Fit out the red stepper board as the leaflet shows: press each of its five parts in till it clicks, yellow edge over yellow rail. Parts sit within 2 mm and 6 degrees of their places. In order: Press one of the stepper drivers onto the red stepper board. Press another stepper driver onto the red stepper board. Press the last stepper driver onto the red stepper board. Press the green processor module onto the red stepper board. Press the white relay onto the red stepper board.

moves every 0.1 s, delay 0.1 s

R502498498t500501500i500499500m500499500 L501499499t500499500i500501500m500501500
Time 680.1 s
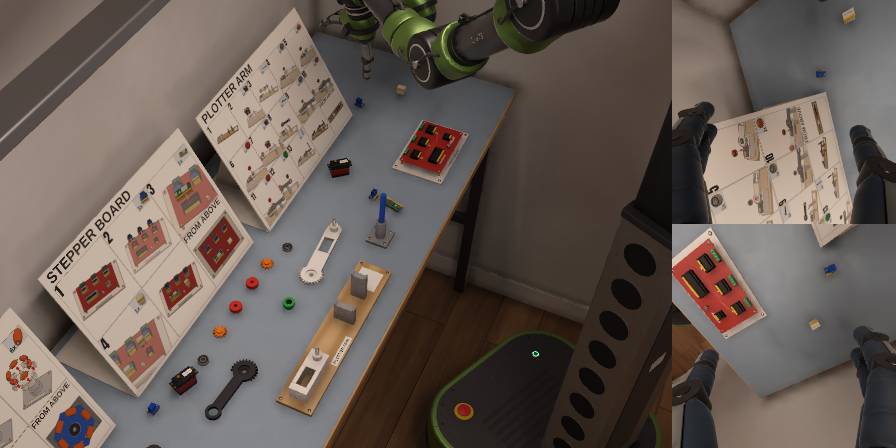C547 R553805665500600500437500577126t500425646i512574647m488574647e607720628 L514797658480588543558546433126t500575645i512426647m488426647e554735568

Rt500509500i500491500m500491500 L500500495500499499500t500491500i500509500m500509500
Rt500512500i500488500m500488500 L499502490499496498500t500488500i500512500m500512500
Rt500511499i500489499m500489499 L498504483498493496500t500489500i500511500m500511500
Rt500510499i500490499m500490499 L497507476497490494500t500489500i500511500m500511500
Rt500511500i500489500m500489500 L498509472496489494500t500489500i500511500m500511500
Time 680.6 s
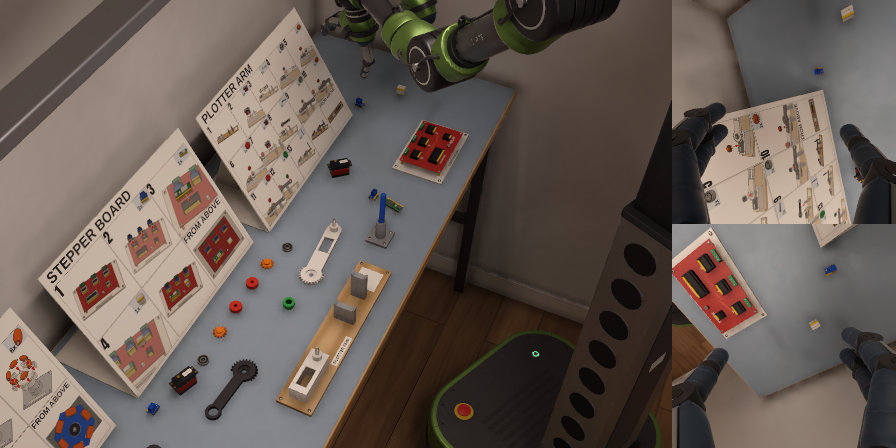C547 R553805665500600500437500577108t500437646i512562647m488562647e607720629 L514798656480589542562544435109t500564646i512438647m488438647e554736567

Rt500512500i500488500m500488500 L499511469496488494500t500489500i500511500m500511500
Rt500512500i500488500m500488500 L501513469496488495500t500489500i500511500m500511500
Rt500512500i500488500m500488500 L503513470495488495500t500489500i500511500m500511500
Rt500512500i500488500m500488500 L505514471495488496500t500489500i500511500m500511500
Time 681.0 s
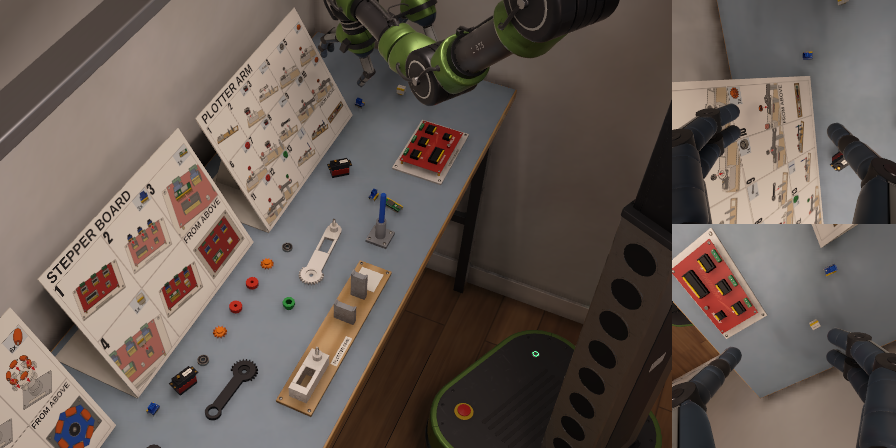C547 R553804665500600500437500577080t500451645i512548647m488548647e607720629 L513802647481592535573537442082t500550646i512451647m488451647e554740562

Rt500512500i500488500m500488500 L507514472495488497500t500489500i500511500m500511500
Rt500512500i500488500m500488500 L509515472495488498500t500489500i500512500m500512500
Rt500512500i500488500m500488500 L509516472494488499500t500488500i500512500m500512500
Rt500512500i500488500m500488500 L510516473494489499500t500488500i500512500m500512500
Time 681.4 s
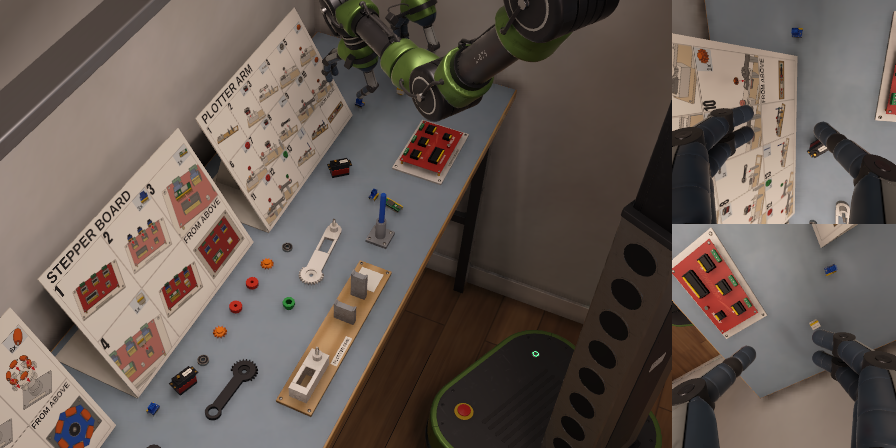C547 R553804665500600500437500577051t500465646i512534647m488534647e607720629 L514807637480594527581531451055t500537646i512464647m488464647e556744556

Rt500502500i500499500m500499500 L510516473494489499500t500487500i500513500m500513500
Rt500509497i500493498m500493498 L511516473495489499500t500487500i500513500m500513500
Rt500504500i500496500m500496500 L511516473495489499500t500494498i500505499m500505499
Rt500508498i500493499m500493499 L511516473495489500500t500485494i500512496m500512496
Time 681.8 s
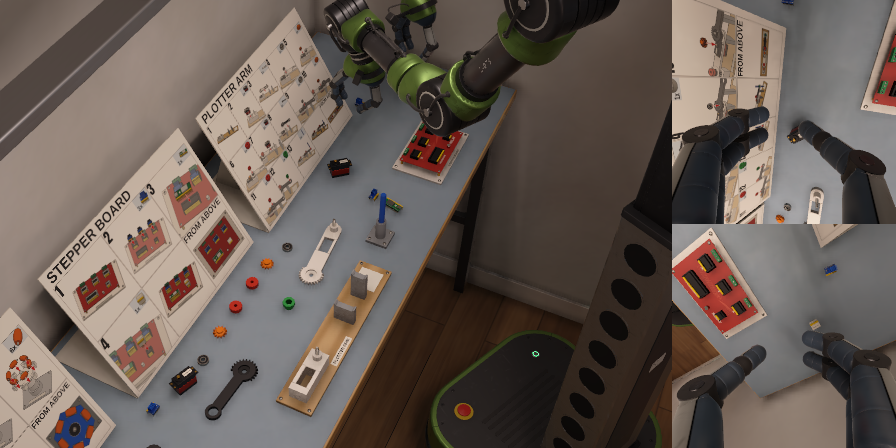C547 R553804665500600500437500577029t500477644i512524646m488524646e607720629 L517814627478596517588527461021t500519646i512481647m488481647e560749549

Rt500517494i500487496m500487496 L511516473494489500500t500495499i500504499m500504499
Rt500502500i500498500m500498500 L511516473494489500500t500489496i500509497m500509497
Rt500508498i500493499m500493499 L511516474494489499500t500505503i500497502m500497502
Rt500491504i500505503m500505503 L511516474495489499500i500497502m500497502
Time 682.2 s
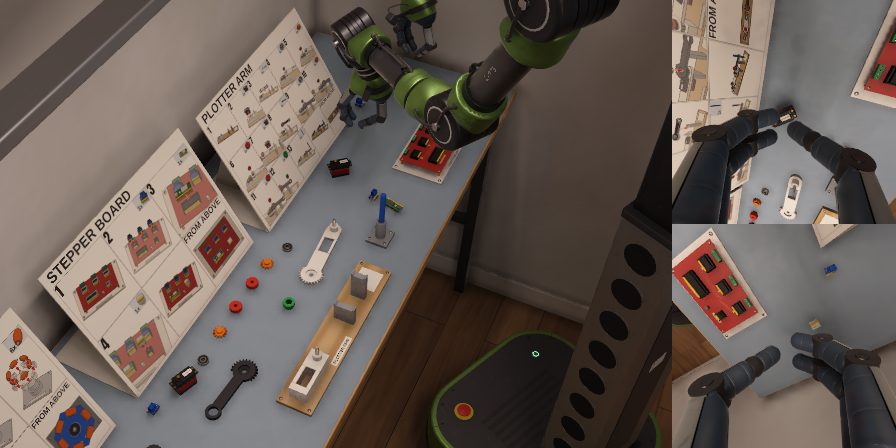C547 R553804665500600500437500577012t500487642i512515645m488515645e607719629 L520819618477597508593524471003t500509642i512489644m488489644e563752544

Rt500492503 L511516475495489499500
L510515476495490500500
L510515477495490500500
L509514478495491500500
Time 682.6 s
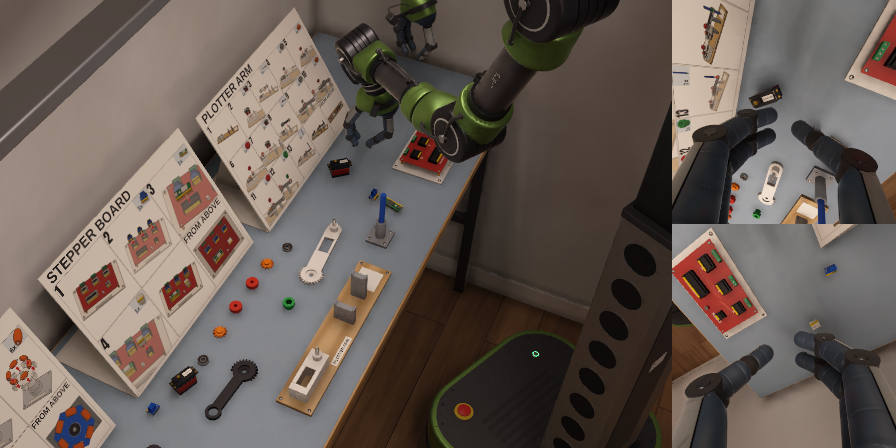C547 R553804665500600500437500577022t500480645i512519647m488519647e607719629 L523825609477597499596522481014t500516645i512485647m488485647e565754540

Ri500501500m500501500 L509514479495491499500
L509513481496492499500
L508512482496493500500
L508511483497493500500
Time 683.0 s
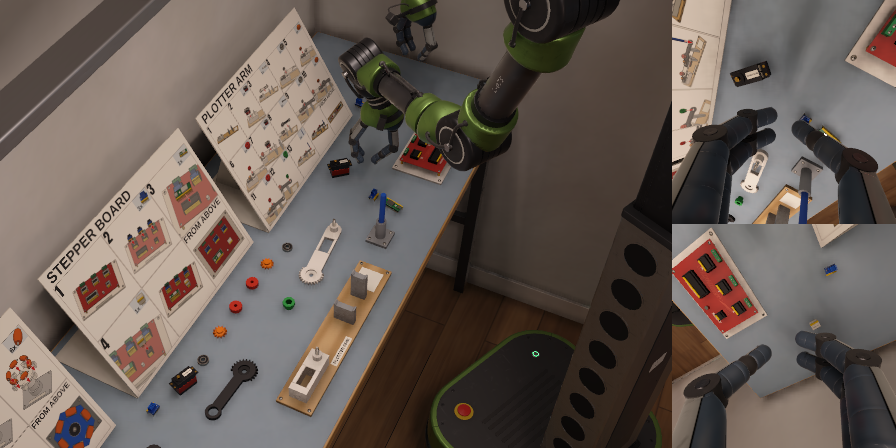C547 R553804665500600500437500577024t500479645i512520647m488520647e607719629 L526829602478597491597521490014t500516646i512485647m488485647e567755537

L507510485497494500500
L506509487497494500500
L506508487497495499500
R502499499 L505508488497495499500
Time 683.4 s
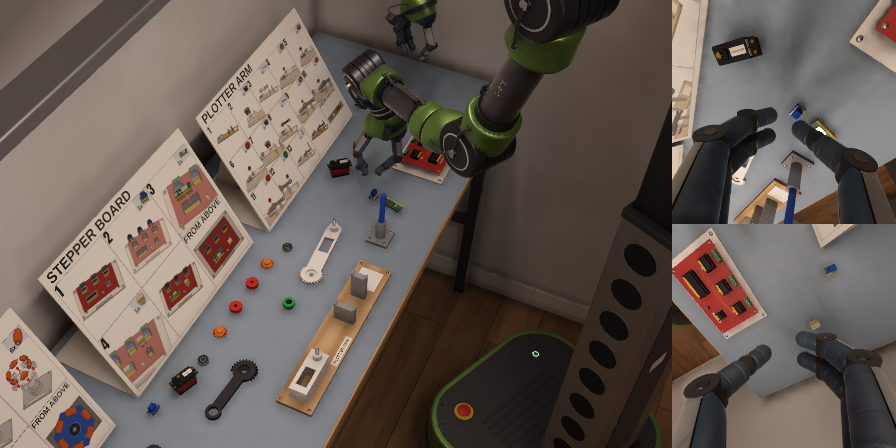C547 R553804665500600500437500577024t500479645i512520647m488520647e607719629 L527833598479597487598521495014t500516646i512485647m488485647e568756535

L505507490498496500500
L504506491498496500500
L504505492
L503503494499498500500
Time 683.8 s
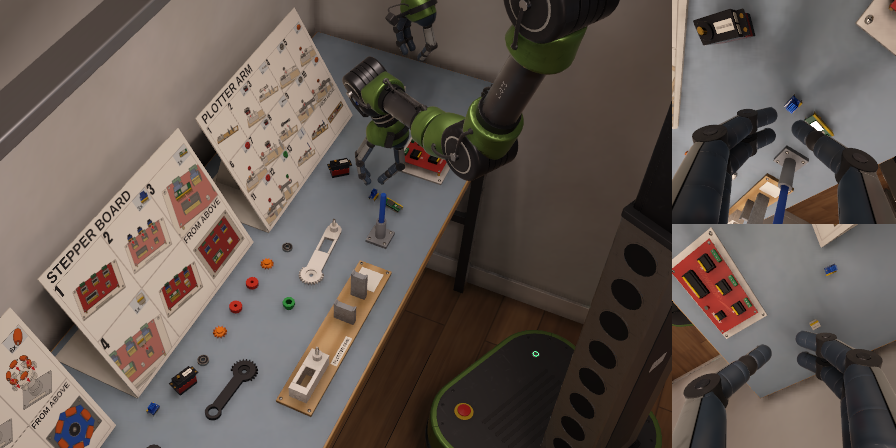C547 R553805665500600500437500577024t500479645i512520647m488520647e606719629 L529835594480596483598520500014t500516646i512485647m488485647e569756533

hold
hold
hold
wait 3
L502499499
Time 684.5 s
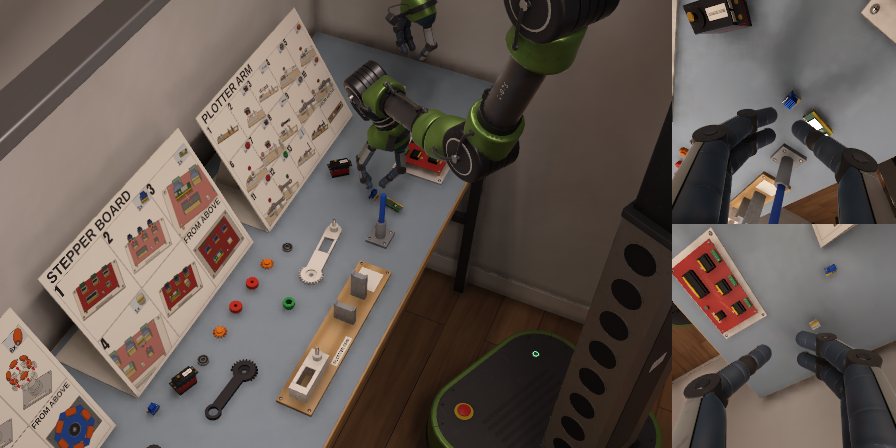C547 R553805665500600500437500577024t500479645i512520647m488520647e606719629 L529836593480596482598520501014t500516646i512485647m488485647e569756533

hold
hold
hold
L501508500
L500516500500501500500
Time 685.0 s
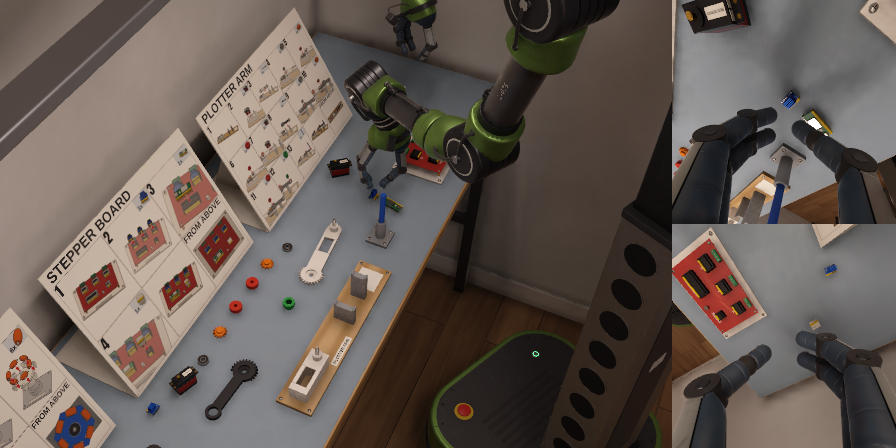C547 R553805665500600500437500577024t500479645i512520647m488520647e606719629 L529836593480596482598520501014t500516646i512485647m488485647e569756532

L500520500
L500518500
L500514500
L501510499
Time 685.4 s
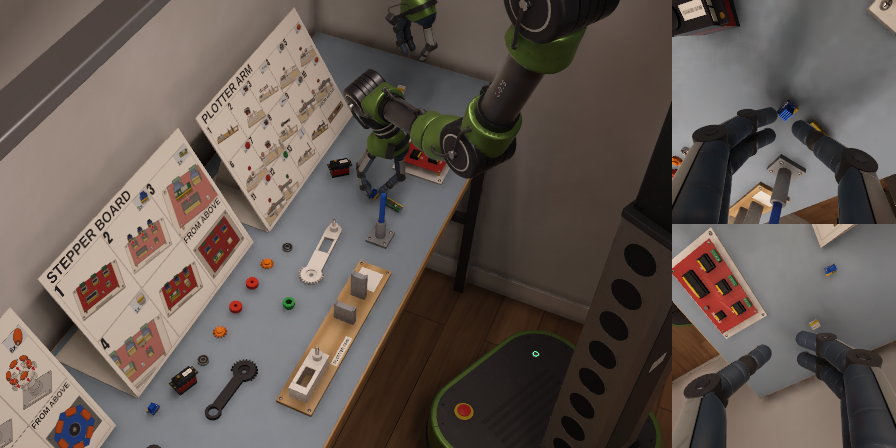C547 R553805665500600500437500577024t500479645i512520647m488520647e606719629 L529843593480596482598520500014t500516646i512485647m488485647e568756534

hold
L501502499
hold
hold
hold
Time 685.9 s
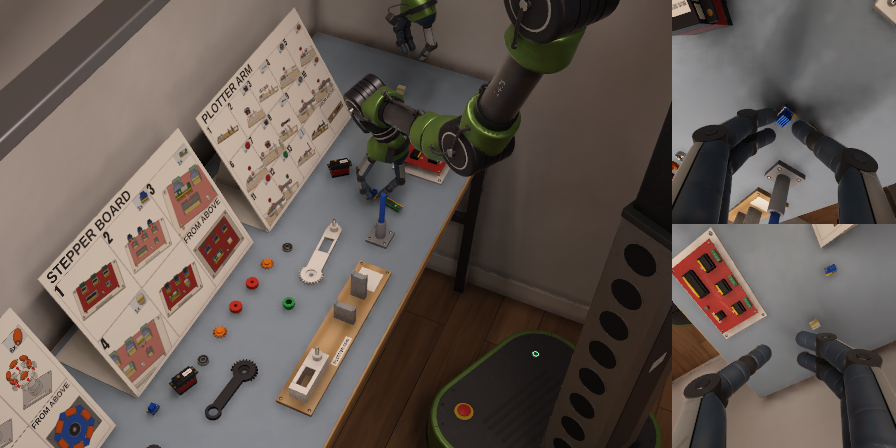C547 R553805665500600500437500577024t500479645i512520647m488520647e606719629 L529845593480596482598520500014t500516646i512485647m488485647e567755535

L500500501t500495500i500505500m500505500
hold
L500500501t500495500i500506500m500506500
Lt500495500i500506500m500506500
Lt500495500i500506500m500506500
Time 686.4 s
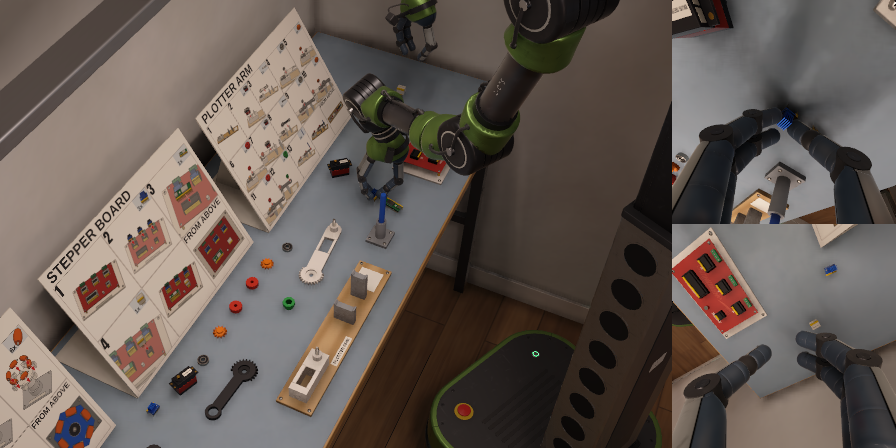C547 R553805665500600500437500577024t500479645i512520647m488520647e606719629 L529845593480596482598520500004t500511646i512490647m488490647e567755536

Lt500497499i500503499m500502499
Lt500491496i500508496m500505497
Lt500486492i500513493m500509495
Lt500484491i500515492m500510495
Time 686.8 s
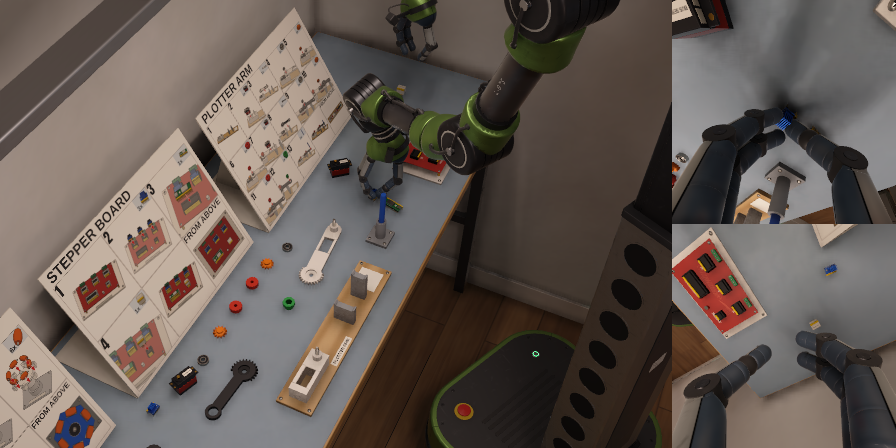C547 R553805665500600500437500577024t500479645i512520647m488520647e606719629 L529845593480596482598520500000t500509645i512490647m488496645e567755536

Lt500485492i500517492
R504503499501501501500 L500496499t500486493
R507512498504501503500 L501490499i500518492
R514522497507503505500 L503480502
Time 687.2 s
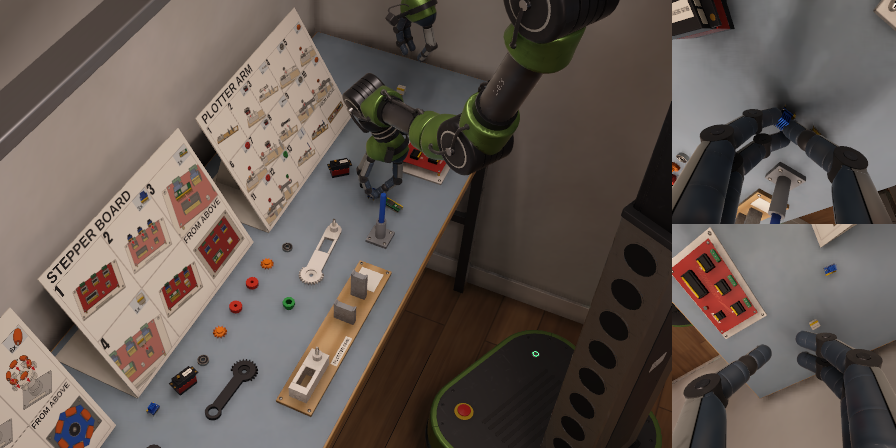C547 R553805665500600500437499578024t500479645i512520647m488520647e607720629 L529845593480596482598520500000t500508644i512489647m488500643e567755536

R521530494510503508500 L508467508500499500500
R529530491512504510500 L516459518500498500500
R538525486513504511500 L526458530499496500500
R547517481513503512500 L535467541499494500500
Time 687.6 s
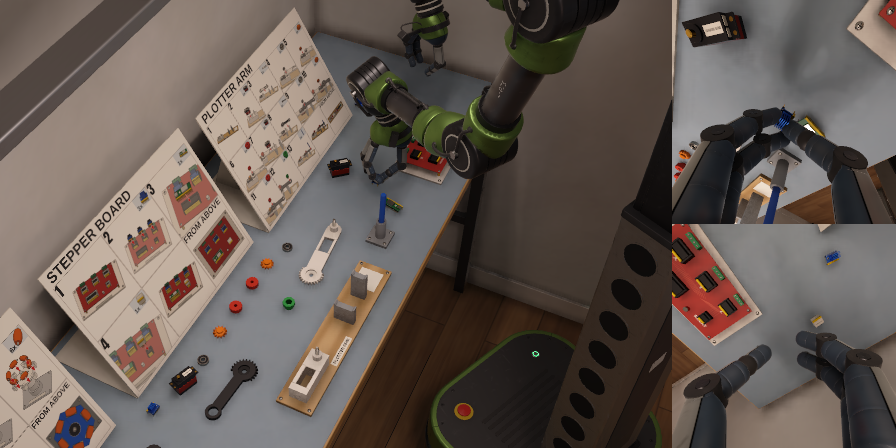C547 R559815663492599512440485579024t500479645i512520647m488520647e618735620 L532834597480596482598520502000t500507644i512490647m488500643e569756534

R556508476513503512500 L542481550499493500500
R564500472512502511500 L544497550500493499500
R571492468512501510500 L541509547501493499500
R575486465511501509500 L534514538501494500500
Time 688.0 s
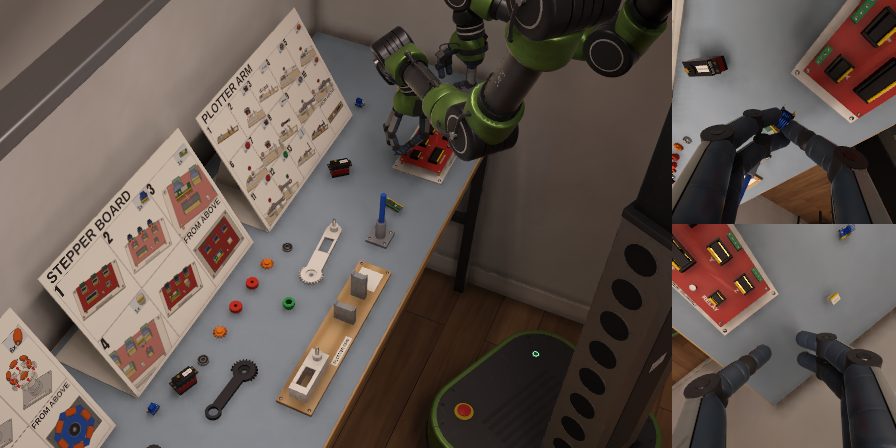C547 R580817654478594528446465577024t500479645i512520647m488520647e650757597 L547829614482596479597520510000t500507644i512490647m488500643e570753545

R576482464510501508500 L526514528501496500500
R576479463509500506500 L517510518501497500500
R575478464508500505500 L509506509
R574477464507500505500
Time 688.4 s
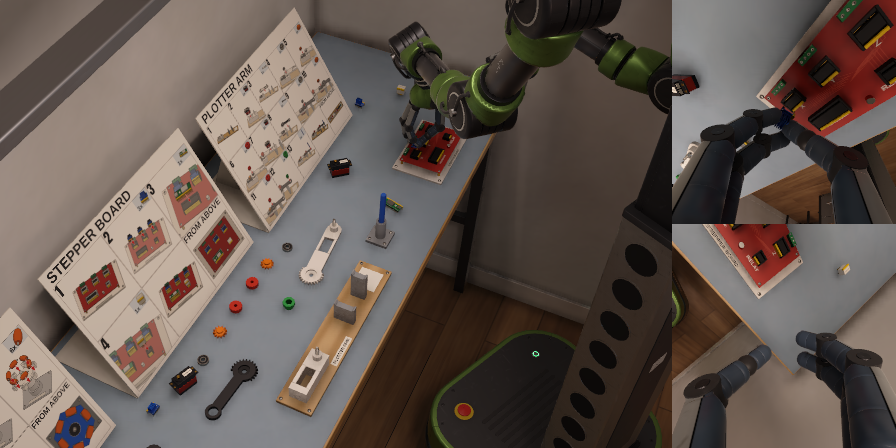C547 R605811642471588538450452572024t500479645i512520647m488520647e676759575 L554833622483596478597521514000t500507644i512490647m488500643e571750552

R573476463507500504500 Lt500487494i500518492
R570476465507500504500
R564478467507501503500
R554481472506501502500
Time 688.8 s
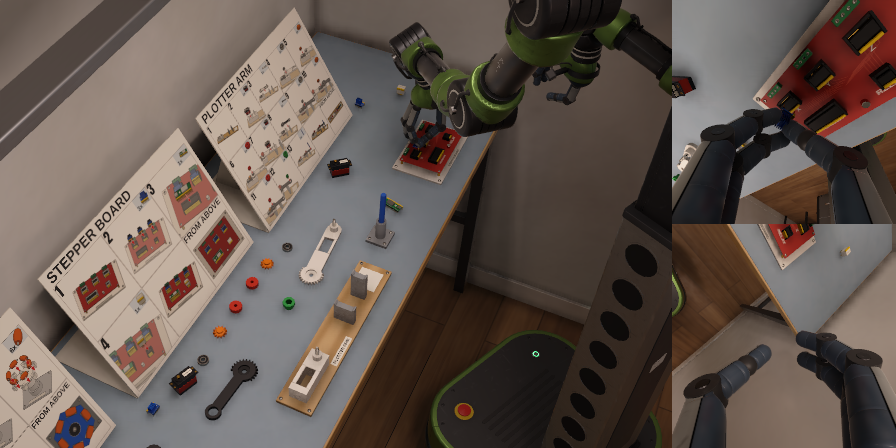C547 R625804631467584544452445569024t500479645i512520647m488520647e691753557 L555834622483596479597520514000t500507644i512490647m488500643e570750552

R541485478
R527490485503500501500
R514495492
R506498496501500500500
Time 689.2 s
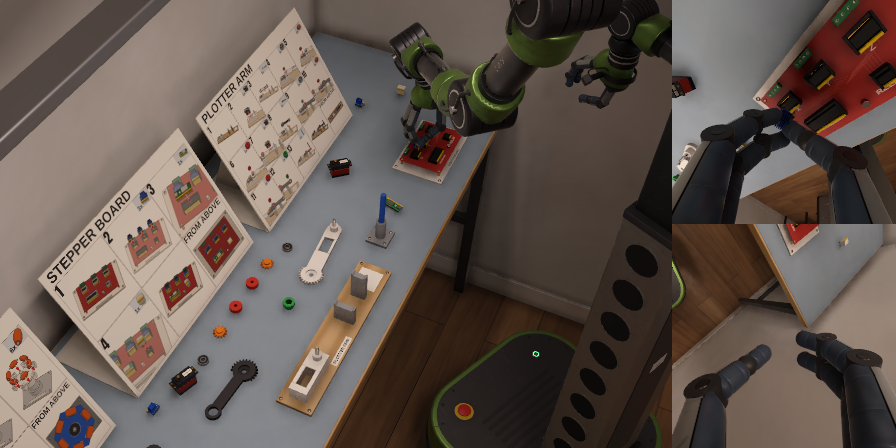C547 R639799624466581548454441566024t500479645i512520647m488520647e698743538 L555834622483596479597520514000t500507644i512490647m488500643e570749553

hold
R501499499
L501499499
L501499499500501500500t500488494i500519491
L501501499500508499500
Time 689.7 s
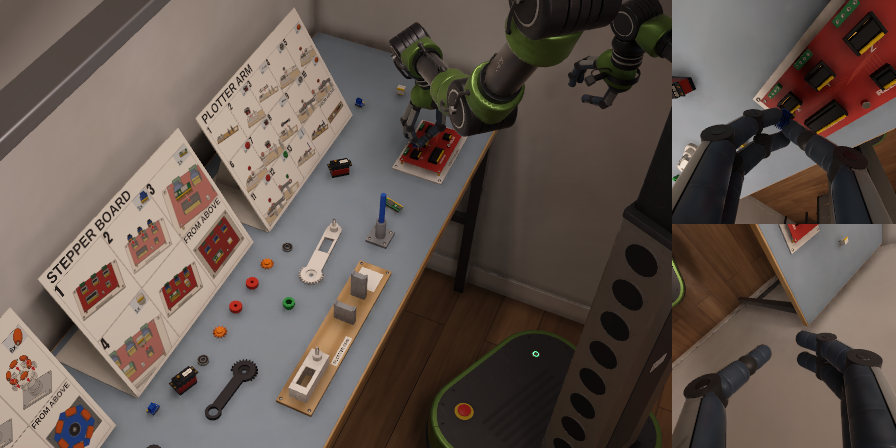C547 R639799624466581548454441566024t500479645i512520647m488520647e699743537 L554834622483596479597520514000t500507644i512490647m488500643e570749553

L500503500499514499500
L500506500499513499500
L500506500
L501505499
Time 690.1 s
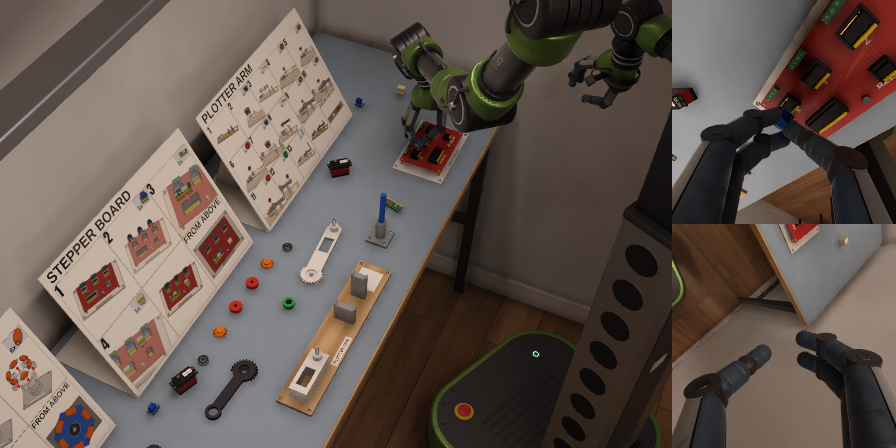C547 R639799624466581548454441566024t500479645i512520647m488520647e699743537 L554835622482596480598519503000t500507644i512490647m488500643e570748555

hold
hold
hold
hold
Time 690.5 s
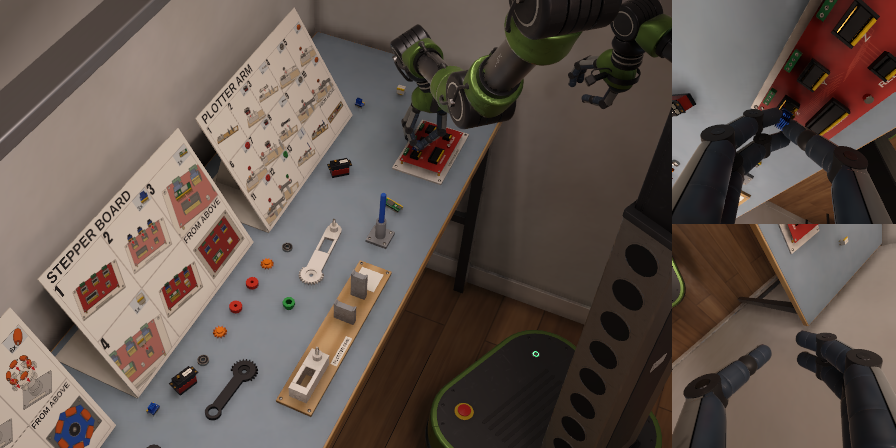C547 R639799624466581548454441566024t500479645i512520647m488520647e699743537 L555836622481596480598519501000t500507644i512490647m488500643e570748556

L499500498502500497500
L498501497504500495500
L498502496507501494500
L499502497508501495500
L499503496508500496500
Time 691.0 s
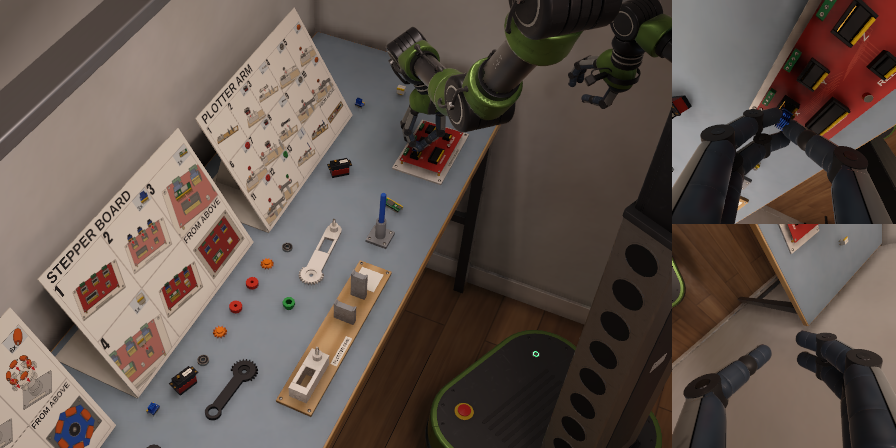C547 R639799624466581548454441566024t500479645i512520647m488520647e699743537 L554837622486598485599514501000t500507644i512490647m488500643e569749552

L499504497507500497500
L499504496505500498500
L499503497502500499500
L500501498496500502500
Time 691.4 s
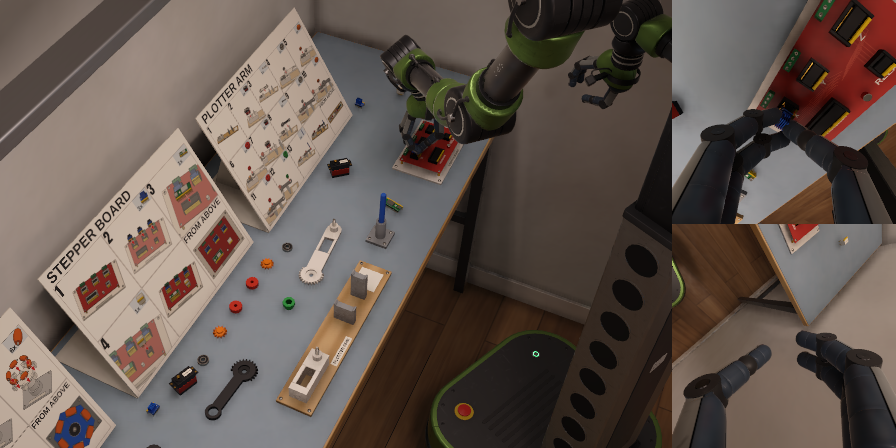C547 R639799624466581548454441566024t500479645i512520647m488520647e699743537 L554838621490599492599511502000t500507644i512490647m488500643e569751549

L501501500491500504500
L502502502489500505500
L502504502489500505500t500489495i500520490
L502506501492500504500
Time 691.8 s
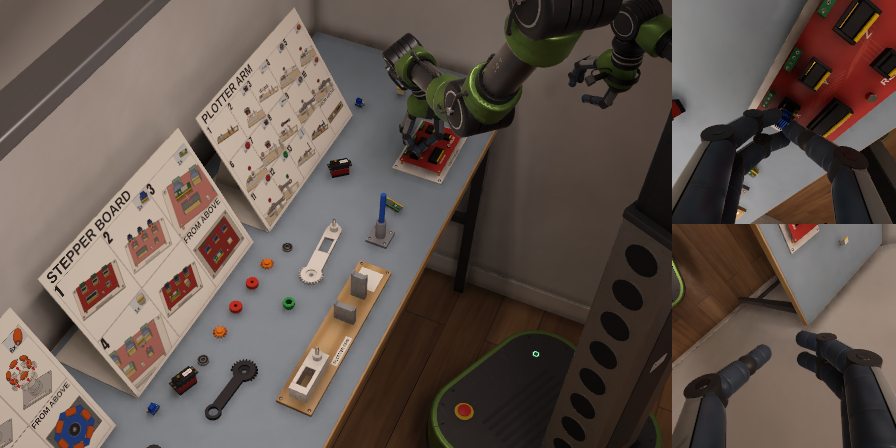C547 R639799624466581548454441566024t500479645i512520647m488520647e699743537 L554838621486598485599514501000t500507644i512490647m488500643e569749553

L502508499
L501510498
L501512497
L501511497
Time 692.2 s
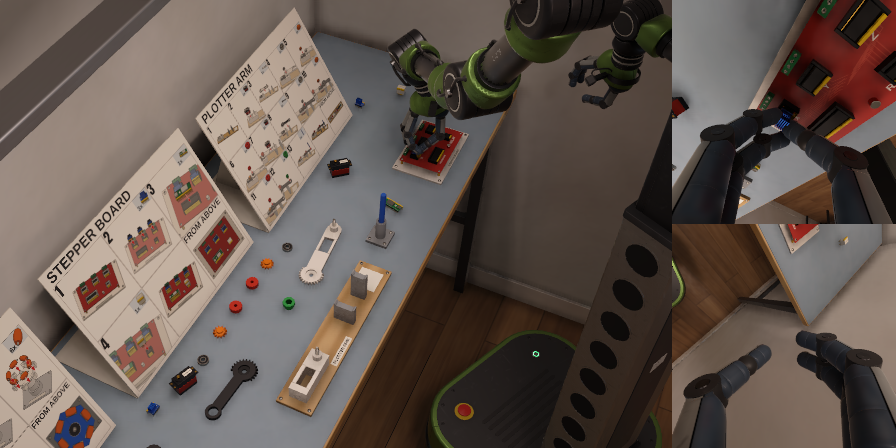C547 R639799624466581548454441566024t500479645i512520647m488520647e699743537 L554839622483596479598518500000t500507644i512490647m488500643e569745559

hold
Lt500486493i500516494
hold
hold
L500504498t500493497i500509497m500503499
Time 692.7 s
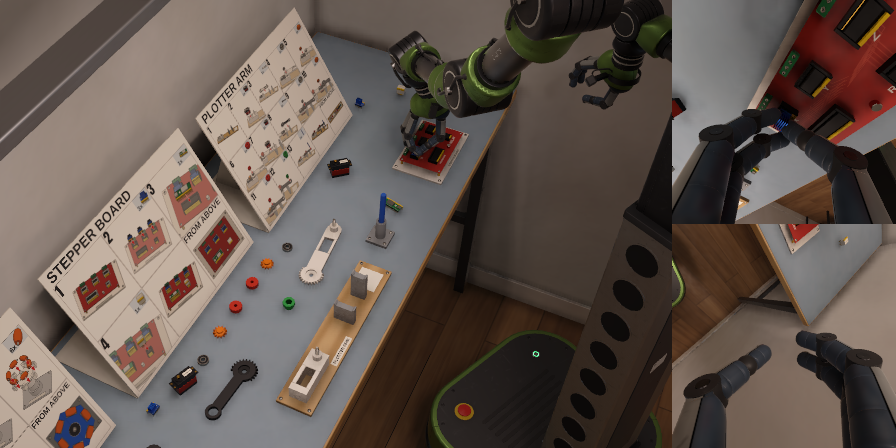C547 R639799623466581548454441566024t500479645i512520647m488520647e699743537 L555840622482596479598518500000t500506644i512489647m488500643e568745560

L500500498t500501500i500501500m500501500
L499498499t500502500i500499500m500499500
L499494499t500503500i500497500m500497500
L500488499t500504500i500496500m500496500
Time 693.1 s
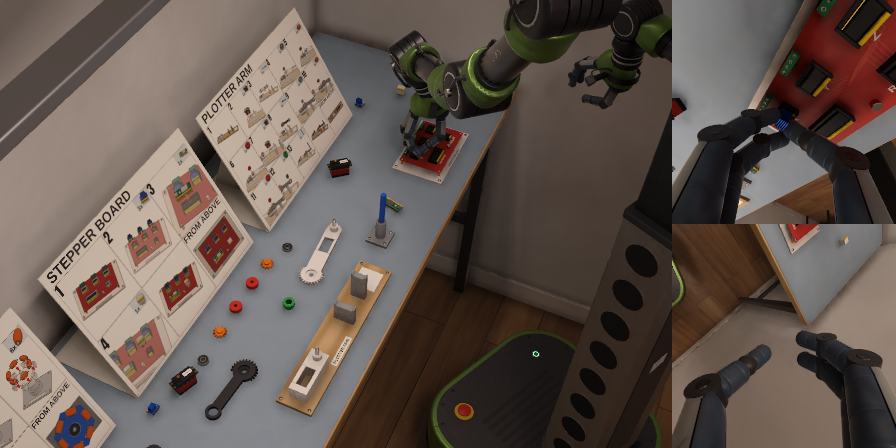C547 R639799624466581548454441566024t500479645i512520647m488520647e699743537 L554840622483596478598518500000t500509644i512488647m488499644e569745560

L498481498499500499500t500507501i500494500m500490501
L486476493494503495500t500508501i500497500m500489502
L471475485488506491500t500505501m500490502
L455476475485507489500m500493502
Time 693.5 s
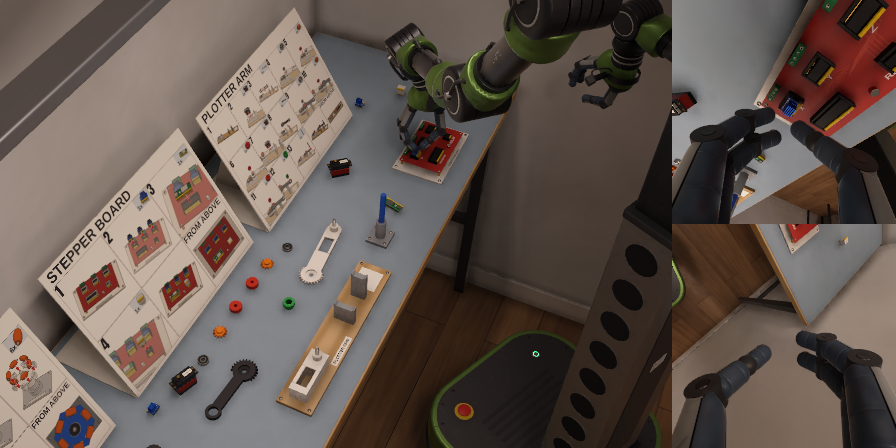C547 R639799624466581548454441566024t500479645i512520647m488520647e699743537 L551833620486595473599513496014t500517645i512483647m488488645e566745560

L447480464485507490500
L443485455488505493500
L443490450491502498500
L444495446496499503500t500501500m500499500
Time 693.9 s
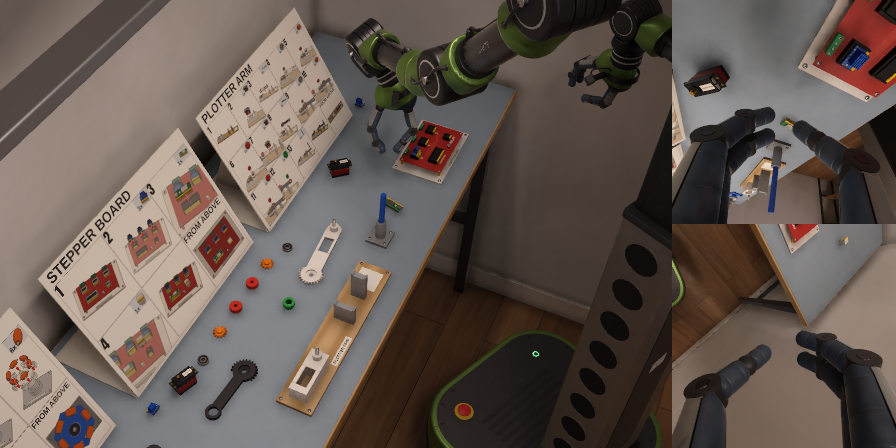C547 R639799624466581548454441566024t500479645i512520647m488520647e699743537 L534828610492592461599504489016t500517645i512483647m488484646e558740563

L446500444501497508500
L450503443507495512500
L456503444512494515500
L465500446516495517500
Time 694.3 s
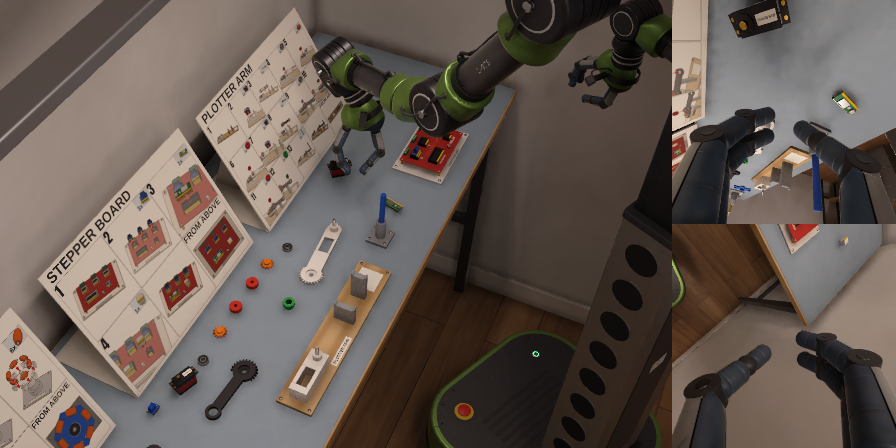C547 R639799624466581548454441566024t500479645i512520647m488520647e699742537 L514828590485593466599514495018t500518645i512483647m488484646e556749545

L473498450517496516500
L480496458515497514500
L486496467512498512500
L492497480508499508500
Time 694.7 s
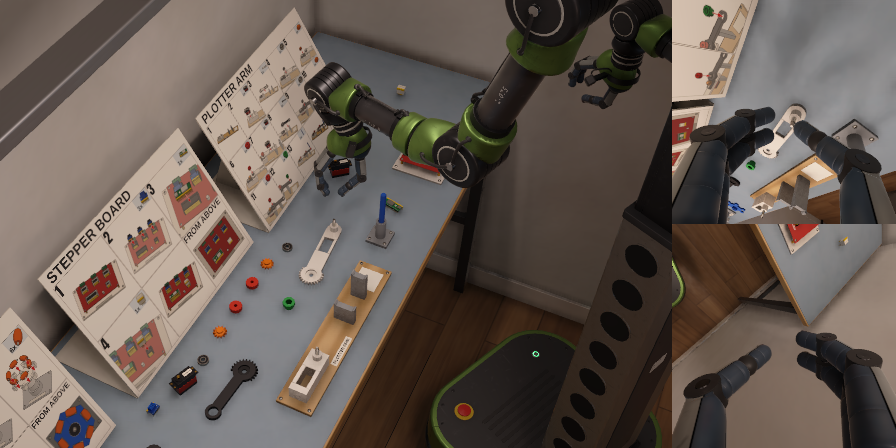C547 R639799624466581548454441566024t500479645i512520647m488520647e698743537 L506828577473594481596528502018t500518645i512483647m488483646e564756530

hold
L499499497
hold
hold
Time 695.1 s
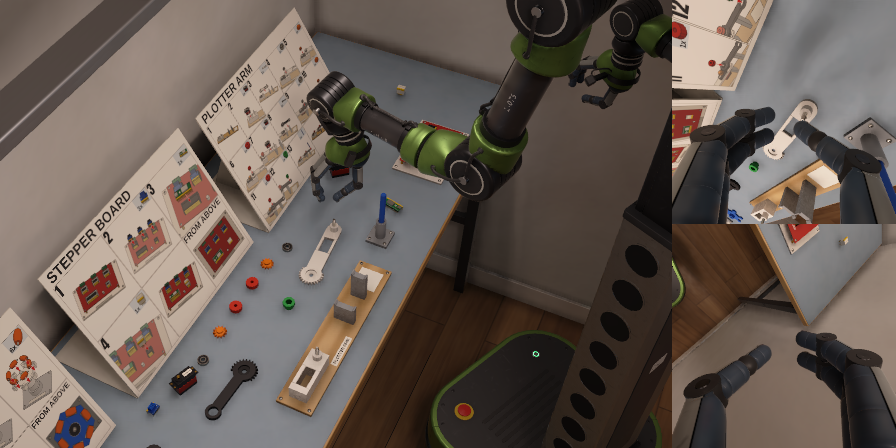C547 R639799624466581548454441566024t500479645i512520647m488520647e699743537 L504827574468594486594533504018t500518645i512483647m488483646e569758524

hold
B499502500
B496508500
B493517500
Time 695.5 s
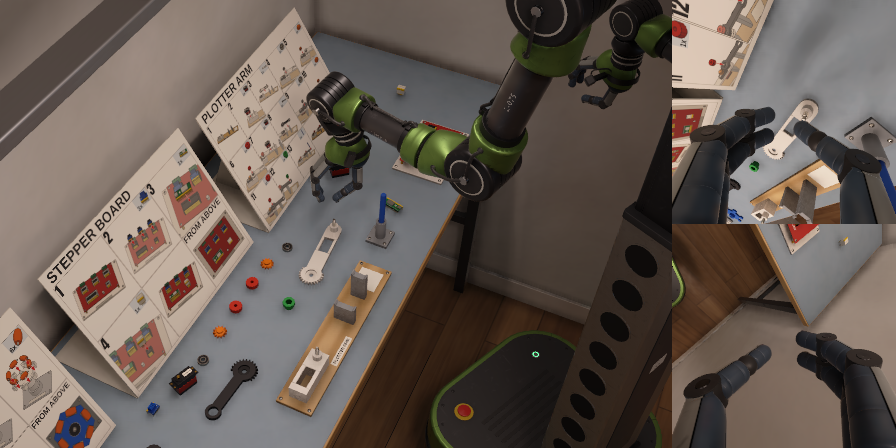C547 R639799623466581548454441566024t500479645i512520647m488520647e698743536 L504827573468594485594533504018t500518645i512483647m488483646e568758523

B489527500
B485536500
B482543500
L499500497 B479549500
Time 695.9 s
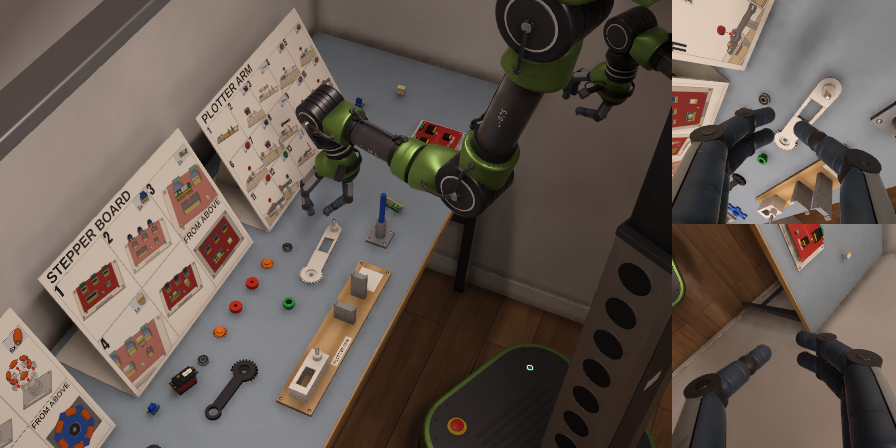C547 R633799611466581548454441566024t500479645i512520647m488520647e693742527 L497827562468594485594533504018t500518645i512483647m488483646e563758514

B477554499
B475558499
B474561500
B474563500
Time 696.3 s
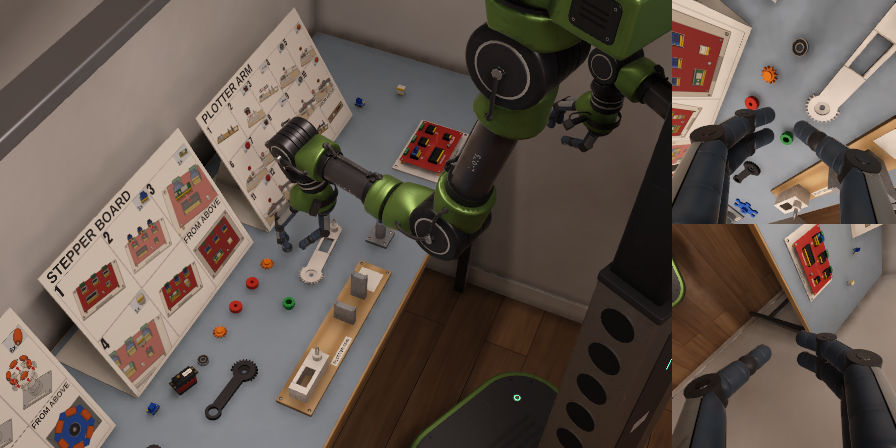C547 R619799585466581548454441566024t500479645i512520647m488520647e678743498 L484827535468594485594533504018t500518645i512483647m488483646e548758485

B474563500
B474561500
B475558500
B477554500
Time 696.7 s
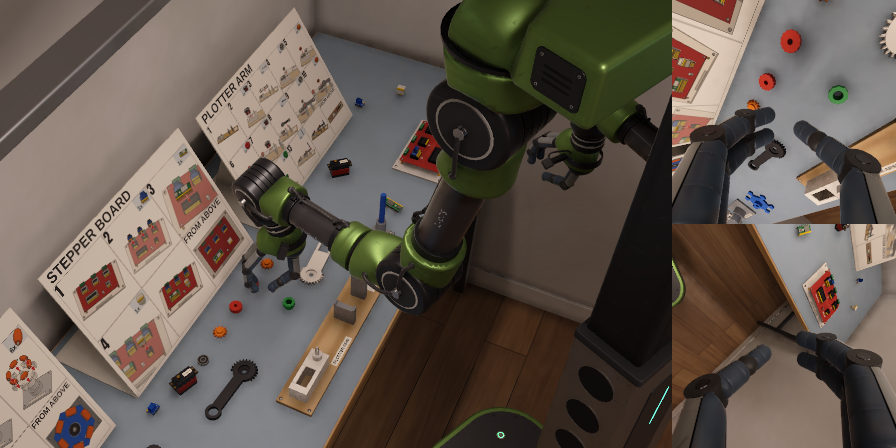C547 R605798558467581549454441566024t500479645i512520647m488520647e664743472 L469827509468594486594533504018t500518645i512483647m488483646e534758459

B480549500
B483542500
B485535499
B488527500
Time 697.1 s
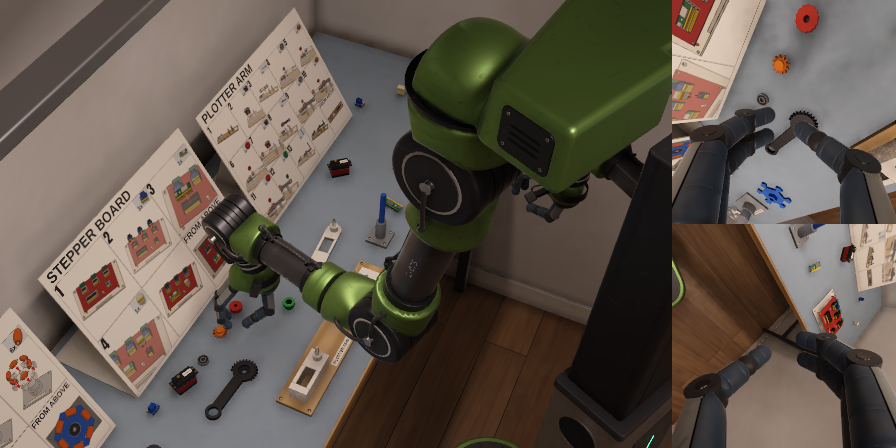C547 R595798540467581549454441566024t500479645i512520647m488520647e655743454 L460827491468594486594533504018t500518645i512483647m488483646e525758441

B492518500
B497508500
hold
hold
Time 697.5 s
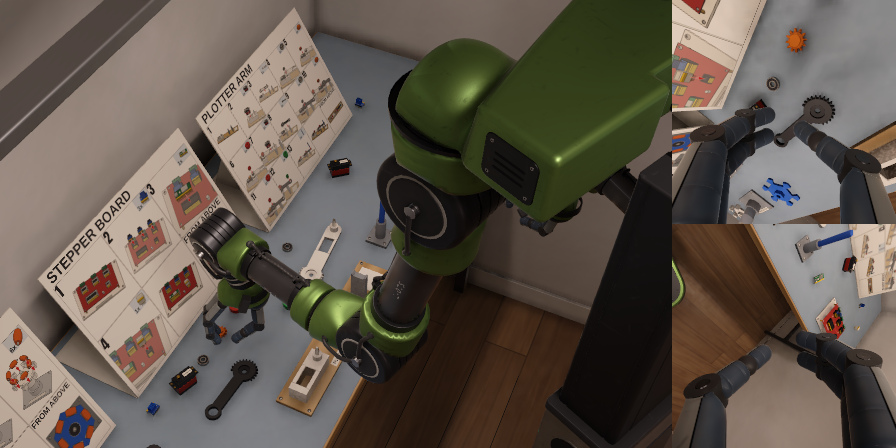C547 R593798535467581549454441566024t500479645i512520647m488520647e652743449 L458827486468594486594533504018t500518645i512483647m488483646e522758437

hold
hold
hold
L491499485
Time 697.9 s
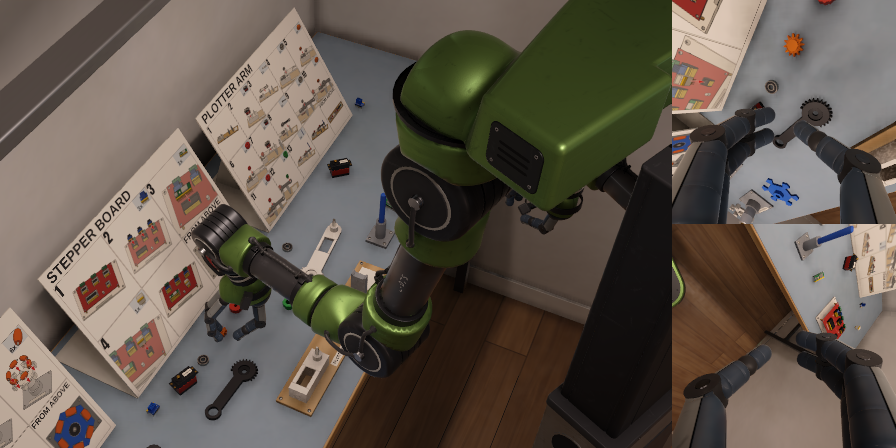C547 R593799537466581548454441566024t500479645i512520647m488520647e652743450 L458827487468594486594533504018t500518645i512483647m488483646e522758437

L482498472501499501500
L469499455501498501500
L459500444500497501500
L450504438499498499500
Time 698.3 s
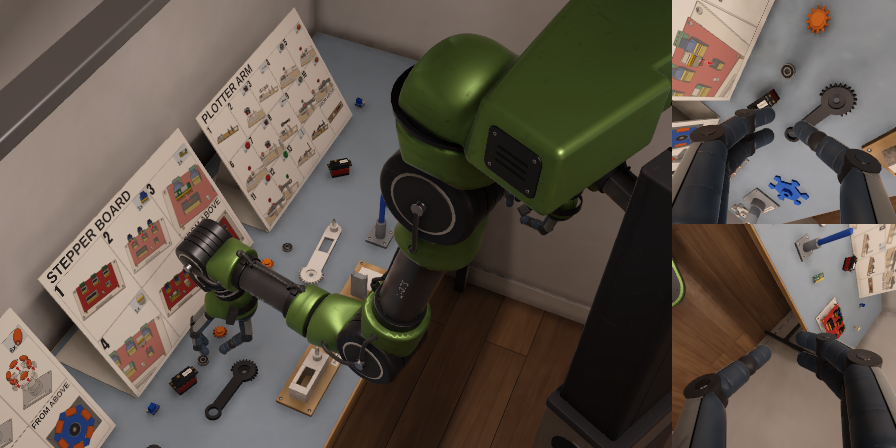C547 R593799536466581548454441566024t500479645i512520647m488520647e652743450 L451827478468594486594533506018t500518645i512483647m488483646e522758435

L445509440499500498500
L446516453499501496500
L451522469499502496500
L464522486500502496500
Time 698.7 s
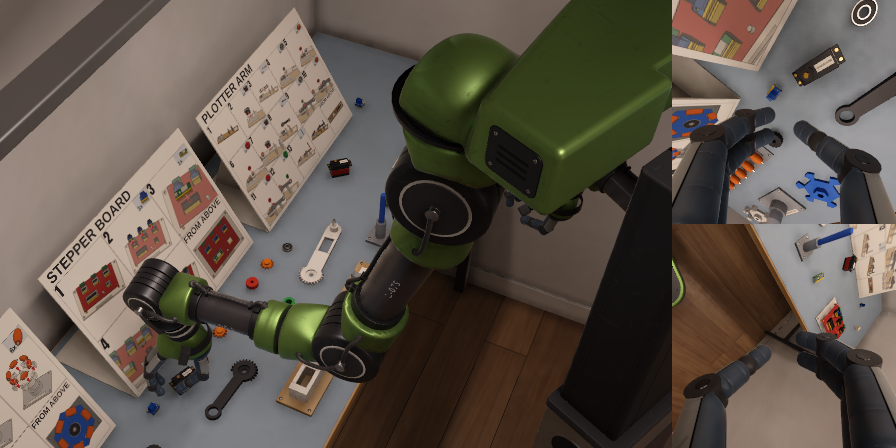C547 R593799536466581548454441566024t500479645i512520647m488520647e652743449 L432831460471595486595530506018t500518645i512483647m488483646e512756435

L477518497
L489510501
L496504502
L500500501500500500500
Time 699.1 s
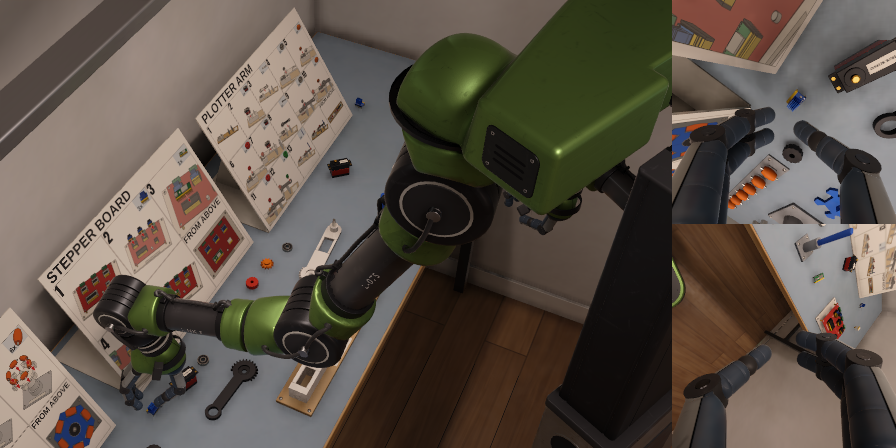C547 R593799536467581548454441566024t500479645i512520647m488520647e652743449 L424837459474595486596527504018t500518645i512483647m488483646e500751438

hold
hold
hold
hold
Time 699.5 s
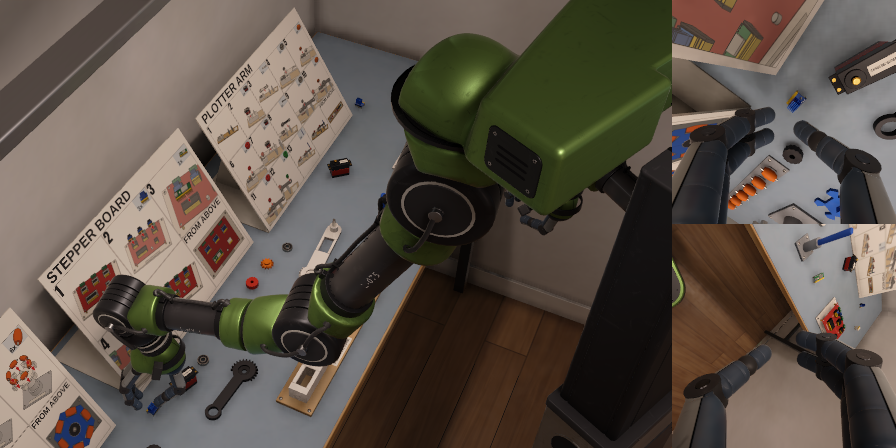C547 R593799536467581548454441566024t500479645i512520647m488520647e652743450 L424837459474595486596527504018t500518645i512483647m488483646e499751438

hold
L501499500
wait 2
L502502502500498500500
L503505503500497500500
L503508503500497500500
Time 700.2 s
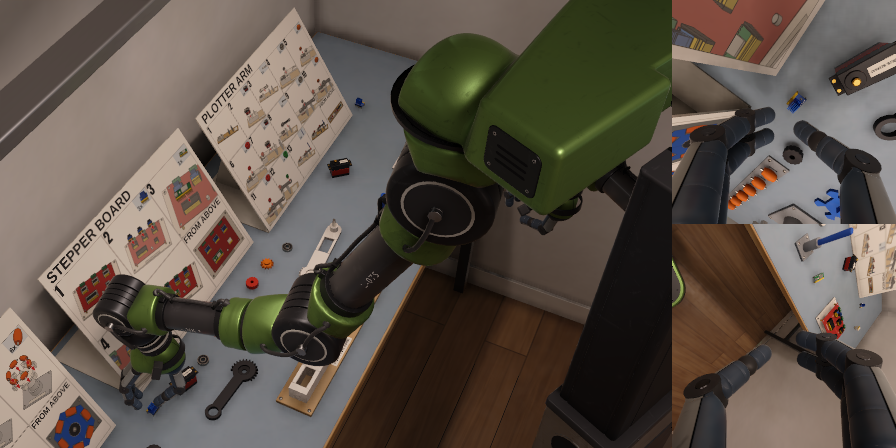C547 R593799536467581548454441566024t500479645i512520647m488520647e652743450 L424837459474595486596527505018t500518645i512483647m488483646e498751438

L503511502500497500500
L502513501
L502514500
L501512499
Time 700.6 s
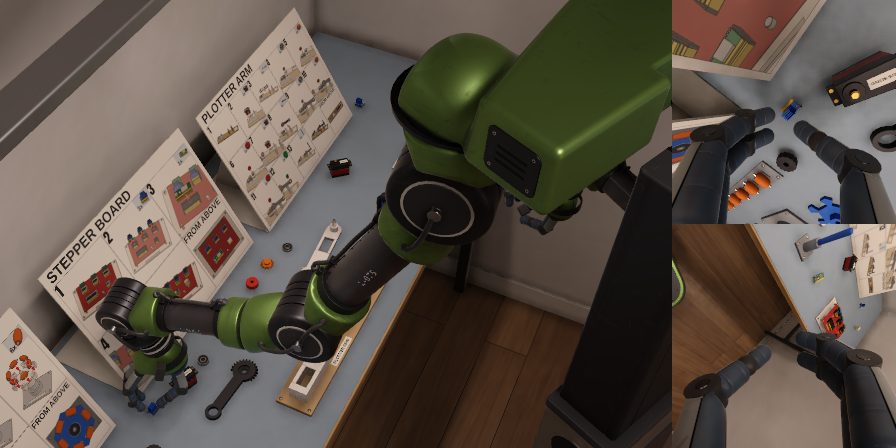C547 R593799536467581548454441566024t500479645i512520647m488520647e652743450 L425841460474595485596527508018t500518645i512483647m488483646e497750439

L501509499
L501505499
hold
L501500500
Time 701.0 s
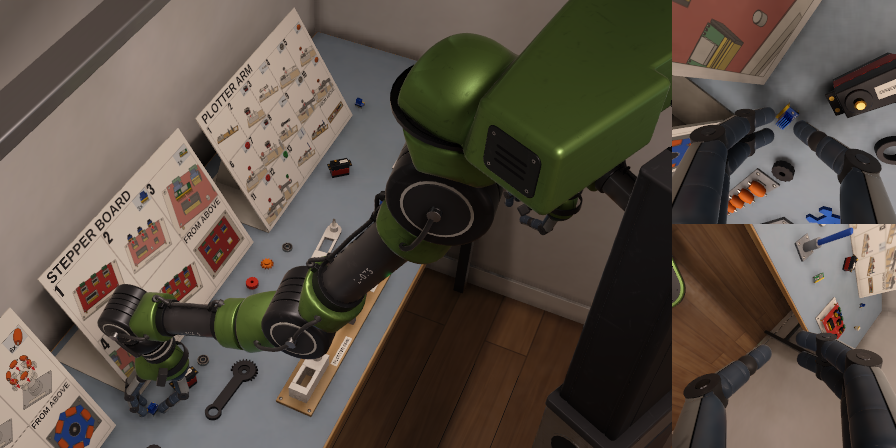C547 R593799536467581548454441566024t500479645i512520647m488520647e652743450 L425845460474595485596527508018t500518645i512483647m488483646e495749440

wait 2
Lt500496500i500506499m500504500
hold
Lt500496500i500505500m500504500
Lt500496500i500504500m500504500
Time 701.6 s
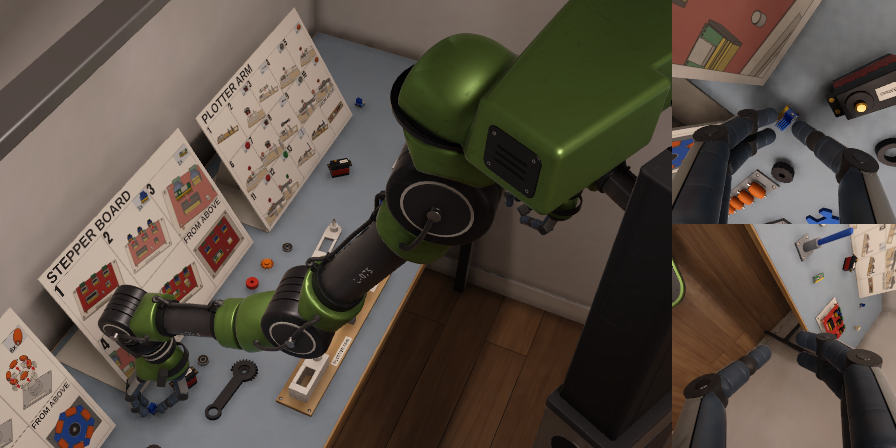C547 R593799536467581548454441566024t500479645i512520647m488520647e652743450 L425845460474595485596527508012t500515645i512487646m488486646e495749440

Lt500496500i500504500m500504500
Lt500496500i500505500m500504500
Lt500498500i500502500m500505500
Lt500501500i500500499m500505500
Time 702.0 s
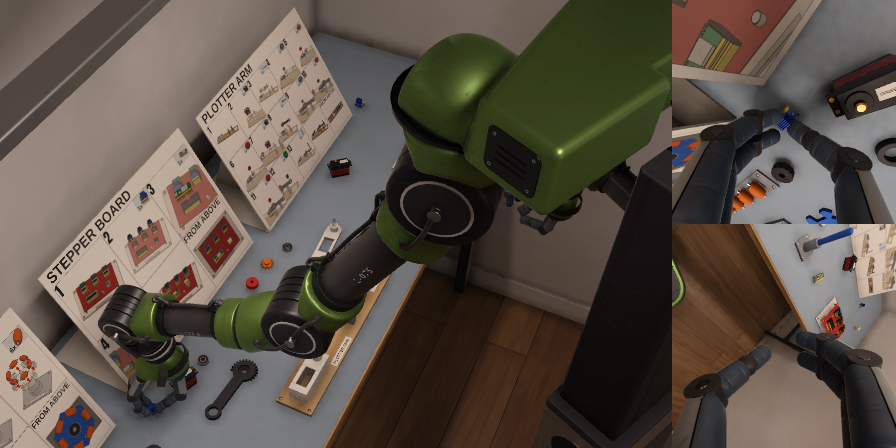C547 R593799536467581548454441566024t500479645i512520647m488520647e652743450 L425845460474595485596527508004t500512645i512490647m488490646e495749440

Lt500499500i500502499m500502500
Lt500493497i500507498m500503498
Lt500487494i500511496m500507496
Lt500483492i500515494m500510495
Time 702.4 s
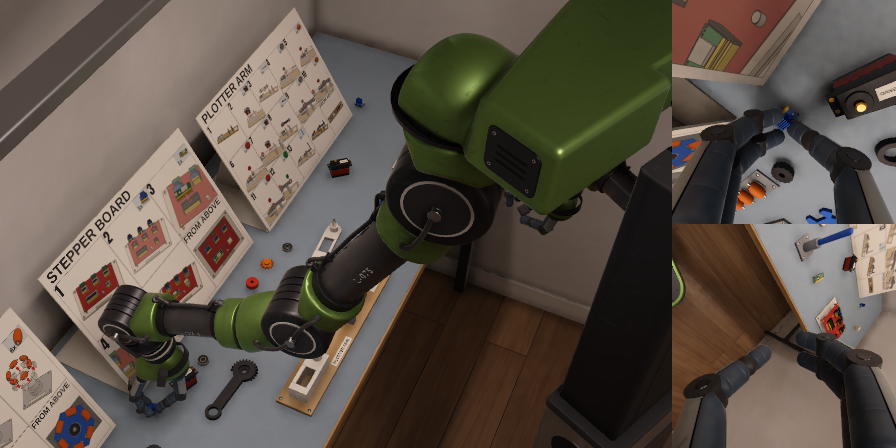C547 R593799536467581548454441566024t500479645i512520647m488520647e652743450 L425845460474595485596527508000t500510645i512491647m488495645e495749440

L501499500t500485493i500515493m500508496
hold
Li500516493
hold
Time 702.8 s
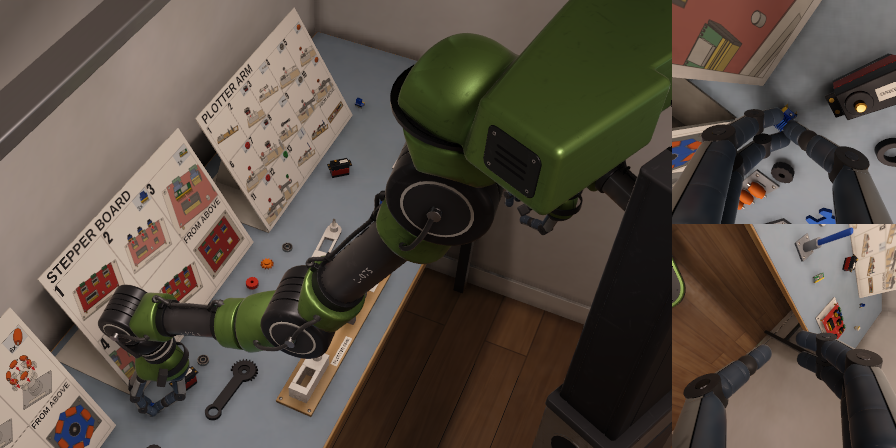C547 R593799536467581548454441566024t500479645i512520647m488520647e652743450 L425845460474595485596527508000t500508644i512491647m488500643e495749440

hold
L501494500
L501486500
L500473499503502502500
L500462500507504504500
L505452509515508506500
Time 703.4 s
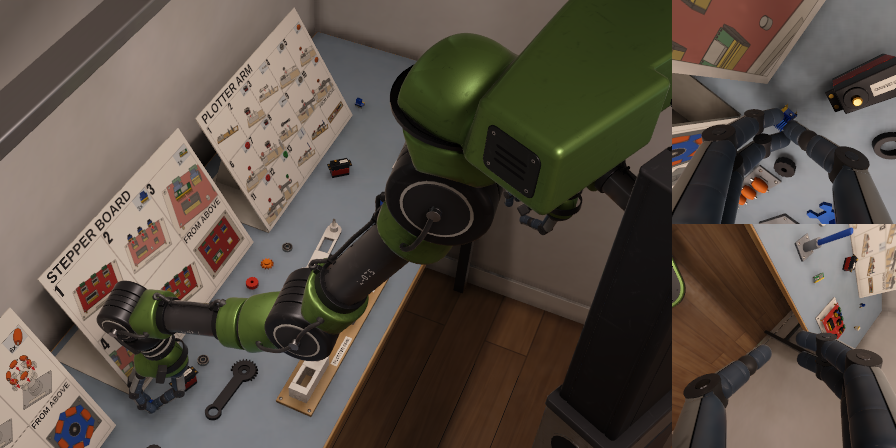C547 R593799536467581548454441566024t500479645i512520647m488520647e652743450 L425841460474595486596527508000t500508644i512491647m488500643e497750439

L514448520523513508500
L524451535528517508500
L532457546530521506500
L536462554530523503500
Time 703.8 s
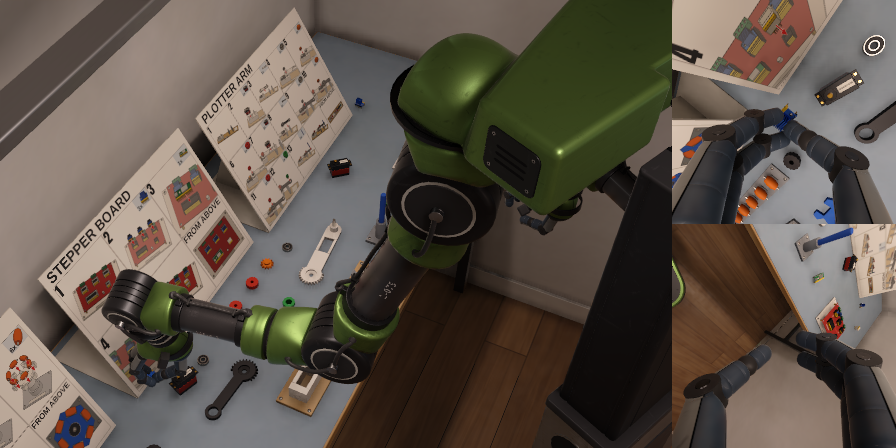C547 R593799536467581549454441566024t500479645i512520647m488520647e652743450 L429824468467593515594533502000t500508644i512491647m488500643e514757432

L538466557529526502500
L539467558527528501500
L541467557525530502500
L543467556522533504500
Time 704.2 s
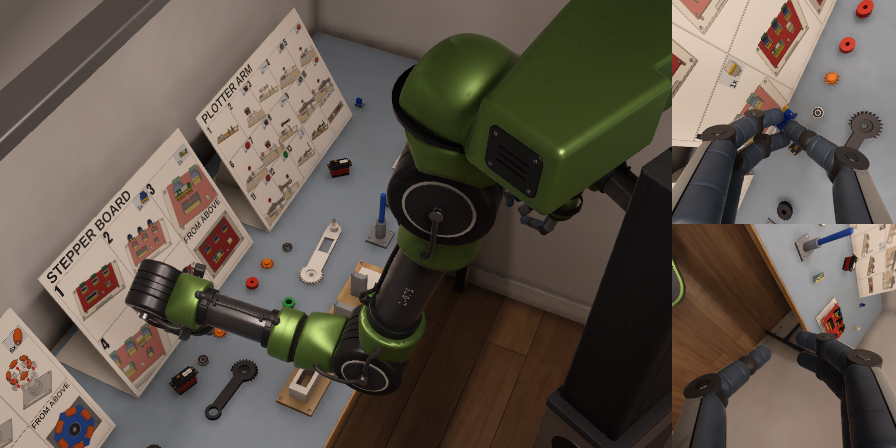C547 R593799536467581548454441566024t500479645i512520647m488520647e652743450 L442812487475582552592537486000t500508644i512491647m488500643e521758430

L544466553520535507500
L543468548517534510500
L540472541514532511500
L533478532511527511500
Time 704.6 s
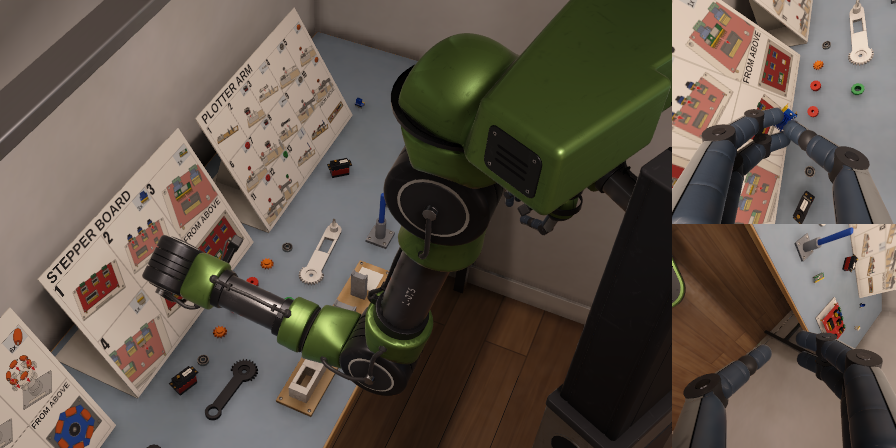C547 R593799536467581548454441566024t500479645i512520647m488520647e652743450 L455802503492569572581547464000t500508644i512491647m488500643e523758431

L525483523508520509500
L515490513505512506500
Lt500487494i500517492
hold
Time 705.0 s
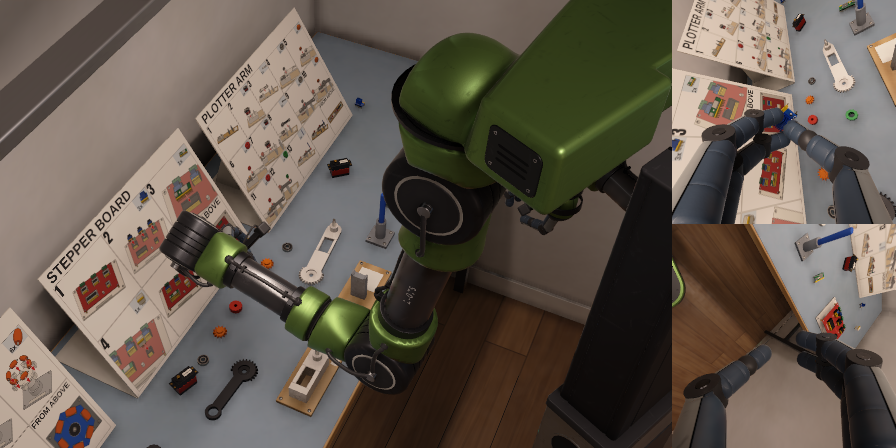C547 R593799536466581548454441566024t500479645i512520647m488520647e652743450 L465796512505560580563560451000t500508644i512491647m488500643e525759431

L501499500500501500500
hold
hold
B501498500
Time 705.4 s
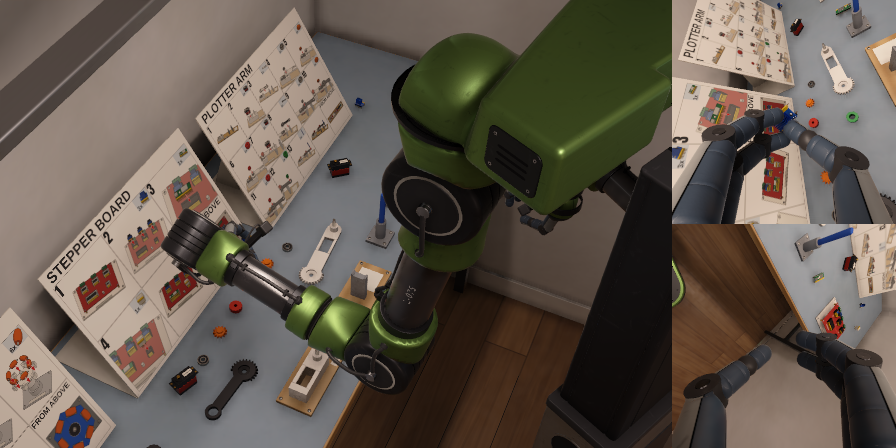C547 R593799536466581548454441566024t500479645i512520647m488520647e652743450 L466796512506560580563560450000t500508644i512491647m488500643e524759432

B503493500
B506485500
B510478500
B513470499
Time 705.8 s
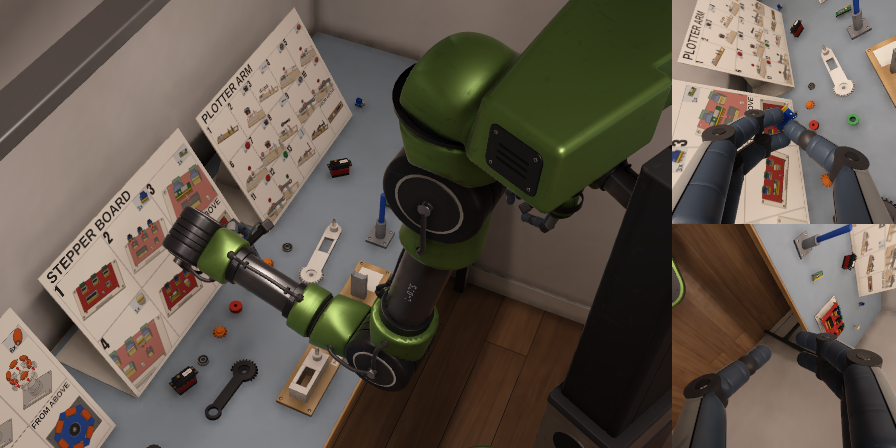C547 R595798539467581549454441566024t500479645i512520647m488520647e655743455 L467796515506560580563560450000t500508644i512491647m488500643e527759437

B516463499
B519457499
B521452499
B523448499
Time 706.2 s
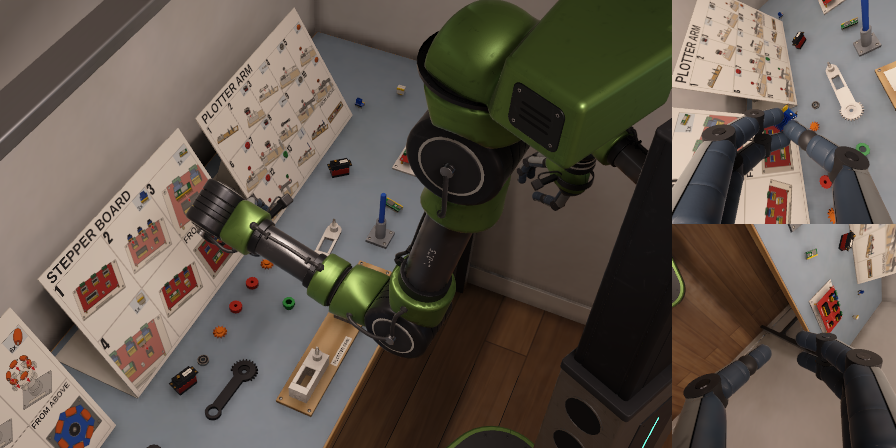C547 R604799556467581549454441566024t500479645i512520647m488520647e664743472 L476795533506560580562560450000t500508644i512491647m488500643e536759455

B525444499
B527440499
B527437499
B528436499
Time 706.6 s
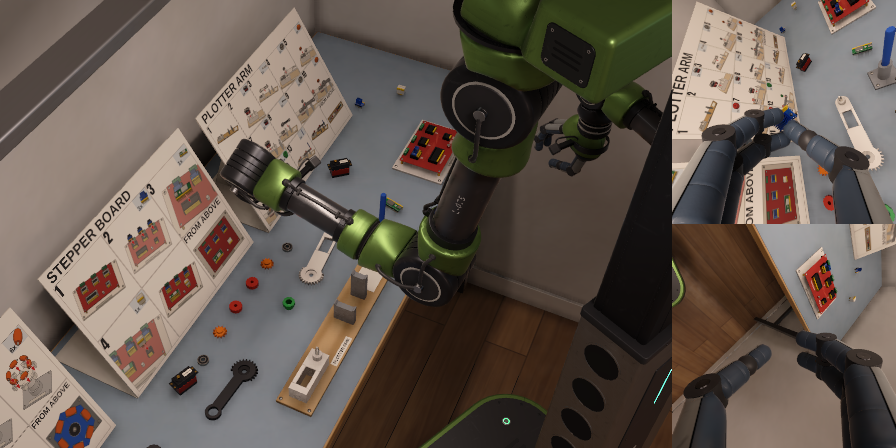C547 R615798577467581549454441566024t500479645i512520647m488520647e674743491 L487796554507560580562560450000t500508644i512491647m488500643e546759474

B528435499
B528436499
B527437499
B527440499
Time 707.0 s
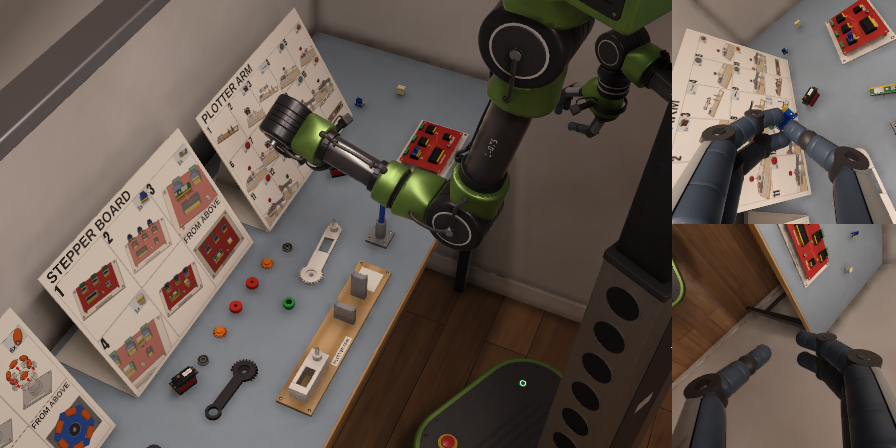C547 R630799605467581549454441567024t500479645i512520647m488520647e688743518 L502796582507560580562560449000t500508644i512491647m488500643e560759501

B525443499
B523447499
B521451499
B519457499
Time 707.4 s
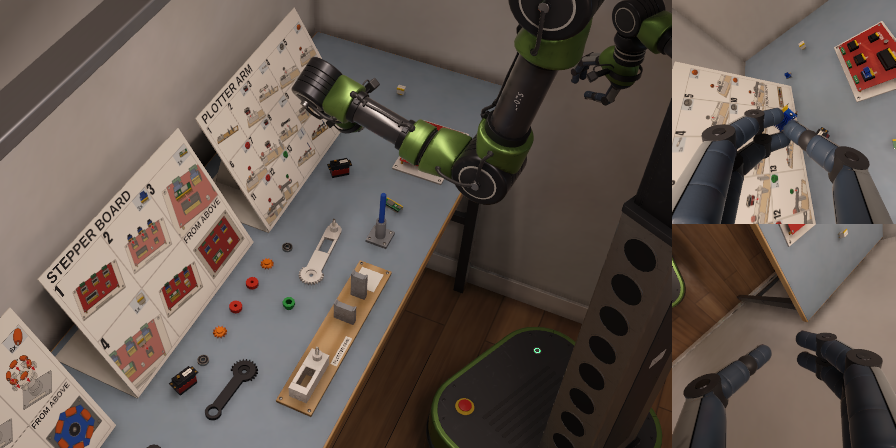C547 R644799632467581549455441567024t500479645i512520647m488520647e703743547 L516796610507560579562560449000t500508644i512491647m488500643e575759530

B516463499
B514470499
B510477500
L499500497 B507485500
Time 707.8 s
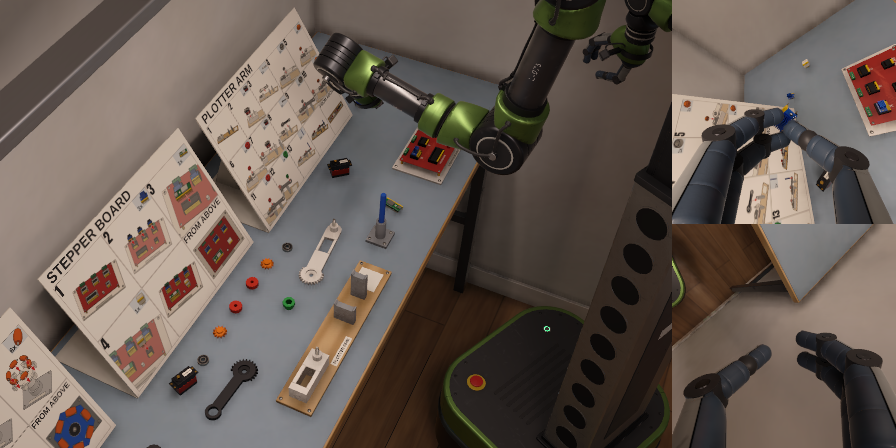C547 R652799647467581549455441567024t500479645i512520647m488520647e710743560 L524795625507560579562560449000t500508644i512491647m488500643e582759544

B503492500
hold
Lt500488495i500518492
hold
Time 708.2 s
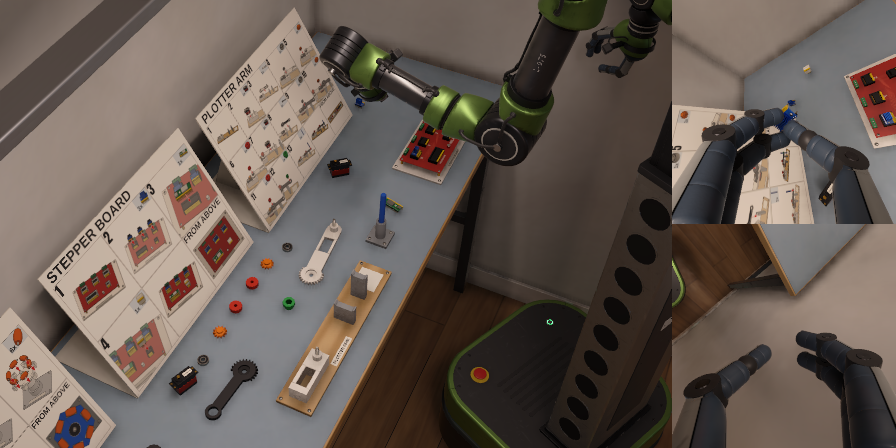C547 R654799649467581549455441567024t500479645i512520647m488520647e712742562 L526796627507560579562560449000t500508644i512491647m488500643e583759546

hold
hold
hold
hold
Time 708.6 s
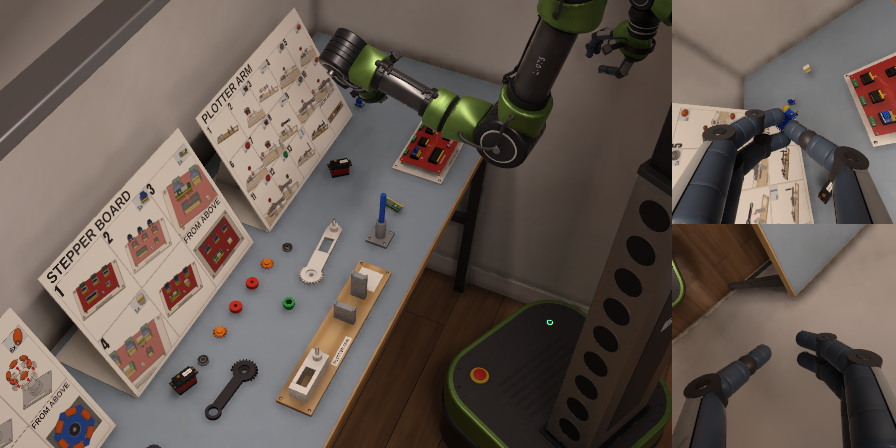C547 R653799649467581549455441567024t500479645i512520647m488520647e711743562 L526796627507560580562560449000t500509645i512492647m488500643e583759546

hold
hold
hold
R501504499e500504500 L501504499e500504500
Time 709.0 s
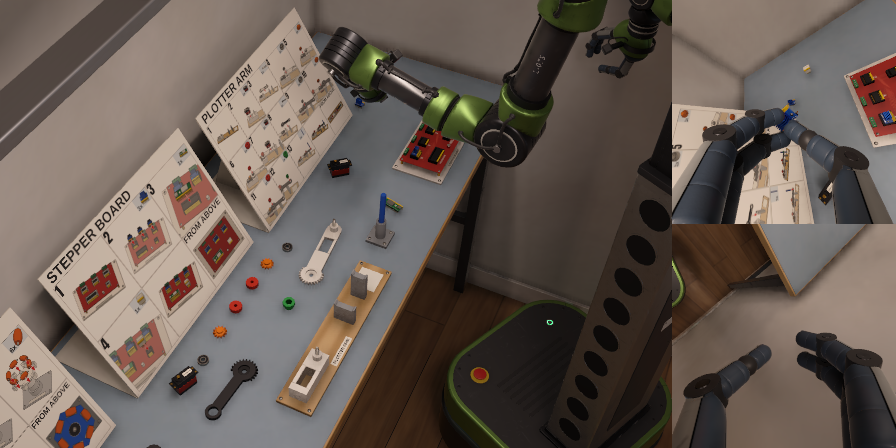C547 R653799649467581549455441567024t500479645i512520647m488520647e711743562 L526796627507560580562560449000t500509645i512492647m488500643e583759546

R501511500e500511500 L501510500e500511500
R501519500e500519500 L501519500e500519500
R501527500e500524500 L501526500e500524500
R500532500e500526500 L501531500e500526500
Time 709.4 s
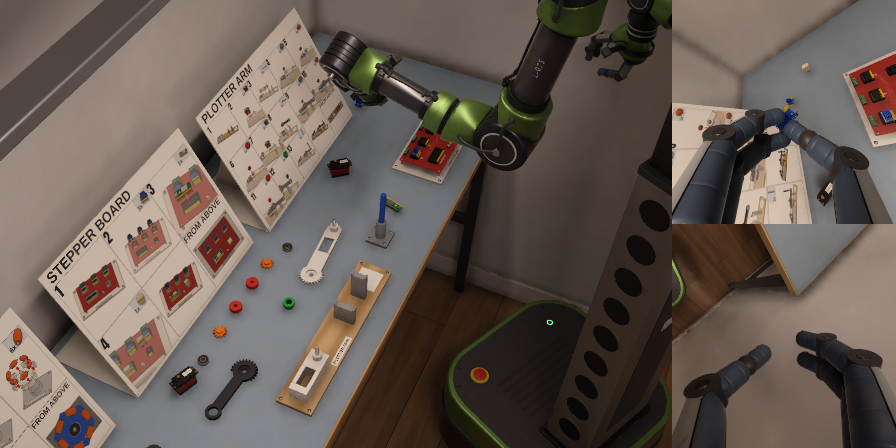C547 R653803649467581549455441567024t500479645i512520647m488520647e711747562 L526800627507560580562560449000t500509645i512492647m488500643e583764546

R500531499e500526500 L500530499e500526500
R500528499e500526500 L500528499e500526500
R501526499e500526500 L500526499e500526500
R501525500e500526500 L501525500e500527500
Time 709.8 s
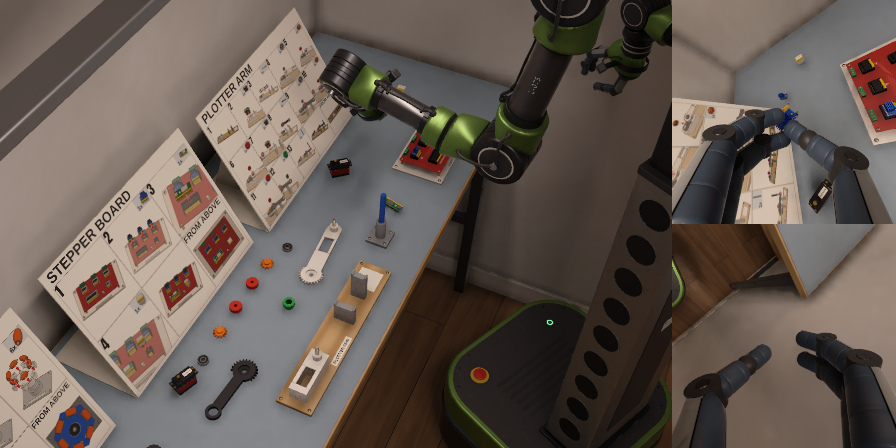C547 R653812649467581549455441567024t500479645i512520647m488520647e711754562 L526809627507560580562560449000t500509645i512492647m488500643e583770546

R501525500e500527500 L501525500e500527500
R501526500e500527500 L501525500e500527500
R501526500e500527500 L501525500e500527500
R501526499e500527500 L501526499e500527500
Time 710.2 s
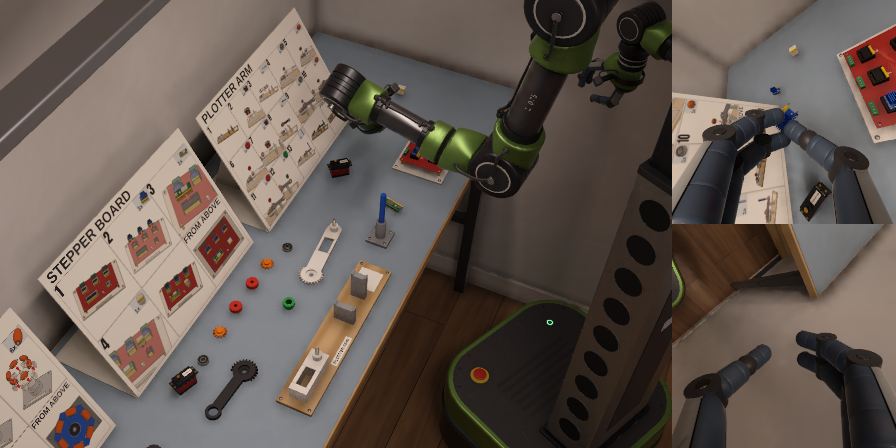C547 R653821649467581549455441567024t500479645i512520647m488520647e711763562 L526818627507560580562560449000t500509645i512492647m488500643e583779546

R501525499e500527500 L501525499e500527500
R501521499e500527500 L501521499e500527500
R500514500e500521500 L500514500e499521500
R500507500
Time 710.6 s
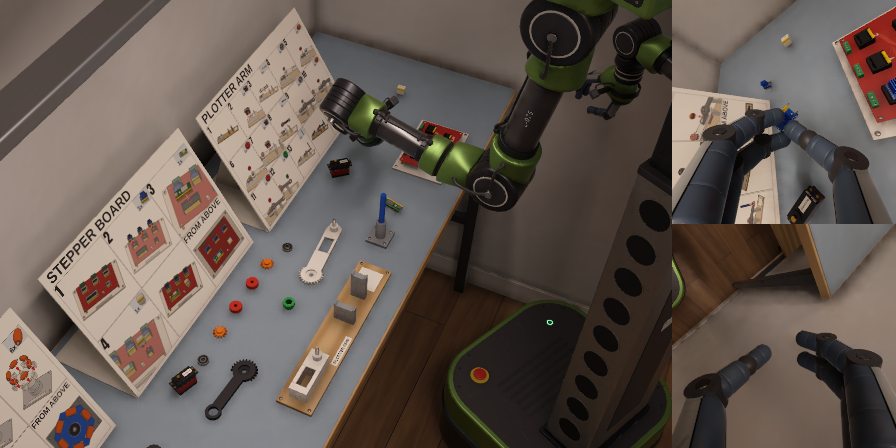C547 R653829649467581549455441567024t500479645i512520647m488520647e711772562 L526826627507560580562560449000t500509645i512492647m488500643e583788546

hold
hold
hold
L507500502499507506500
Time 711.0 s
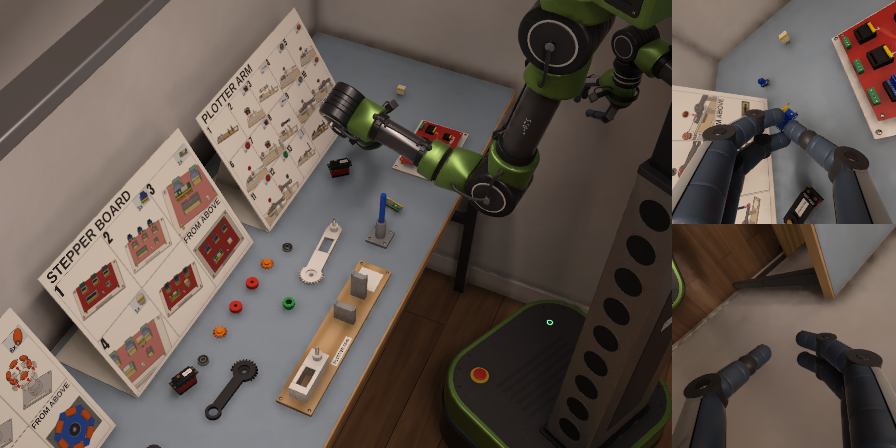C547 R653831649467581549455441567024t500479645i512520647m488520647e711775562 L526828627507560580562560449000t500509645i512492647m488500643e583791546

L515500506497516512500
L524500510495527520500
L529499512494536524500
L530499512495542525500
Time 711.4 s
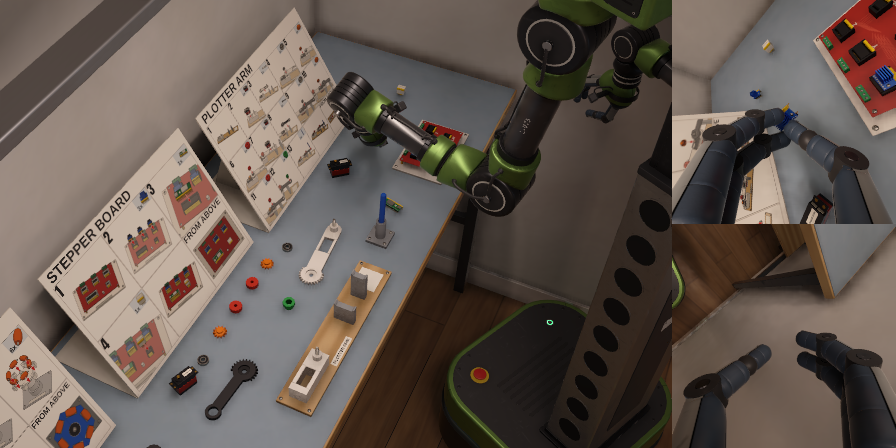C547 R653831649467581549455441567024t500479645i512520647m488520647e711775562 L531828629513564576541566437000t500509645i512492647m488500643e584791546

L529499511495546524500
L528500509495548522500
L527500508494548521500
L526502506494548522500
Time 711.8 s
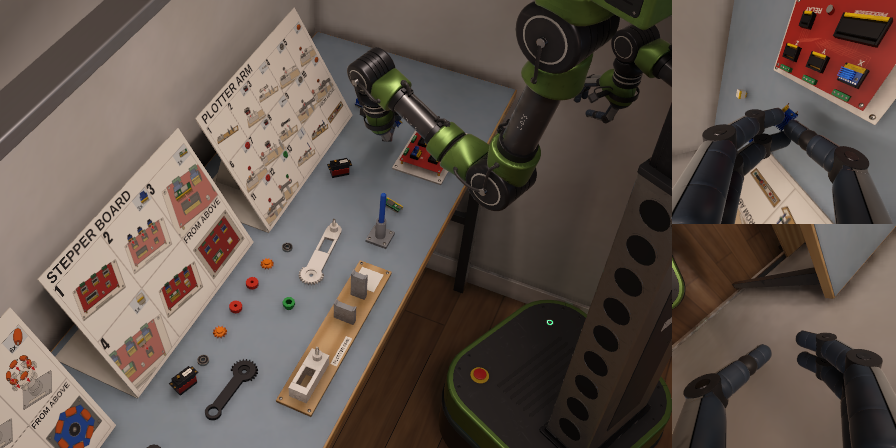C547 R653831649467581549455441567024t500479645i512520647m488520647e711775562 L541828632531574560485566427000t500509645i512492647m488500643e584791549

L526503505494548523500
L526506504494547525500
L526508503495545525500
L525509503496541525500
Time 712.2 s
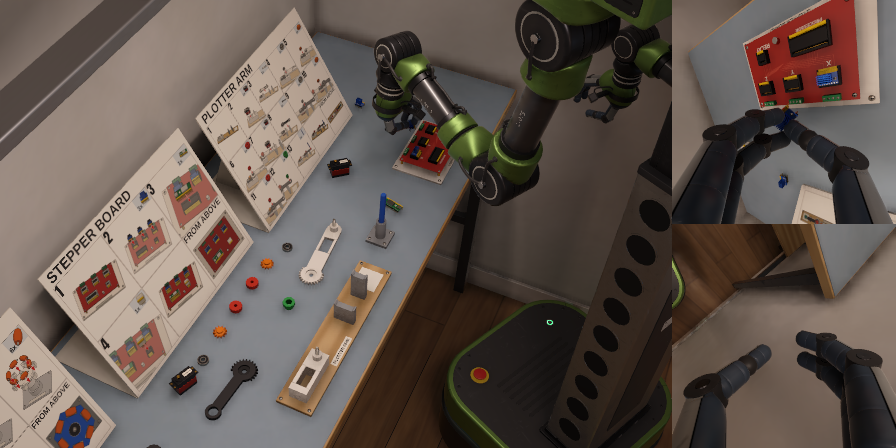C547 R653831649467581549455441567024t500479645i512520647m488520647e711775562 L550830633535588534428548450000t500509645i512492647m488500643e587791551

L522508502496537523500
L518507502497530519500
L513505500498522514500
L508503500499513508500
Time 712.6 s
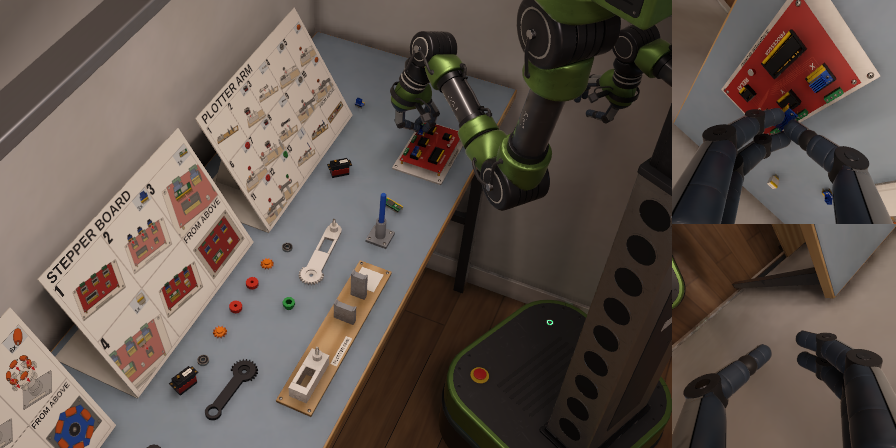C547 R653831649467581549455441567024t500479645i512520647m488520647e711775562 L556833634524595520407529478000t500509645i512492647m488500643e591791548

hold
hold
hold
L500500500501500500500
hold
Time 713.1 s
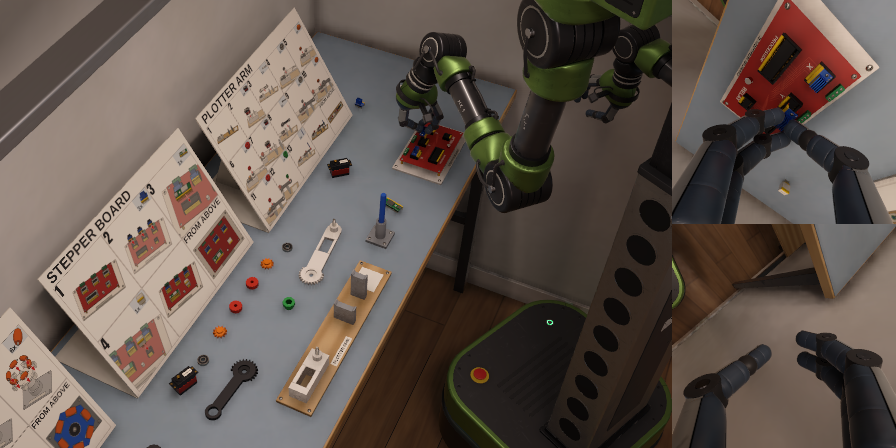C547 R653831649467581549455441567024t500479645i512520647m488520647e711775562 L557834634521596518404524486000t500509645i512492647m488500643e592791547

hold
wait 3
L500500498
hold
hold
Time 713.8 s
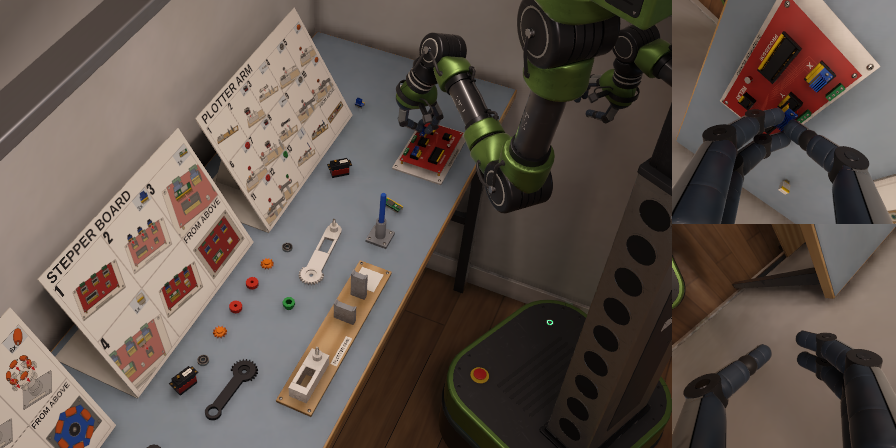C547 R653831649467581549455441567024t500479645i512520647m488520647e711775562 L557834634521596518404524486000t500509645i512492647m488500643e592791546

hold
hold
L501502501
L502504502500500501500
L502506502
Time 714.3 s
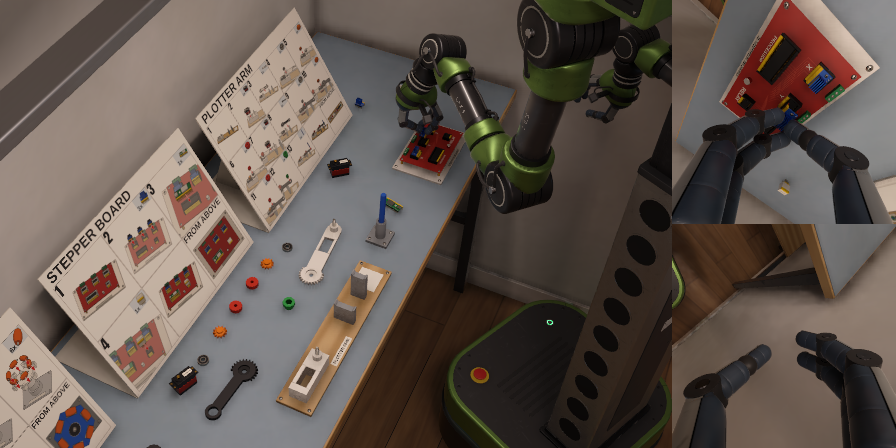C547 R653831649467581549455441567024t500479645i512520647m488520647e711775562 L557834634521596518404524486000t500509645i512492647m488500643e592792546

L502506500
L501505499
hold
hold
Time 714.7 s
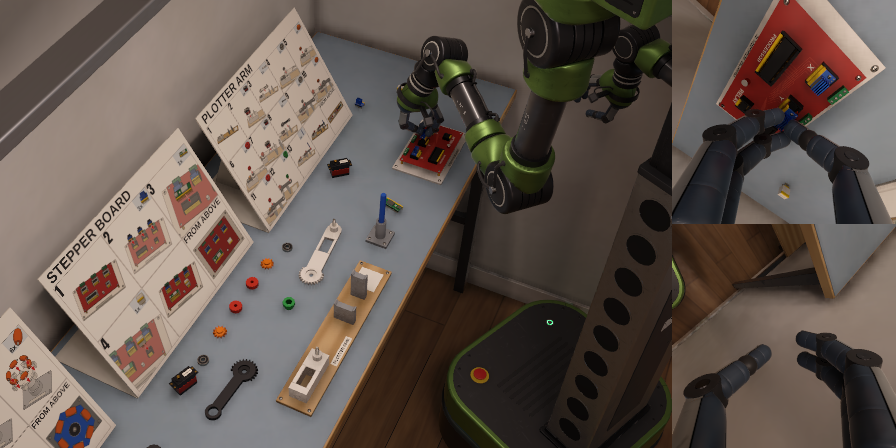C547 R653831649467581549455441567024t500479645i512520647m488520647e711775562 L558836634520596518404523486000t500509645i512492647m488500643e592792546

hold
hold
L501501502494500503500
L502502504489499506500
L502503505488499506500
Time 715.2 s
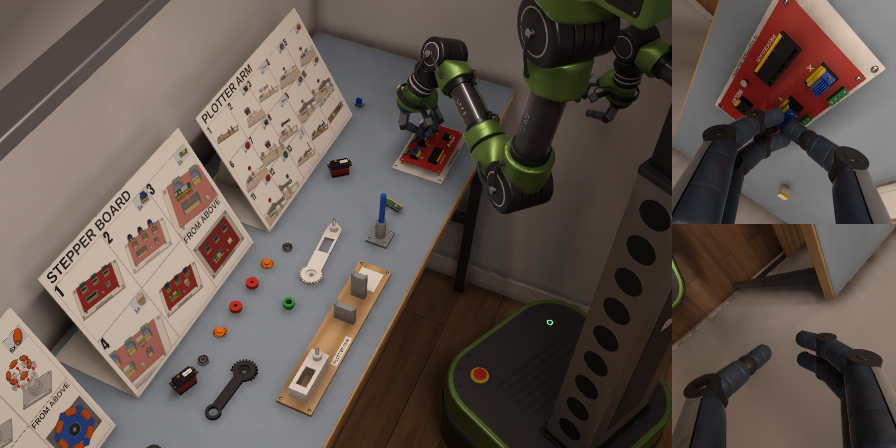C547 R653831649467581549455441567024t500479645i512520647m488520647e711775562 L558837634519597515403521485000t500509645i512492647m488500643e592791549

L502505503490500505500
L502504503
L502503502498500501500
L501502500504500498500
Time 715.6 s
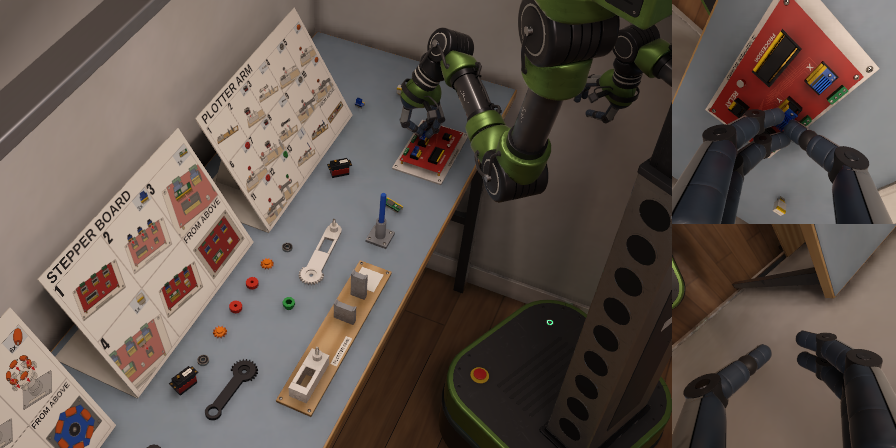C547 R653831649467581549455441567024t500479645i512520647m488520647e711775562 L558838635513599506402514483000t500509645i512492647m488500643e591791553

L500502498509500496500
L499502495511500495500
L499503495511500495500
L499506495508500496500
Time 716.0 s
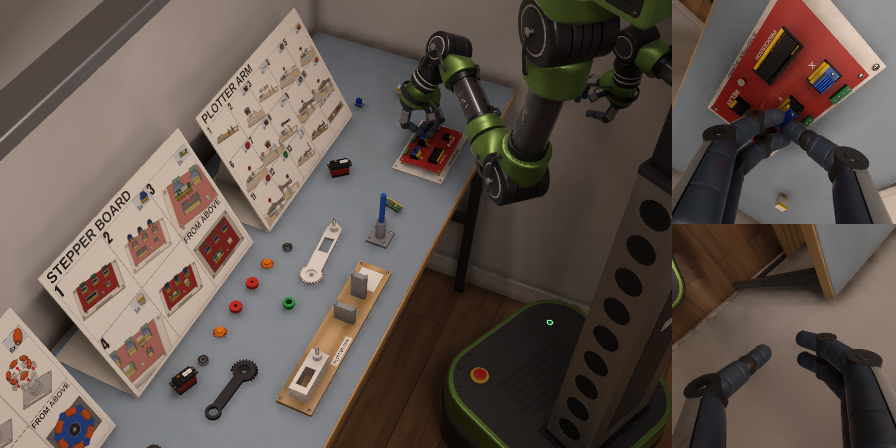C547 R653831649467581549455441567024t500479645i512520647m488520647e711775562 L558838635516598512403518484000t500509645i512492647m488500643e591791550

L500509495
L500512496i500518491
L501513496
L501512497
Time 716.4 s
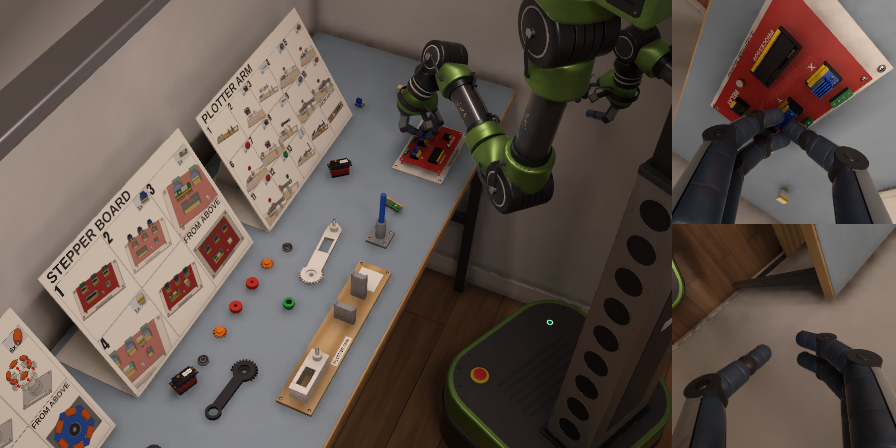C547 R654831649467581549455441567024t500479645i512520647m488520647e711775562 L558839635520596519404523486000t500508644i512491646m488500643e592791546

L501510497
Lt500485493i500515495
hold
hold
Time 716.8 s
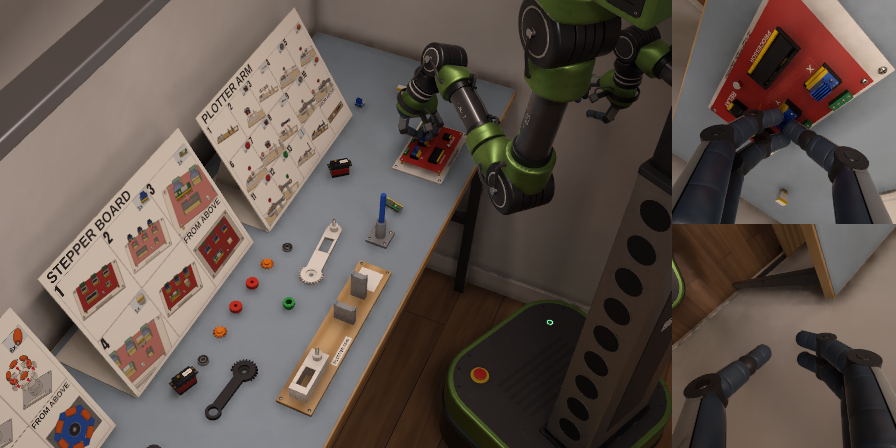C547 R654831649467581549455441567024t500479645i512520647m488520647e711775562 L558840634520596519404523486000t500508644i512491646m488500643e592792546

L501505498t500493497i500508498m500502499
L501502498t500501500i500501500m500501500
L501499499t500502500i500499500m500499500
L501496500500500500500t500503500i500498500m500497500
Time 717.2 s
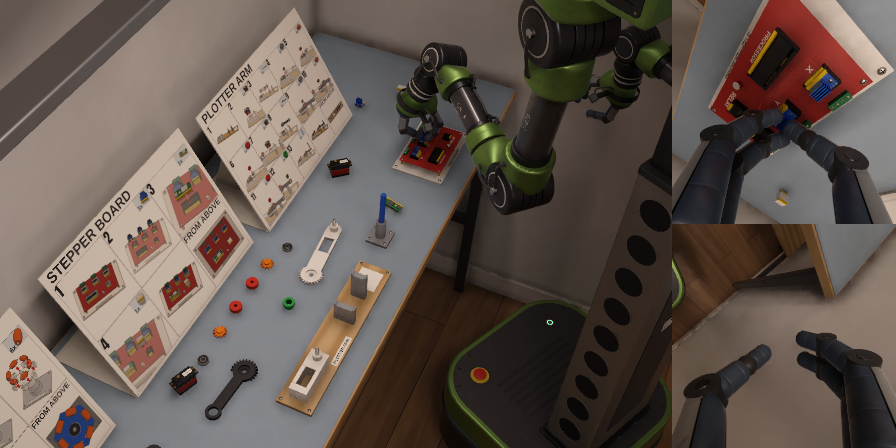C547 R653831649467581549455441567024t500479645i512520647m488520647e711775562 L558840634520596519404523486000t500509644i512490646m488500643e592792546

L501489500t500504500i500497499m500495500
L499482501501498500500t500505501i500495500m500490502
L491479510501488501500t500505500m500489502
L480480520501475501500t500503501i500498501m500491503
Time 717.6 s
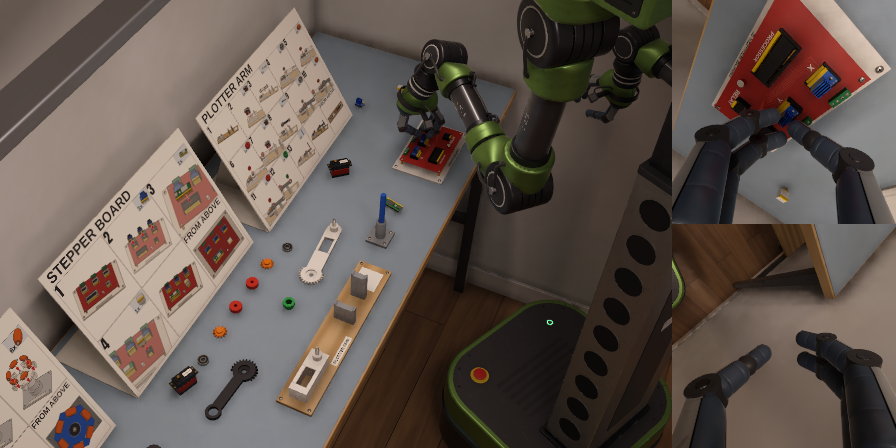C547 R653831649467581549455441567024t500479645i512520647m488520647e711775562 L557836635520596519404523484007t500514645i512486646m488493644e592791547

L467486533502462502500m500494502
L457491542502453502500
L452495548503449502500t500501500
L450498550503448503500m500499500
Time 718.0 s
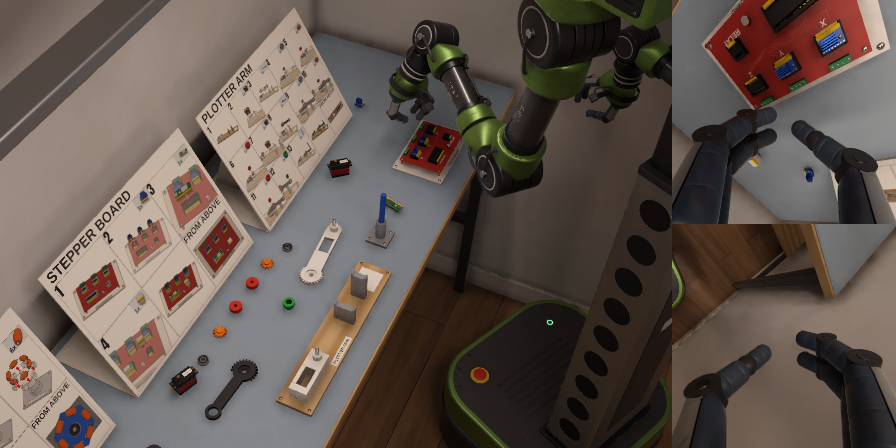C547 R653831649467581549455441567024t500479645i512520647m488520647e711775562 L549832644510596527415522452014t500516645i512485647m488486646e588790558

L451501548502448503500
L454504545502450503500
L460508539502455503500
L468510531503461503500
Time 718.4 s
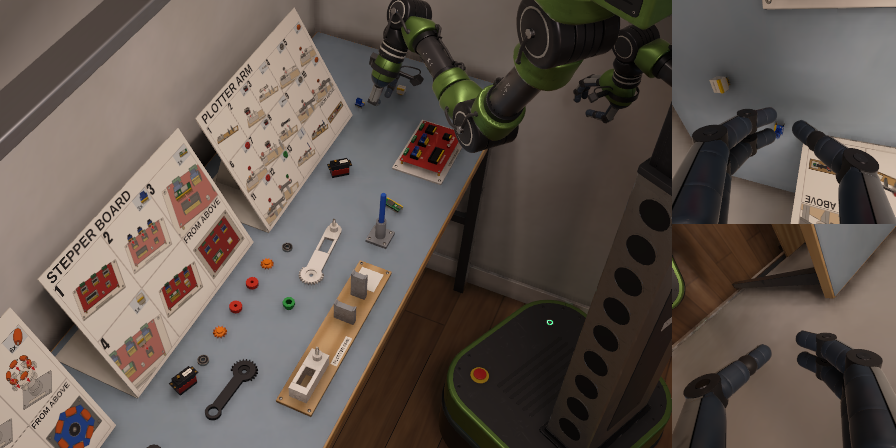C547 R653831649467581549455441567024t500479645i512520647m488520647e711775562 L532833661490595530456523413015t500517645i512485647m488485646e578780580

L477510522502470502500
L485508514502479502500
L491505507501488501500
L496502502501494501500
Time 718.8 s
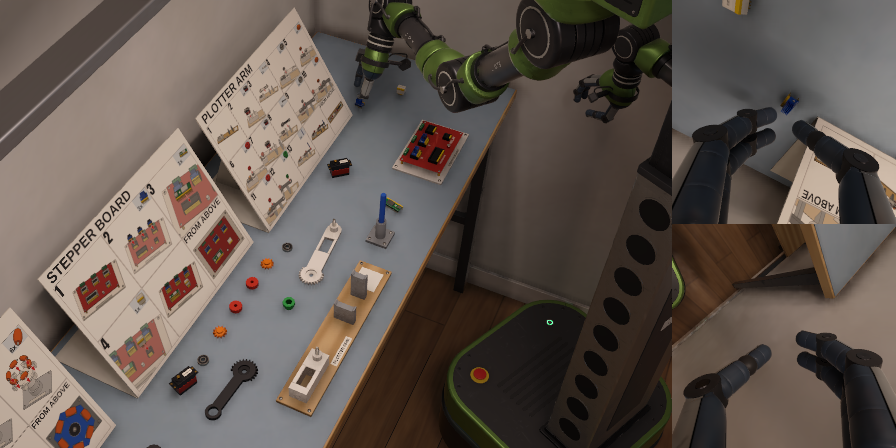C547 R653831649467581549455441567024t500479645i512520647m488520647e711775562 L523836671477594525491524403015t500517645i512485647m488485646e571769594

hold
hold
hold
L501507499500499500500
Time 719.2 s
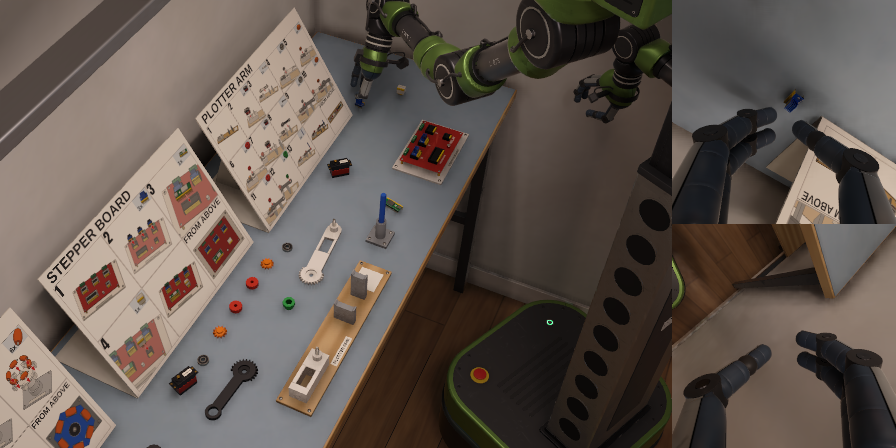C547 R653831649467581549455441567024t500479645i512520647m488520647e711775562 L522837671475594525496525403015t500517645i512485647m488485646e570768596

L501514500
L501518500
L500517499500499500500
L500513499
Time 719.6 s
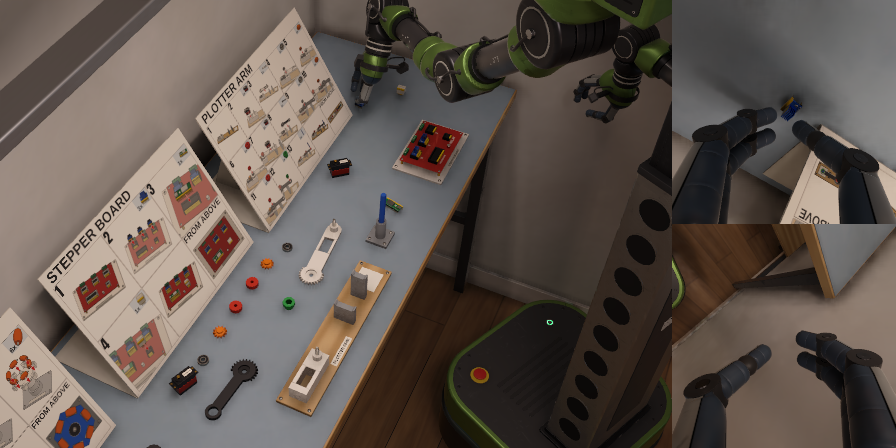C547 R653831649467581549455441567024t500479645i512520647m488520647e711775562 L522842672475594524497524403015t500517645i512485647m488485646e570766598

L500509499
L500505499
L501503499
hold
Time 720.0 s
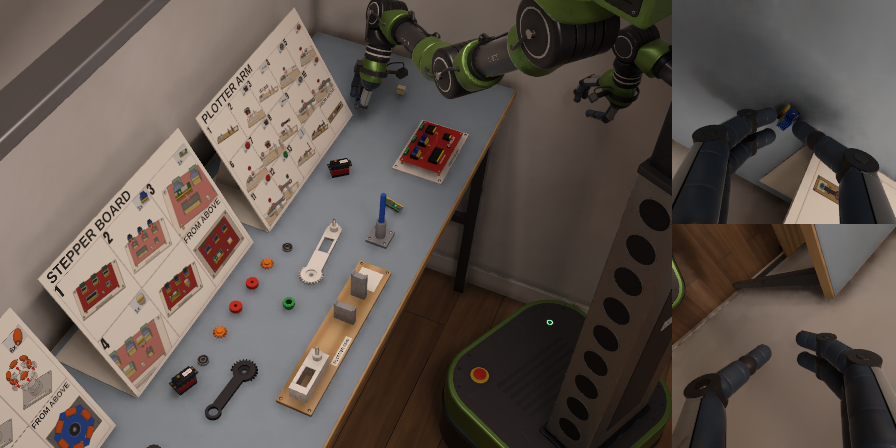C547 R653831649467581549455441567024t500479645i512520647m488520647e711775562 L522845672475594524497524403015t500517645i512485647m488485646e569766598

hold
hold
Lt500496500i500505500m500503500
Lt500495500i500506500m500504500
L500499499i500506499m500504500
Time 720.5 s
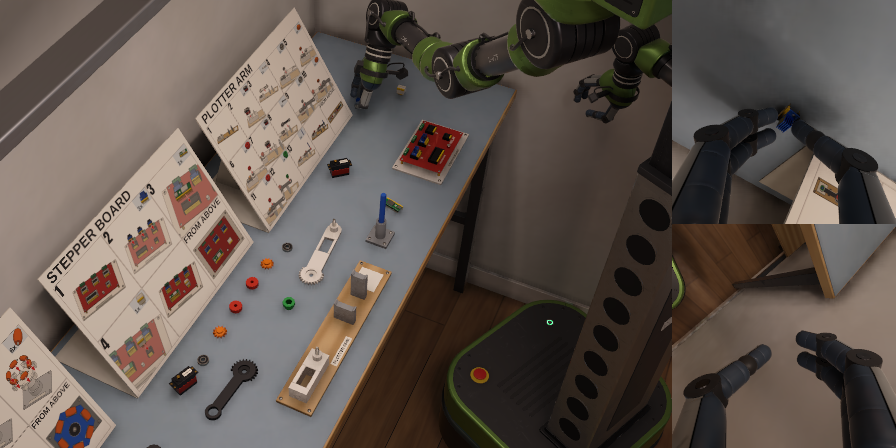C547 R653831649467581549455441567024t500479645i512520647m488520647e711775562 L522845672475594524497524403011t500515645i512487647m488486646e569766598

Lt500495500i500506499m500504500
Lt500495500i500506500m500504500
Lt500501500i500501500m500504500
Li500500499m500505500
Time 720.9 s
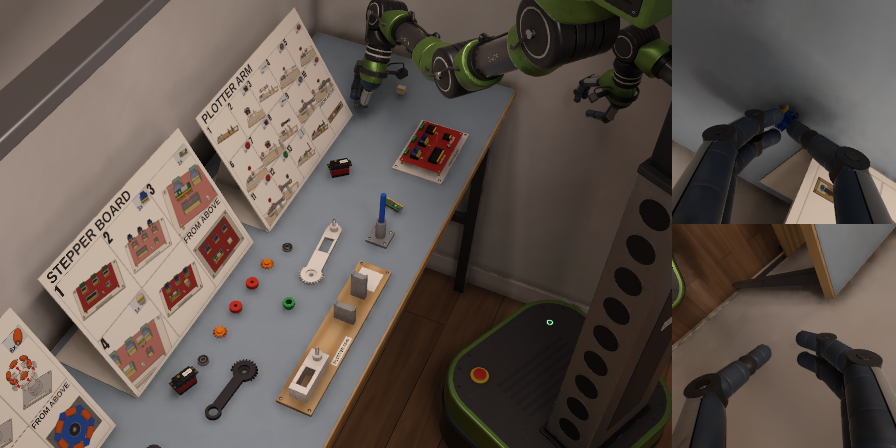C547 R653831649467581549455441567024t500479645i512520647m488520647e711775562 L522845672475594524497524403003t500511646i512491648m488491646e569766598

Lt500498499i500503499m500502500
Lt500491497i500507498m500503498
Lt500485494i500512496m500507496
Lt500482492i500515493m500510495
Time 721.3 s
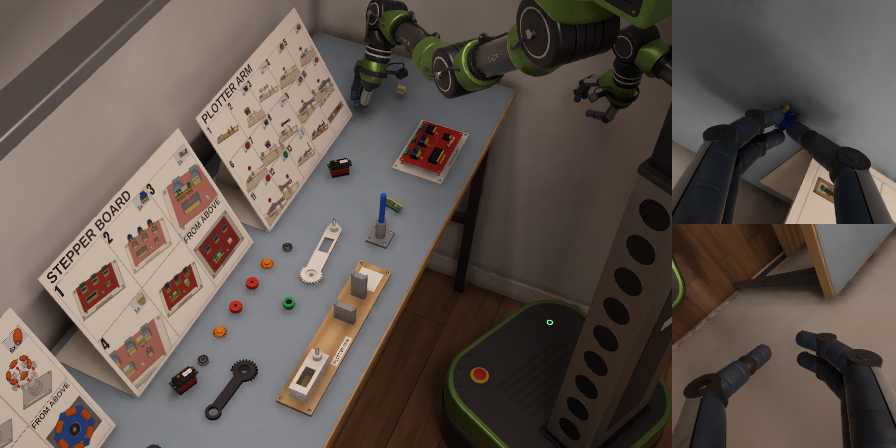C547 R653831649467581549455441567024t500479645i512520647m488520647e711775562 L522845672475594524497524403000t500509645i512491647m488495645e569765598

Lt500484492i500517492
Li500518492m500505498
Li500519491m500502499
hold
hold
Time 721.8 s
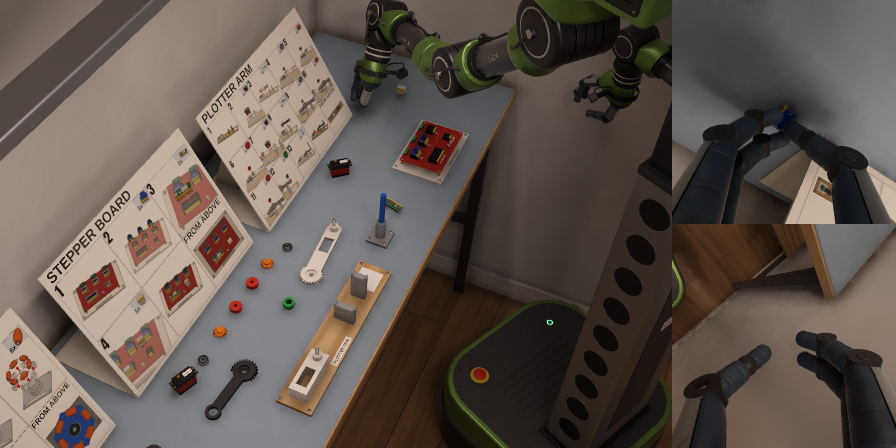C547 R653831649467581549455441567024t500479645i512520647m488520647e711775562 L522845672475594524497524403000t500508645i512490648m488499643e569765598

L501493499
L501486498500501500500
L504476497501504500500
L509468493502508500500
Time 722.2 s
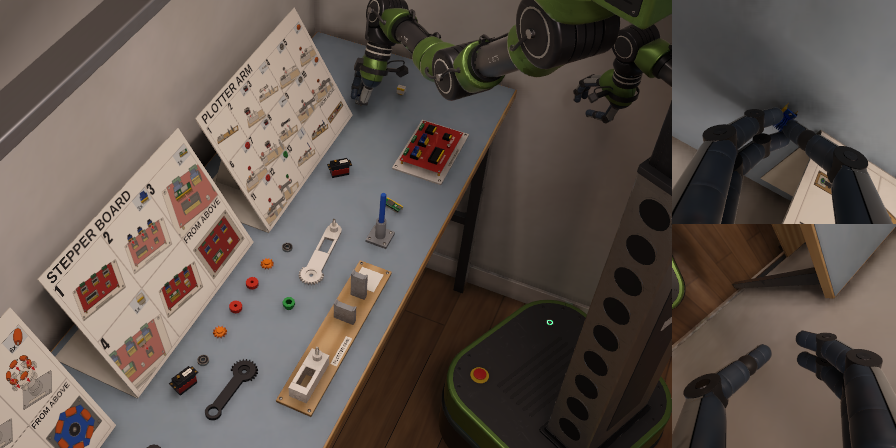C547 R653831649467581549455441567024t500479645i512520647m488520647e711775562 L522842672475594524497524403000t500508645i512490648m488499643e570766598

L518462487504517500500
L527461479505525500500
L536468471506535500500i500520490m500501500
L543477466506542501500
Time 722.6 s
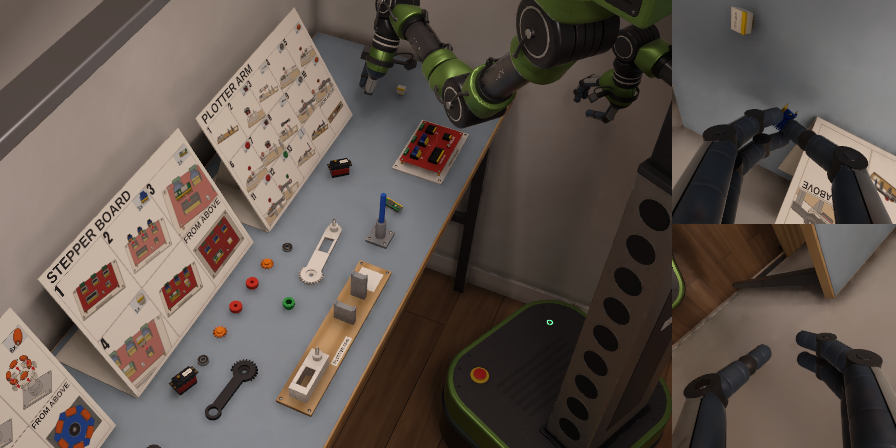C547 R653831649467581549455441567024t500479645i512520647m488520647e711775562 L530829666483592535473530408000t500508645i512490648m488499644e577779583

L548490464506548501500
L550500464504551502500
L551509466502552502500
L549514469500551502500
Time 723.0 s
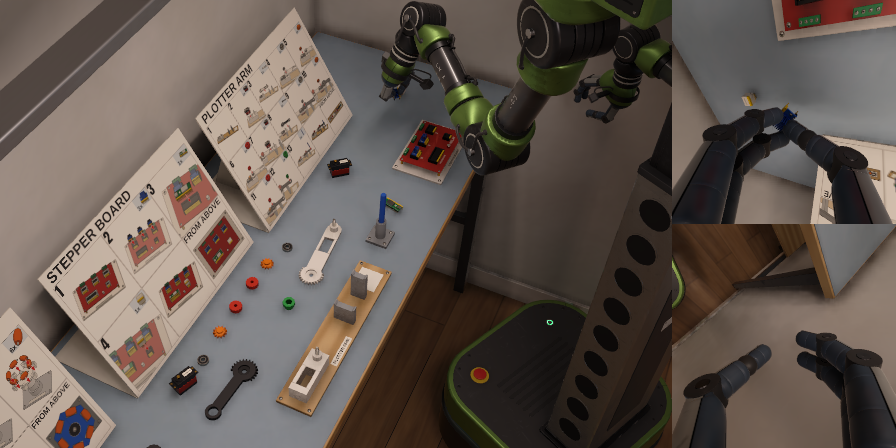C547 R653831649467581549455441567024t500479645i512520647m488520647e711775562 L544827656502590543433533434000t500508645i512491647m488499644e584787567

L543517474498547501500
L536518478496542500500
L528516483496534499500
L520512488497525499500
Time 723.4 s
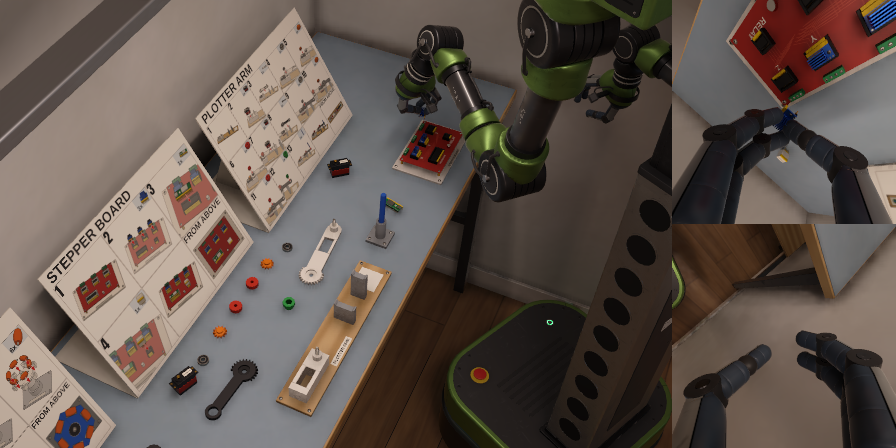C547 R653831649467581549455441567024t500479645i512520647m488520647e711775562 L559834646524591533407531480000t500508645i512491647m488499644e590791551

L512506493498515500500
L506503496
Li500521489m500500501
hold
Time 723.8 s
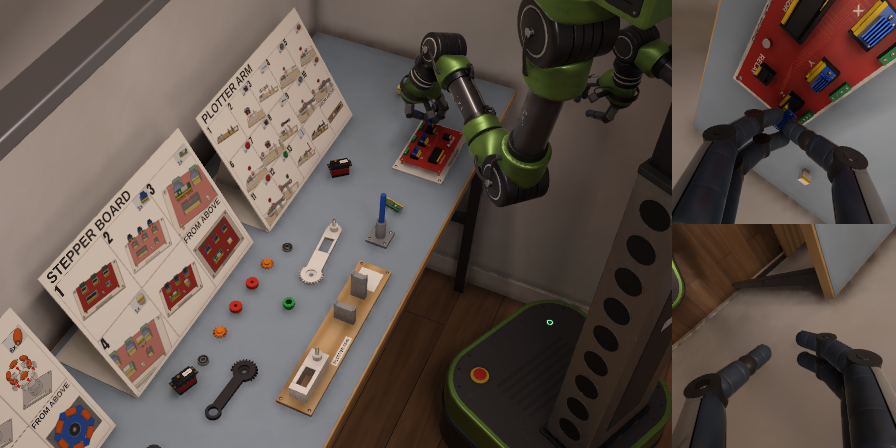C547 R653831649467581549455441567024t500479645i512520647m488520647e711775562 L562835644528592528405531492000t500508645i512491647m488499644e591791550

hold
L501502501494500502500
L502505502488499504500
L502506503487499504500
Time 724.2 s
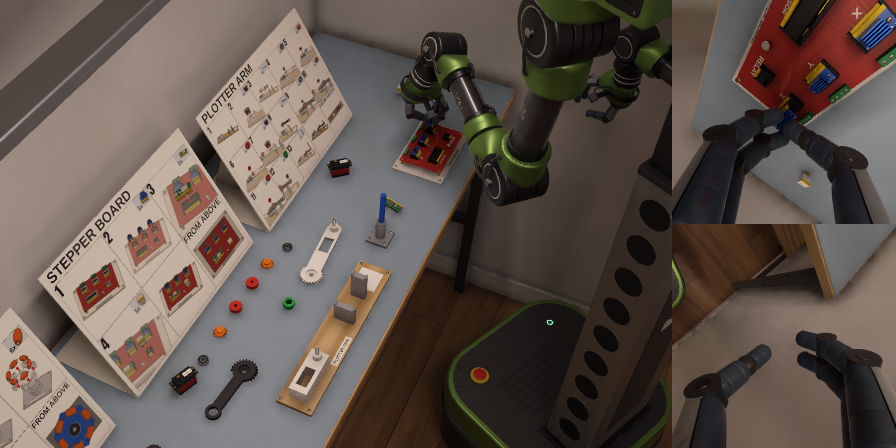C547 R653831649467581549455441567024t500479645i512520647m488520647e711775562 L563836644526594523405529490000t500508645i512491647m488499644e591791552

L502506502489500504500
L502505502
L502503502498500501500
L501502500504500498500
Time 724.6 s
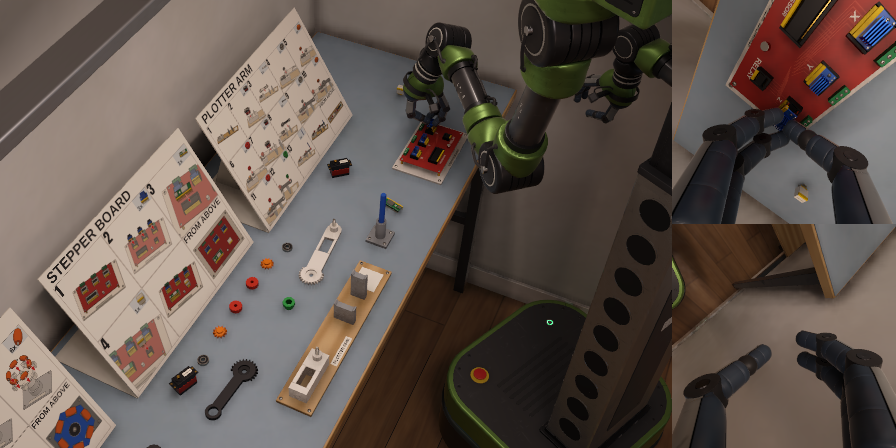C547 R653831649467581549455441567024t500479645i512520647m488520647e711775562 L563838645522596514404524487000t500508645i512491647m488499644e590790557

L500502498509500496500
L500502496512500495500i500519490m500499500
L499504495512500495500
L500506495508500496500
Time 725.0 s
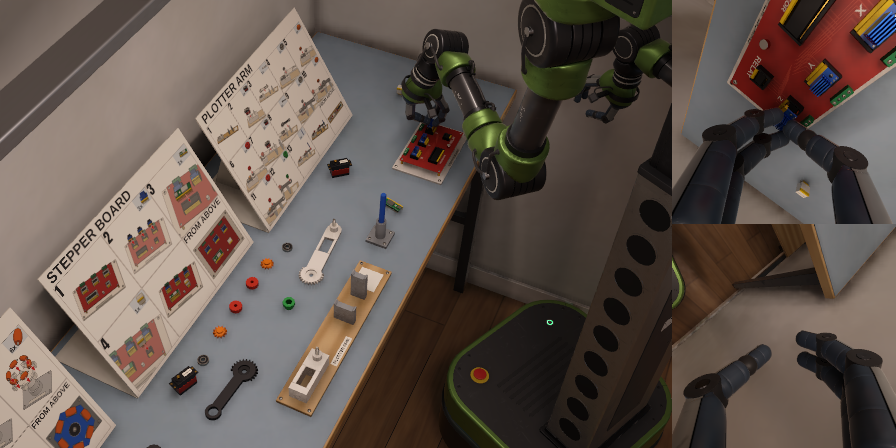C547 R653831649467581549455441567024t500479645i512520647m488520647e711775562 L563838645526594522405529490000t500508644i512491647m488499644e590790554

L500509495
L501511496
L501513496t500487494
L502512496
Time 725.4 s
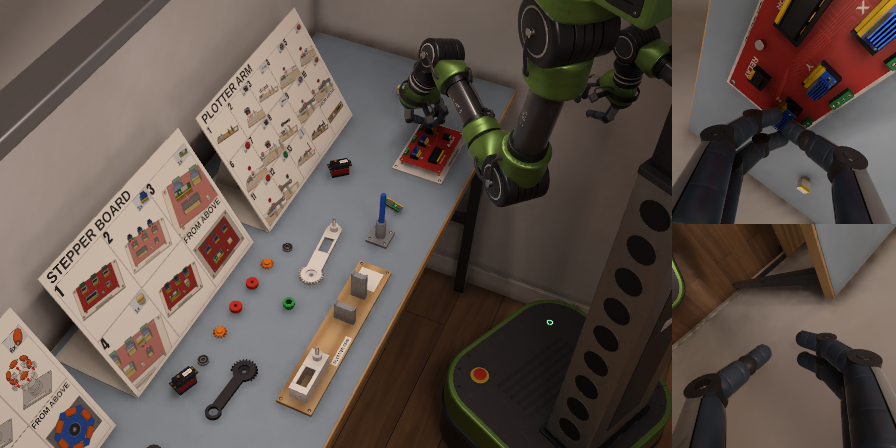C547 R654831649467581549455441567024t500479645i512520647m488520647e711775562 L562839645529592528406532492000t500507644i512490647m488498644e591791550

L502511496
Lt500486493i500517494m500506497
hold
hold
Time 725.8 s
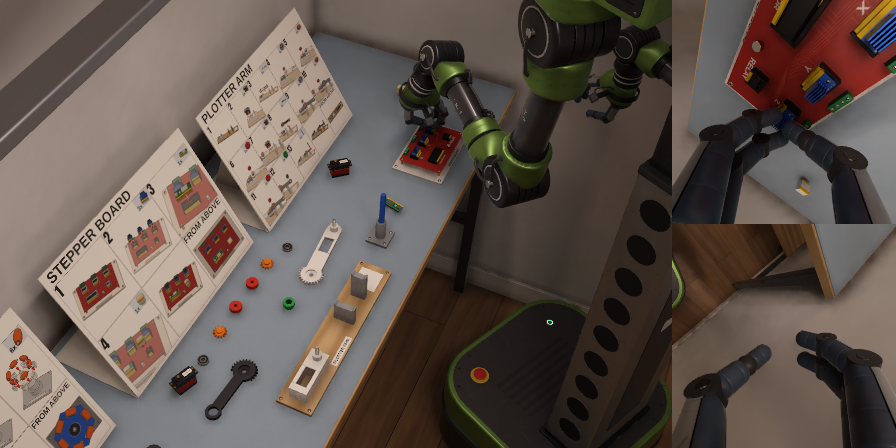C547 R654831649467581549455441567024t500479645i512520647m488520647e711775562 L562840645529591528406532492000t500507644i512489647m488499644e591791550

L502505497t500489494i500515494m500503498
L502502497t500499498i500505497m500494500
L502499498t500511501i500494500m500483503
L501495498t500515502i500490500m500480504
L501488498500500500500t500517503i500489501m500480504
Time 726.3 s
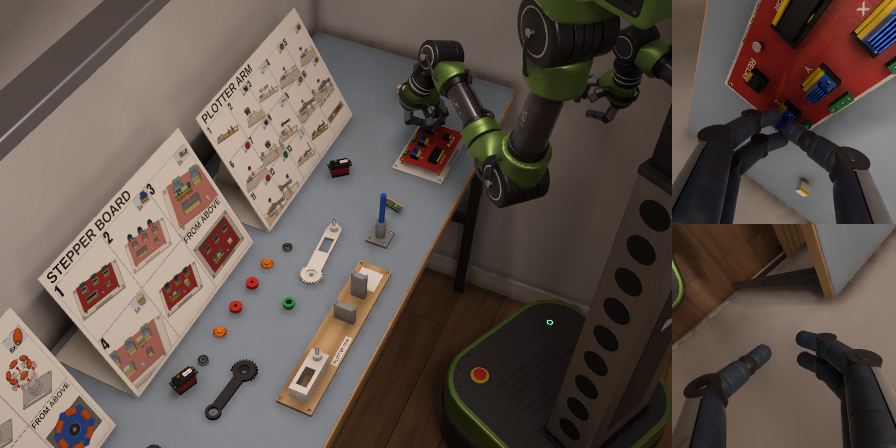C547 R653831649467581549455441567024t500479645i512520647m488520647e711775562 L562840645529592527406533491000t500508643i512488646m488496643e591791550

L499482496500499500500t500513502i500493500m500490501
L494478484498494501500t500504501i500498500m500497500
L488477468494488502500t500499500m500501500
L481482449491482504500
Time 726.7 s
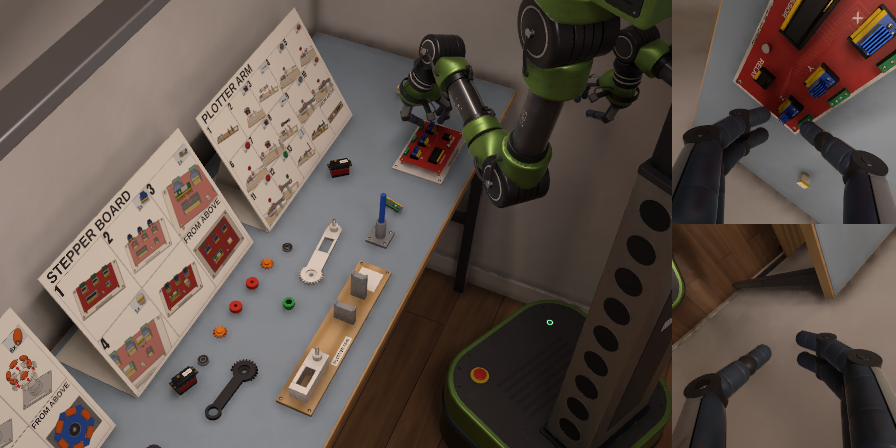C547 R653831649467581549455441567024t500479645i512520647m488520647e711775562 L561834642528592527406532488029t500524646i512479647m488478647e591791548

L476488435488477505500
L473495427487475505500
L472500425486473506500
L472505425485472506500
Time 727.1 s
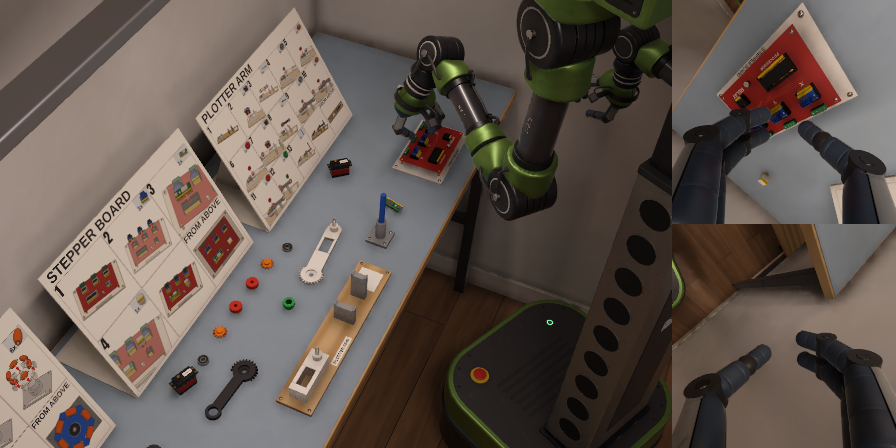C547 R653831649467581549455441567024t500479645i512520647m488520647e711775562 L552831621516596521411524461026t500523646i512479647m488479647e595792539

L473511426485472506500
L475517432486473506500
L479521441487476505500
L484521454489481504500
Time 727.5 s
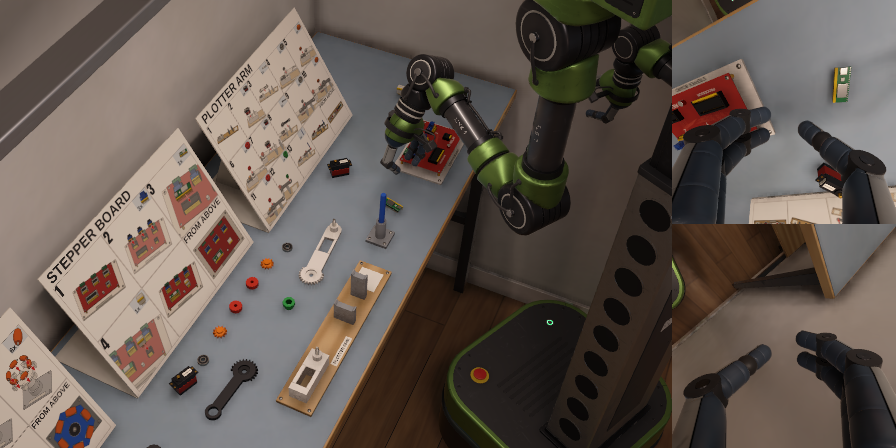C547 R653831649467581549455441567024t500479645i512520647m488520647e711775562 L544834600506599511424512436026t500522646i512479647m488479647e598792533

L488517467491485503500
L493511480
hold
L499502496
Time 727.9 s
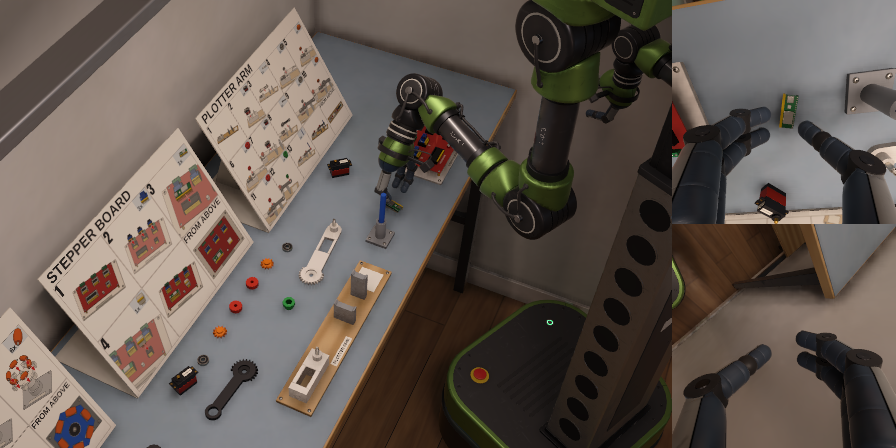C547 R653831649467581549455441567024t500479645i512520647m488520647e711775562 L538840588501600501438502422026t500522646i512479647m488479647e600792532

L500500499499500501500
hold
hold
hold
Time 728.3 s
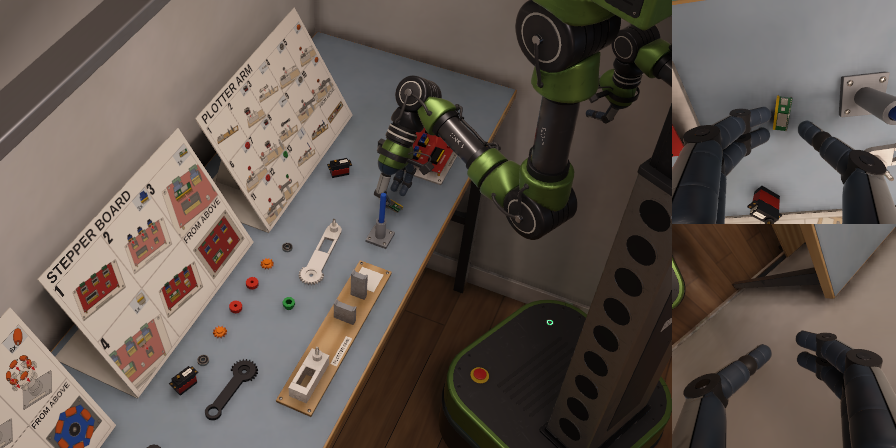C547 R653831649467581549455441567024t500479645i512520647m488520647e711775562 L538840587500600500439500421026t500522646i512479647m488479647e600792532

L501507500500502500500
L502514500500504500500
L502518500500504500500
L502517500
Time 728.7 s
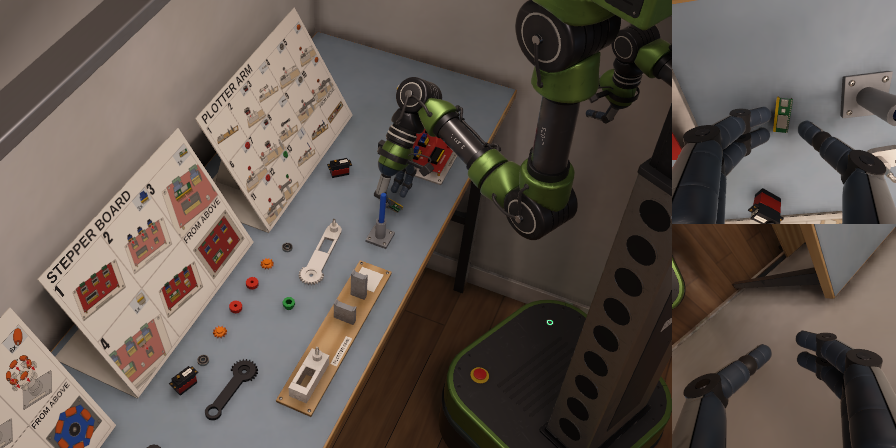C547 R653831649467581549455441567024t500479645i512520647m488520647e711775562 L538842587500600500437500422026t500522646i512479647m488479647e600791531

L501514500
L501511500
hold
L500503500
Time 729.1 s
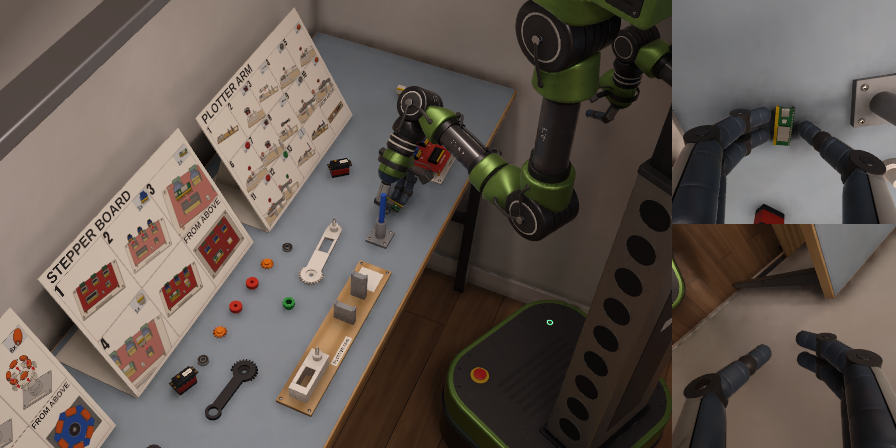C547 R653831649467581549455441567024t500479645i512520647m488520647e711775562 L539847587500600500435500424026t500522646i512479647m488479647e601791531

hold
hold
Lt500496500i500504500m500504500
Lt500495500i500505500m500505500
Li500505500m500505500
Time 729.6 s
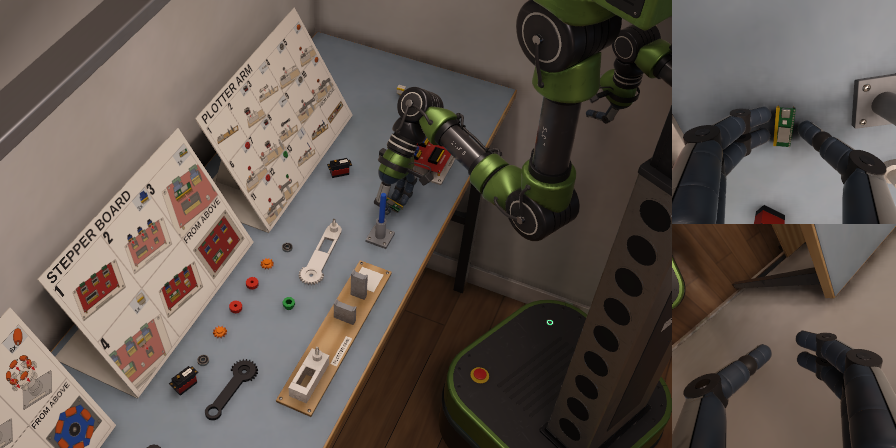C547 R654831649467581549455441567024t500479645i512520647m488520647e711775562 L539847587500600500435500424026t500522645i512480647m488480647e601791531

Lt500495500i500505500m500505500
Lt500495500i500505500m500505500
Lt500495500i500505500m500505500
Lt500499500i500501500m500501500
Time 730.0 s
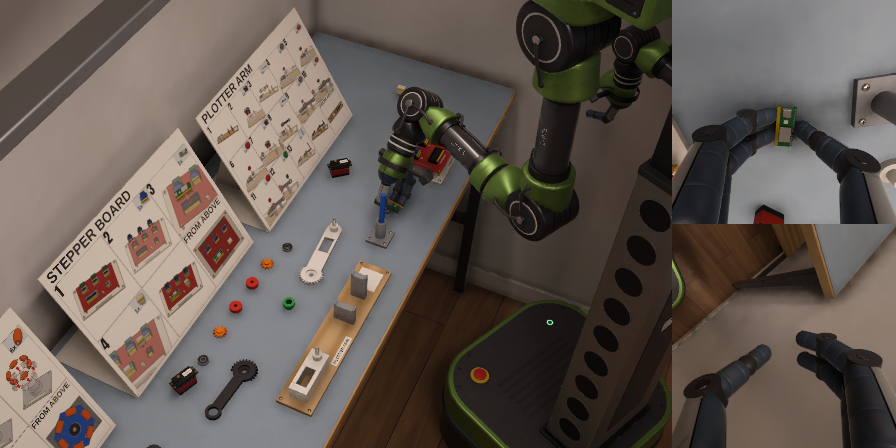C547 R653831649467581549455441567024t500479645i512520647m488520647e711775562 L539847587500600500435499424015t500518646i512486647m488486647e601791531

Lt500495498i500502499m500503499
Lt500494497i500504498m500504498
L501500500
L500497500t500494498
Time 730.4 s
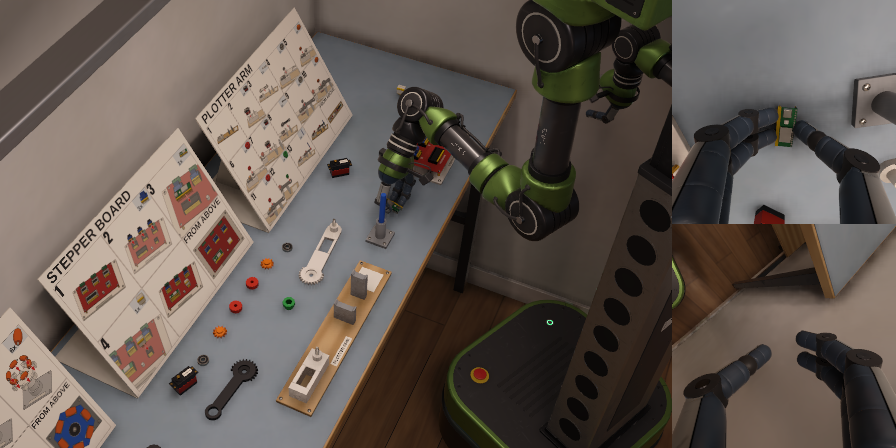C547 R653831649467581549455441567024t500479645i512520647m488520647e711775562 L539847587500600500435500424014t500517645i512486646m488486646e601791531

L500496500
hold
hold
hold
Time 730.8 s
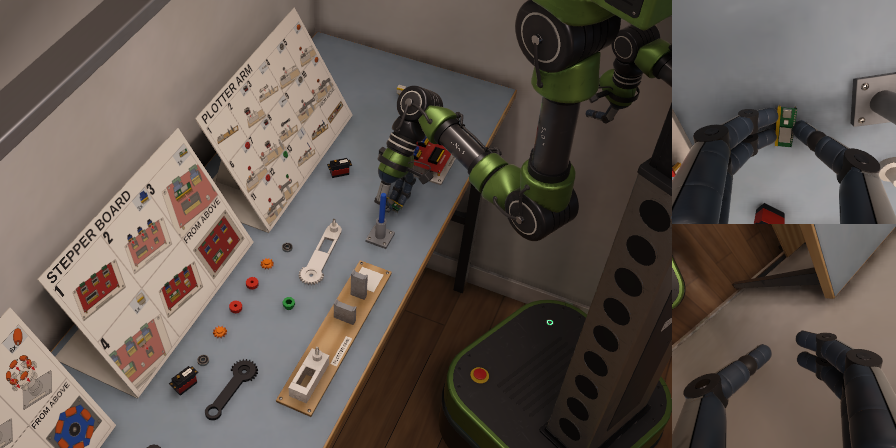C547 R653831649467581549455441567024t500479645i512520647m488520647e711775562 L539847587500600500435500424014t500517645i512486646m488486646e600791531

hold
L500494499
L501486500500502500500
L505471506500507500500
L510459513500515500500
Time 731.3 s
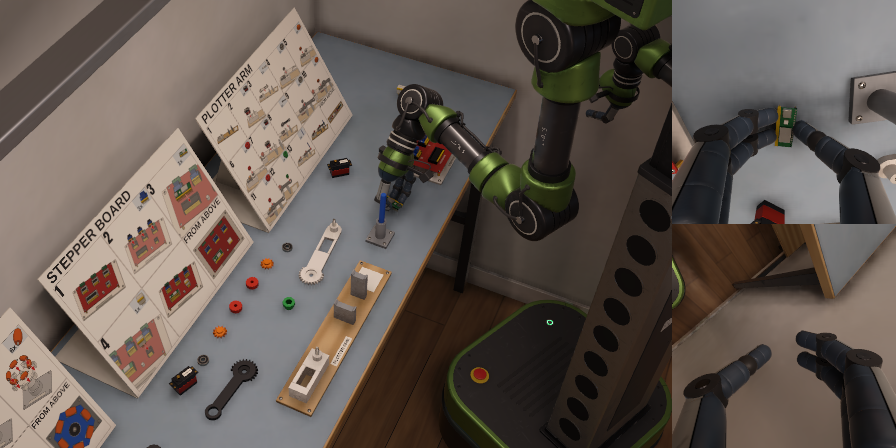C547 R653831649467581549455441567024t500479645i512520647m488520647e711775562 L539844587500600500435500424014t500517645i512486646m488486646e601791531

L519454526500527499500
L526458536500539499500
L532473543500546499500
L534489546500549499500
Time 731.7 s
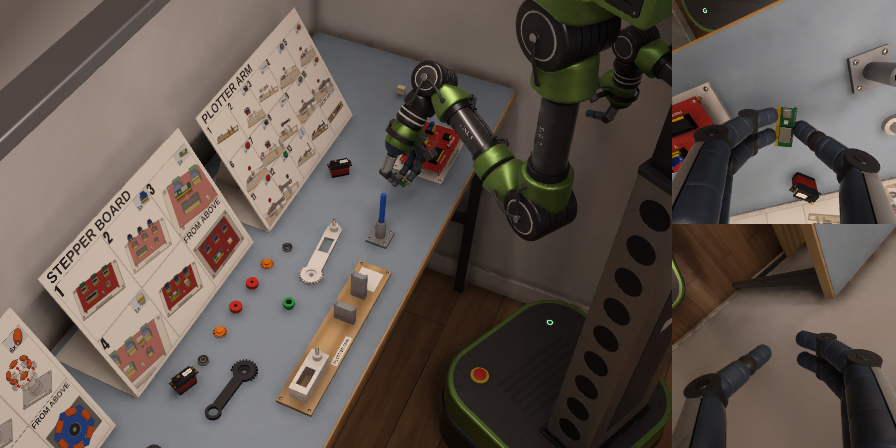C547 R653831649467581549455441567024t500479645i512520647m488520647e711775562 L544831594501600500418500443014t500517645i512486646m488486646e600791530

L535506547500550499500
L534516546500550499500
L532522543500547499500
L528522538501542499500
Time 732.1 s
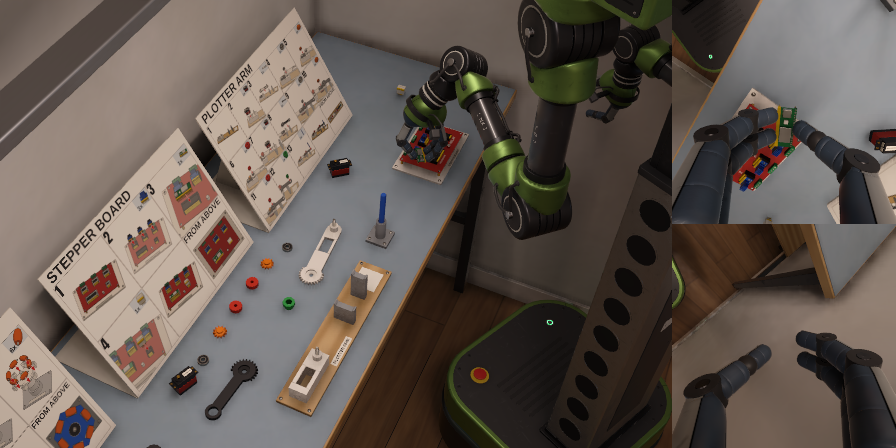C547 R653831649467581549455441567024t500479645i512520647m488520647e711775562 L555830609501600498400501497014t500517645i512486646m488486646e598791530

L523519530501534499500
L517515522501525499500
L511510513501515499500
hold
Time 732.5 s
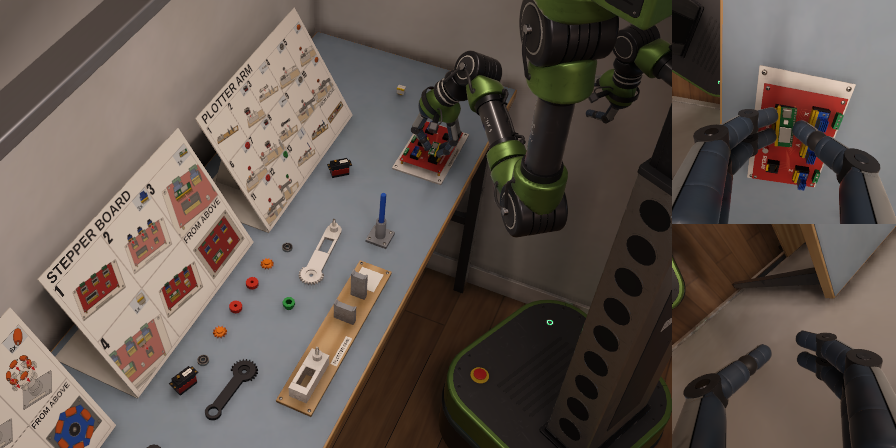C547 R653831649467581549455441567024t500479645i512520647m488520647e711775562 L564837620500600497409501541014t500517645i512486646m488486646e596792531

hold
hold
hold
L500502500497500502500
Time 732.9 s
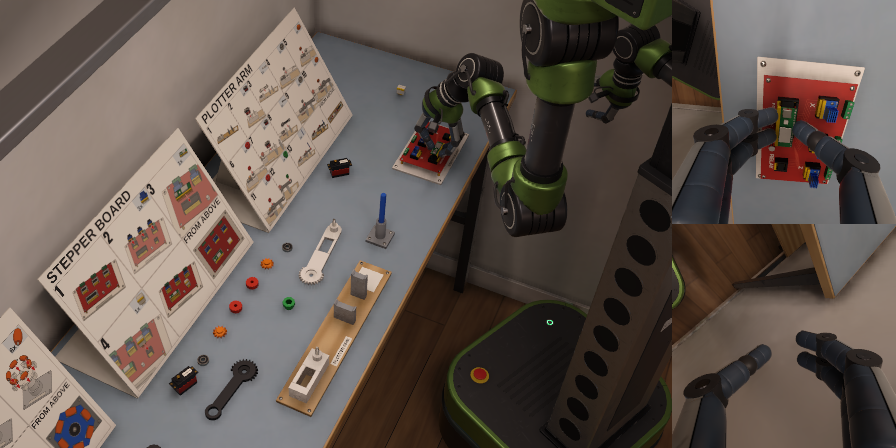C547 R653831649467581549455441567024t500479645i512520647m488520647e711775562 L565838621501600498410502544014t500517645i512486646m488486646e596792531

L500505500493500504500
L500507501493500504500
L501507501494500503500
L501505502
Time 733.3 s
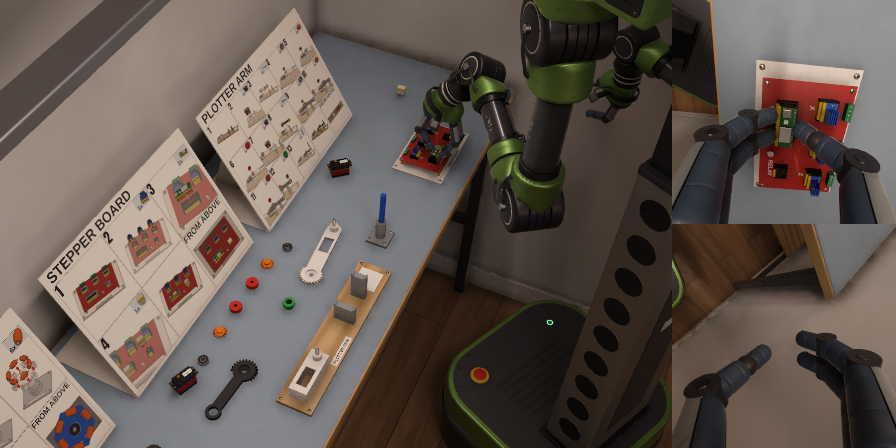C547 R653831649467581549455441567024t500479645i512520647m488520647e711775562 L565840621497600491410501544014t500517645i512486646m488486646e596792534

L502502502499500500500
L501501501504500498500
L500502499508500496500
L500502498508500497500
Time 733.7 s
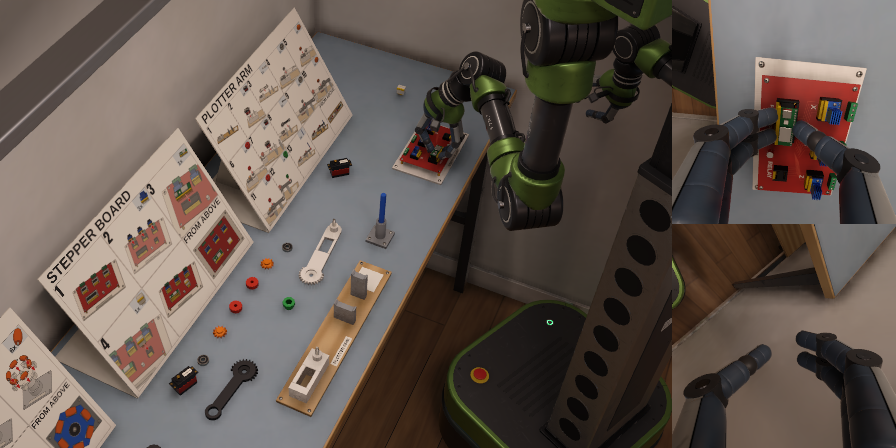C547 R653831649467581549455441567024t500479645i512520647m488520647e711775562 L565841622498600493410501544014t500517645i512486646m488486646e596792533

hold
hold
hold
hold
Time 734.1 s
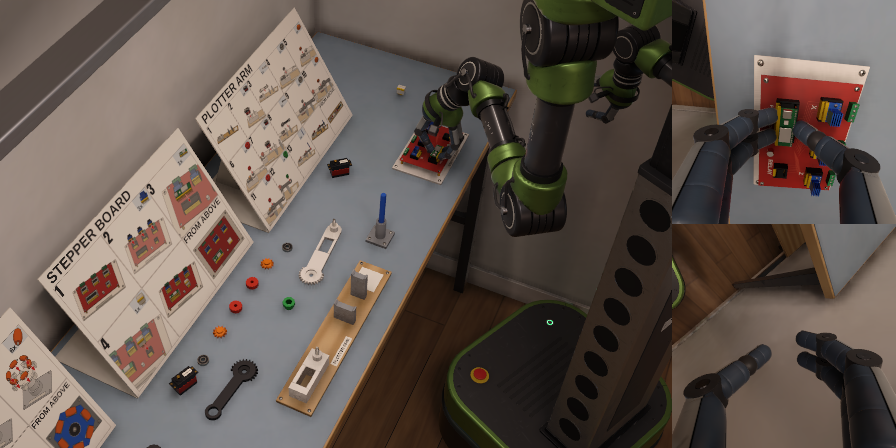C547 R653831649467581549455441567024t500479645i512520647m488520647e711775562 L565841622500600498410501544014t500517645i512486646m488486646e596792531

L500500500501500499500t500497499i500502499m500503499
L500499499502500499500t500501500i500501500m500501500
L500494499t500502500i500499500m500498500
L500489500t500503500i500497500m500497500
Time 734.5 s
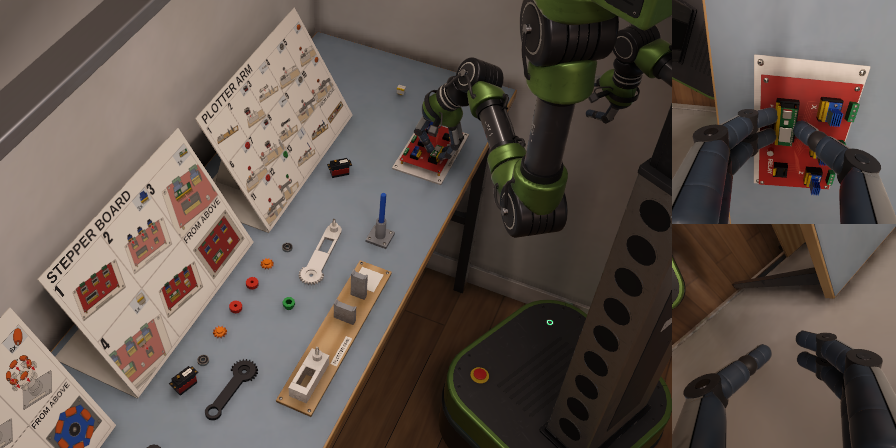C547 R653831649467581549455441567024t500479645i512520647m488520647e711775562 L565841622501600499410501544015t500518645i512486646m488486647e596792530

L500489500
Lt500501500i500497500m500497500
Lt500499500i500497500
Lt500499500m500498500
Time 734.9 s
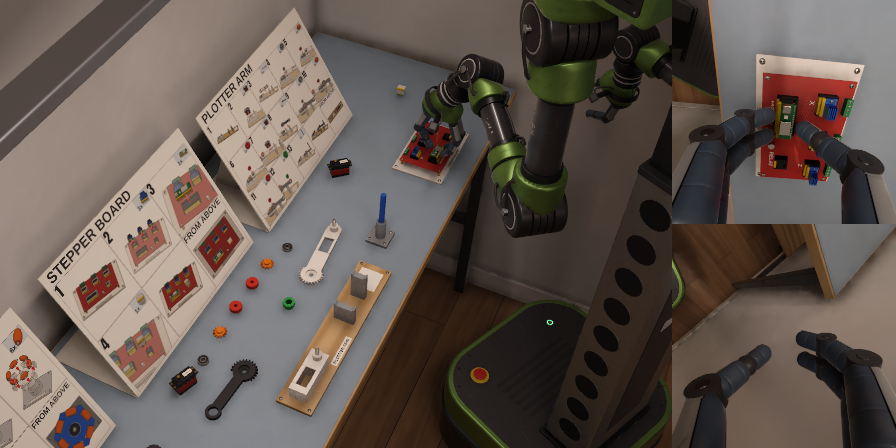C547 R653831649467581549455441567024t500479645i512520647m488520647e711775562 L565838622501600500410501544021t500520645i512483646m488482647e597792530

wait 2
L499498500t500496500i500504500m500505500
L499497499
Lt500496500i500504500m500505500
L499499499t500496500i500505500m500505500
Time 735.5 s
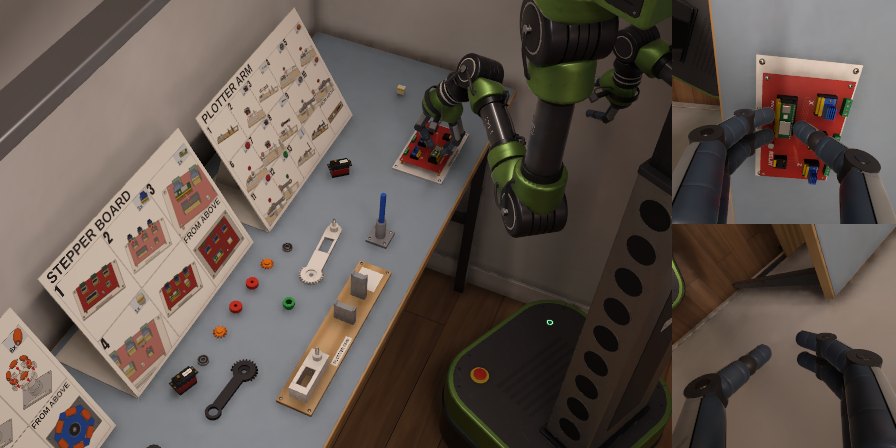C547 R653831649467581549455441567024t500479645i512520647m488520647e711775562 L565837622501600499410501544016t500517645i512484646m488484647e597792530

L499501499t500496500m500504500
L500503500t500498500i500502500m500501500
L500505500t500497499i500502499m500503499
L501508499t500499500i500502500m500501500
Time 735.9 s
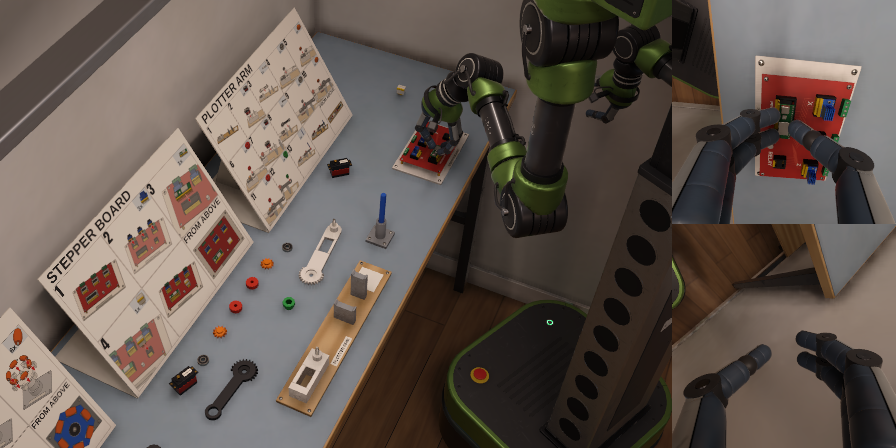C547 R653831649467581549455441567024t500479645i512520647m488520647e711775562 L565837622501600499410501544007t500513645i512488646m488489647e597792530

L500510499t500497499i500503499m500504499
L501512498t500496499i500503499
L500514498
L500515498500500500500i500503499m500504499
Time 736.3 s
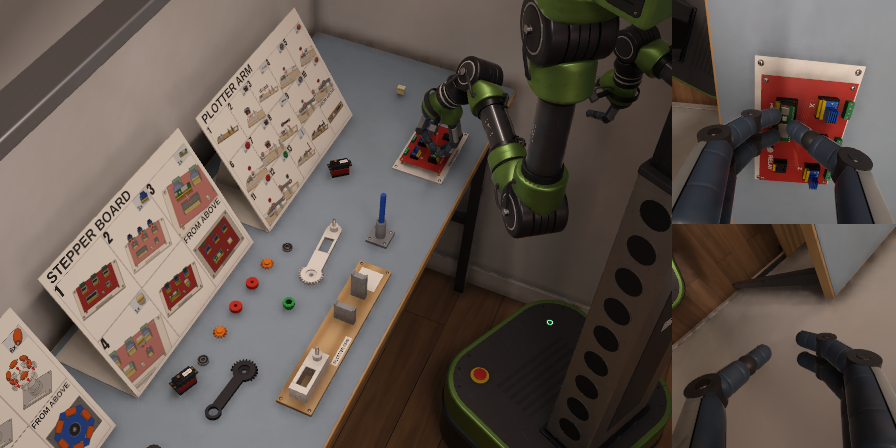C547 R654831649467581549455441567024t500479645i512520647m488520647e711775562 L565839622501600500410501544005t500511644i512489646m488490646e597791530

L500514498500500500500
Li500503499
Lt500495498m500504499
hold
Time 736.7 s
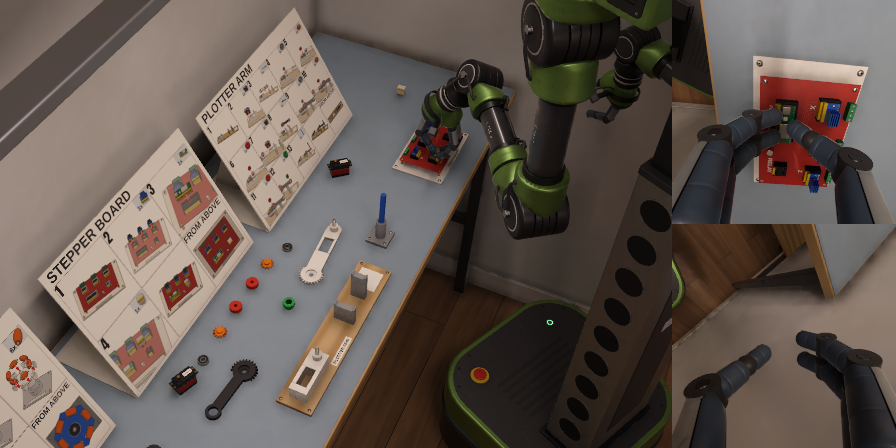C547 R654831649467581549455441567024t500479645i512520647m488520647e711775562 L565840621500600501410500544004t500512645i512490645m488490645e597791529

L500511499t500493497i500504499m500506499
hold
R492500502501497499500 L500508499
R479500506503491498500 L499503500
R460500511506483496500 L499495501
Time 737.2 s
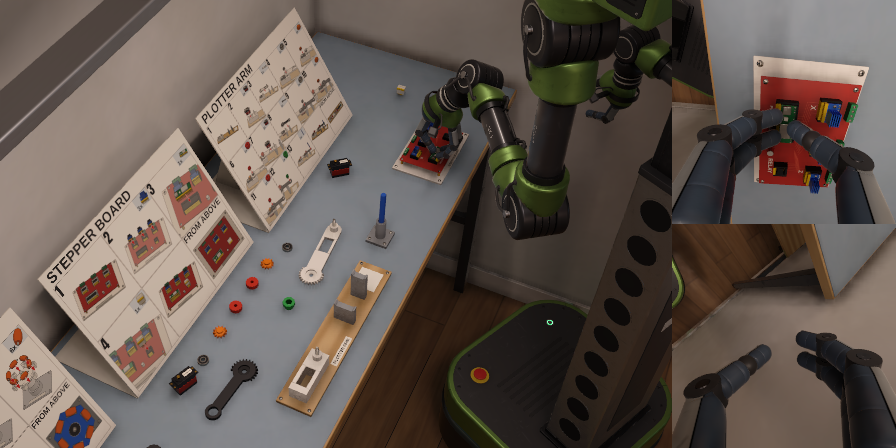C547 R652831649466580549452440565024t500479645i512520647m488520647e713776564 L565840621500600501410500544004t500511644i512490645m488491645e597791529

R442500516509476495500 L499484501t500496499i500502500m500503500
R429499519510471493500 L498476498502496498500
R424499520510468492500 L496471493506490494500t500505503i500496502m500496501
R422498520509467491500 L492473485511481489500
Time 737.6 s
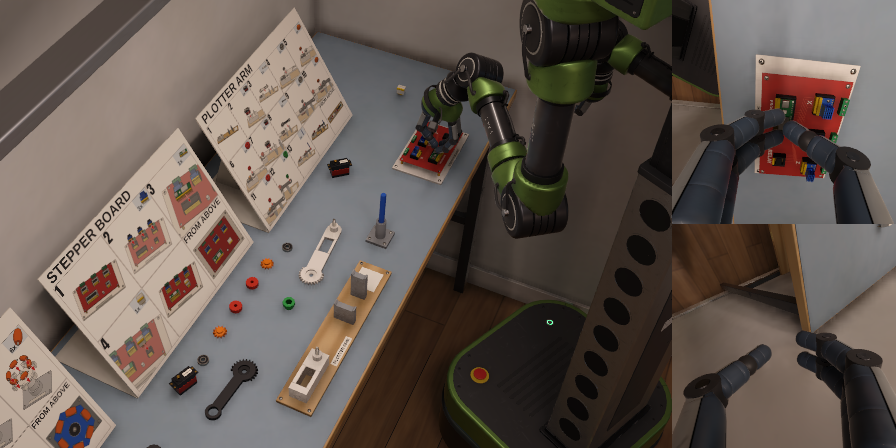C547 R631831656458578545431440541024t500479645i512520647m488520647e709785585 L564834621503600502409501540000t500509644i512491646m488492646e597792529

R433498517507472492500 L490479483513478487500
R457498511504482495500 L493488487510483491500i500499500
Lt500501500
hold
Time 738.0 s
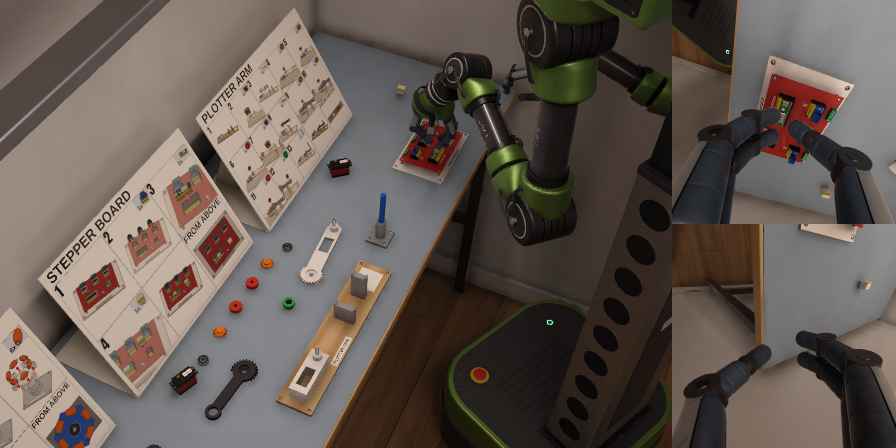C547 R614831661453579539420443519024t500479645i512520647m488520647e698790596 L562829617512598515403509523007t500513646i512488647m488488647e599791525

hold
L501499499
hold
Lt500501500i500498500m500498500
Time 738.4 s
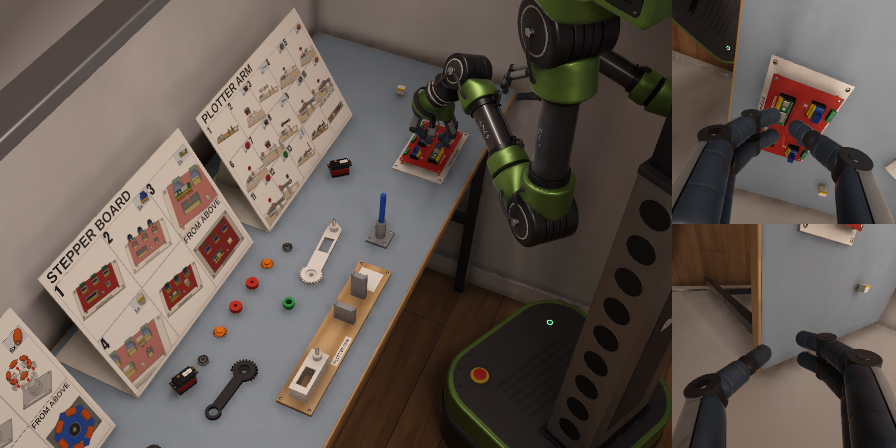C547 R613831661453579538420443518024t500479645i512520647m488520647e697790597 L562829617512598516403509522008t500513646i512488647m488488647e600791525

R491499502500496498500 L500496499t500508500i500492500m500492500
R477499507500491495500 L501490499i500492500m500492500
R458498513500484490500 L500488498502494498500
R442498518501479487500 L497490495506486496500
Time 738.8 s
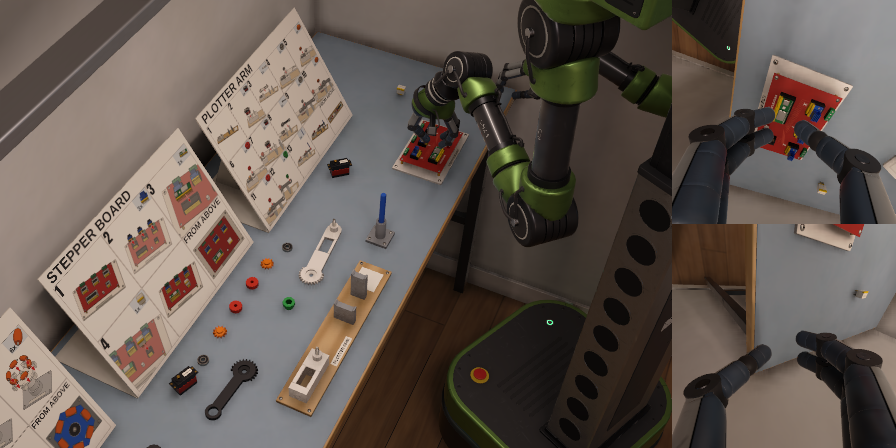C547 R607831663454582534416447511024t500479645i512520647m488520647e690791602 L562826617513598516403509520022t500520646i512481647m488481647e600791525

R431498521501474485500 L494494490510475492500
R426498522501472485500 L491495485514466489500
R425499523502471485500 L490495482516460487500
R426499523503471486500 L490495480517457487500
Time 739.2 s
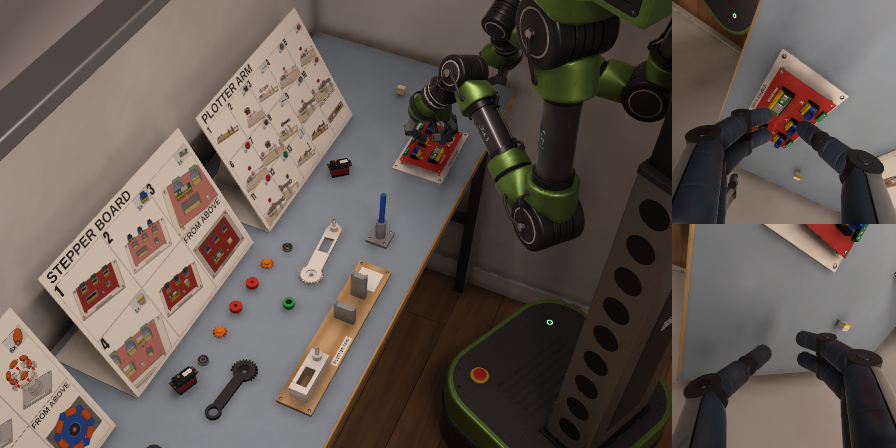C547 R584831672460589521409463483024t500479645i512520647m488520647e665790616 L559824614515593534403520489024t500521646i512480647m488480647e603790520

R427502523503470486500 L491496480517456487500
R428506523503469487500 L490496480517455487500
R435510520503471488500 L490496481518455486500
R445513517503474490500 L490497481518455486500
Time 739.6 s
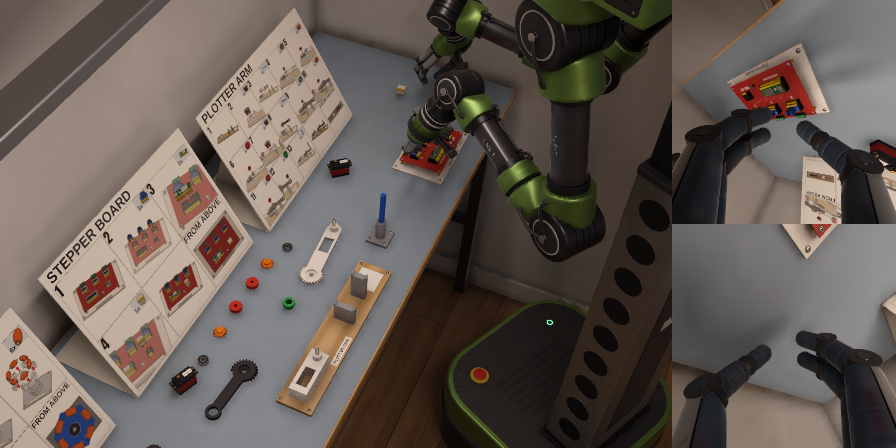C547 R562832679468594512414476455024t500479645i512520647m488520647e646783625 L556823609507583555420538453024t500521646i512480647m488480647e609788515

R460513513502480492500 L491496480518455486500
R473511509502485495500 L491496480517455486500
R485507504501491497500 L492496480517455486500
R493504502 L491496481518456486500
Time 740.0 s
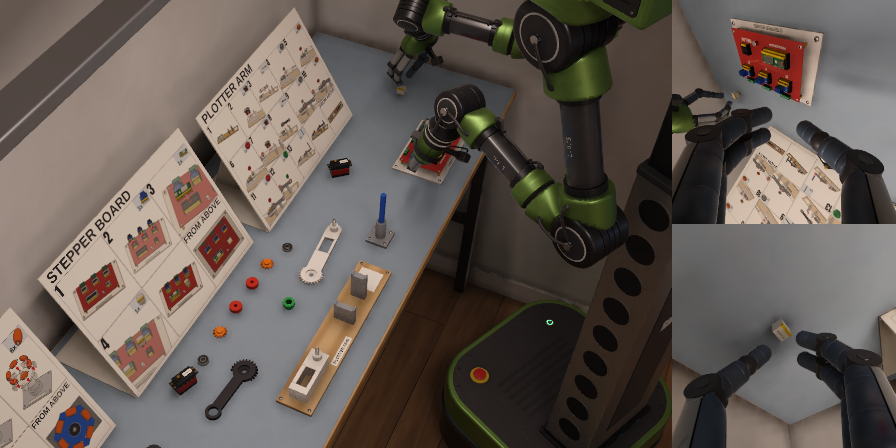C547 R549837684475597507425486435024t500479645i512520647m488520647e627770632 L551822602485570570466563430024t500521646i512480647m488480647e619784508

L491496482518456486500
L491496482518456486500
L492496483516458487500
L492496484515461488500
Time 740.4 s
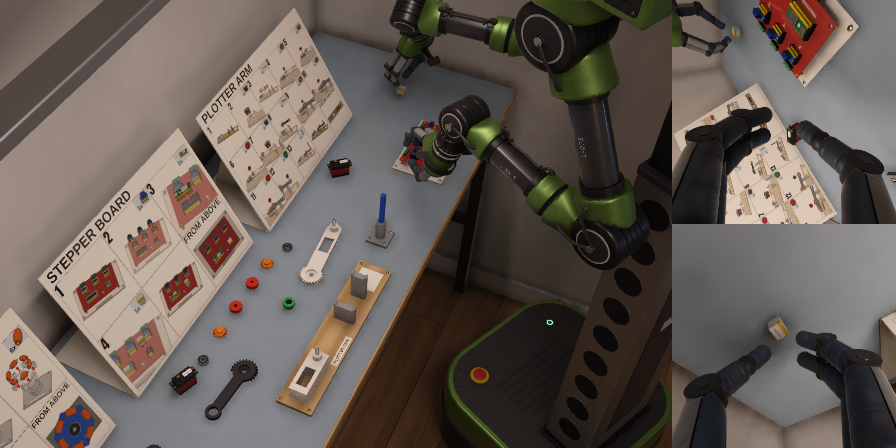C547 R548838684475597507426486434024t500479645i512520647m488520647e626769632 L547820596460560569512578439024t500521646i512480647m488480647e625780504

L493497487512468490500
L495497490510476492500
L498498494506485495500
L500499497503492497500
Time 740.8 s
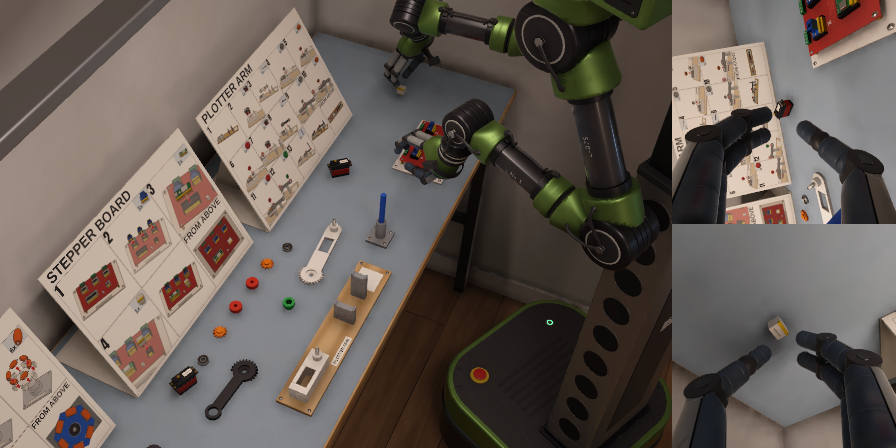C547 R548838684475597507426486434024t500479645i512520647m488520647e626769632 L545819593446558561536582455024t500521646i512480647m488480647e627779504

hold
hold
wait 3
R502499499
R502498499
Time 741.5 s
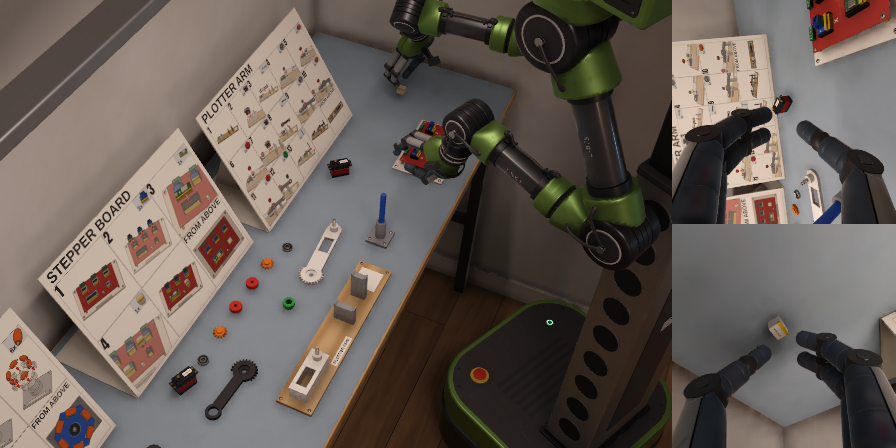C547 R548838684475597507426486434024t500479645i512520647m488520647e626770632 L544819592444558560539582458024t500521646i512480647m488480647e627779503

hold
hold
hold
R502507500
R502514499500499501500
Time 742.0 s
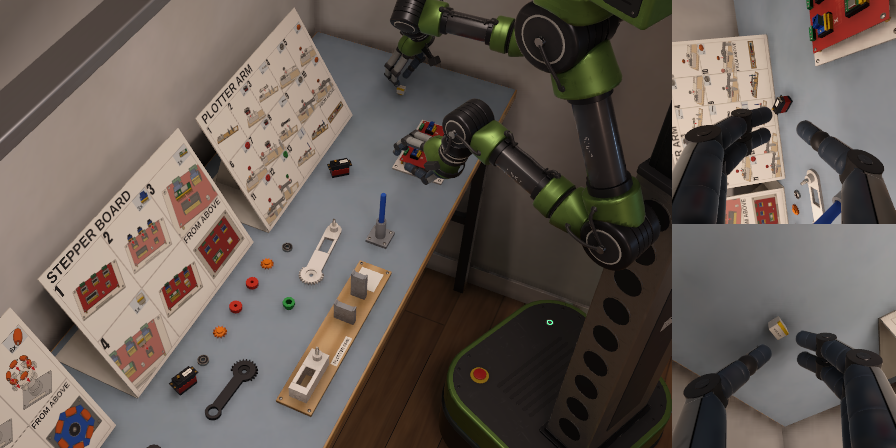C547 R548837684475597507426486434024t500479645i512520647m488520647e627770632 L544819592444558560539582458024t500521646i512480647m488480647e627779503

R502517499
R501516499
R501513500
R501510500
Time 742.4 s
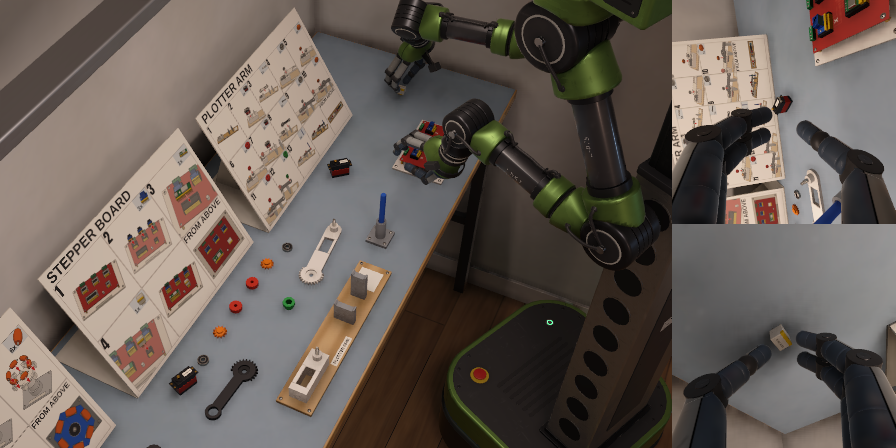C547 R548843684475596507427485434024t500479645i512520647m488520647e626769632 L545819592444558560539582458024t500521646i512480647m488480647e627779503

hold
R501502500
hold
hold
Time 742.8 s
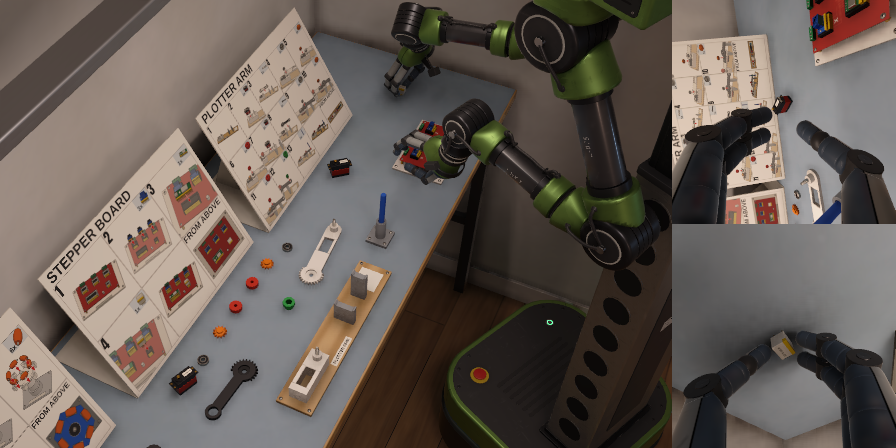C547 R548845684475596507427485434024t500479645i512520647m488520647e626769633 L544819592444558560539582458024t500521646i512480647m488480647e627779503

Rt500504500i500495500m500495500
Rt500505500i500494500m500494500
Rt500505500i500494500m500494500
Rt500505500i500494500m500494500
Rt500505500i500494500m500494500
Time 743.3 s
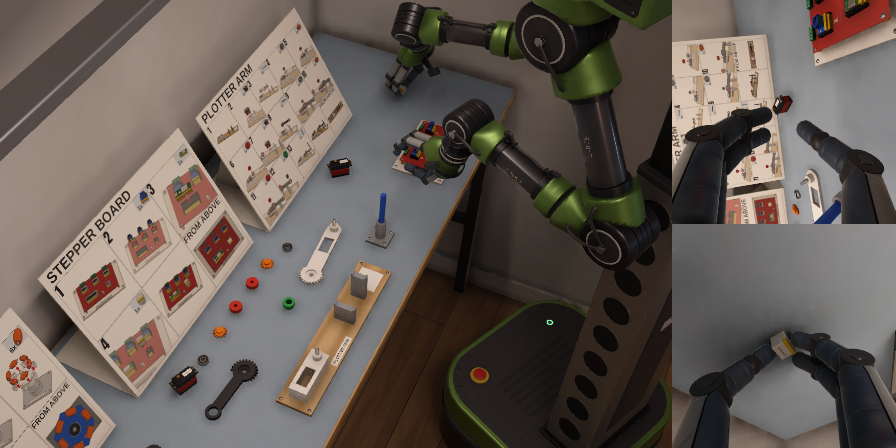C547 R548845684475596507427485434013t500484646i512514647m488514647e626769633 L544819592444558560539582458024t500521646i512480647m488480647e627779503

Rt500505500i500494500m500494500
Rt500500499i500499499m500494499
Rt500502499i500496498m500497499
Rt500509496i500491496m500495497
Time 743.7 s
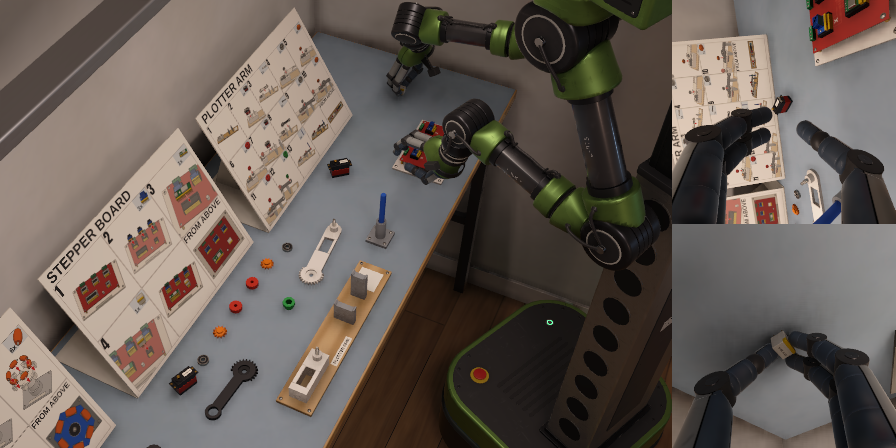C547 R548845684475596507427485434007t500485646i512513647m488507646e626769633 L545819592444558560539582458024t500521646i512480647m488480647e627779503

Rt500516494i500486495m500491496
Rt500520490i500482492m500488494
Rt500518491i500480491
Rm500493496
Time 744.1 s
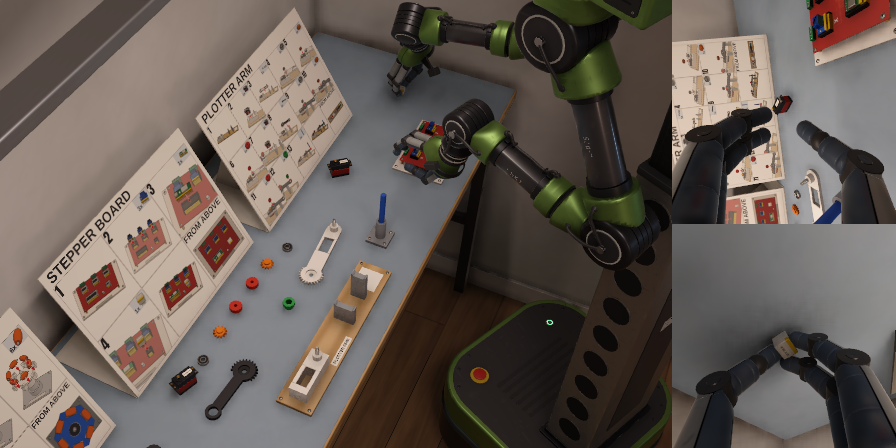C547 R548845684475596507427485434001t500490644i512513648m488502644e626769633 L544819592444558560539582458024t500521646i512480647m488480647e627779503

Rt500511496i500483493m500498499
Rt500510496
hold
hold
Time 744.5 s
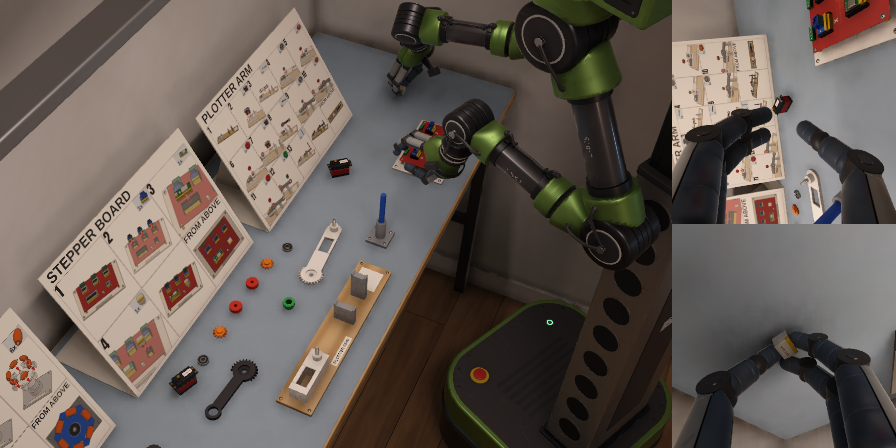C547 R548845684475596507427485434001t500489644i512513648m488502644e626769633 L544819592444558560539582458024t500521646i512480647m488480647e627779503

R501494500
R502486499500499500500
R504473494499494499500
R508462486499486498500
R514458474498475497500
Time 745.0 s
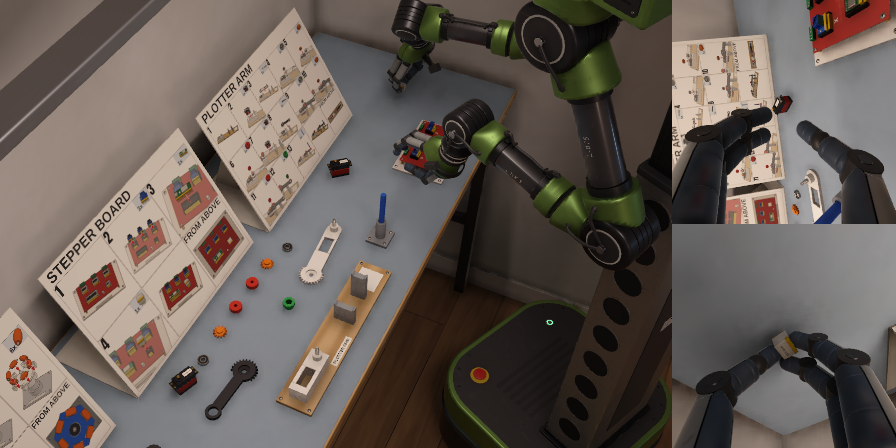C547 R549840683475597506429485431001t500489644i512513648m488502644e629772631 L544819592444558560539582458024t500521646i512480647m488480647e627779503

R520460464497465497500t500513495i500481492m500496499
R524471457496458496500t500514493i500480491m500495498
R527482453496453496500t500516492i500478490m500494497
R528493450496451496500 L501499500
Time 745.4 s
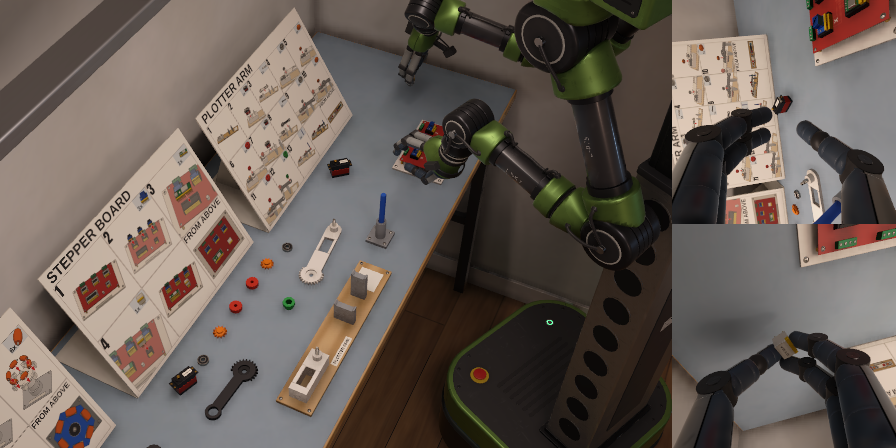C547 R553828673478597495454485412001t500489645i512513648m488502644e637778626 L545819592444558560539582458024t500521646i512480647m488480647e627779503

R528501449497450496500
R528509449497451496500
R527514450497451496500
R526518454496455497500t500513494i500479491m500496498
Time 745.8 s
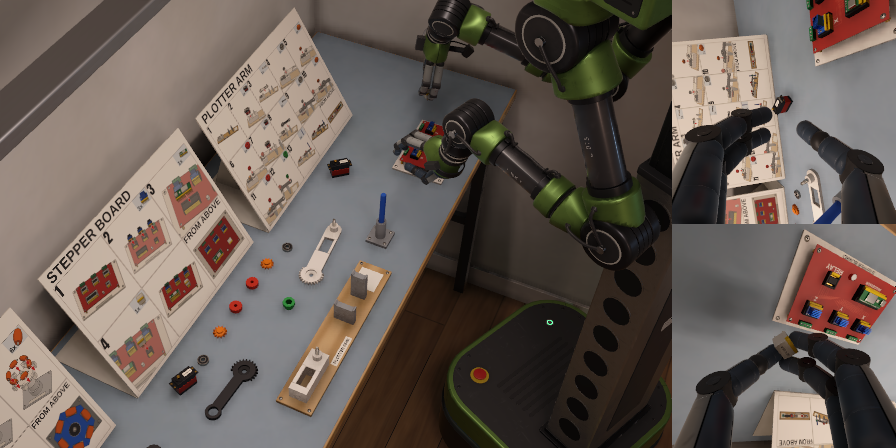C547 R563828653491598480514482403000t500490644i512513648m488502644e651786617 L545819592444558560539582458024t500521646i512480647m488480647e627779503

R523519459497459497500t500512495i500480491m500497499
R518517468497468498500t500511496i500481492m500498499
R513513476498476498500t500510496i500482492
R508508486499485499500m500498499
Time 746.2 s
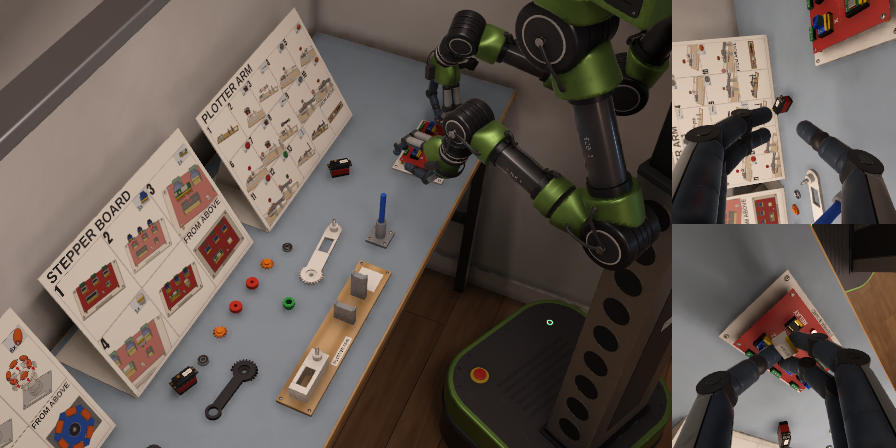C547 R570835640505597476554477419001t500489645i512513648m488502644e659789614 L545819592444558560539582458024t500521646i512480647m488480647e627779503

hold
hold
R501499499
hold
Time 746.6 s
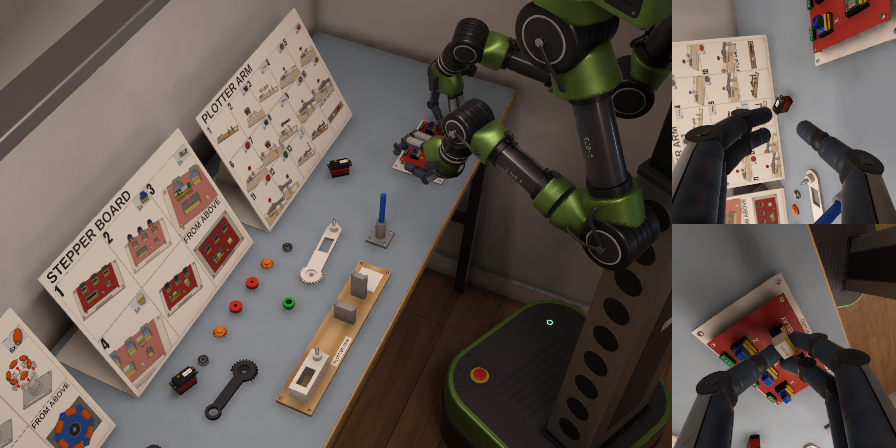C547 R571836637508597476561477425001t500489645i512513648m488502644e660789613 L545819592444558560539582458024t500521646i512480647m488480647e627779503

hold
R500501498504500498500
R500504497508500496500
R499506496511500495500
R499506496512500495500
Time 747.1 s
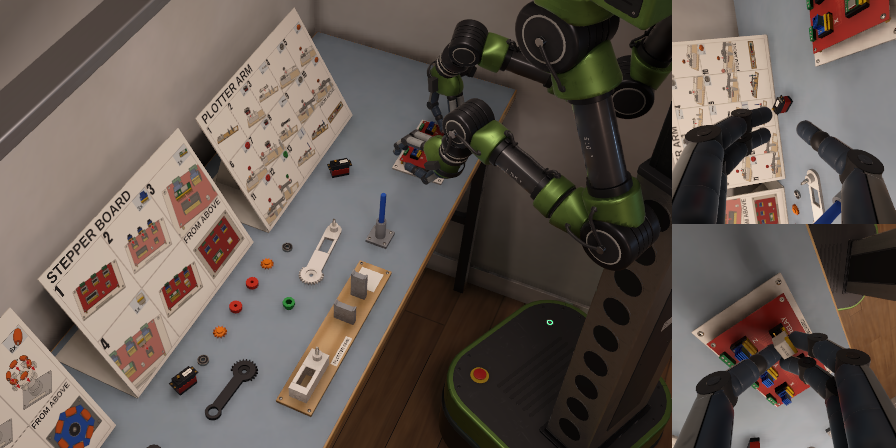C547 R571837637510597480561478424001t500489645i512513648m488502644e659789613 L545819592444558560539582458024t500521646i512480647m488480647e627779503

R499505496
R500502496503500499500
R501501499495501502500
R502501501489500505500
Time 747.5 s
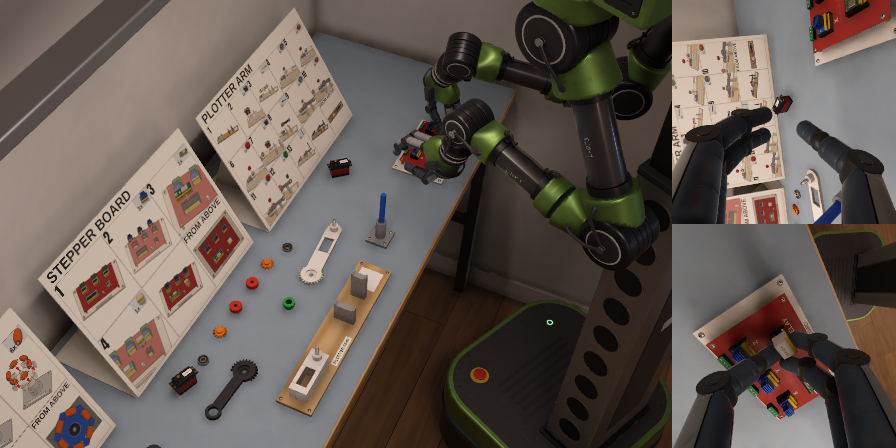C547 R570838636514598489560483422001t500489645i512513648m488502644e657789612 L544819592444558560539582458024t500521646i512480647m488480647e627779503

R503501504486500506500
R504503504487500506500
R504505503491500504500t500512495i500480491m500497499
R504508502t500514494i500478490m500496498
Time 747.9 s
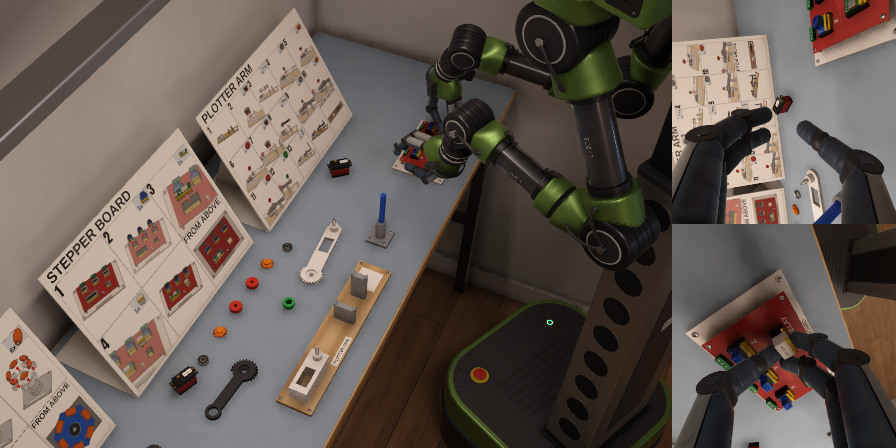C547 R571839637509597477561477424001t500489645i512513648m488502644e659789613 L545819592444558560539582458024t500521646i512480647m488480647e627779503

R503511501498500501500t500515493i500477489m500494497
R503513500
R503512499m500496498
R503511498t500515493i500480492m500494497
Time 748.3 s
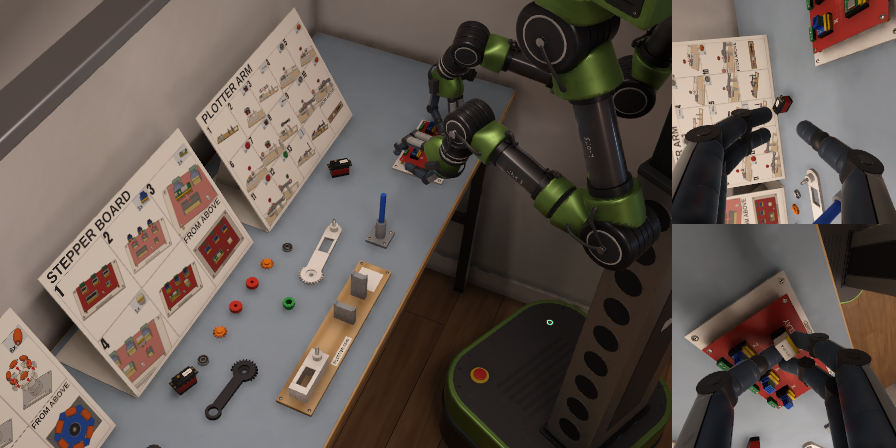C547 R571840638506596473562475425000t500491643i512514647m488500643e660789614 L545819592444558560539582458024t500521646i512480647m488480647e627779503

R503510497
hold
hold
hold
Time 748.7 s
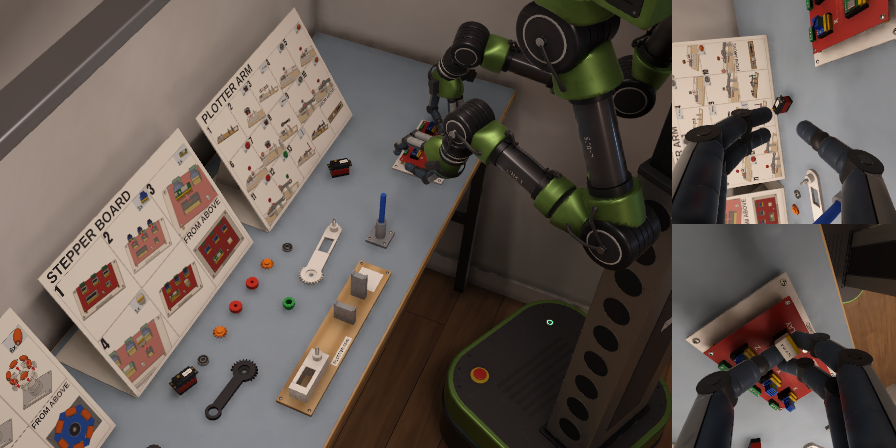C547 R571840638506596473562475425000t500492643i512515647m488499643e660789614 L545819592444558560539582458024t500521646i512480647m488480647e627779503

R503510497
R503511498
R503511498
hold
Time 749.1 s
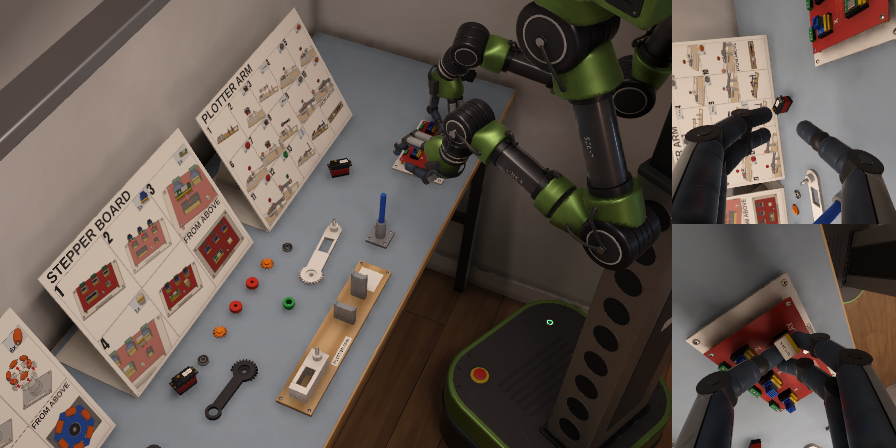C547 R571841638506596473562475425000t500492643i512515647m488499642e660789614 L545819592444558560539582458024t500521646i512480647m488480647e627779503

hold
R502503496
R502498496
R501493496
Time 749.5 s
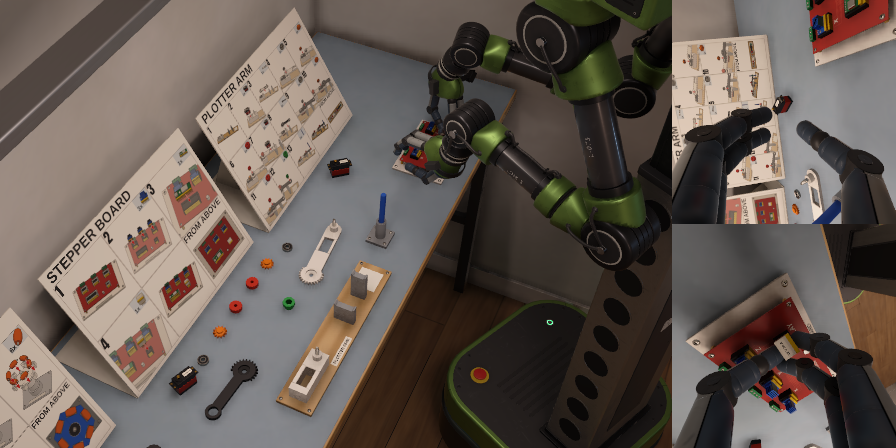C547 R571841638506596473562475425000t500492643i512515648m488499642e660789614 L545819592444558560539582458024t500521646i512480647m488480647e627779503

R501490496
R501486497
R501484498 L502499499
R501488500
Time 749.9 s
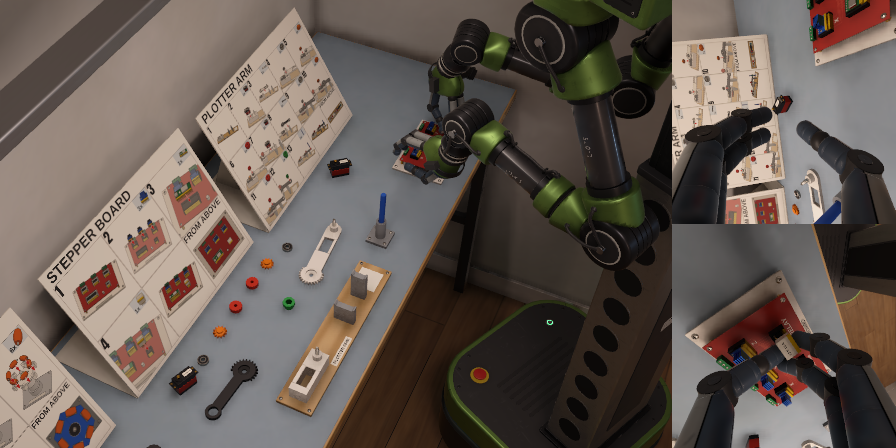C547 R571837637506596473562475425000t500492643i512515648m488499643e660789614 L544819592444558560539582458024t500521646i512480647m488480647e627779503

hold
hold
hold
hold
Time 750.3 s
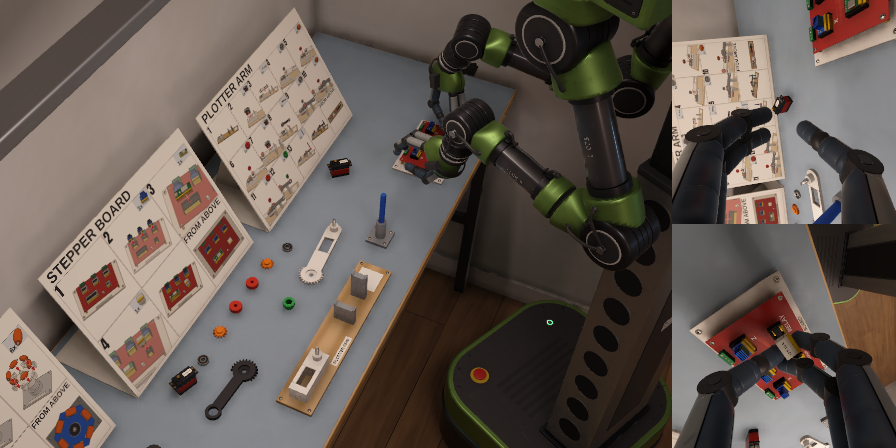C547 R571835637506596473562475425000t500492643i512515648m488499643e660789614 L545819592444558560539582458024t500521646i512480647m488480647e627779503

R501499499t500513495m500511504
Rm500508501
Rt500512495m500511504
Ri500477490m500513505
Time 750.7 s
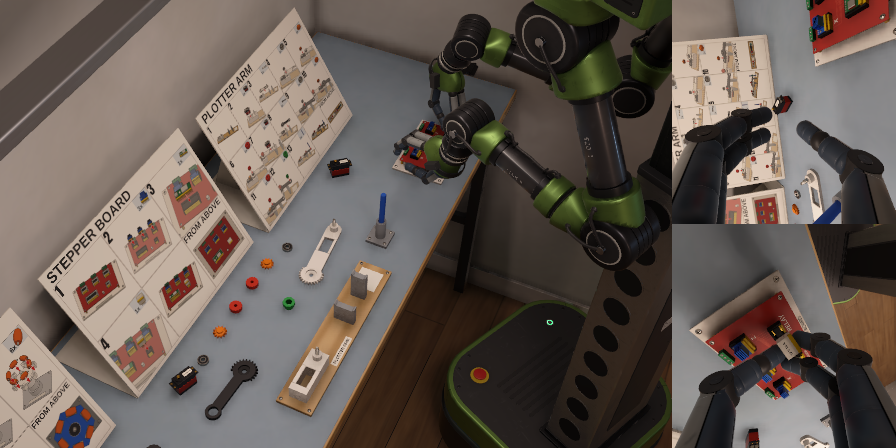C547 R571835637506596473562475425001t500493643i512516649m488506644e660789614 L545819592444558560539582458024t500521646i512480647m488480647e627779503

Rm500513504
Rm500511502
Rm500509501
Rm500509500
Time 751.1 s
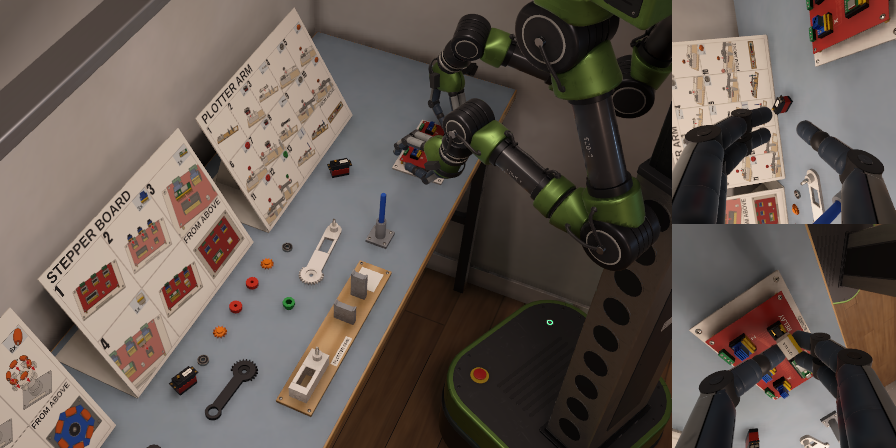C547 R571835637506596473562475425007t500493643i512516649m488519648e660789614 L545819592444558560539582458024t500521646i512480647m488480647e627779503

Rm500509500
hold
hold
hold
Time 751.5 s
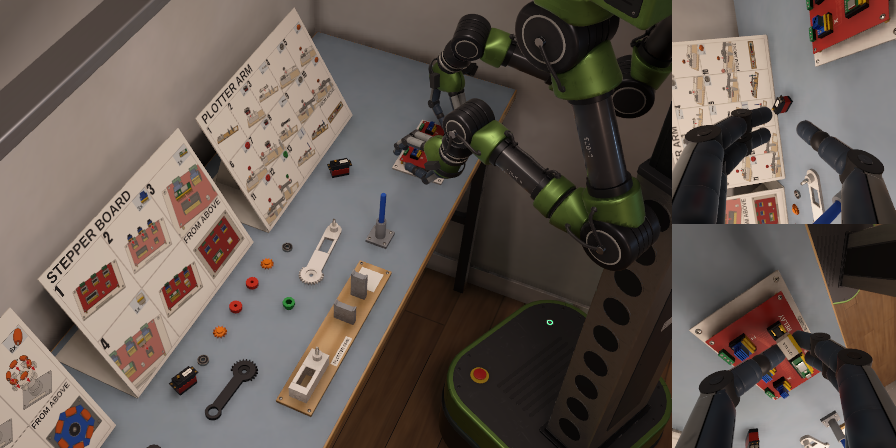C547 R571835637506596473562475425012t500493643i512516649m488529649e660789614 L545819592444558560539582458024t500521646i512480647m488480647e627779503

R503489510501501499500
R505482523503503497500
R508486543508506493500
R511500556512509489500
R511519557514510486500
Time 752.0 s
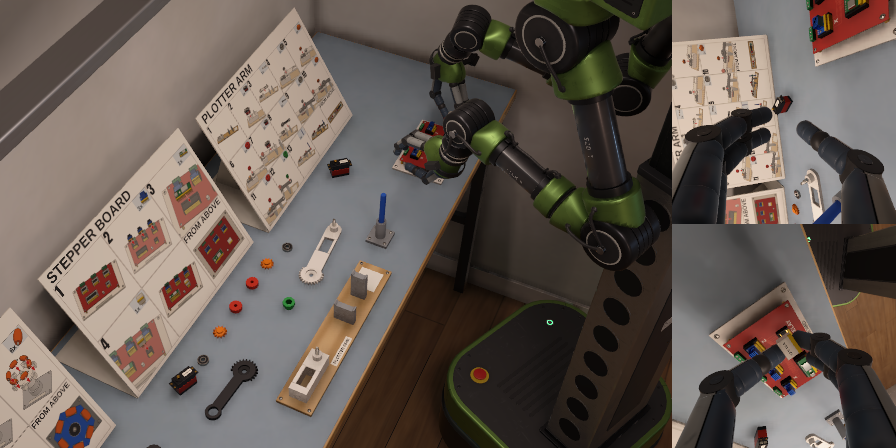C547 R573831646510597477557476422012t500493643i512516649m488529649e656788616 L545819592444558560539582458024t500521646i512480647m488480647e627779503

R510532549514510486500
R508534537513509488500
R507529526510506491500
R505518515507504495500
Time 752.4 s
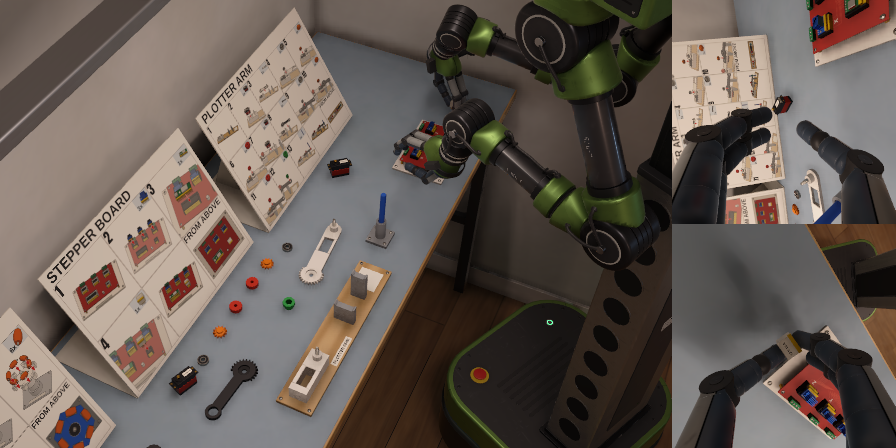C547 R577841662523597489544479413012t500493643i512516649m488529649e651786620 L545819592444558560539582458024t500521646i512480647m488480647e627779503

hold
hold
hold
hold
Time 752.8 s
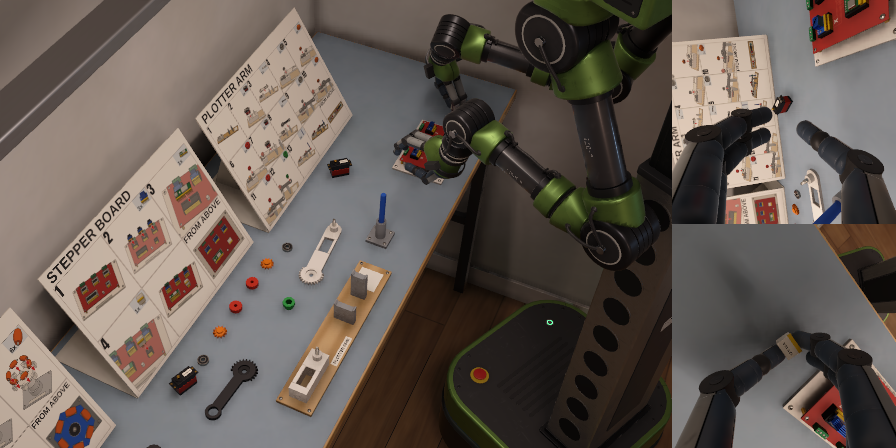C547 R578844665526596492542482411012t500493643i512516649m488529649e650785620 L545819592444558560539582458024t500521646i512480647m488480647e627779503

hold
R500503499501500500500
R500506499502500500500
R501508500
R501507500
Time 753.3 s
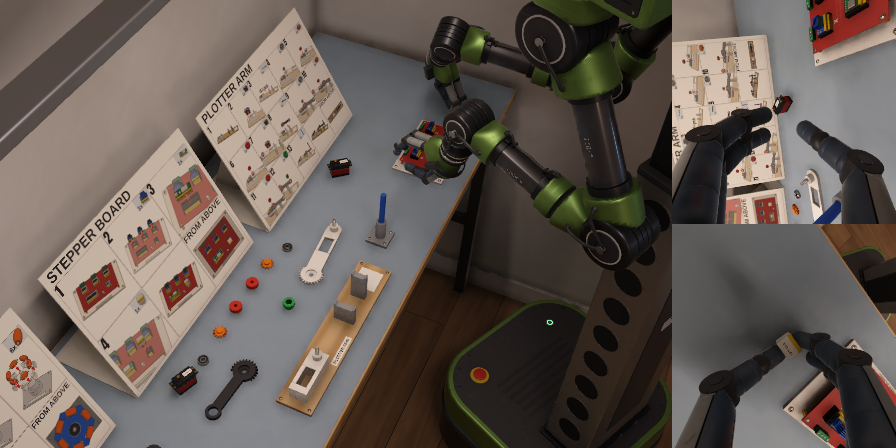C547 R577845665526596494542483411012t500493643i512516649m488529649e650785620 L545819592444558560539582458024t500521646i512480647m488480647e627779503

hold
R501502500
hold
hold
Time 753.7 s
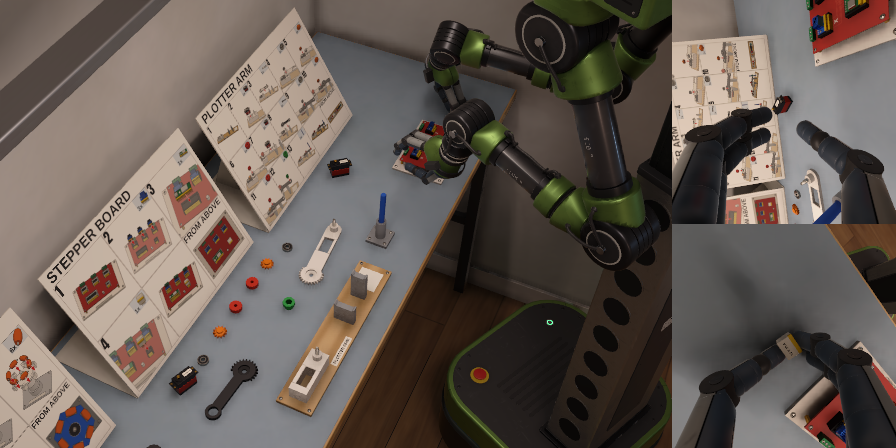C547 R578847665526596494542483411012t500493643i512516649m488529649e650785620 L545819592444558560539582458024t500521646i512480647m488480647e627779503

Rt500488502i500508500m500510500
Rt500490501i500507500
Rt500490500i500506499m500510499
Rt500489501i500506500m500509499
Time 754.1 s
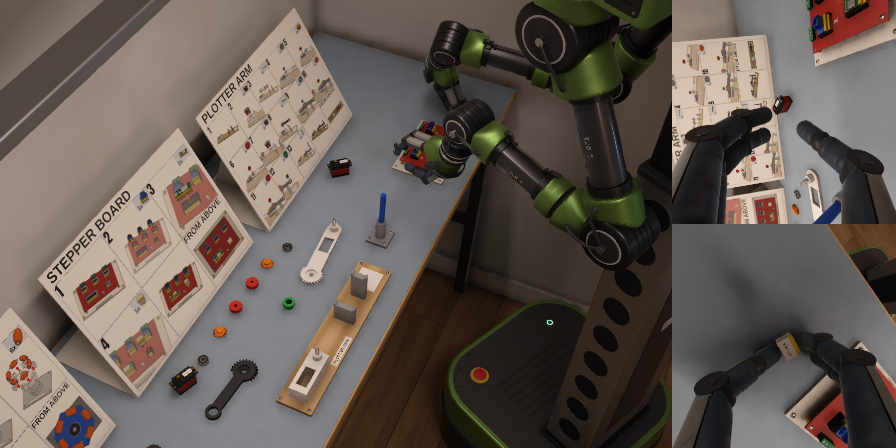C547 R578847665526596494542483411026t500486644i512521648m488537649e650785620 L545819592444558560539582458024t500521646i512480647m488480647e627779503

Rt500487501i500502500m500509498
Rt500485502m500509498
Rt500482503m500506499
Rt500480503
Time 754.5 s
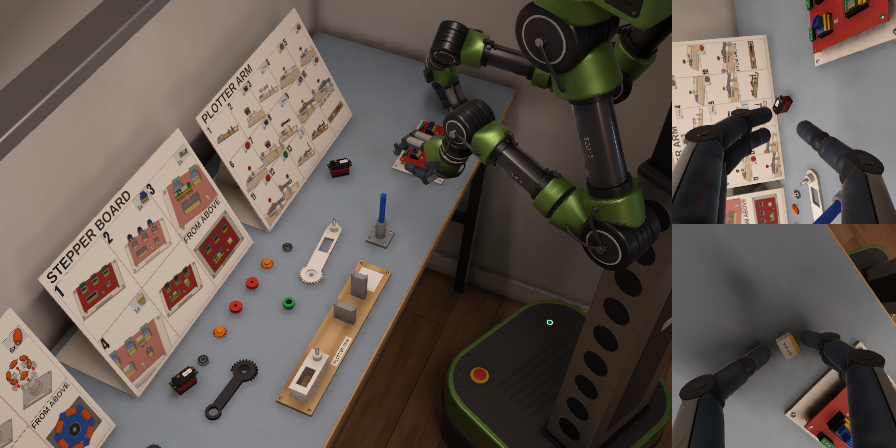C547 R578847665526596494542483411041t500477644i512524648m488546647e650785620 L545819592444558560539582458024t500521646i512480647m488480647e627779503

Rt500480502i500499500
Rt500480501
Rt500484501
Rt500490502
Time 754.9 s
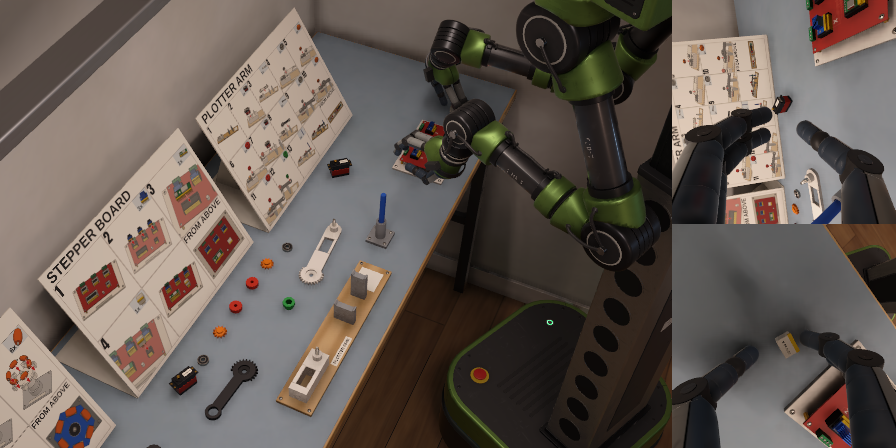C547 R577846665526596495542484410054t500465645i512523648m488549647e650785620 L545819592444558560539582458024t500521646i512480647m488480647e627779503

hold
hold
R502500500t500508499i500500498m500492500
R502494500498500500500t500513499m500488500
R503491500496501505500m500488500
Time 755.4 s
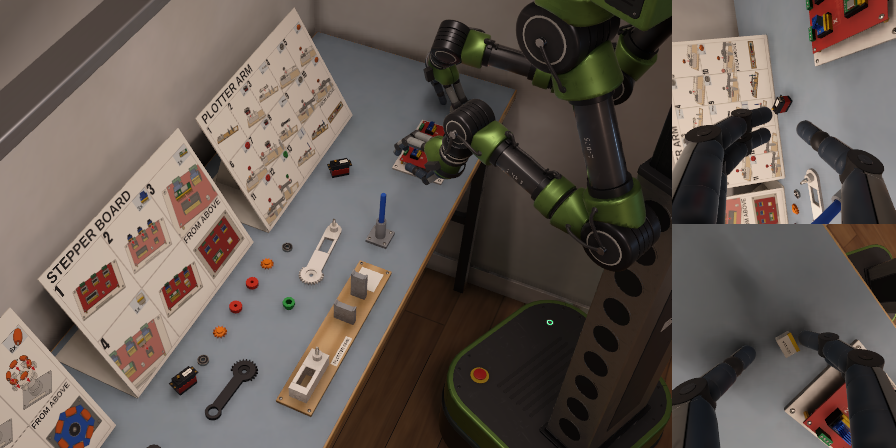C547 R578846665526596495542484411047t500469646i512522647m488543647e650786620 L545819592444558560539582458024t500521646i512480647m488480647e627779503

R503488500495502510500t500506500m500488500
R505489499493503515500t500503500m500488500
R505490499493504516500t500501500m500488500
R505490500493504517500t500503499i500498500m500499500
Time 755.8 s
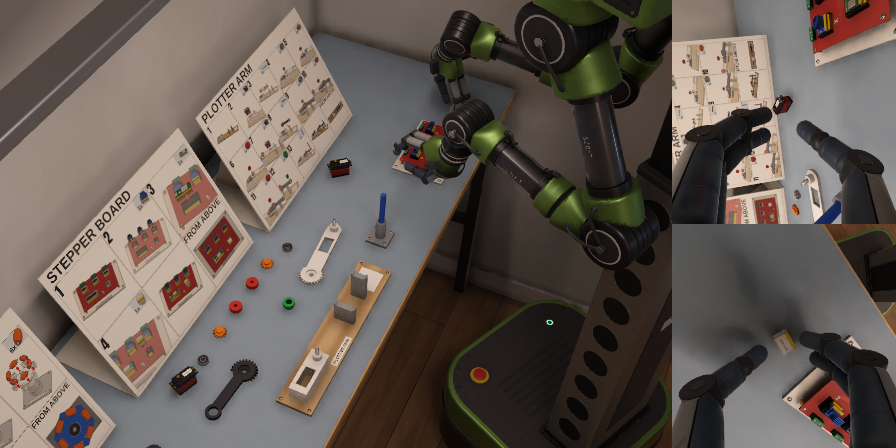C547 R578842665514598489542484410034t500475646i512523646m488531647e655787619 L545819592444558560539582458024t500521646i512480647m488480647e627779503

R504491500493504517500t500508498i500494499m500497499
R504492500493504518500t500501500i500500501m500499500
R504492499493504517500t500504499i500497499m500493499
R504494499495503512500t500496501i500503500m500496500
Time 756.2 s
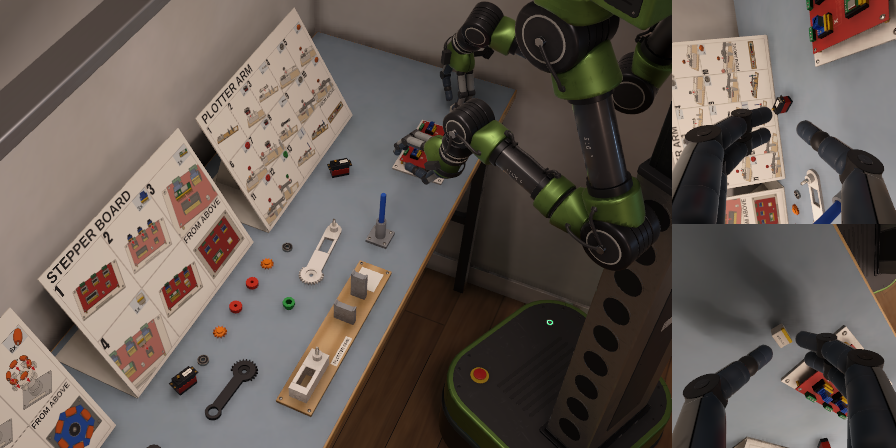C547 R579839665491598481540486410026t500480645i512520646m488526646e665790616 L545819592444558560539582458024t500521646i512480647m488480647e627779503

Rt500496501i500503500
hold
hold
R500499500
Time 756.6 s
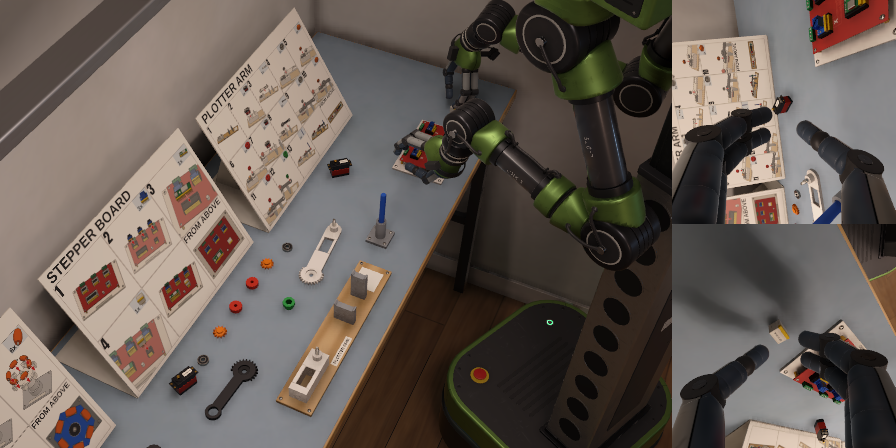C547 R579839665485597479540486409030t500476645i512522646m488523646e667790616 L545819592444558560539582458024t500521646i512480647m488480647e627779503

hold
hold
R500504499t500503500i500497500m500497500
R500509499t500505499
R500514499t500502500
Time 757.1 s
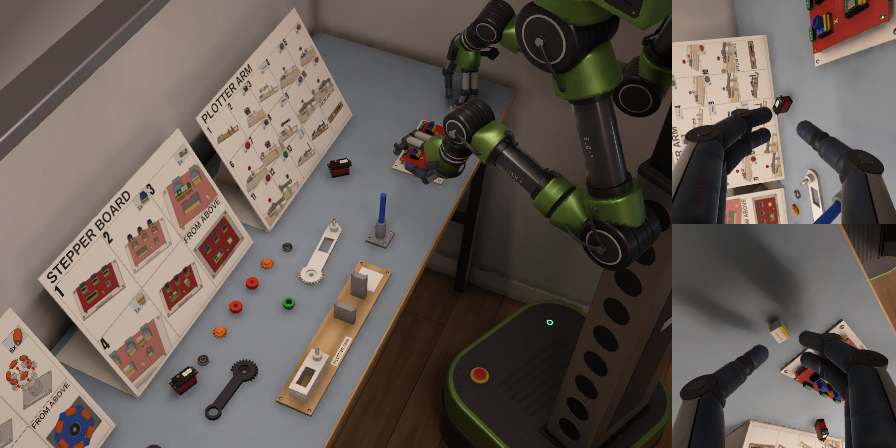C547 R579839665485597479540486409029t500477646i512522646m488523646e667790616 L545819592444558560539582458024t500521646i512480647m488480647e627779503

R500515499t500505498i500497499m500497499
R500513499t500511496i500492498m500492498
R501510499t500499501i500500501m500500501
R501506500t500495502m500502501
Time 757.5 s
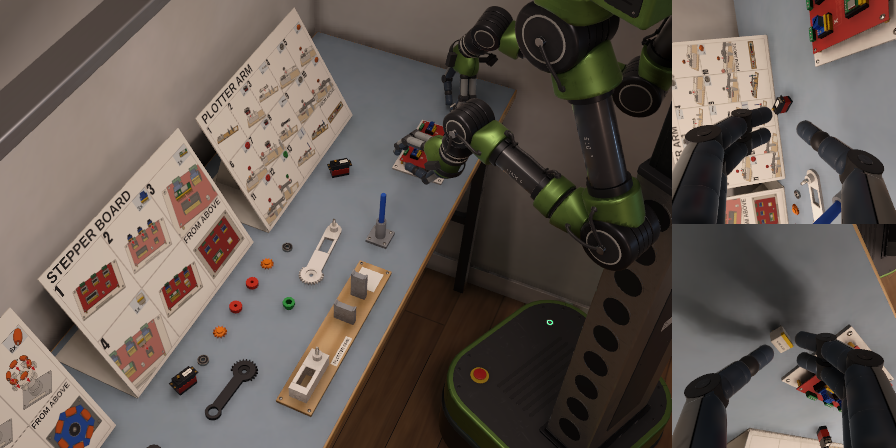C547 R579844664486597478540486409014t500486643i512516645m488517645e667790616 L545819592444558560539582458024t500521646i512480647m488480647e627779503

hold
Ri500502500
hold
hold
hold
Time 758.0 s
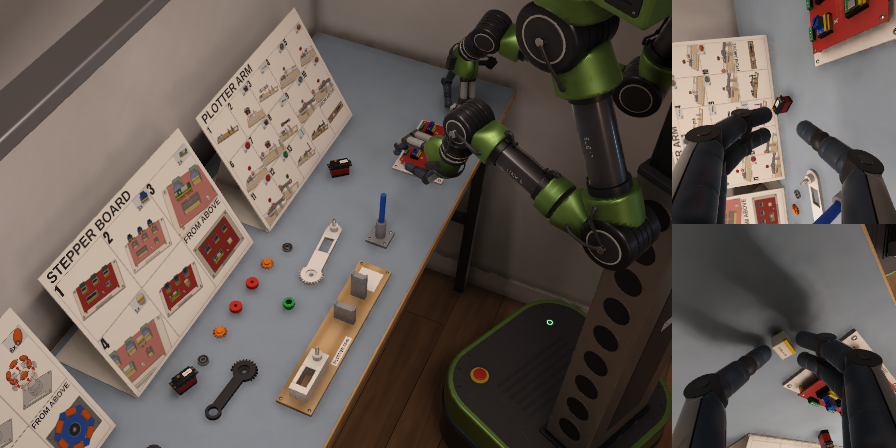C547 R579845665486597479540486409024t500479645i512520646m488520646e667790616 L545819592444558560539582458024t500521646i512480647m488480647e627779503

Rt500505500i500495500m500495500
hold
Rt500505500
Rt500505500i500495500m500495500
Rt500505500i500495500m500495500
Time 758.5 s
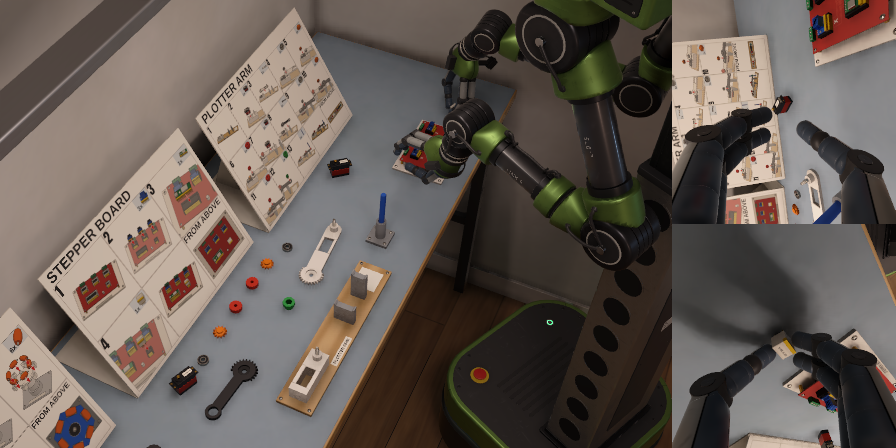C547 R579845665486597479540486409013t500485645i512515647m488515646e667790616 L545819592444558560539582458024t500521646i512480647m488480647e627779503

Rt500505500i500495500m500495500
Rt500499500i500500499m500495500
Rt500499499i500500499m500495500
Rm500495500
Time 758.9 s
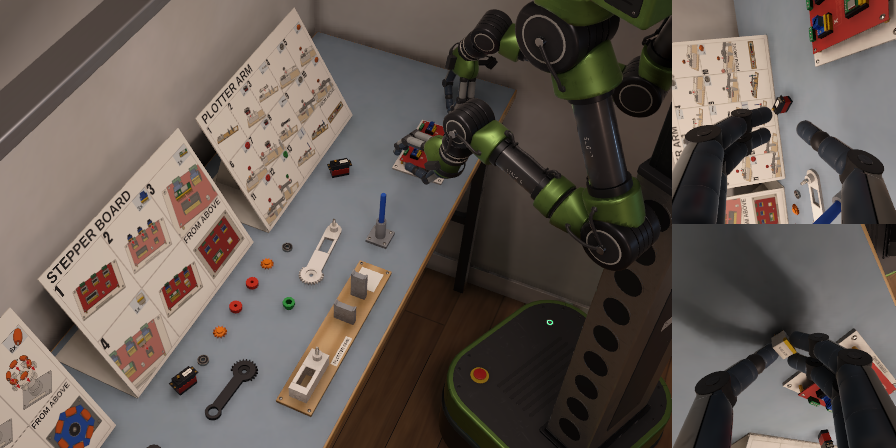C547 R579845665486597479540486409009t500485646i512514647m488509647e667790616 L545819592444558560539582458024t500521646i512480647m488480647e627779503

Rt500502500m500500499
Rt500508497i500494498m500496498
Rt500515494i500489496m500491496
Rt500518491i500484494m500488494
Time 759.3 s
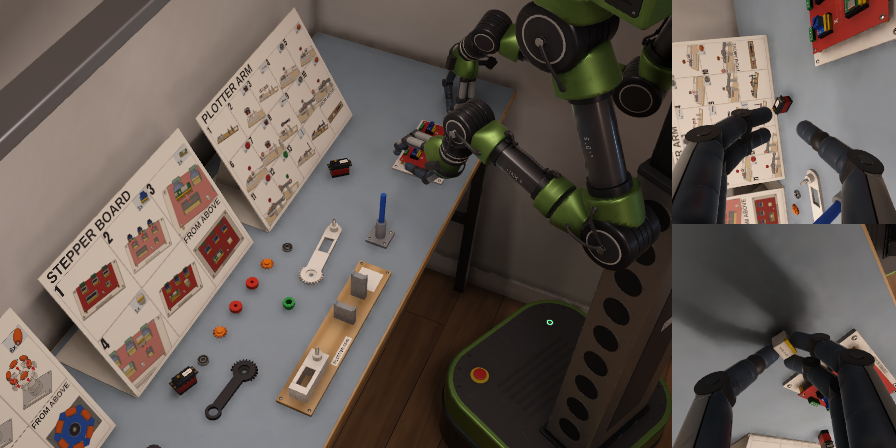C547 R579845665486597479540486409004t500488645i512514646m488506645e667790615 L545819592444558560539582458024t500521646i512480647m488480647e627779503

Ri500483493
Rt500514493i500481492m500493496
Rt500508497i500484494m500499500
Ri500485494
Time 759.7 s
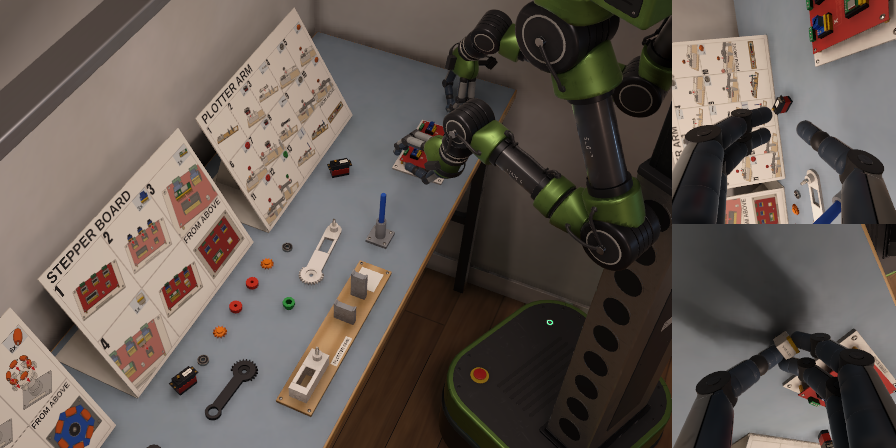C547 R579845665486597479540486409000t500491643i512515647m488501643e667790615 L545819592444558560539582458024t500521646i512480647m488480647e627779503

hold
hold
R501493499
R501486498
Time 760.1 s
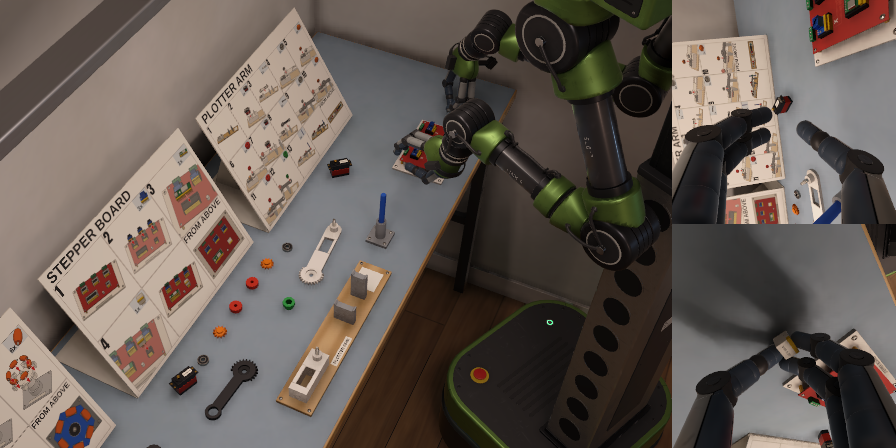C547 R579845665486597479540486409001t500490644i512515647m488501644e667790615 L545819592444558560539582458024t500521646i512480647m488480647e627779503

R501471492500498501500
R501460482500495501500
R498459464500490500500
R494468448499485497500t500510496i500483493
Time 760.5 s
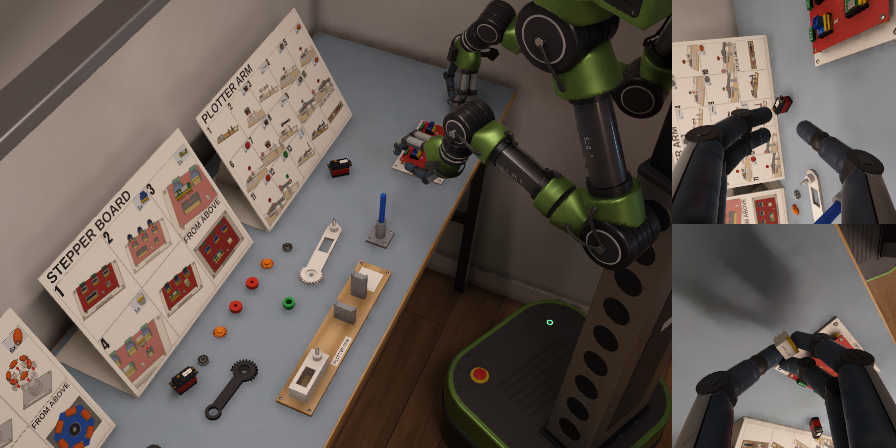C547 R578834660486597478544487411000t500490644i512515647m488501644e668791614 L545819592444558560539582458024t500521646i512480647m488480647e627779503

R488489442498483493500t500511495i500482492m500497499
R483507445497483489500t500513494i500481491m500496498
R482517457497486487500t500514494i500480491m500495498
R485516469498490489500
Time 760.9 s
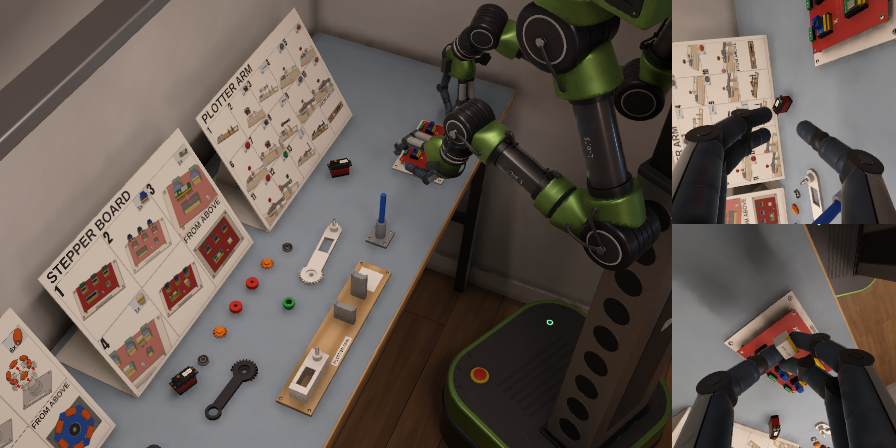C547 R573833642500597474558479421000t500491644i512514647m488501644e663790613 L545819592444558560539582458024t500521646i512480647m488480647e627779503

R491510482498494493500
R496505491
Rt500509497i500483493m500499500
R501500499500500500500t500508497m500500499
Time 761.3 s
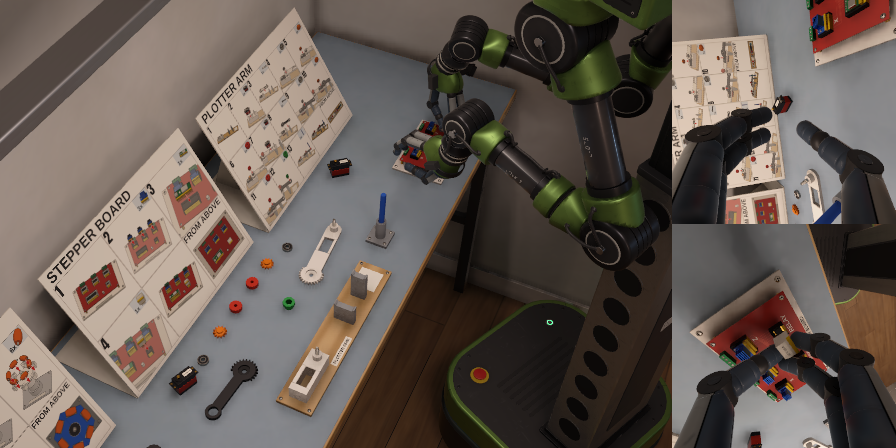C547 R571836637508596473561474425000t500491644i512514647m488501644e659789614 L545819592444558560539582458024t500521646i512480647m488480647e627779503

Rm500500499
Rt500509496i500484493
R501501499503500499500
R500503498509499497500
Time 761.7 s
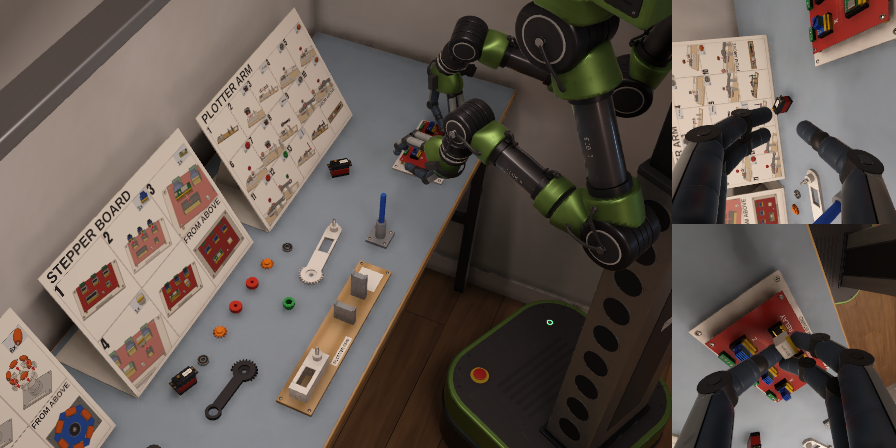C547 R571836637508596473560474425000t500490644i512514647m488502644e659789614 L545819592444558560539582458024t500521646i512480647m488480647e627779503

R500505497513499495500
R500506496515499494500
R500505497512500495500
R500504498508500497500
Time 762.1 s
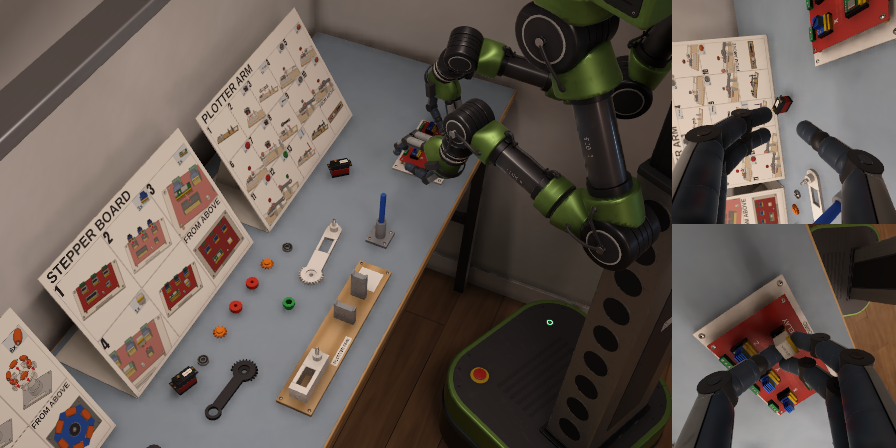C547 R571838637514598488560482422000t500490644i512514647m488502644e657789612 L545819592444558560539582458024t500521646i512480647m488480647e627779503

R500502498
R500501498501500500500
R501501498498500501500i500483493m500500501
R501500498497500502500
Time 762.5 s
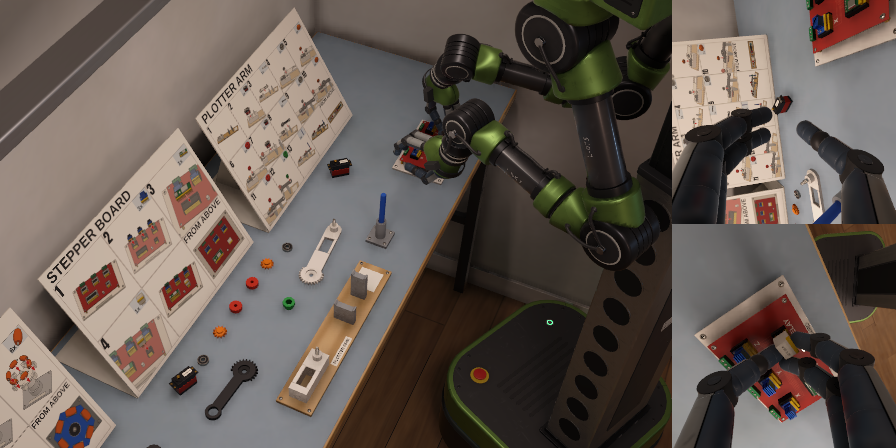C547 R570839636515598491560483421001t500491644i512514647m488502644e657788612 L545819592444558560539582458024t500521646i512480647m488480647e627779503

R501500499494500503500
R502500500490500504500i500482492m500499499
R502500502488500505500t500511495i500481491m500497498
R503501503488500506500t500513494i500479490m500496498
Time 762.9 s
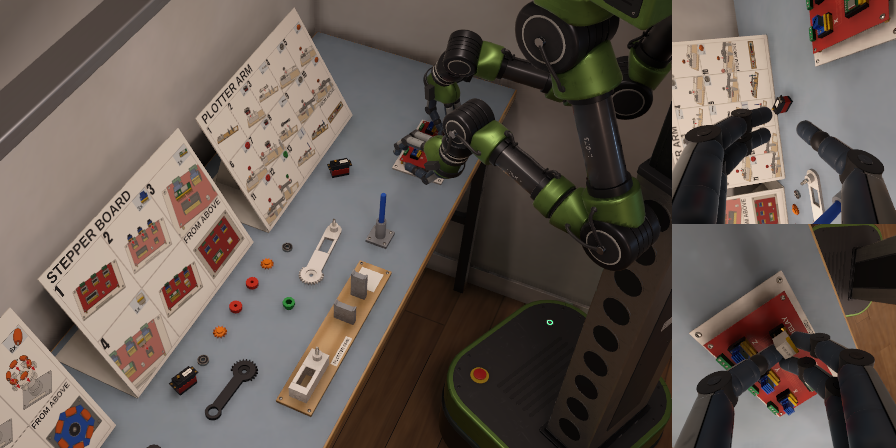C547 R570839636511598482560479423000t500490644i512514646m488501644e658789613 L545819592444558560539582458024t500521646i512480647m488480647e627779503

R503501502491500505500t500514493
R503501501494500503500
Rt500513494
hold
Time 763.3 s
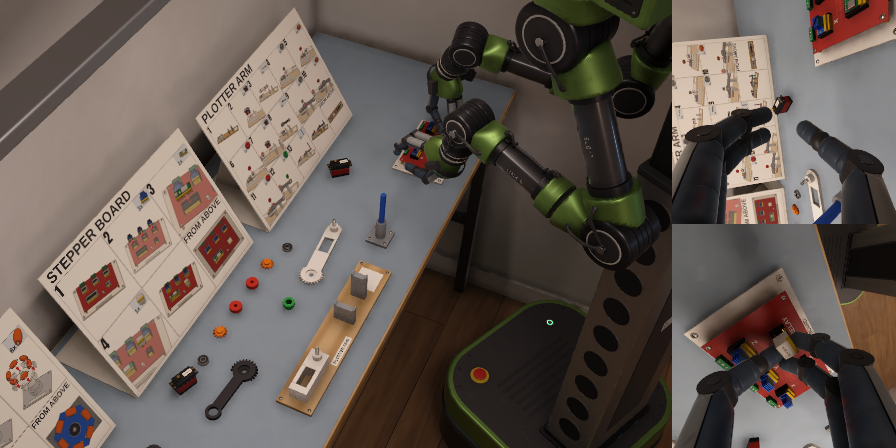C547 R571839637507596474561475425000t500491644i512514646m488501644e660789613 L545819592444558560539582458024t500521646i512480647m488480647e627779503

hold
hold
R502503499499500500500
R502505500
R502507500498500501500
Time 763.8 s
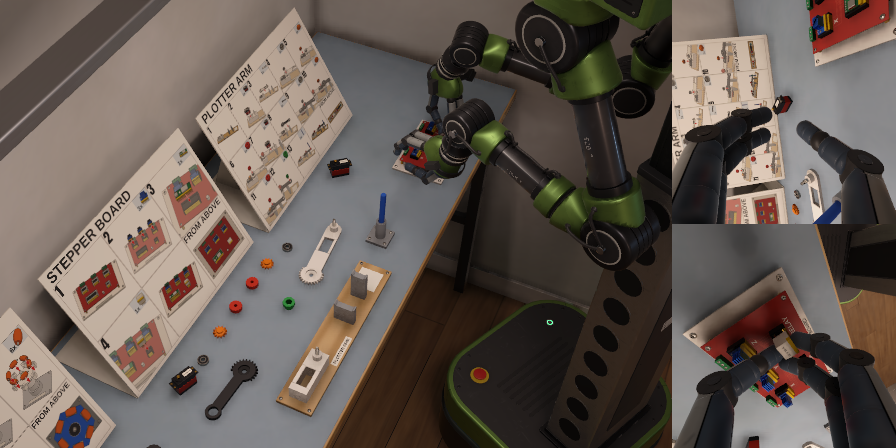C547 R571839637506596473562475425000t500491644i512514646m488501644e660789613 L545819592444558560539582458024t500521646i512480647m488480647e627779503

R503509499i500478489
R503511499
R503512498
R503511498
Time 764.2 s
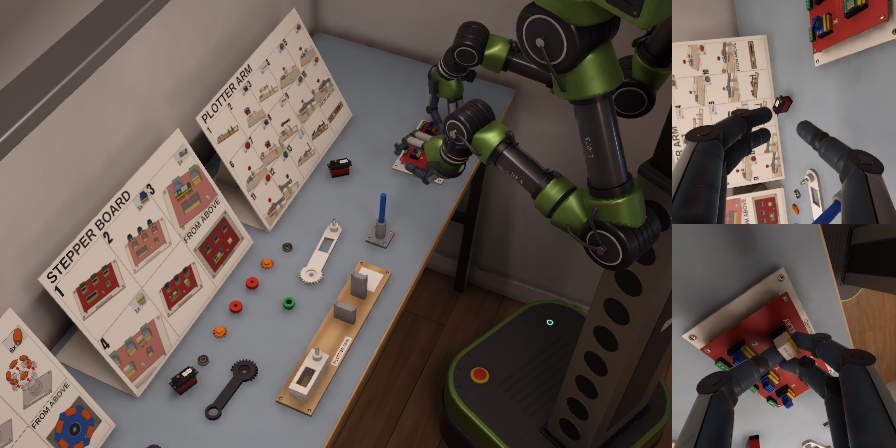C547 R571840637505596472562475426000t500492643i512515646m488501644e660789614 L545819592444558560539582458024t500521646i512480647m488480647e627779503

hold
R503507498
hold
hold
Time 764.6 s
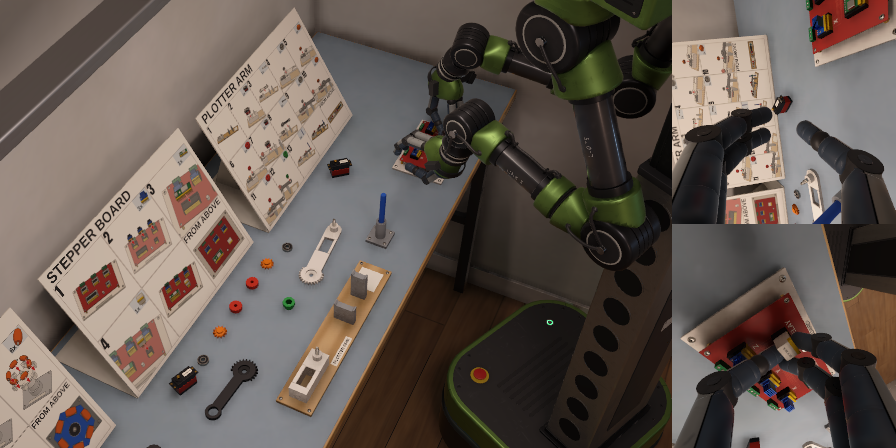C547 R571841637505596472562475426000t500492643i512515646m488501644e661789614 L545819592444558560539582458024t500521646i512480647m488480647e627779503

R503504498t500506498i500488496m500498499
R502500499t500499500i500499500m500499500
R502498499t500499500i500501500m500502500
R501494499t500498500i500503500m500503500
R501488499t500497500i500504500m500505500
R501480500t500491501i500508500m500515502
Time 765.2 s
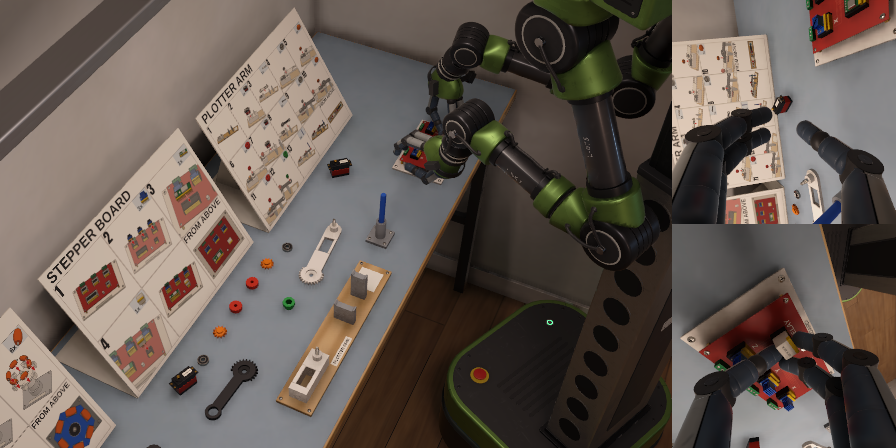C547 R571840637506596471562474426005t500488644i512517646m488503644e660789614 L545819592444558560539582458024t500521646i512480647m488480647e627779503

R504470499t500480501i500516500m500526502
R508461498t500483501i500512500m500523502
R514452497t500489501i500506500
R518447496
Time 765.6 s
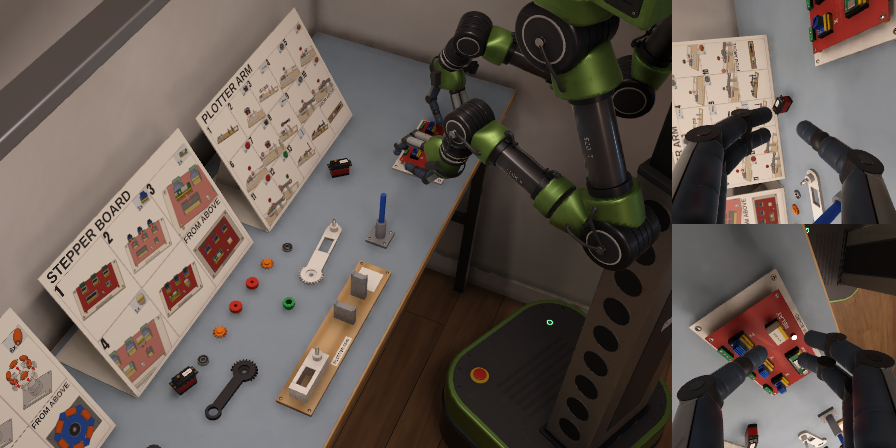C547 R572832637505596472562474426037t500472645i512530646m488524646e660789614 L545819592444558560539582458024t500521646i512480647m488480647e627779503

R520448495
R520452495
R516462496
R512471497
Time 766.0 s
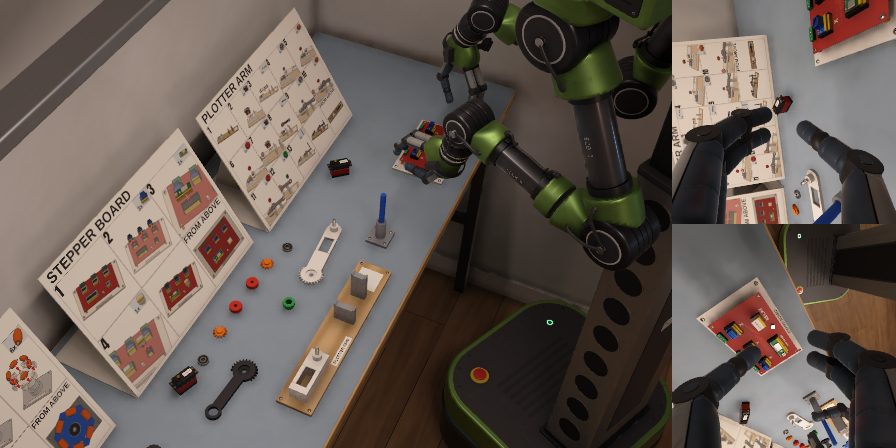C547 R577815635505596472562475426045t500469645i512531646m488530646e662790613 L545819592444558560539582458024t500521646i512480647m488480647e627779503

R508483498
hold
R502497499
hold
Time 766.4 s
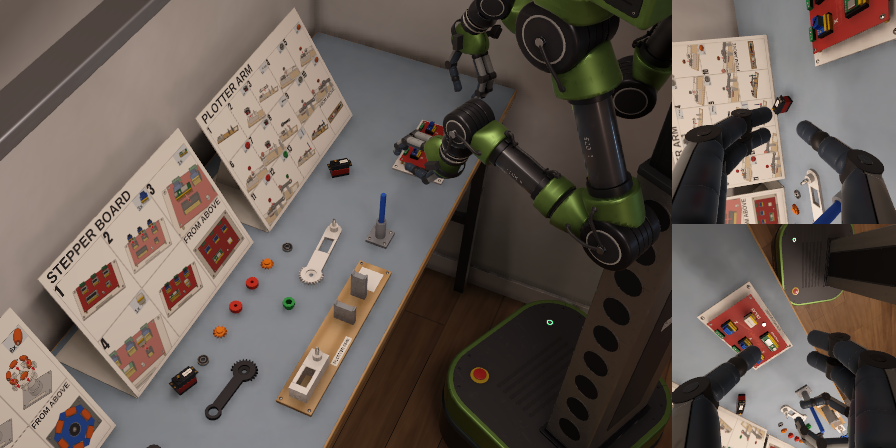C547 R580808635505596472562475426045t500469645i512531646m488530646e661789614 L545819592444558560539582458024t500521646i512480647m488480647e627779503

hold
hold
hold
hold
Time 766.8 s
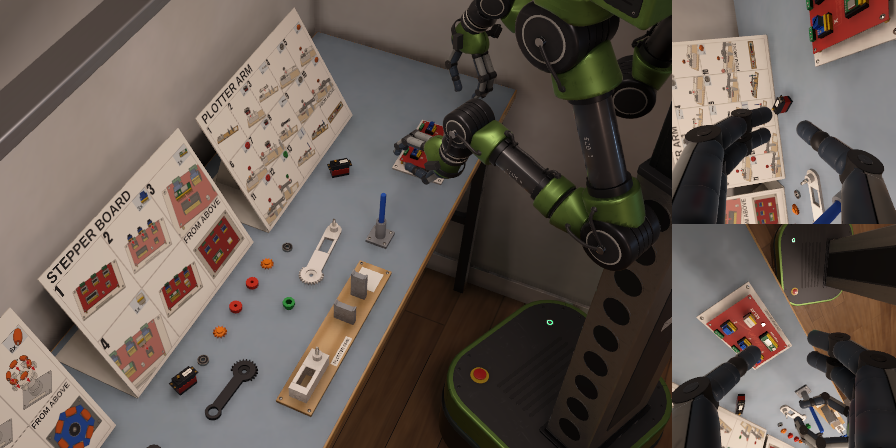C547 R580807634506596471562474426045t500469645i512531646m488530646e661789614 L545819592444558560539582458024t500521646i512480647m488480647e627779503

hold
hold
hold
hold
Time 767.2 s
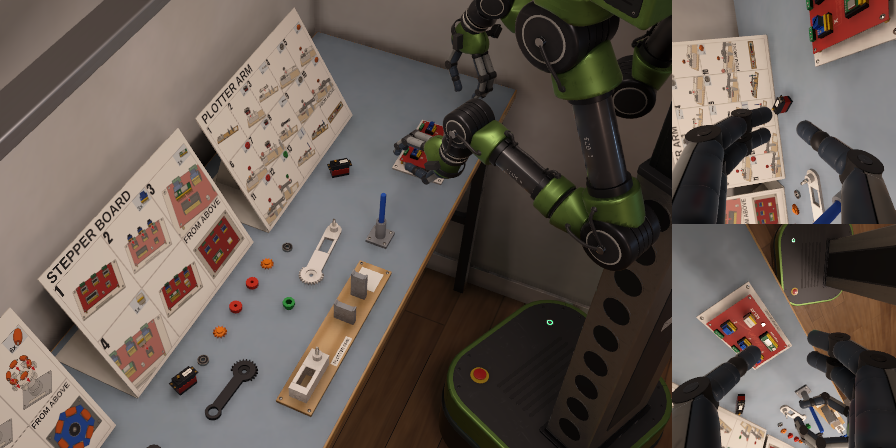C547 R580807634506596471562474426045t500469645i512531646m488530646e661789614 L545819592444558560539582458024t500521646i512480647m488480647e627779503

done
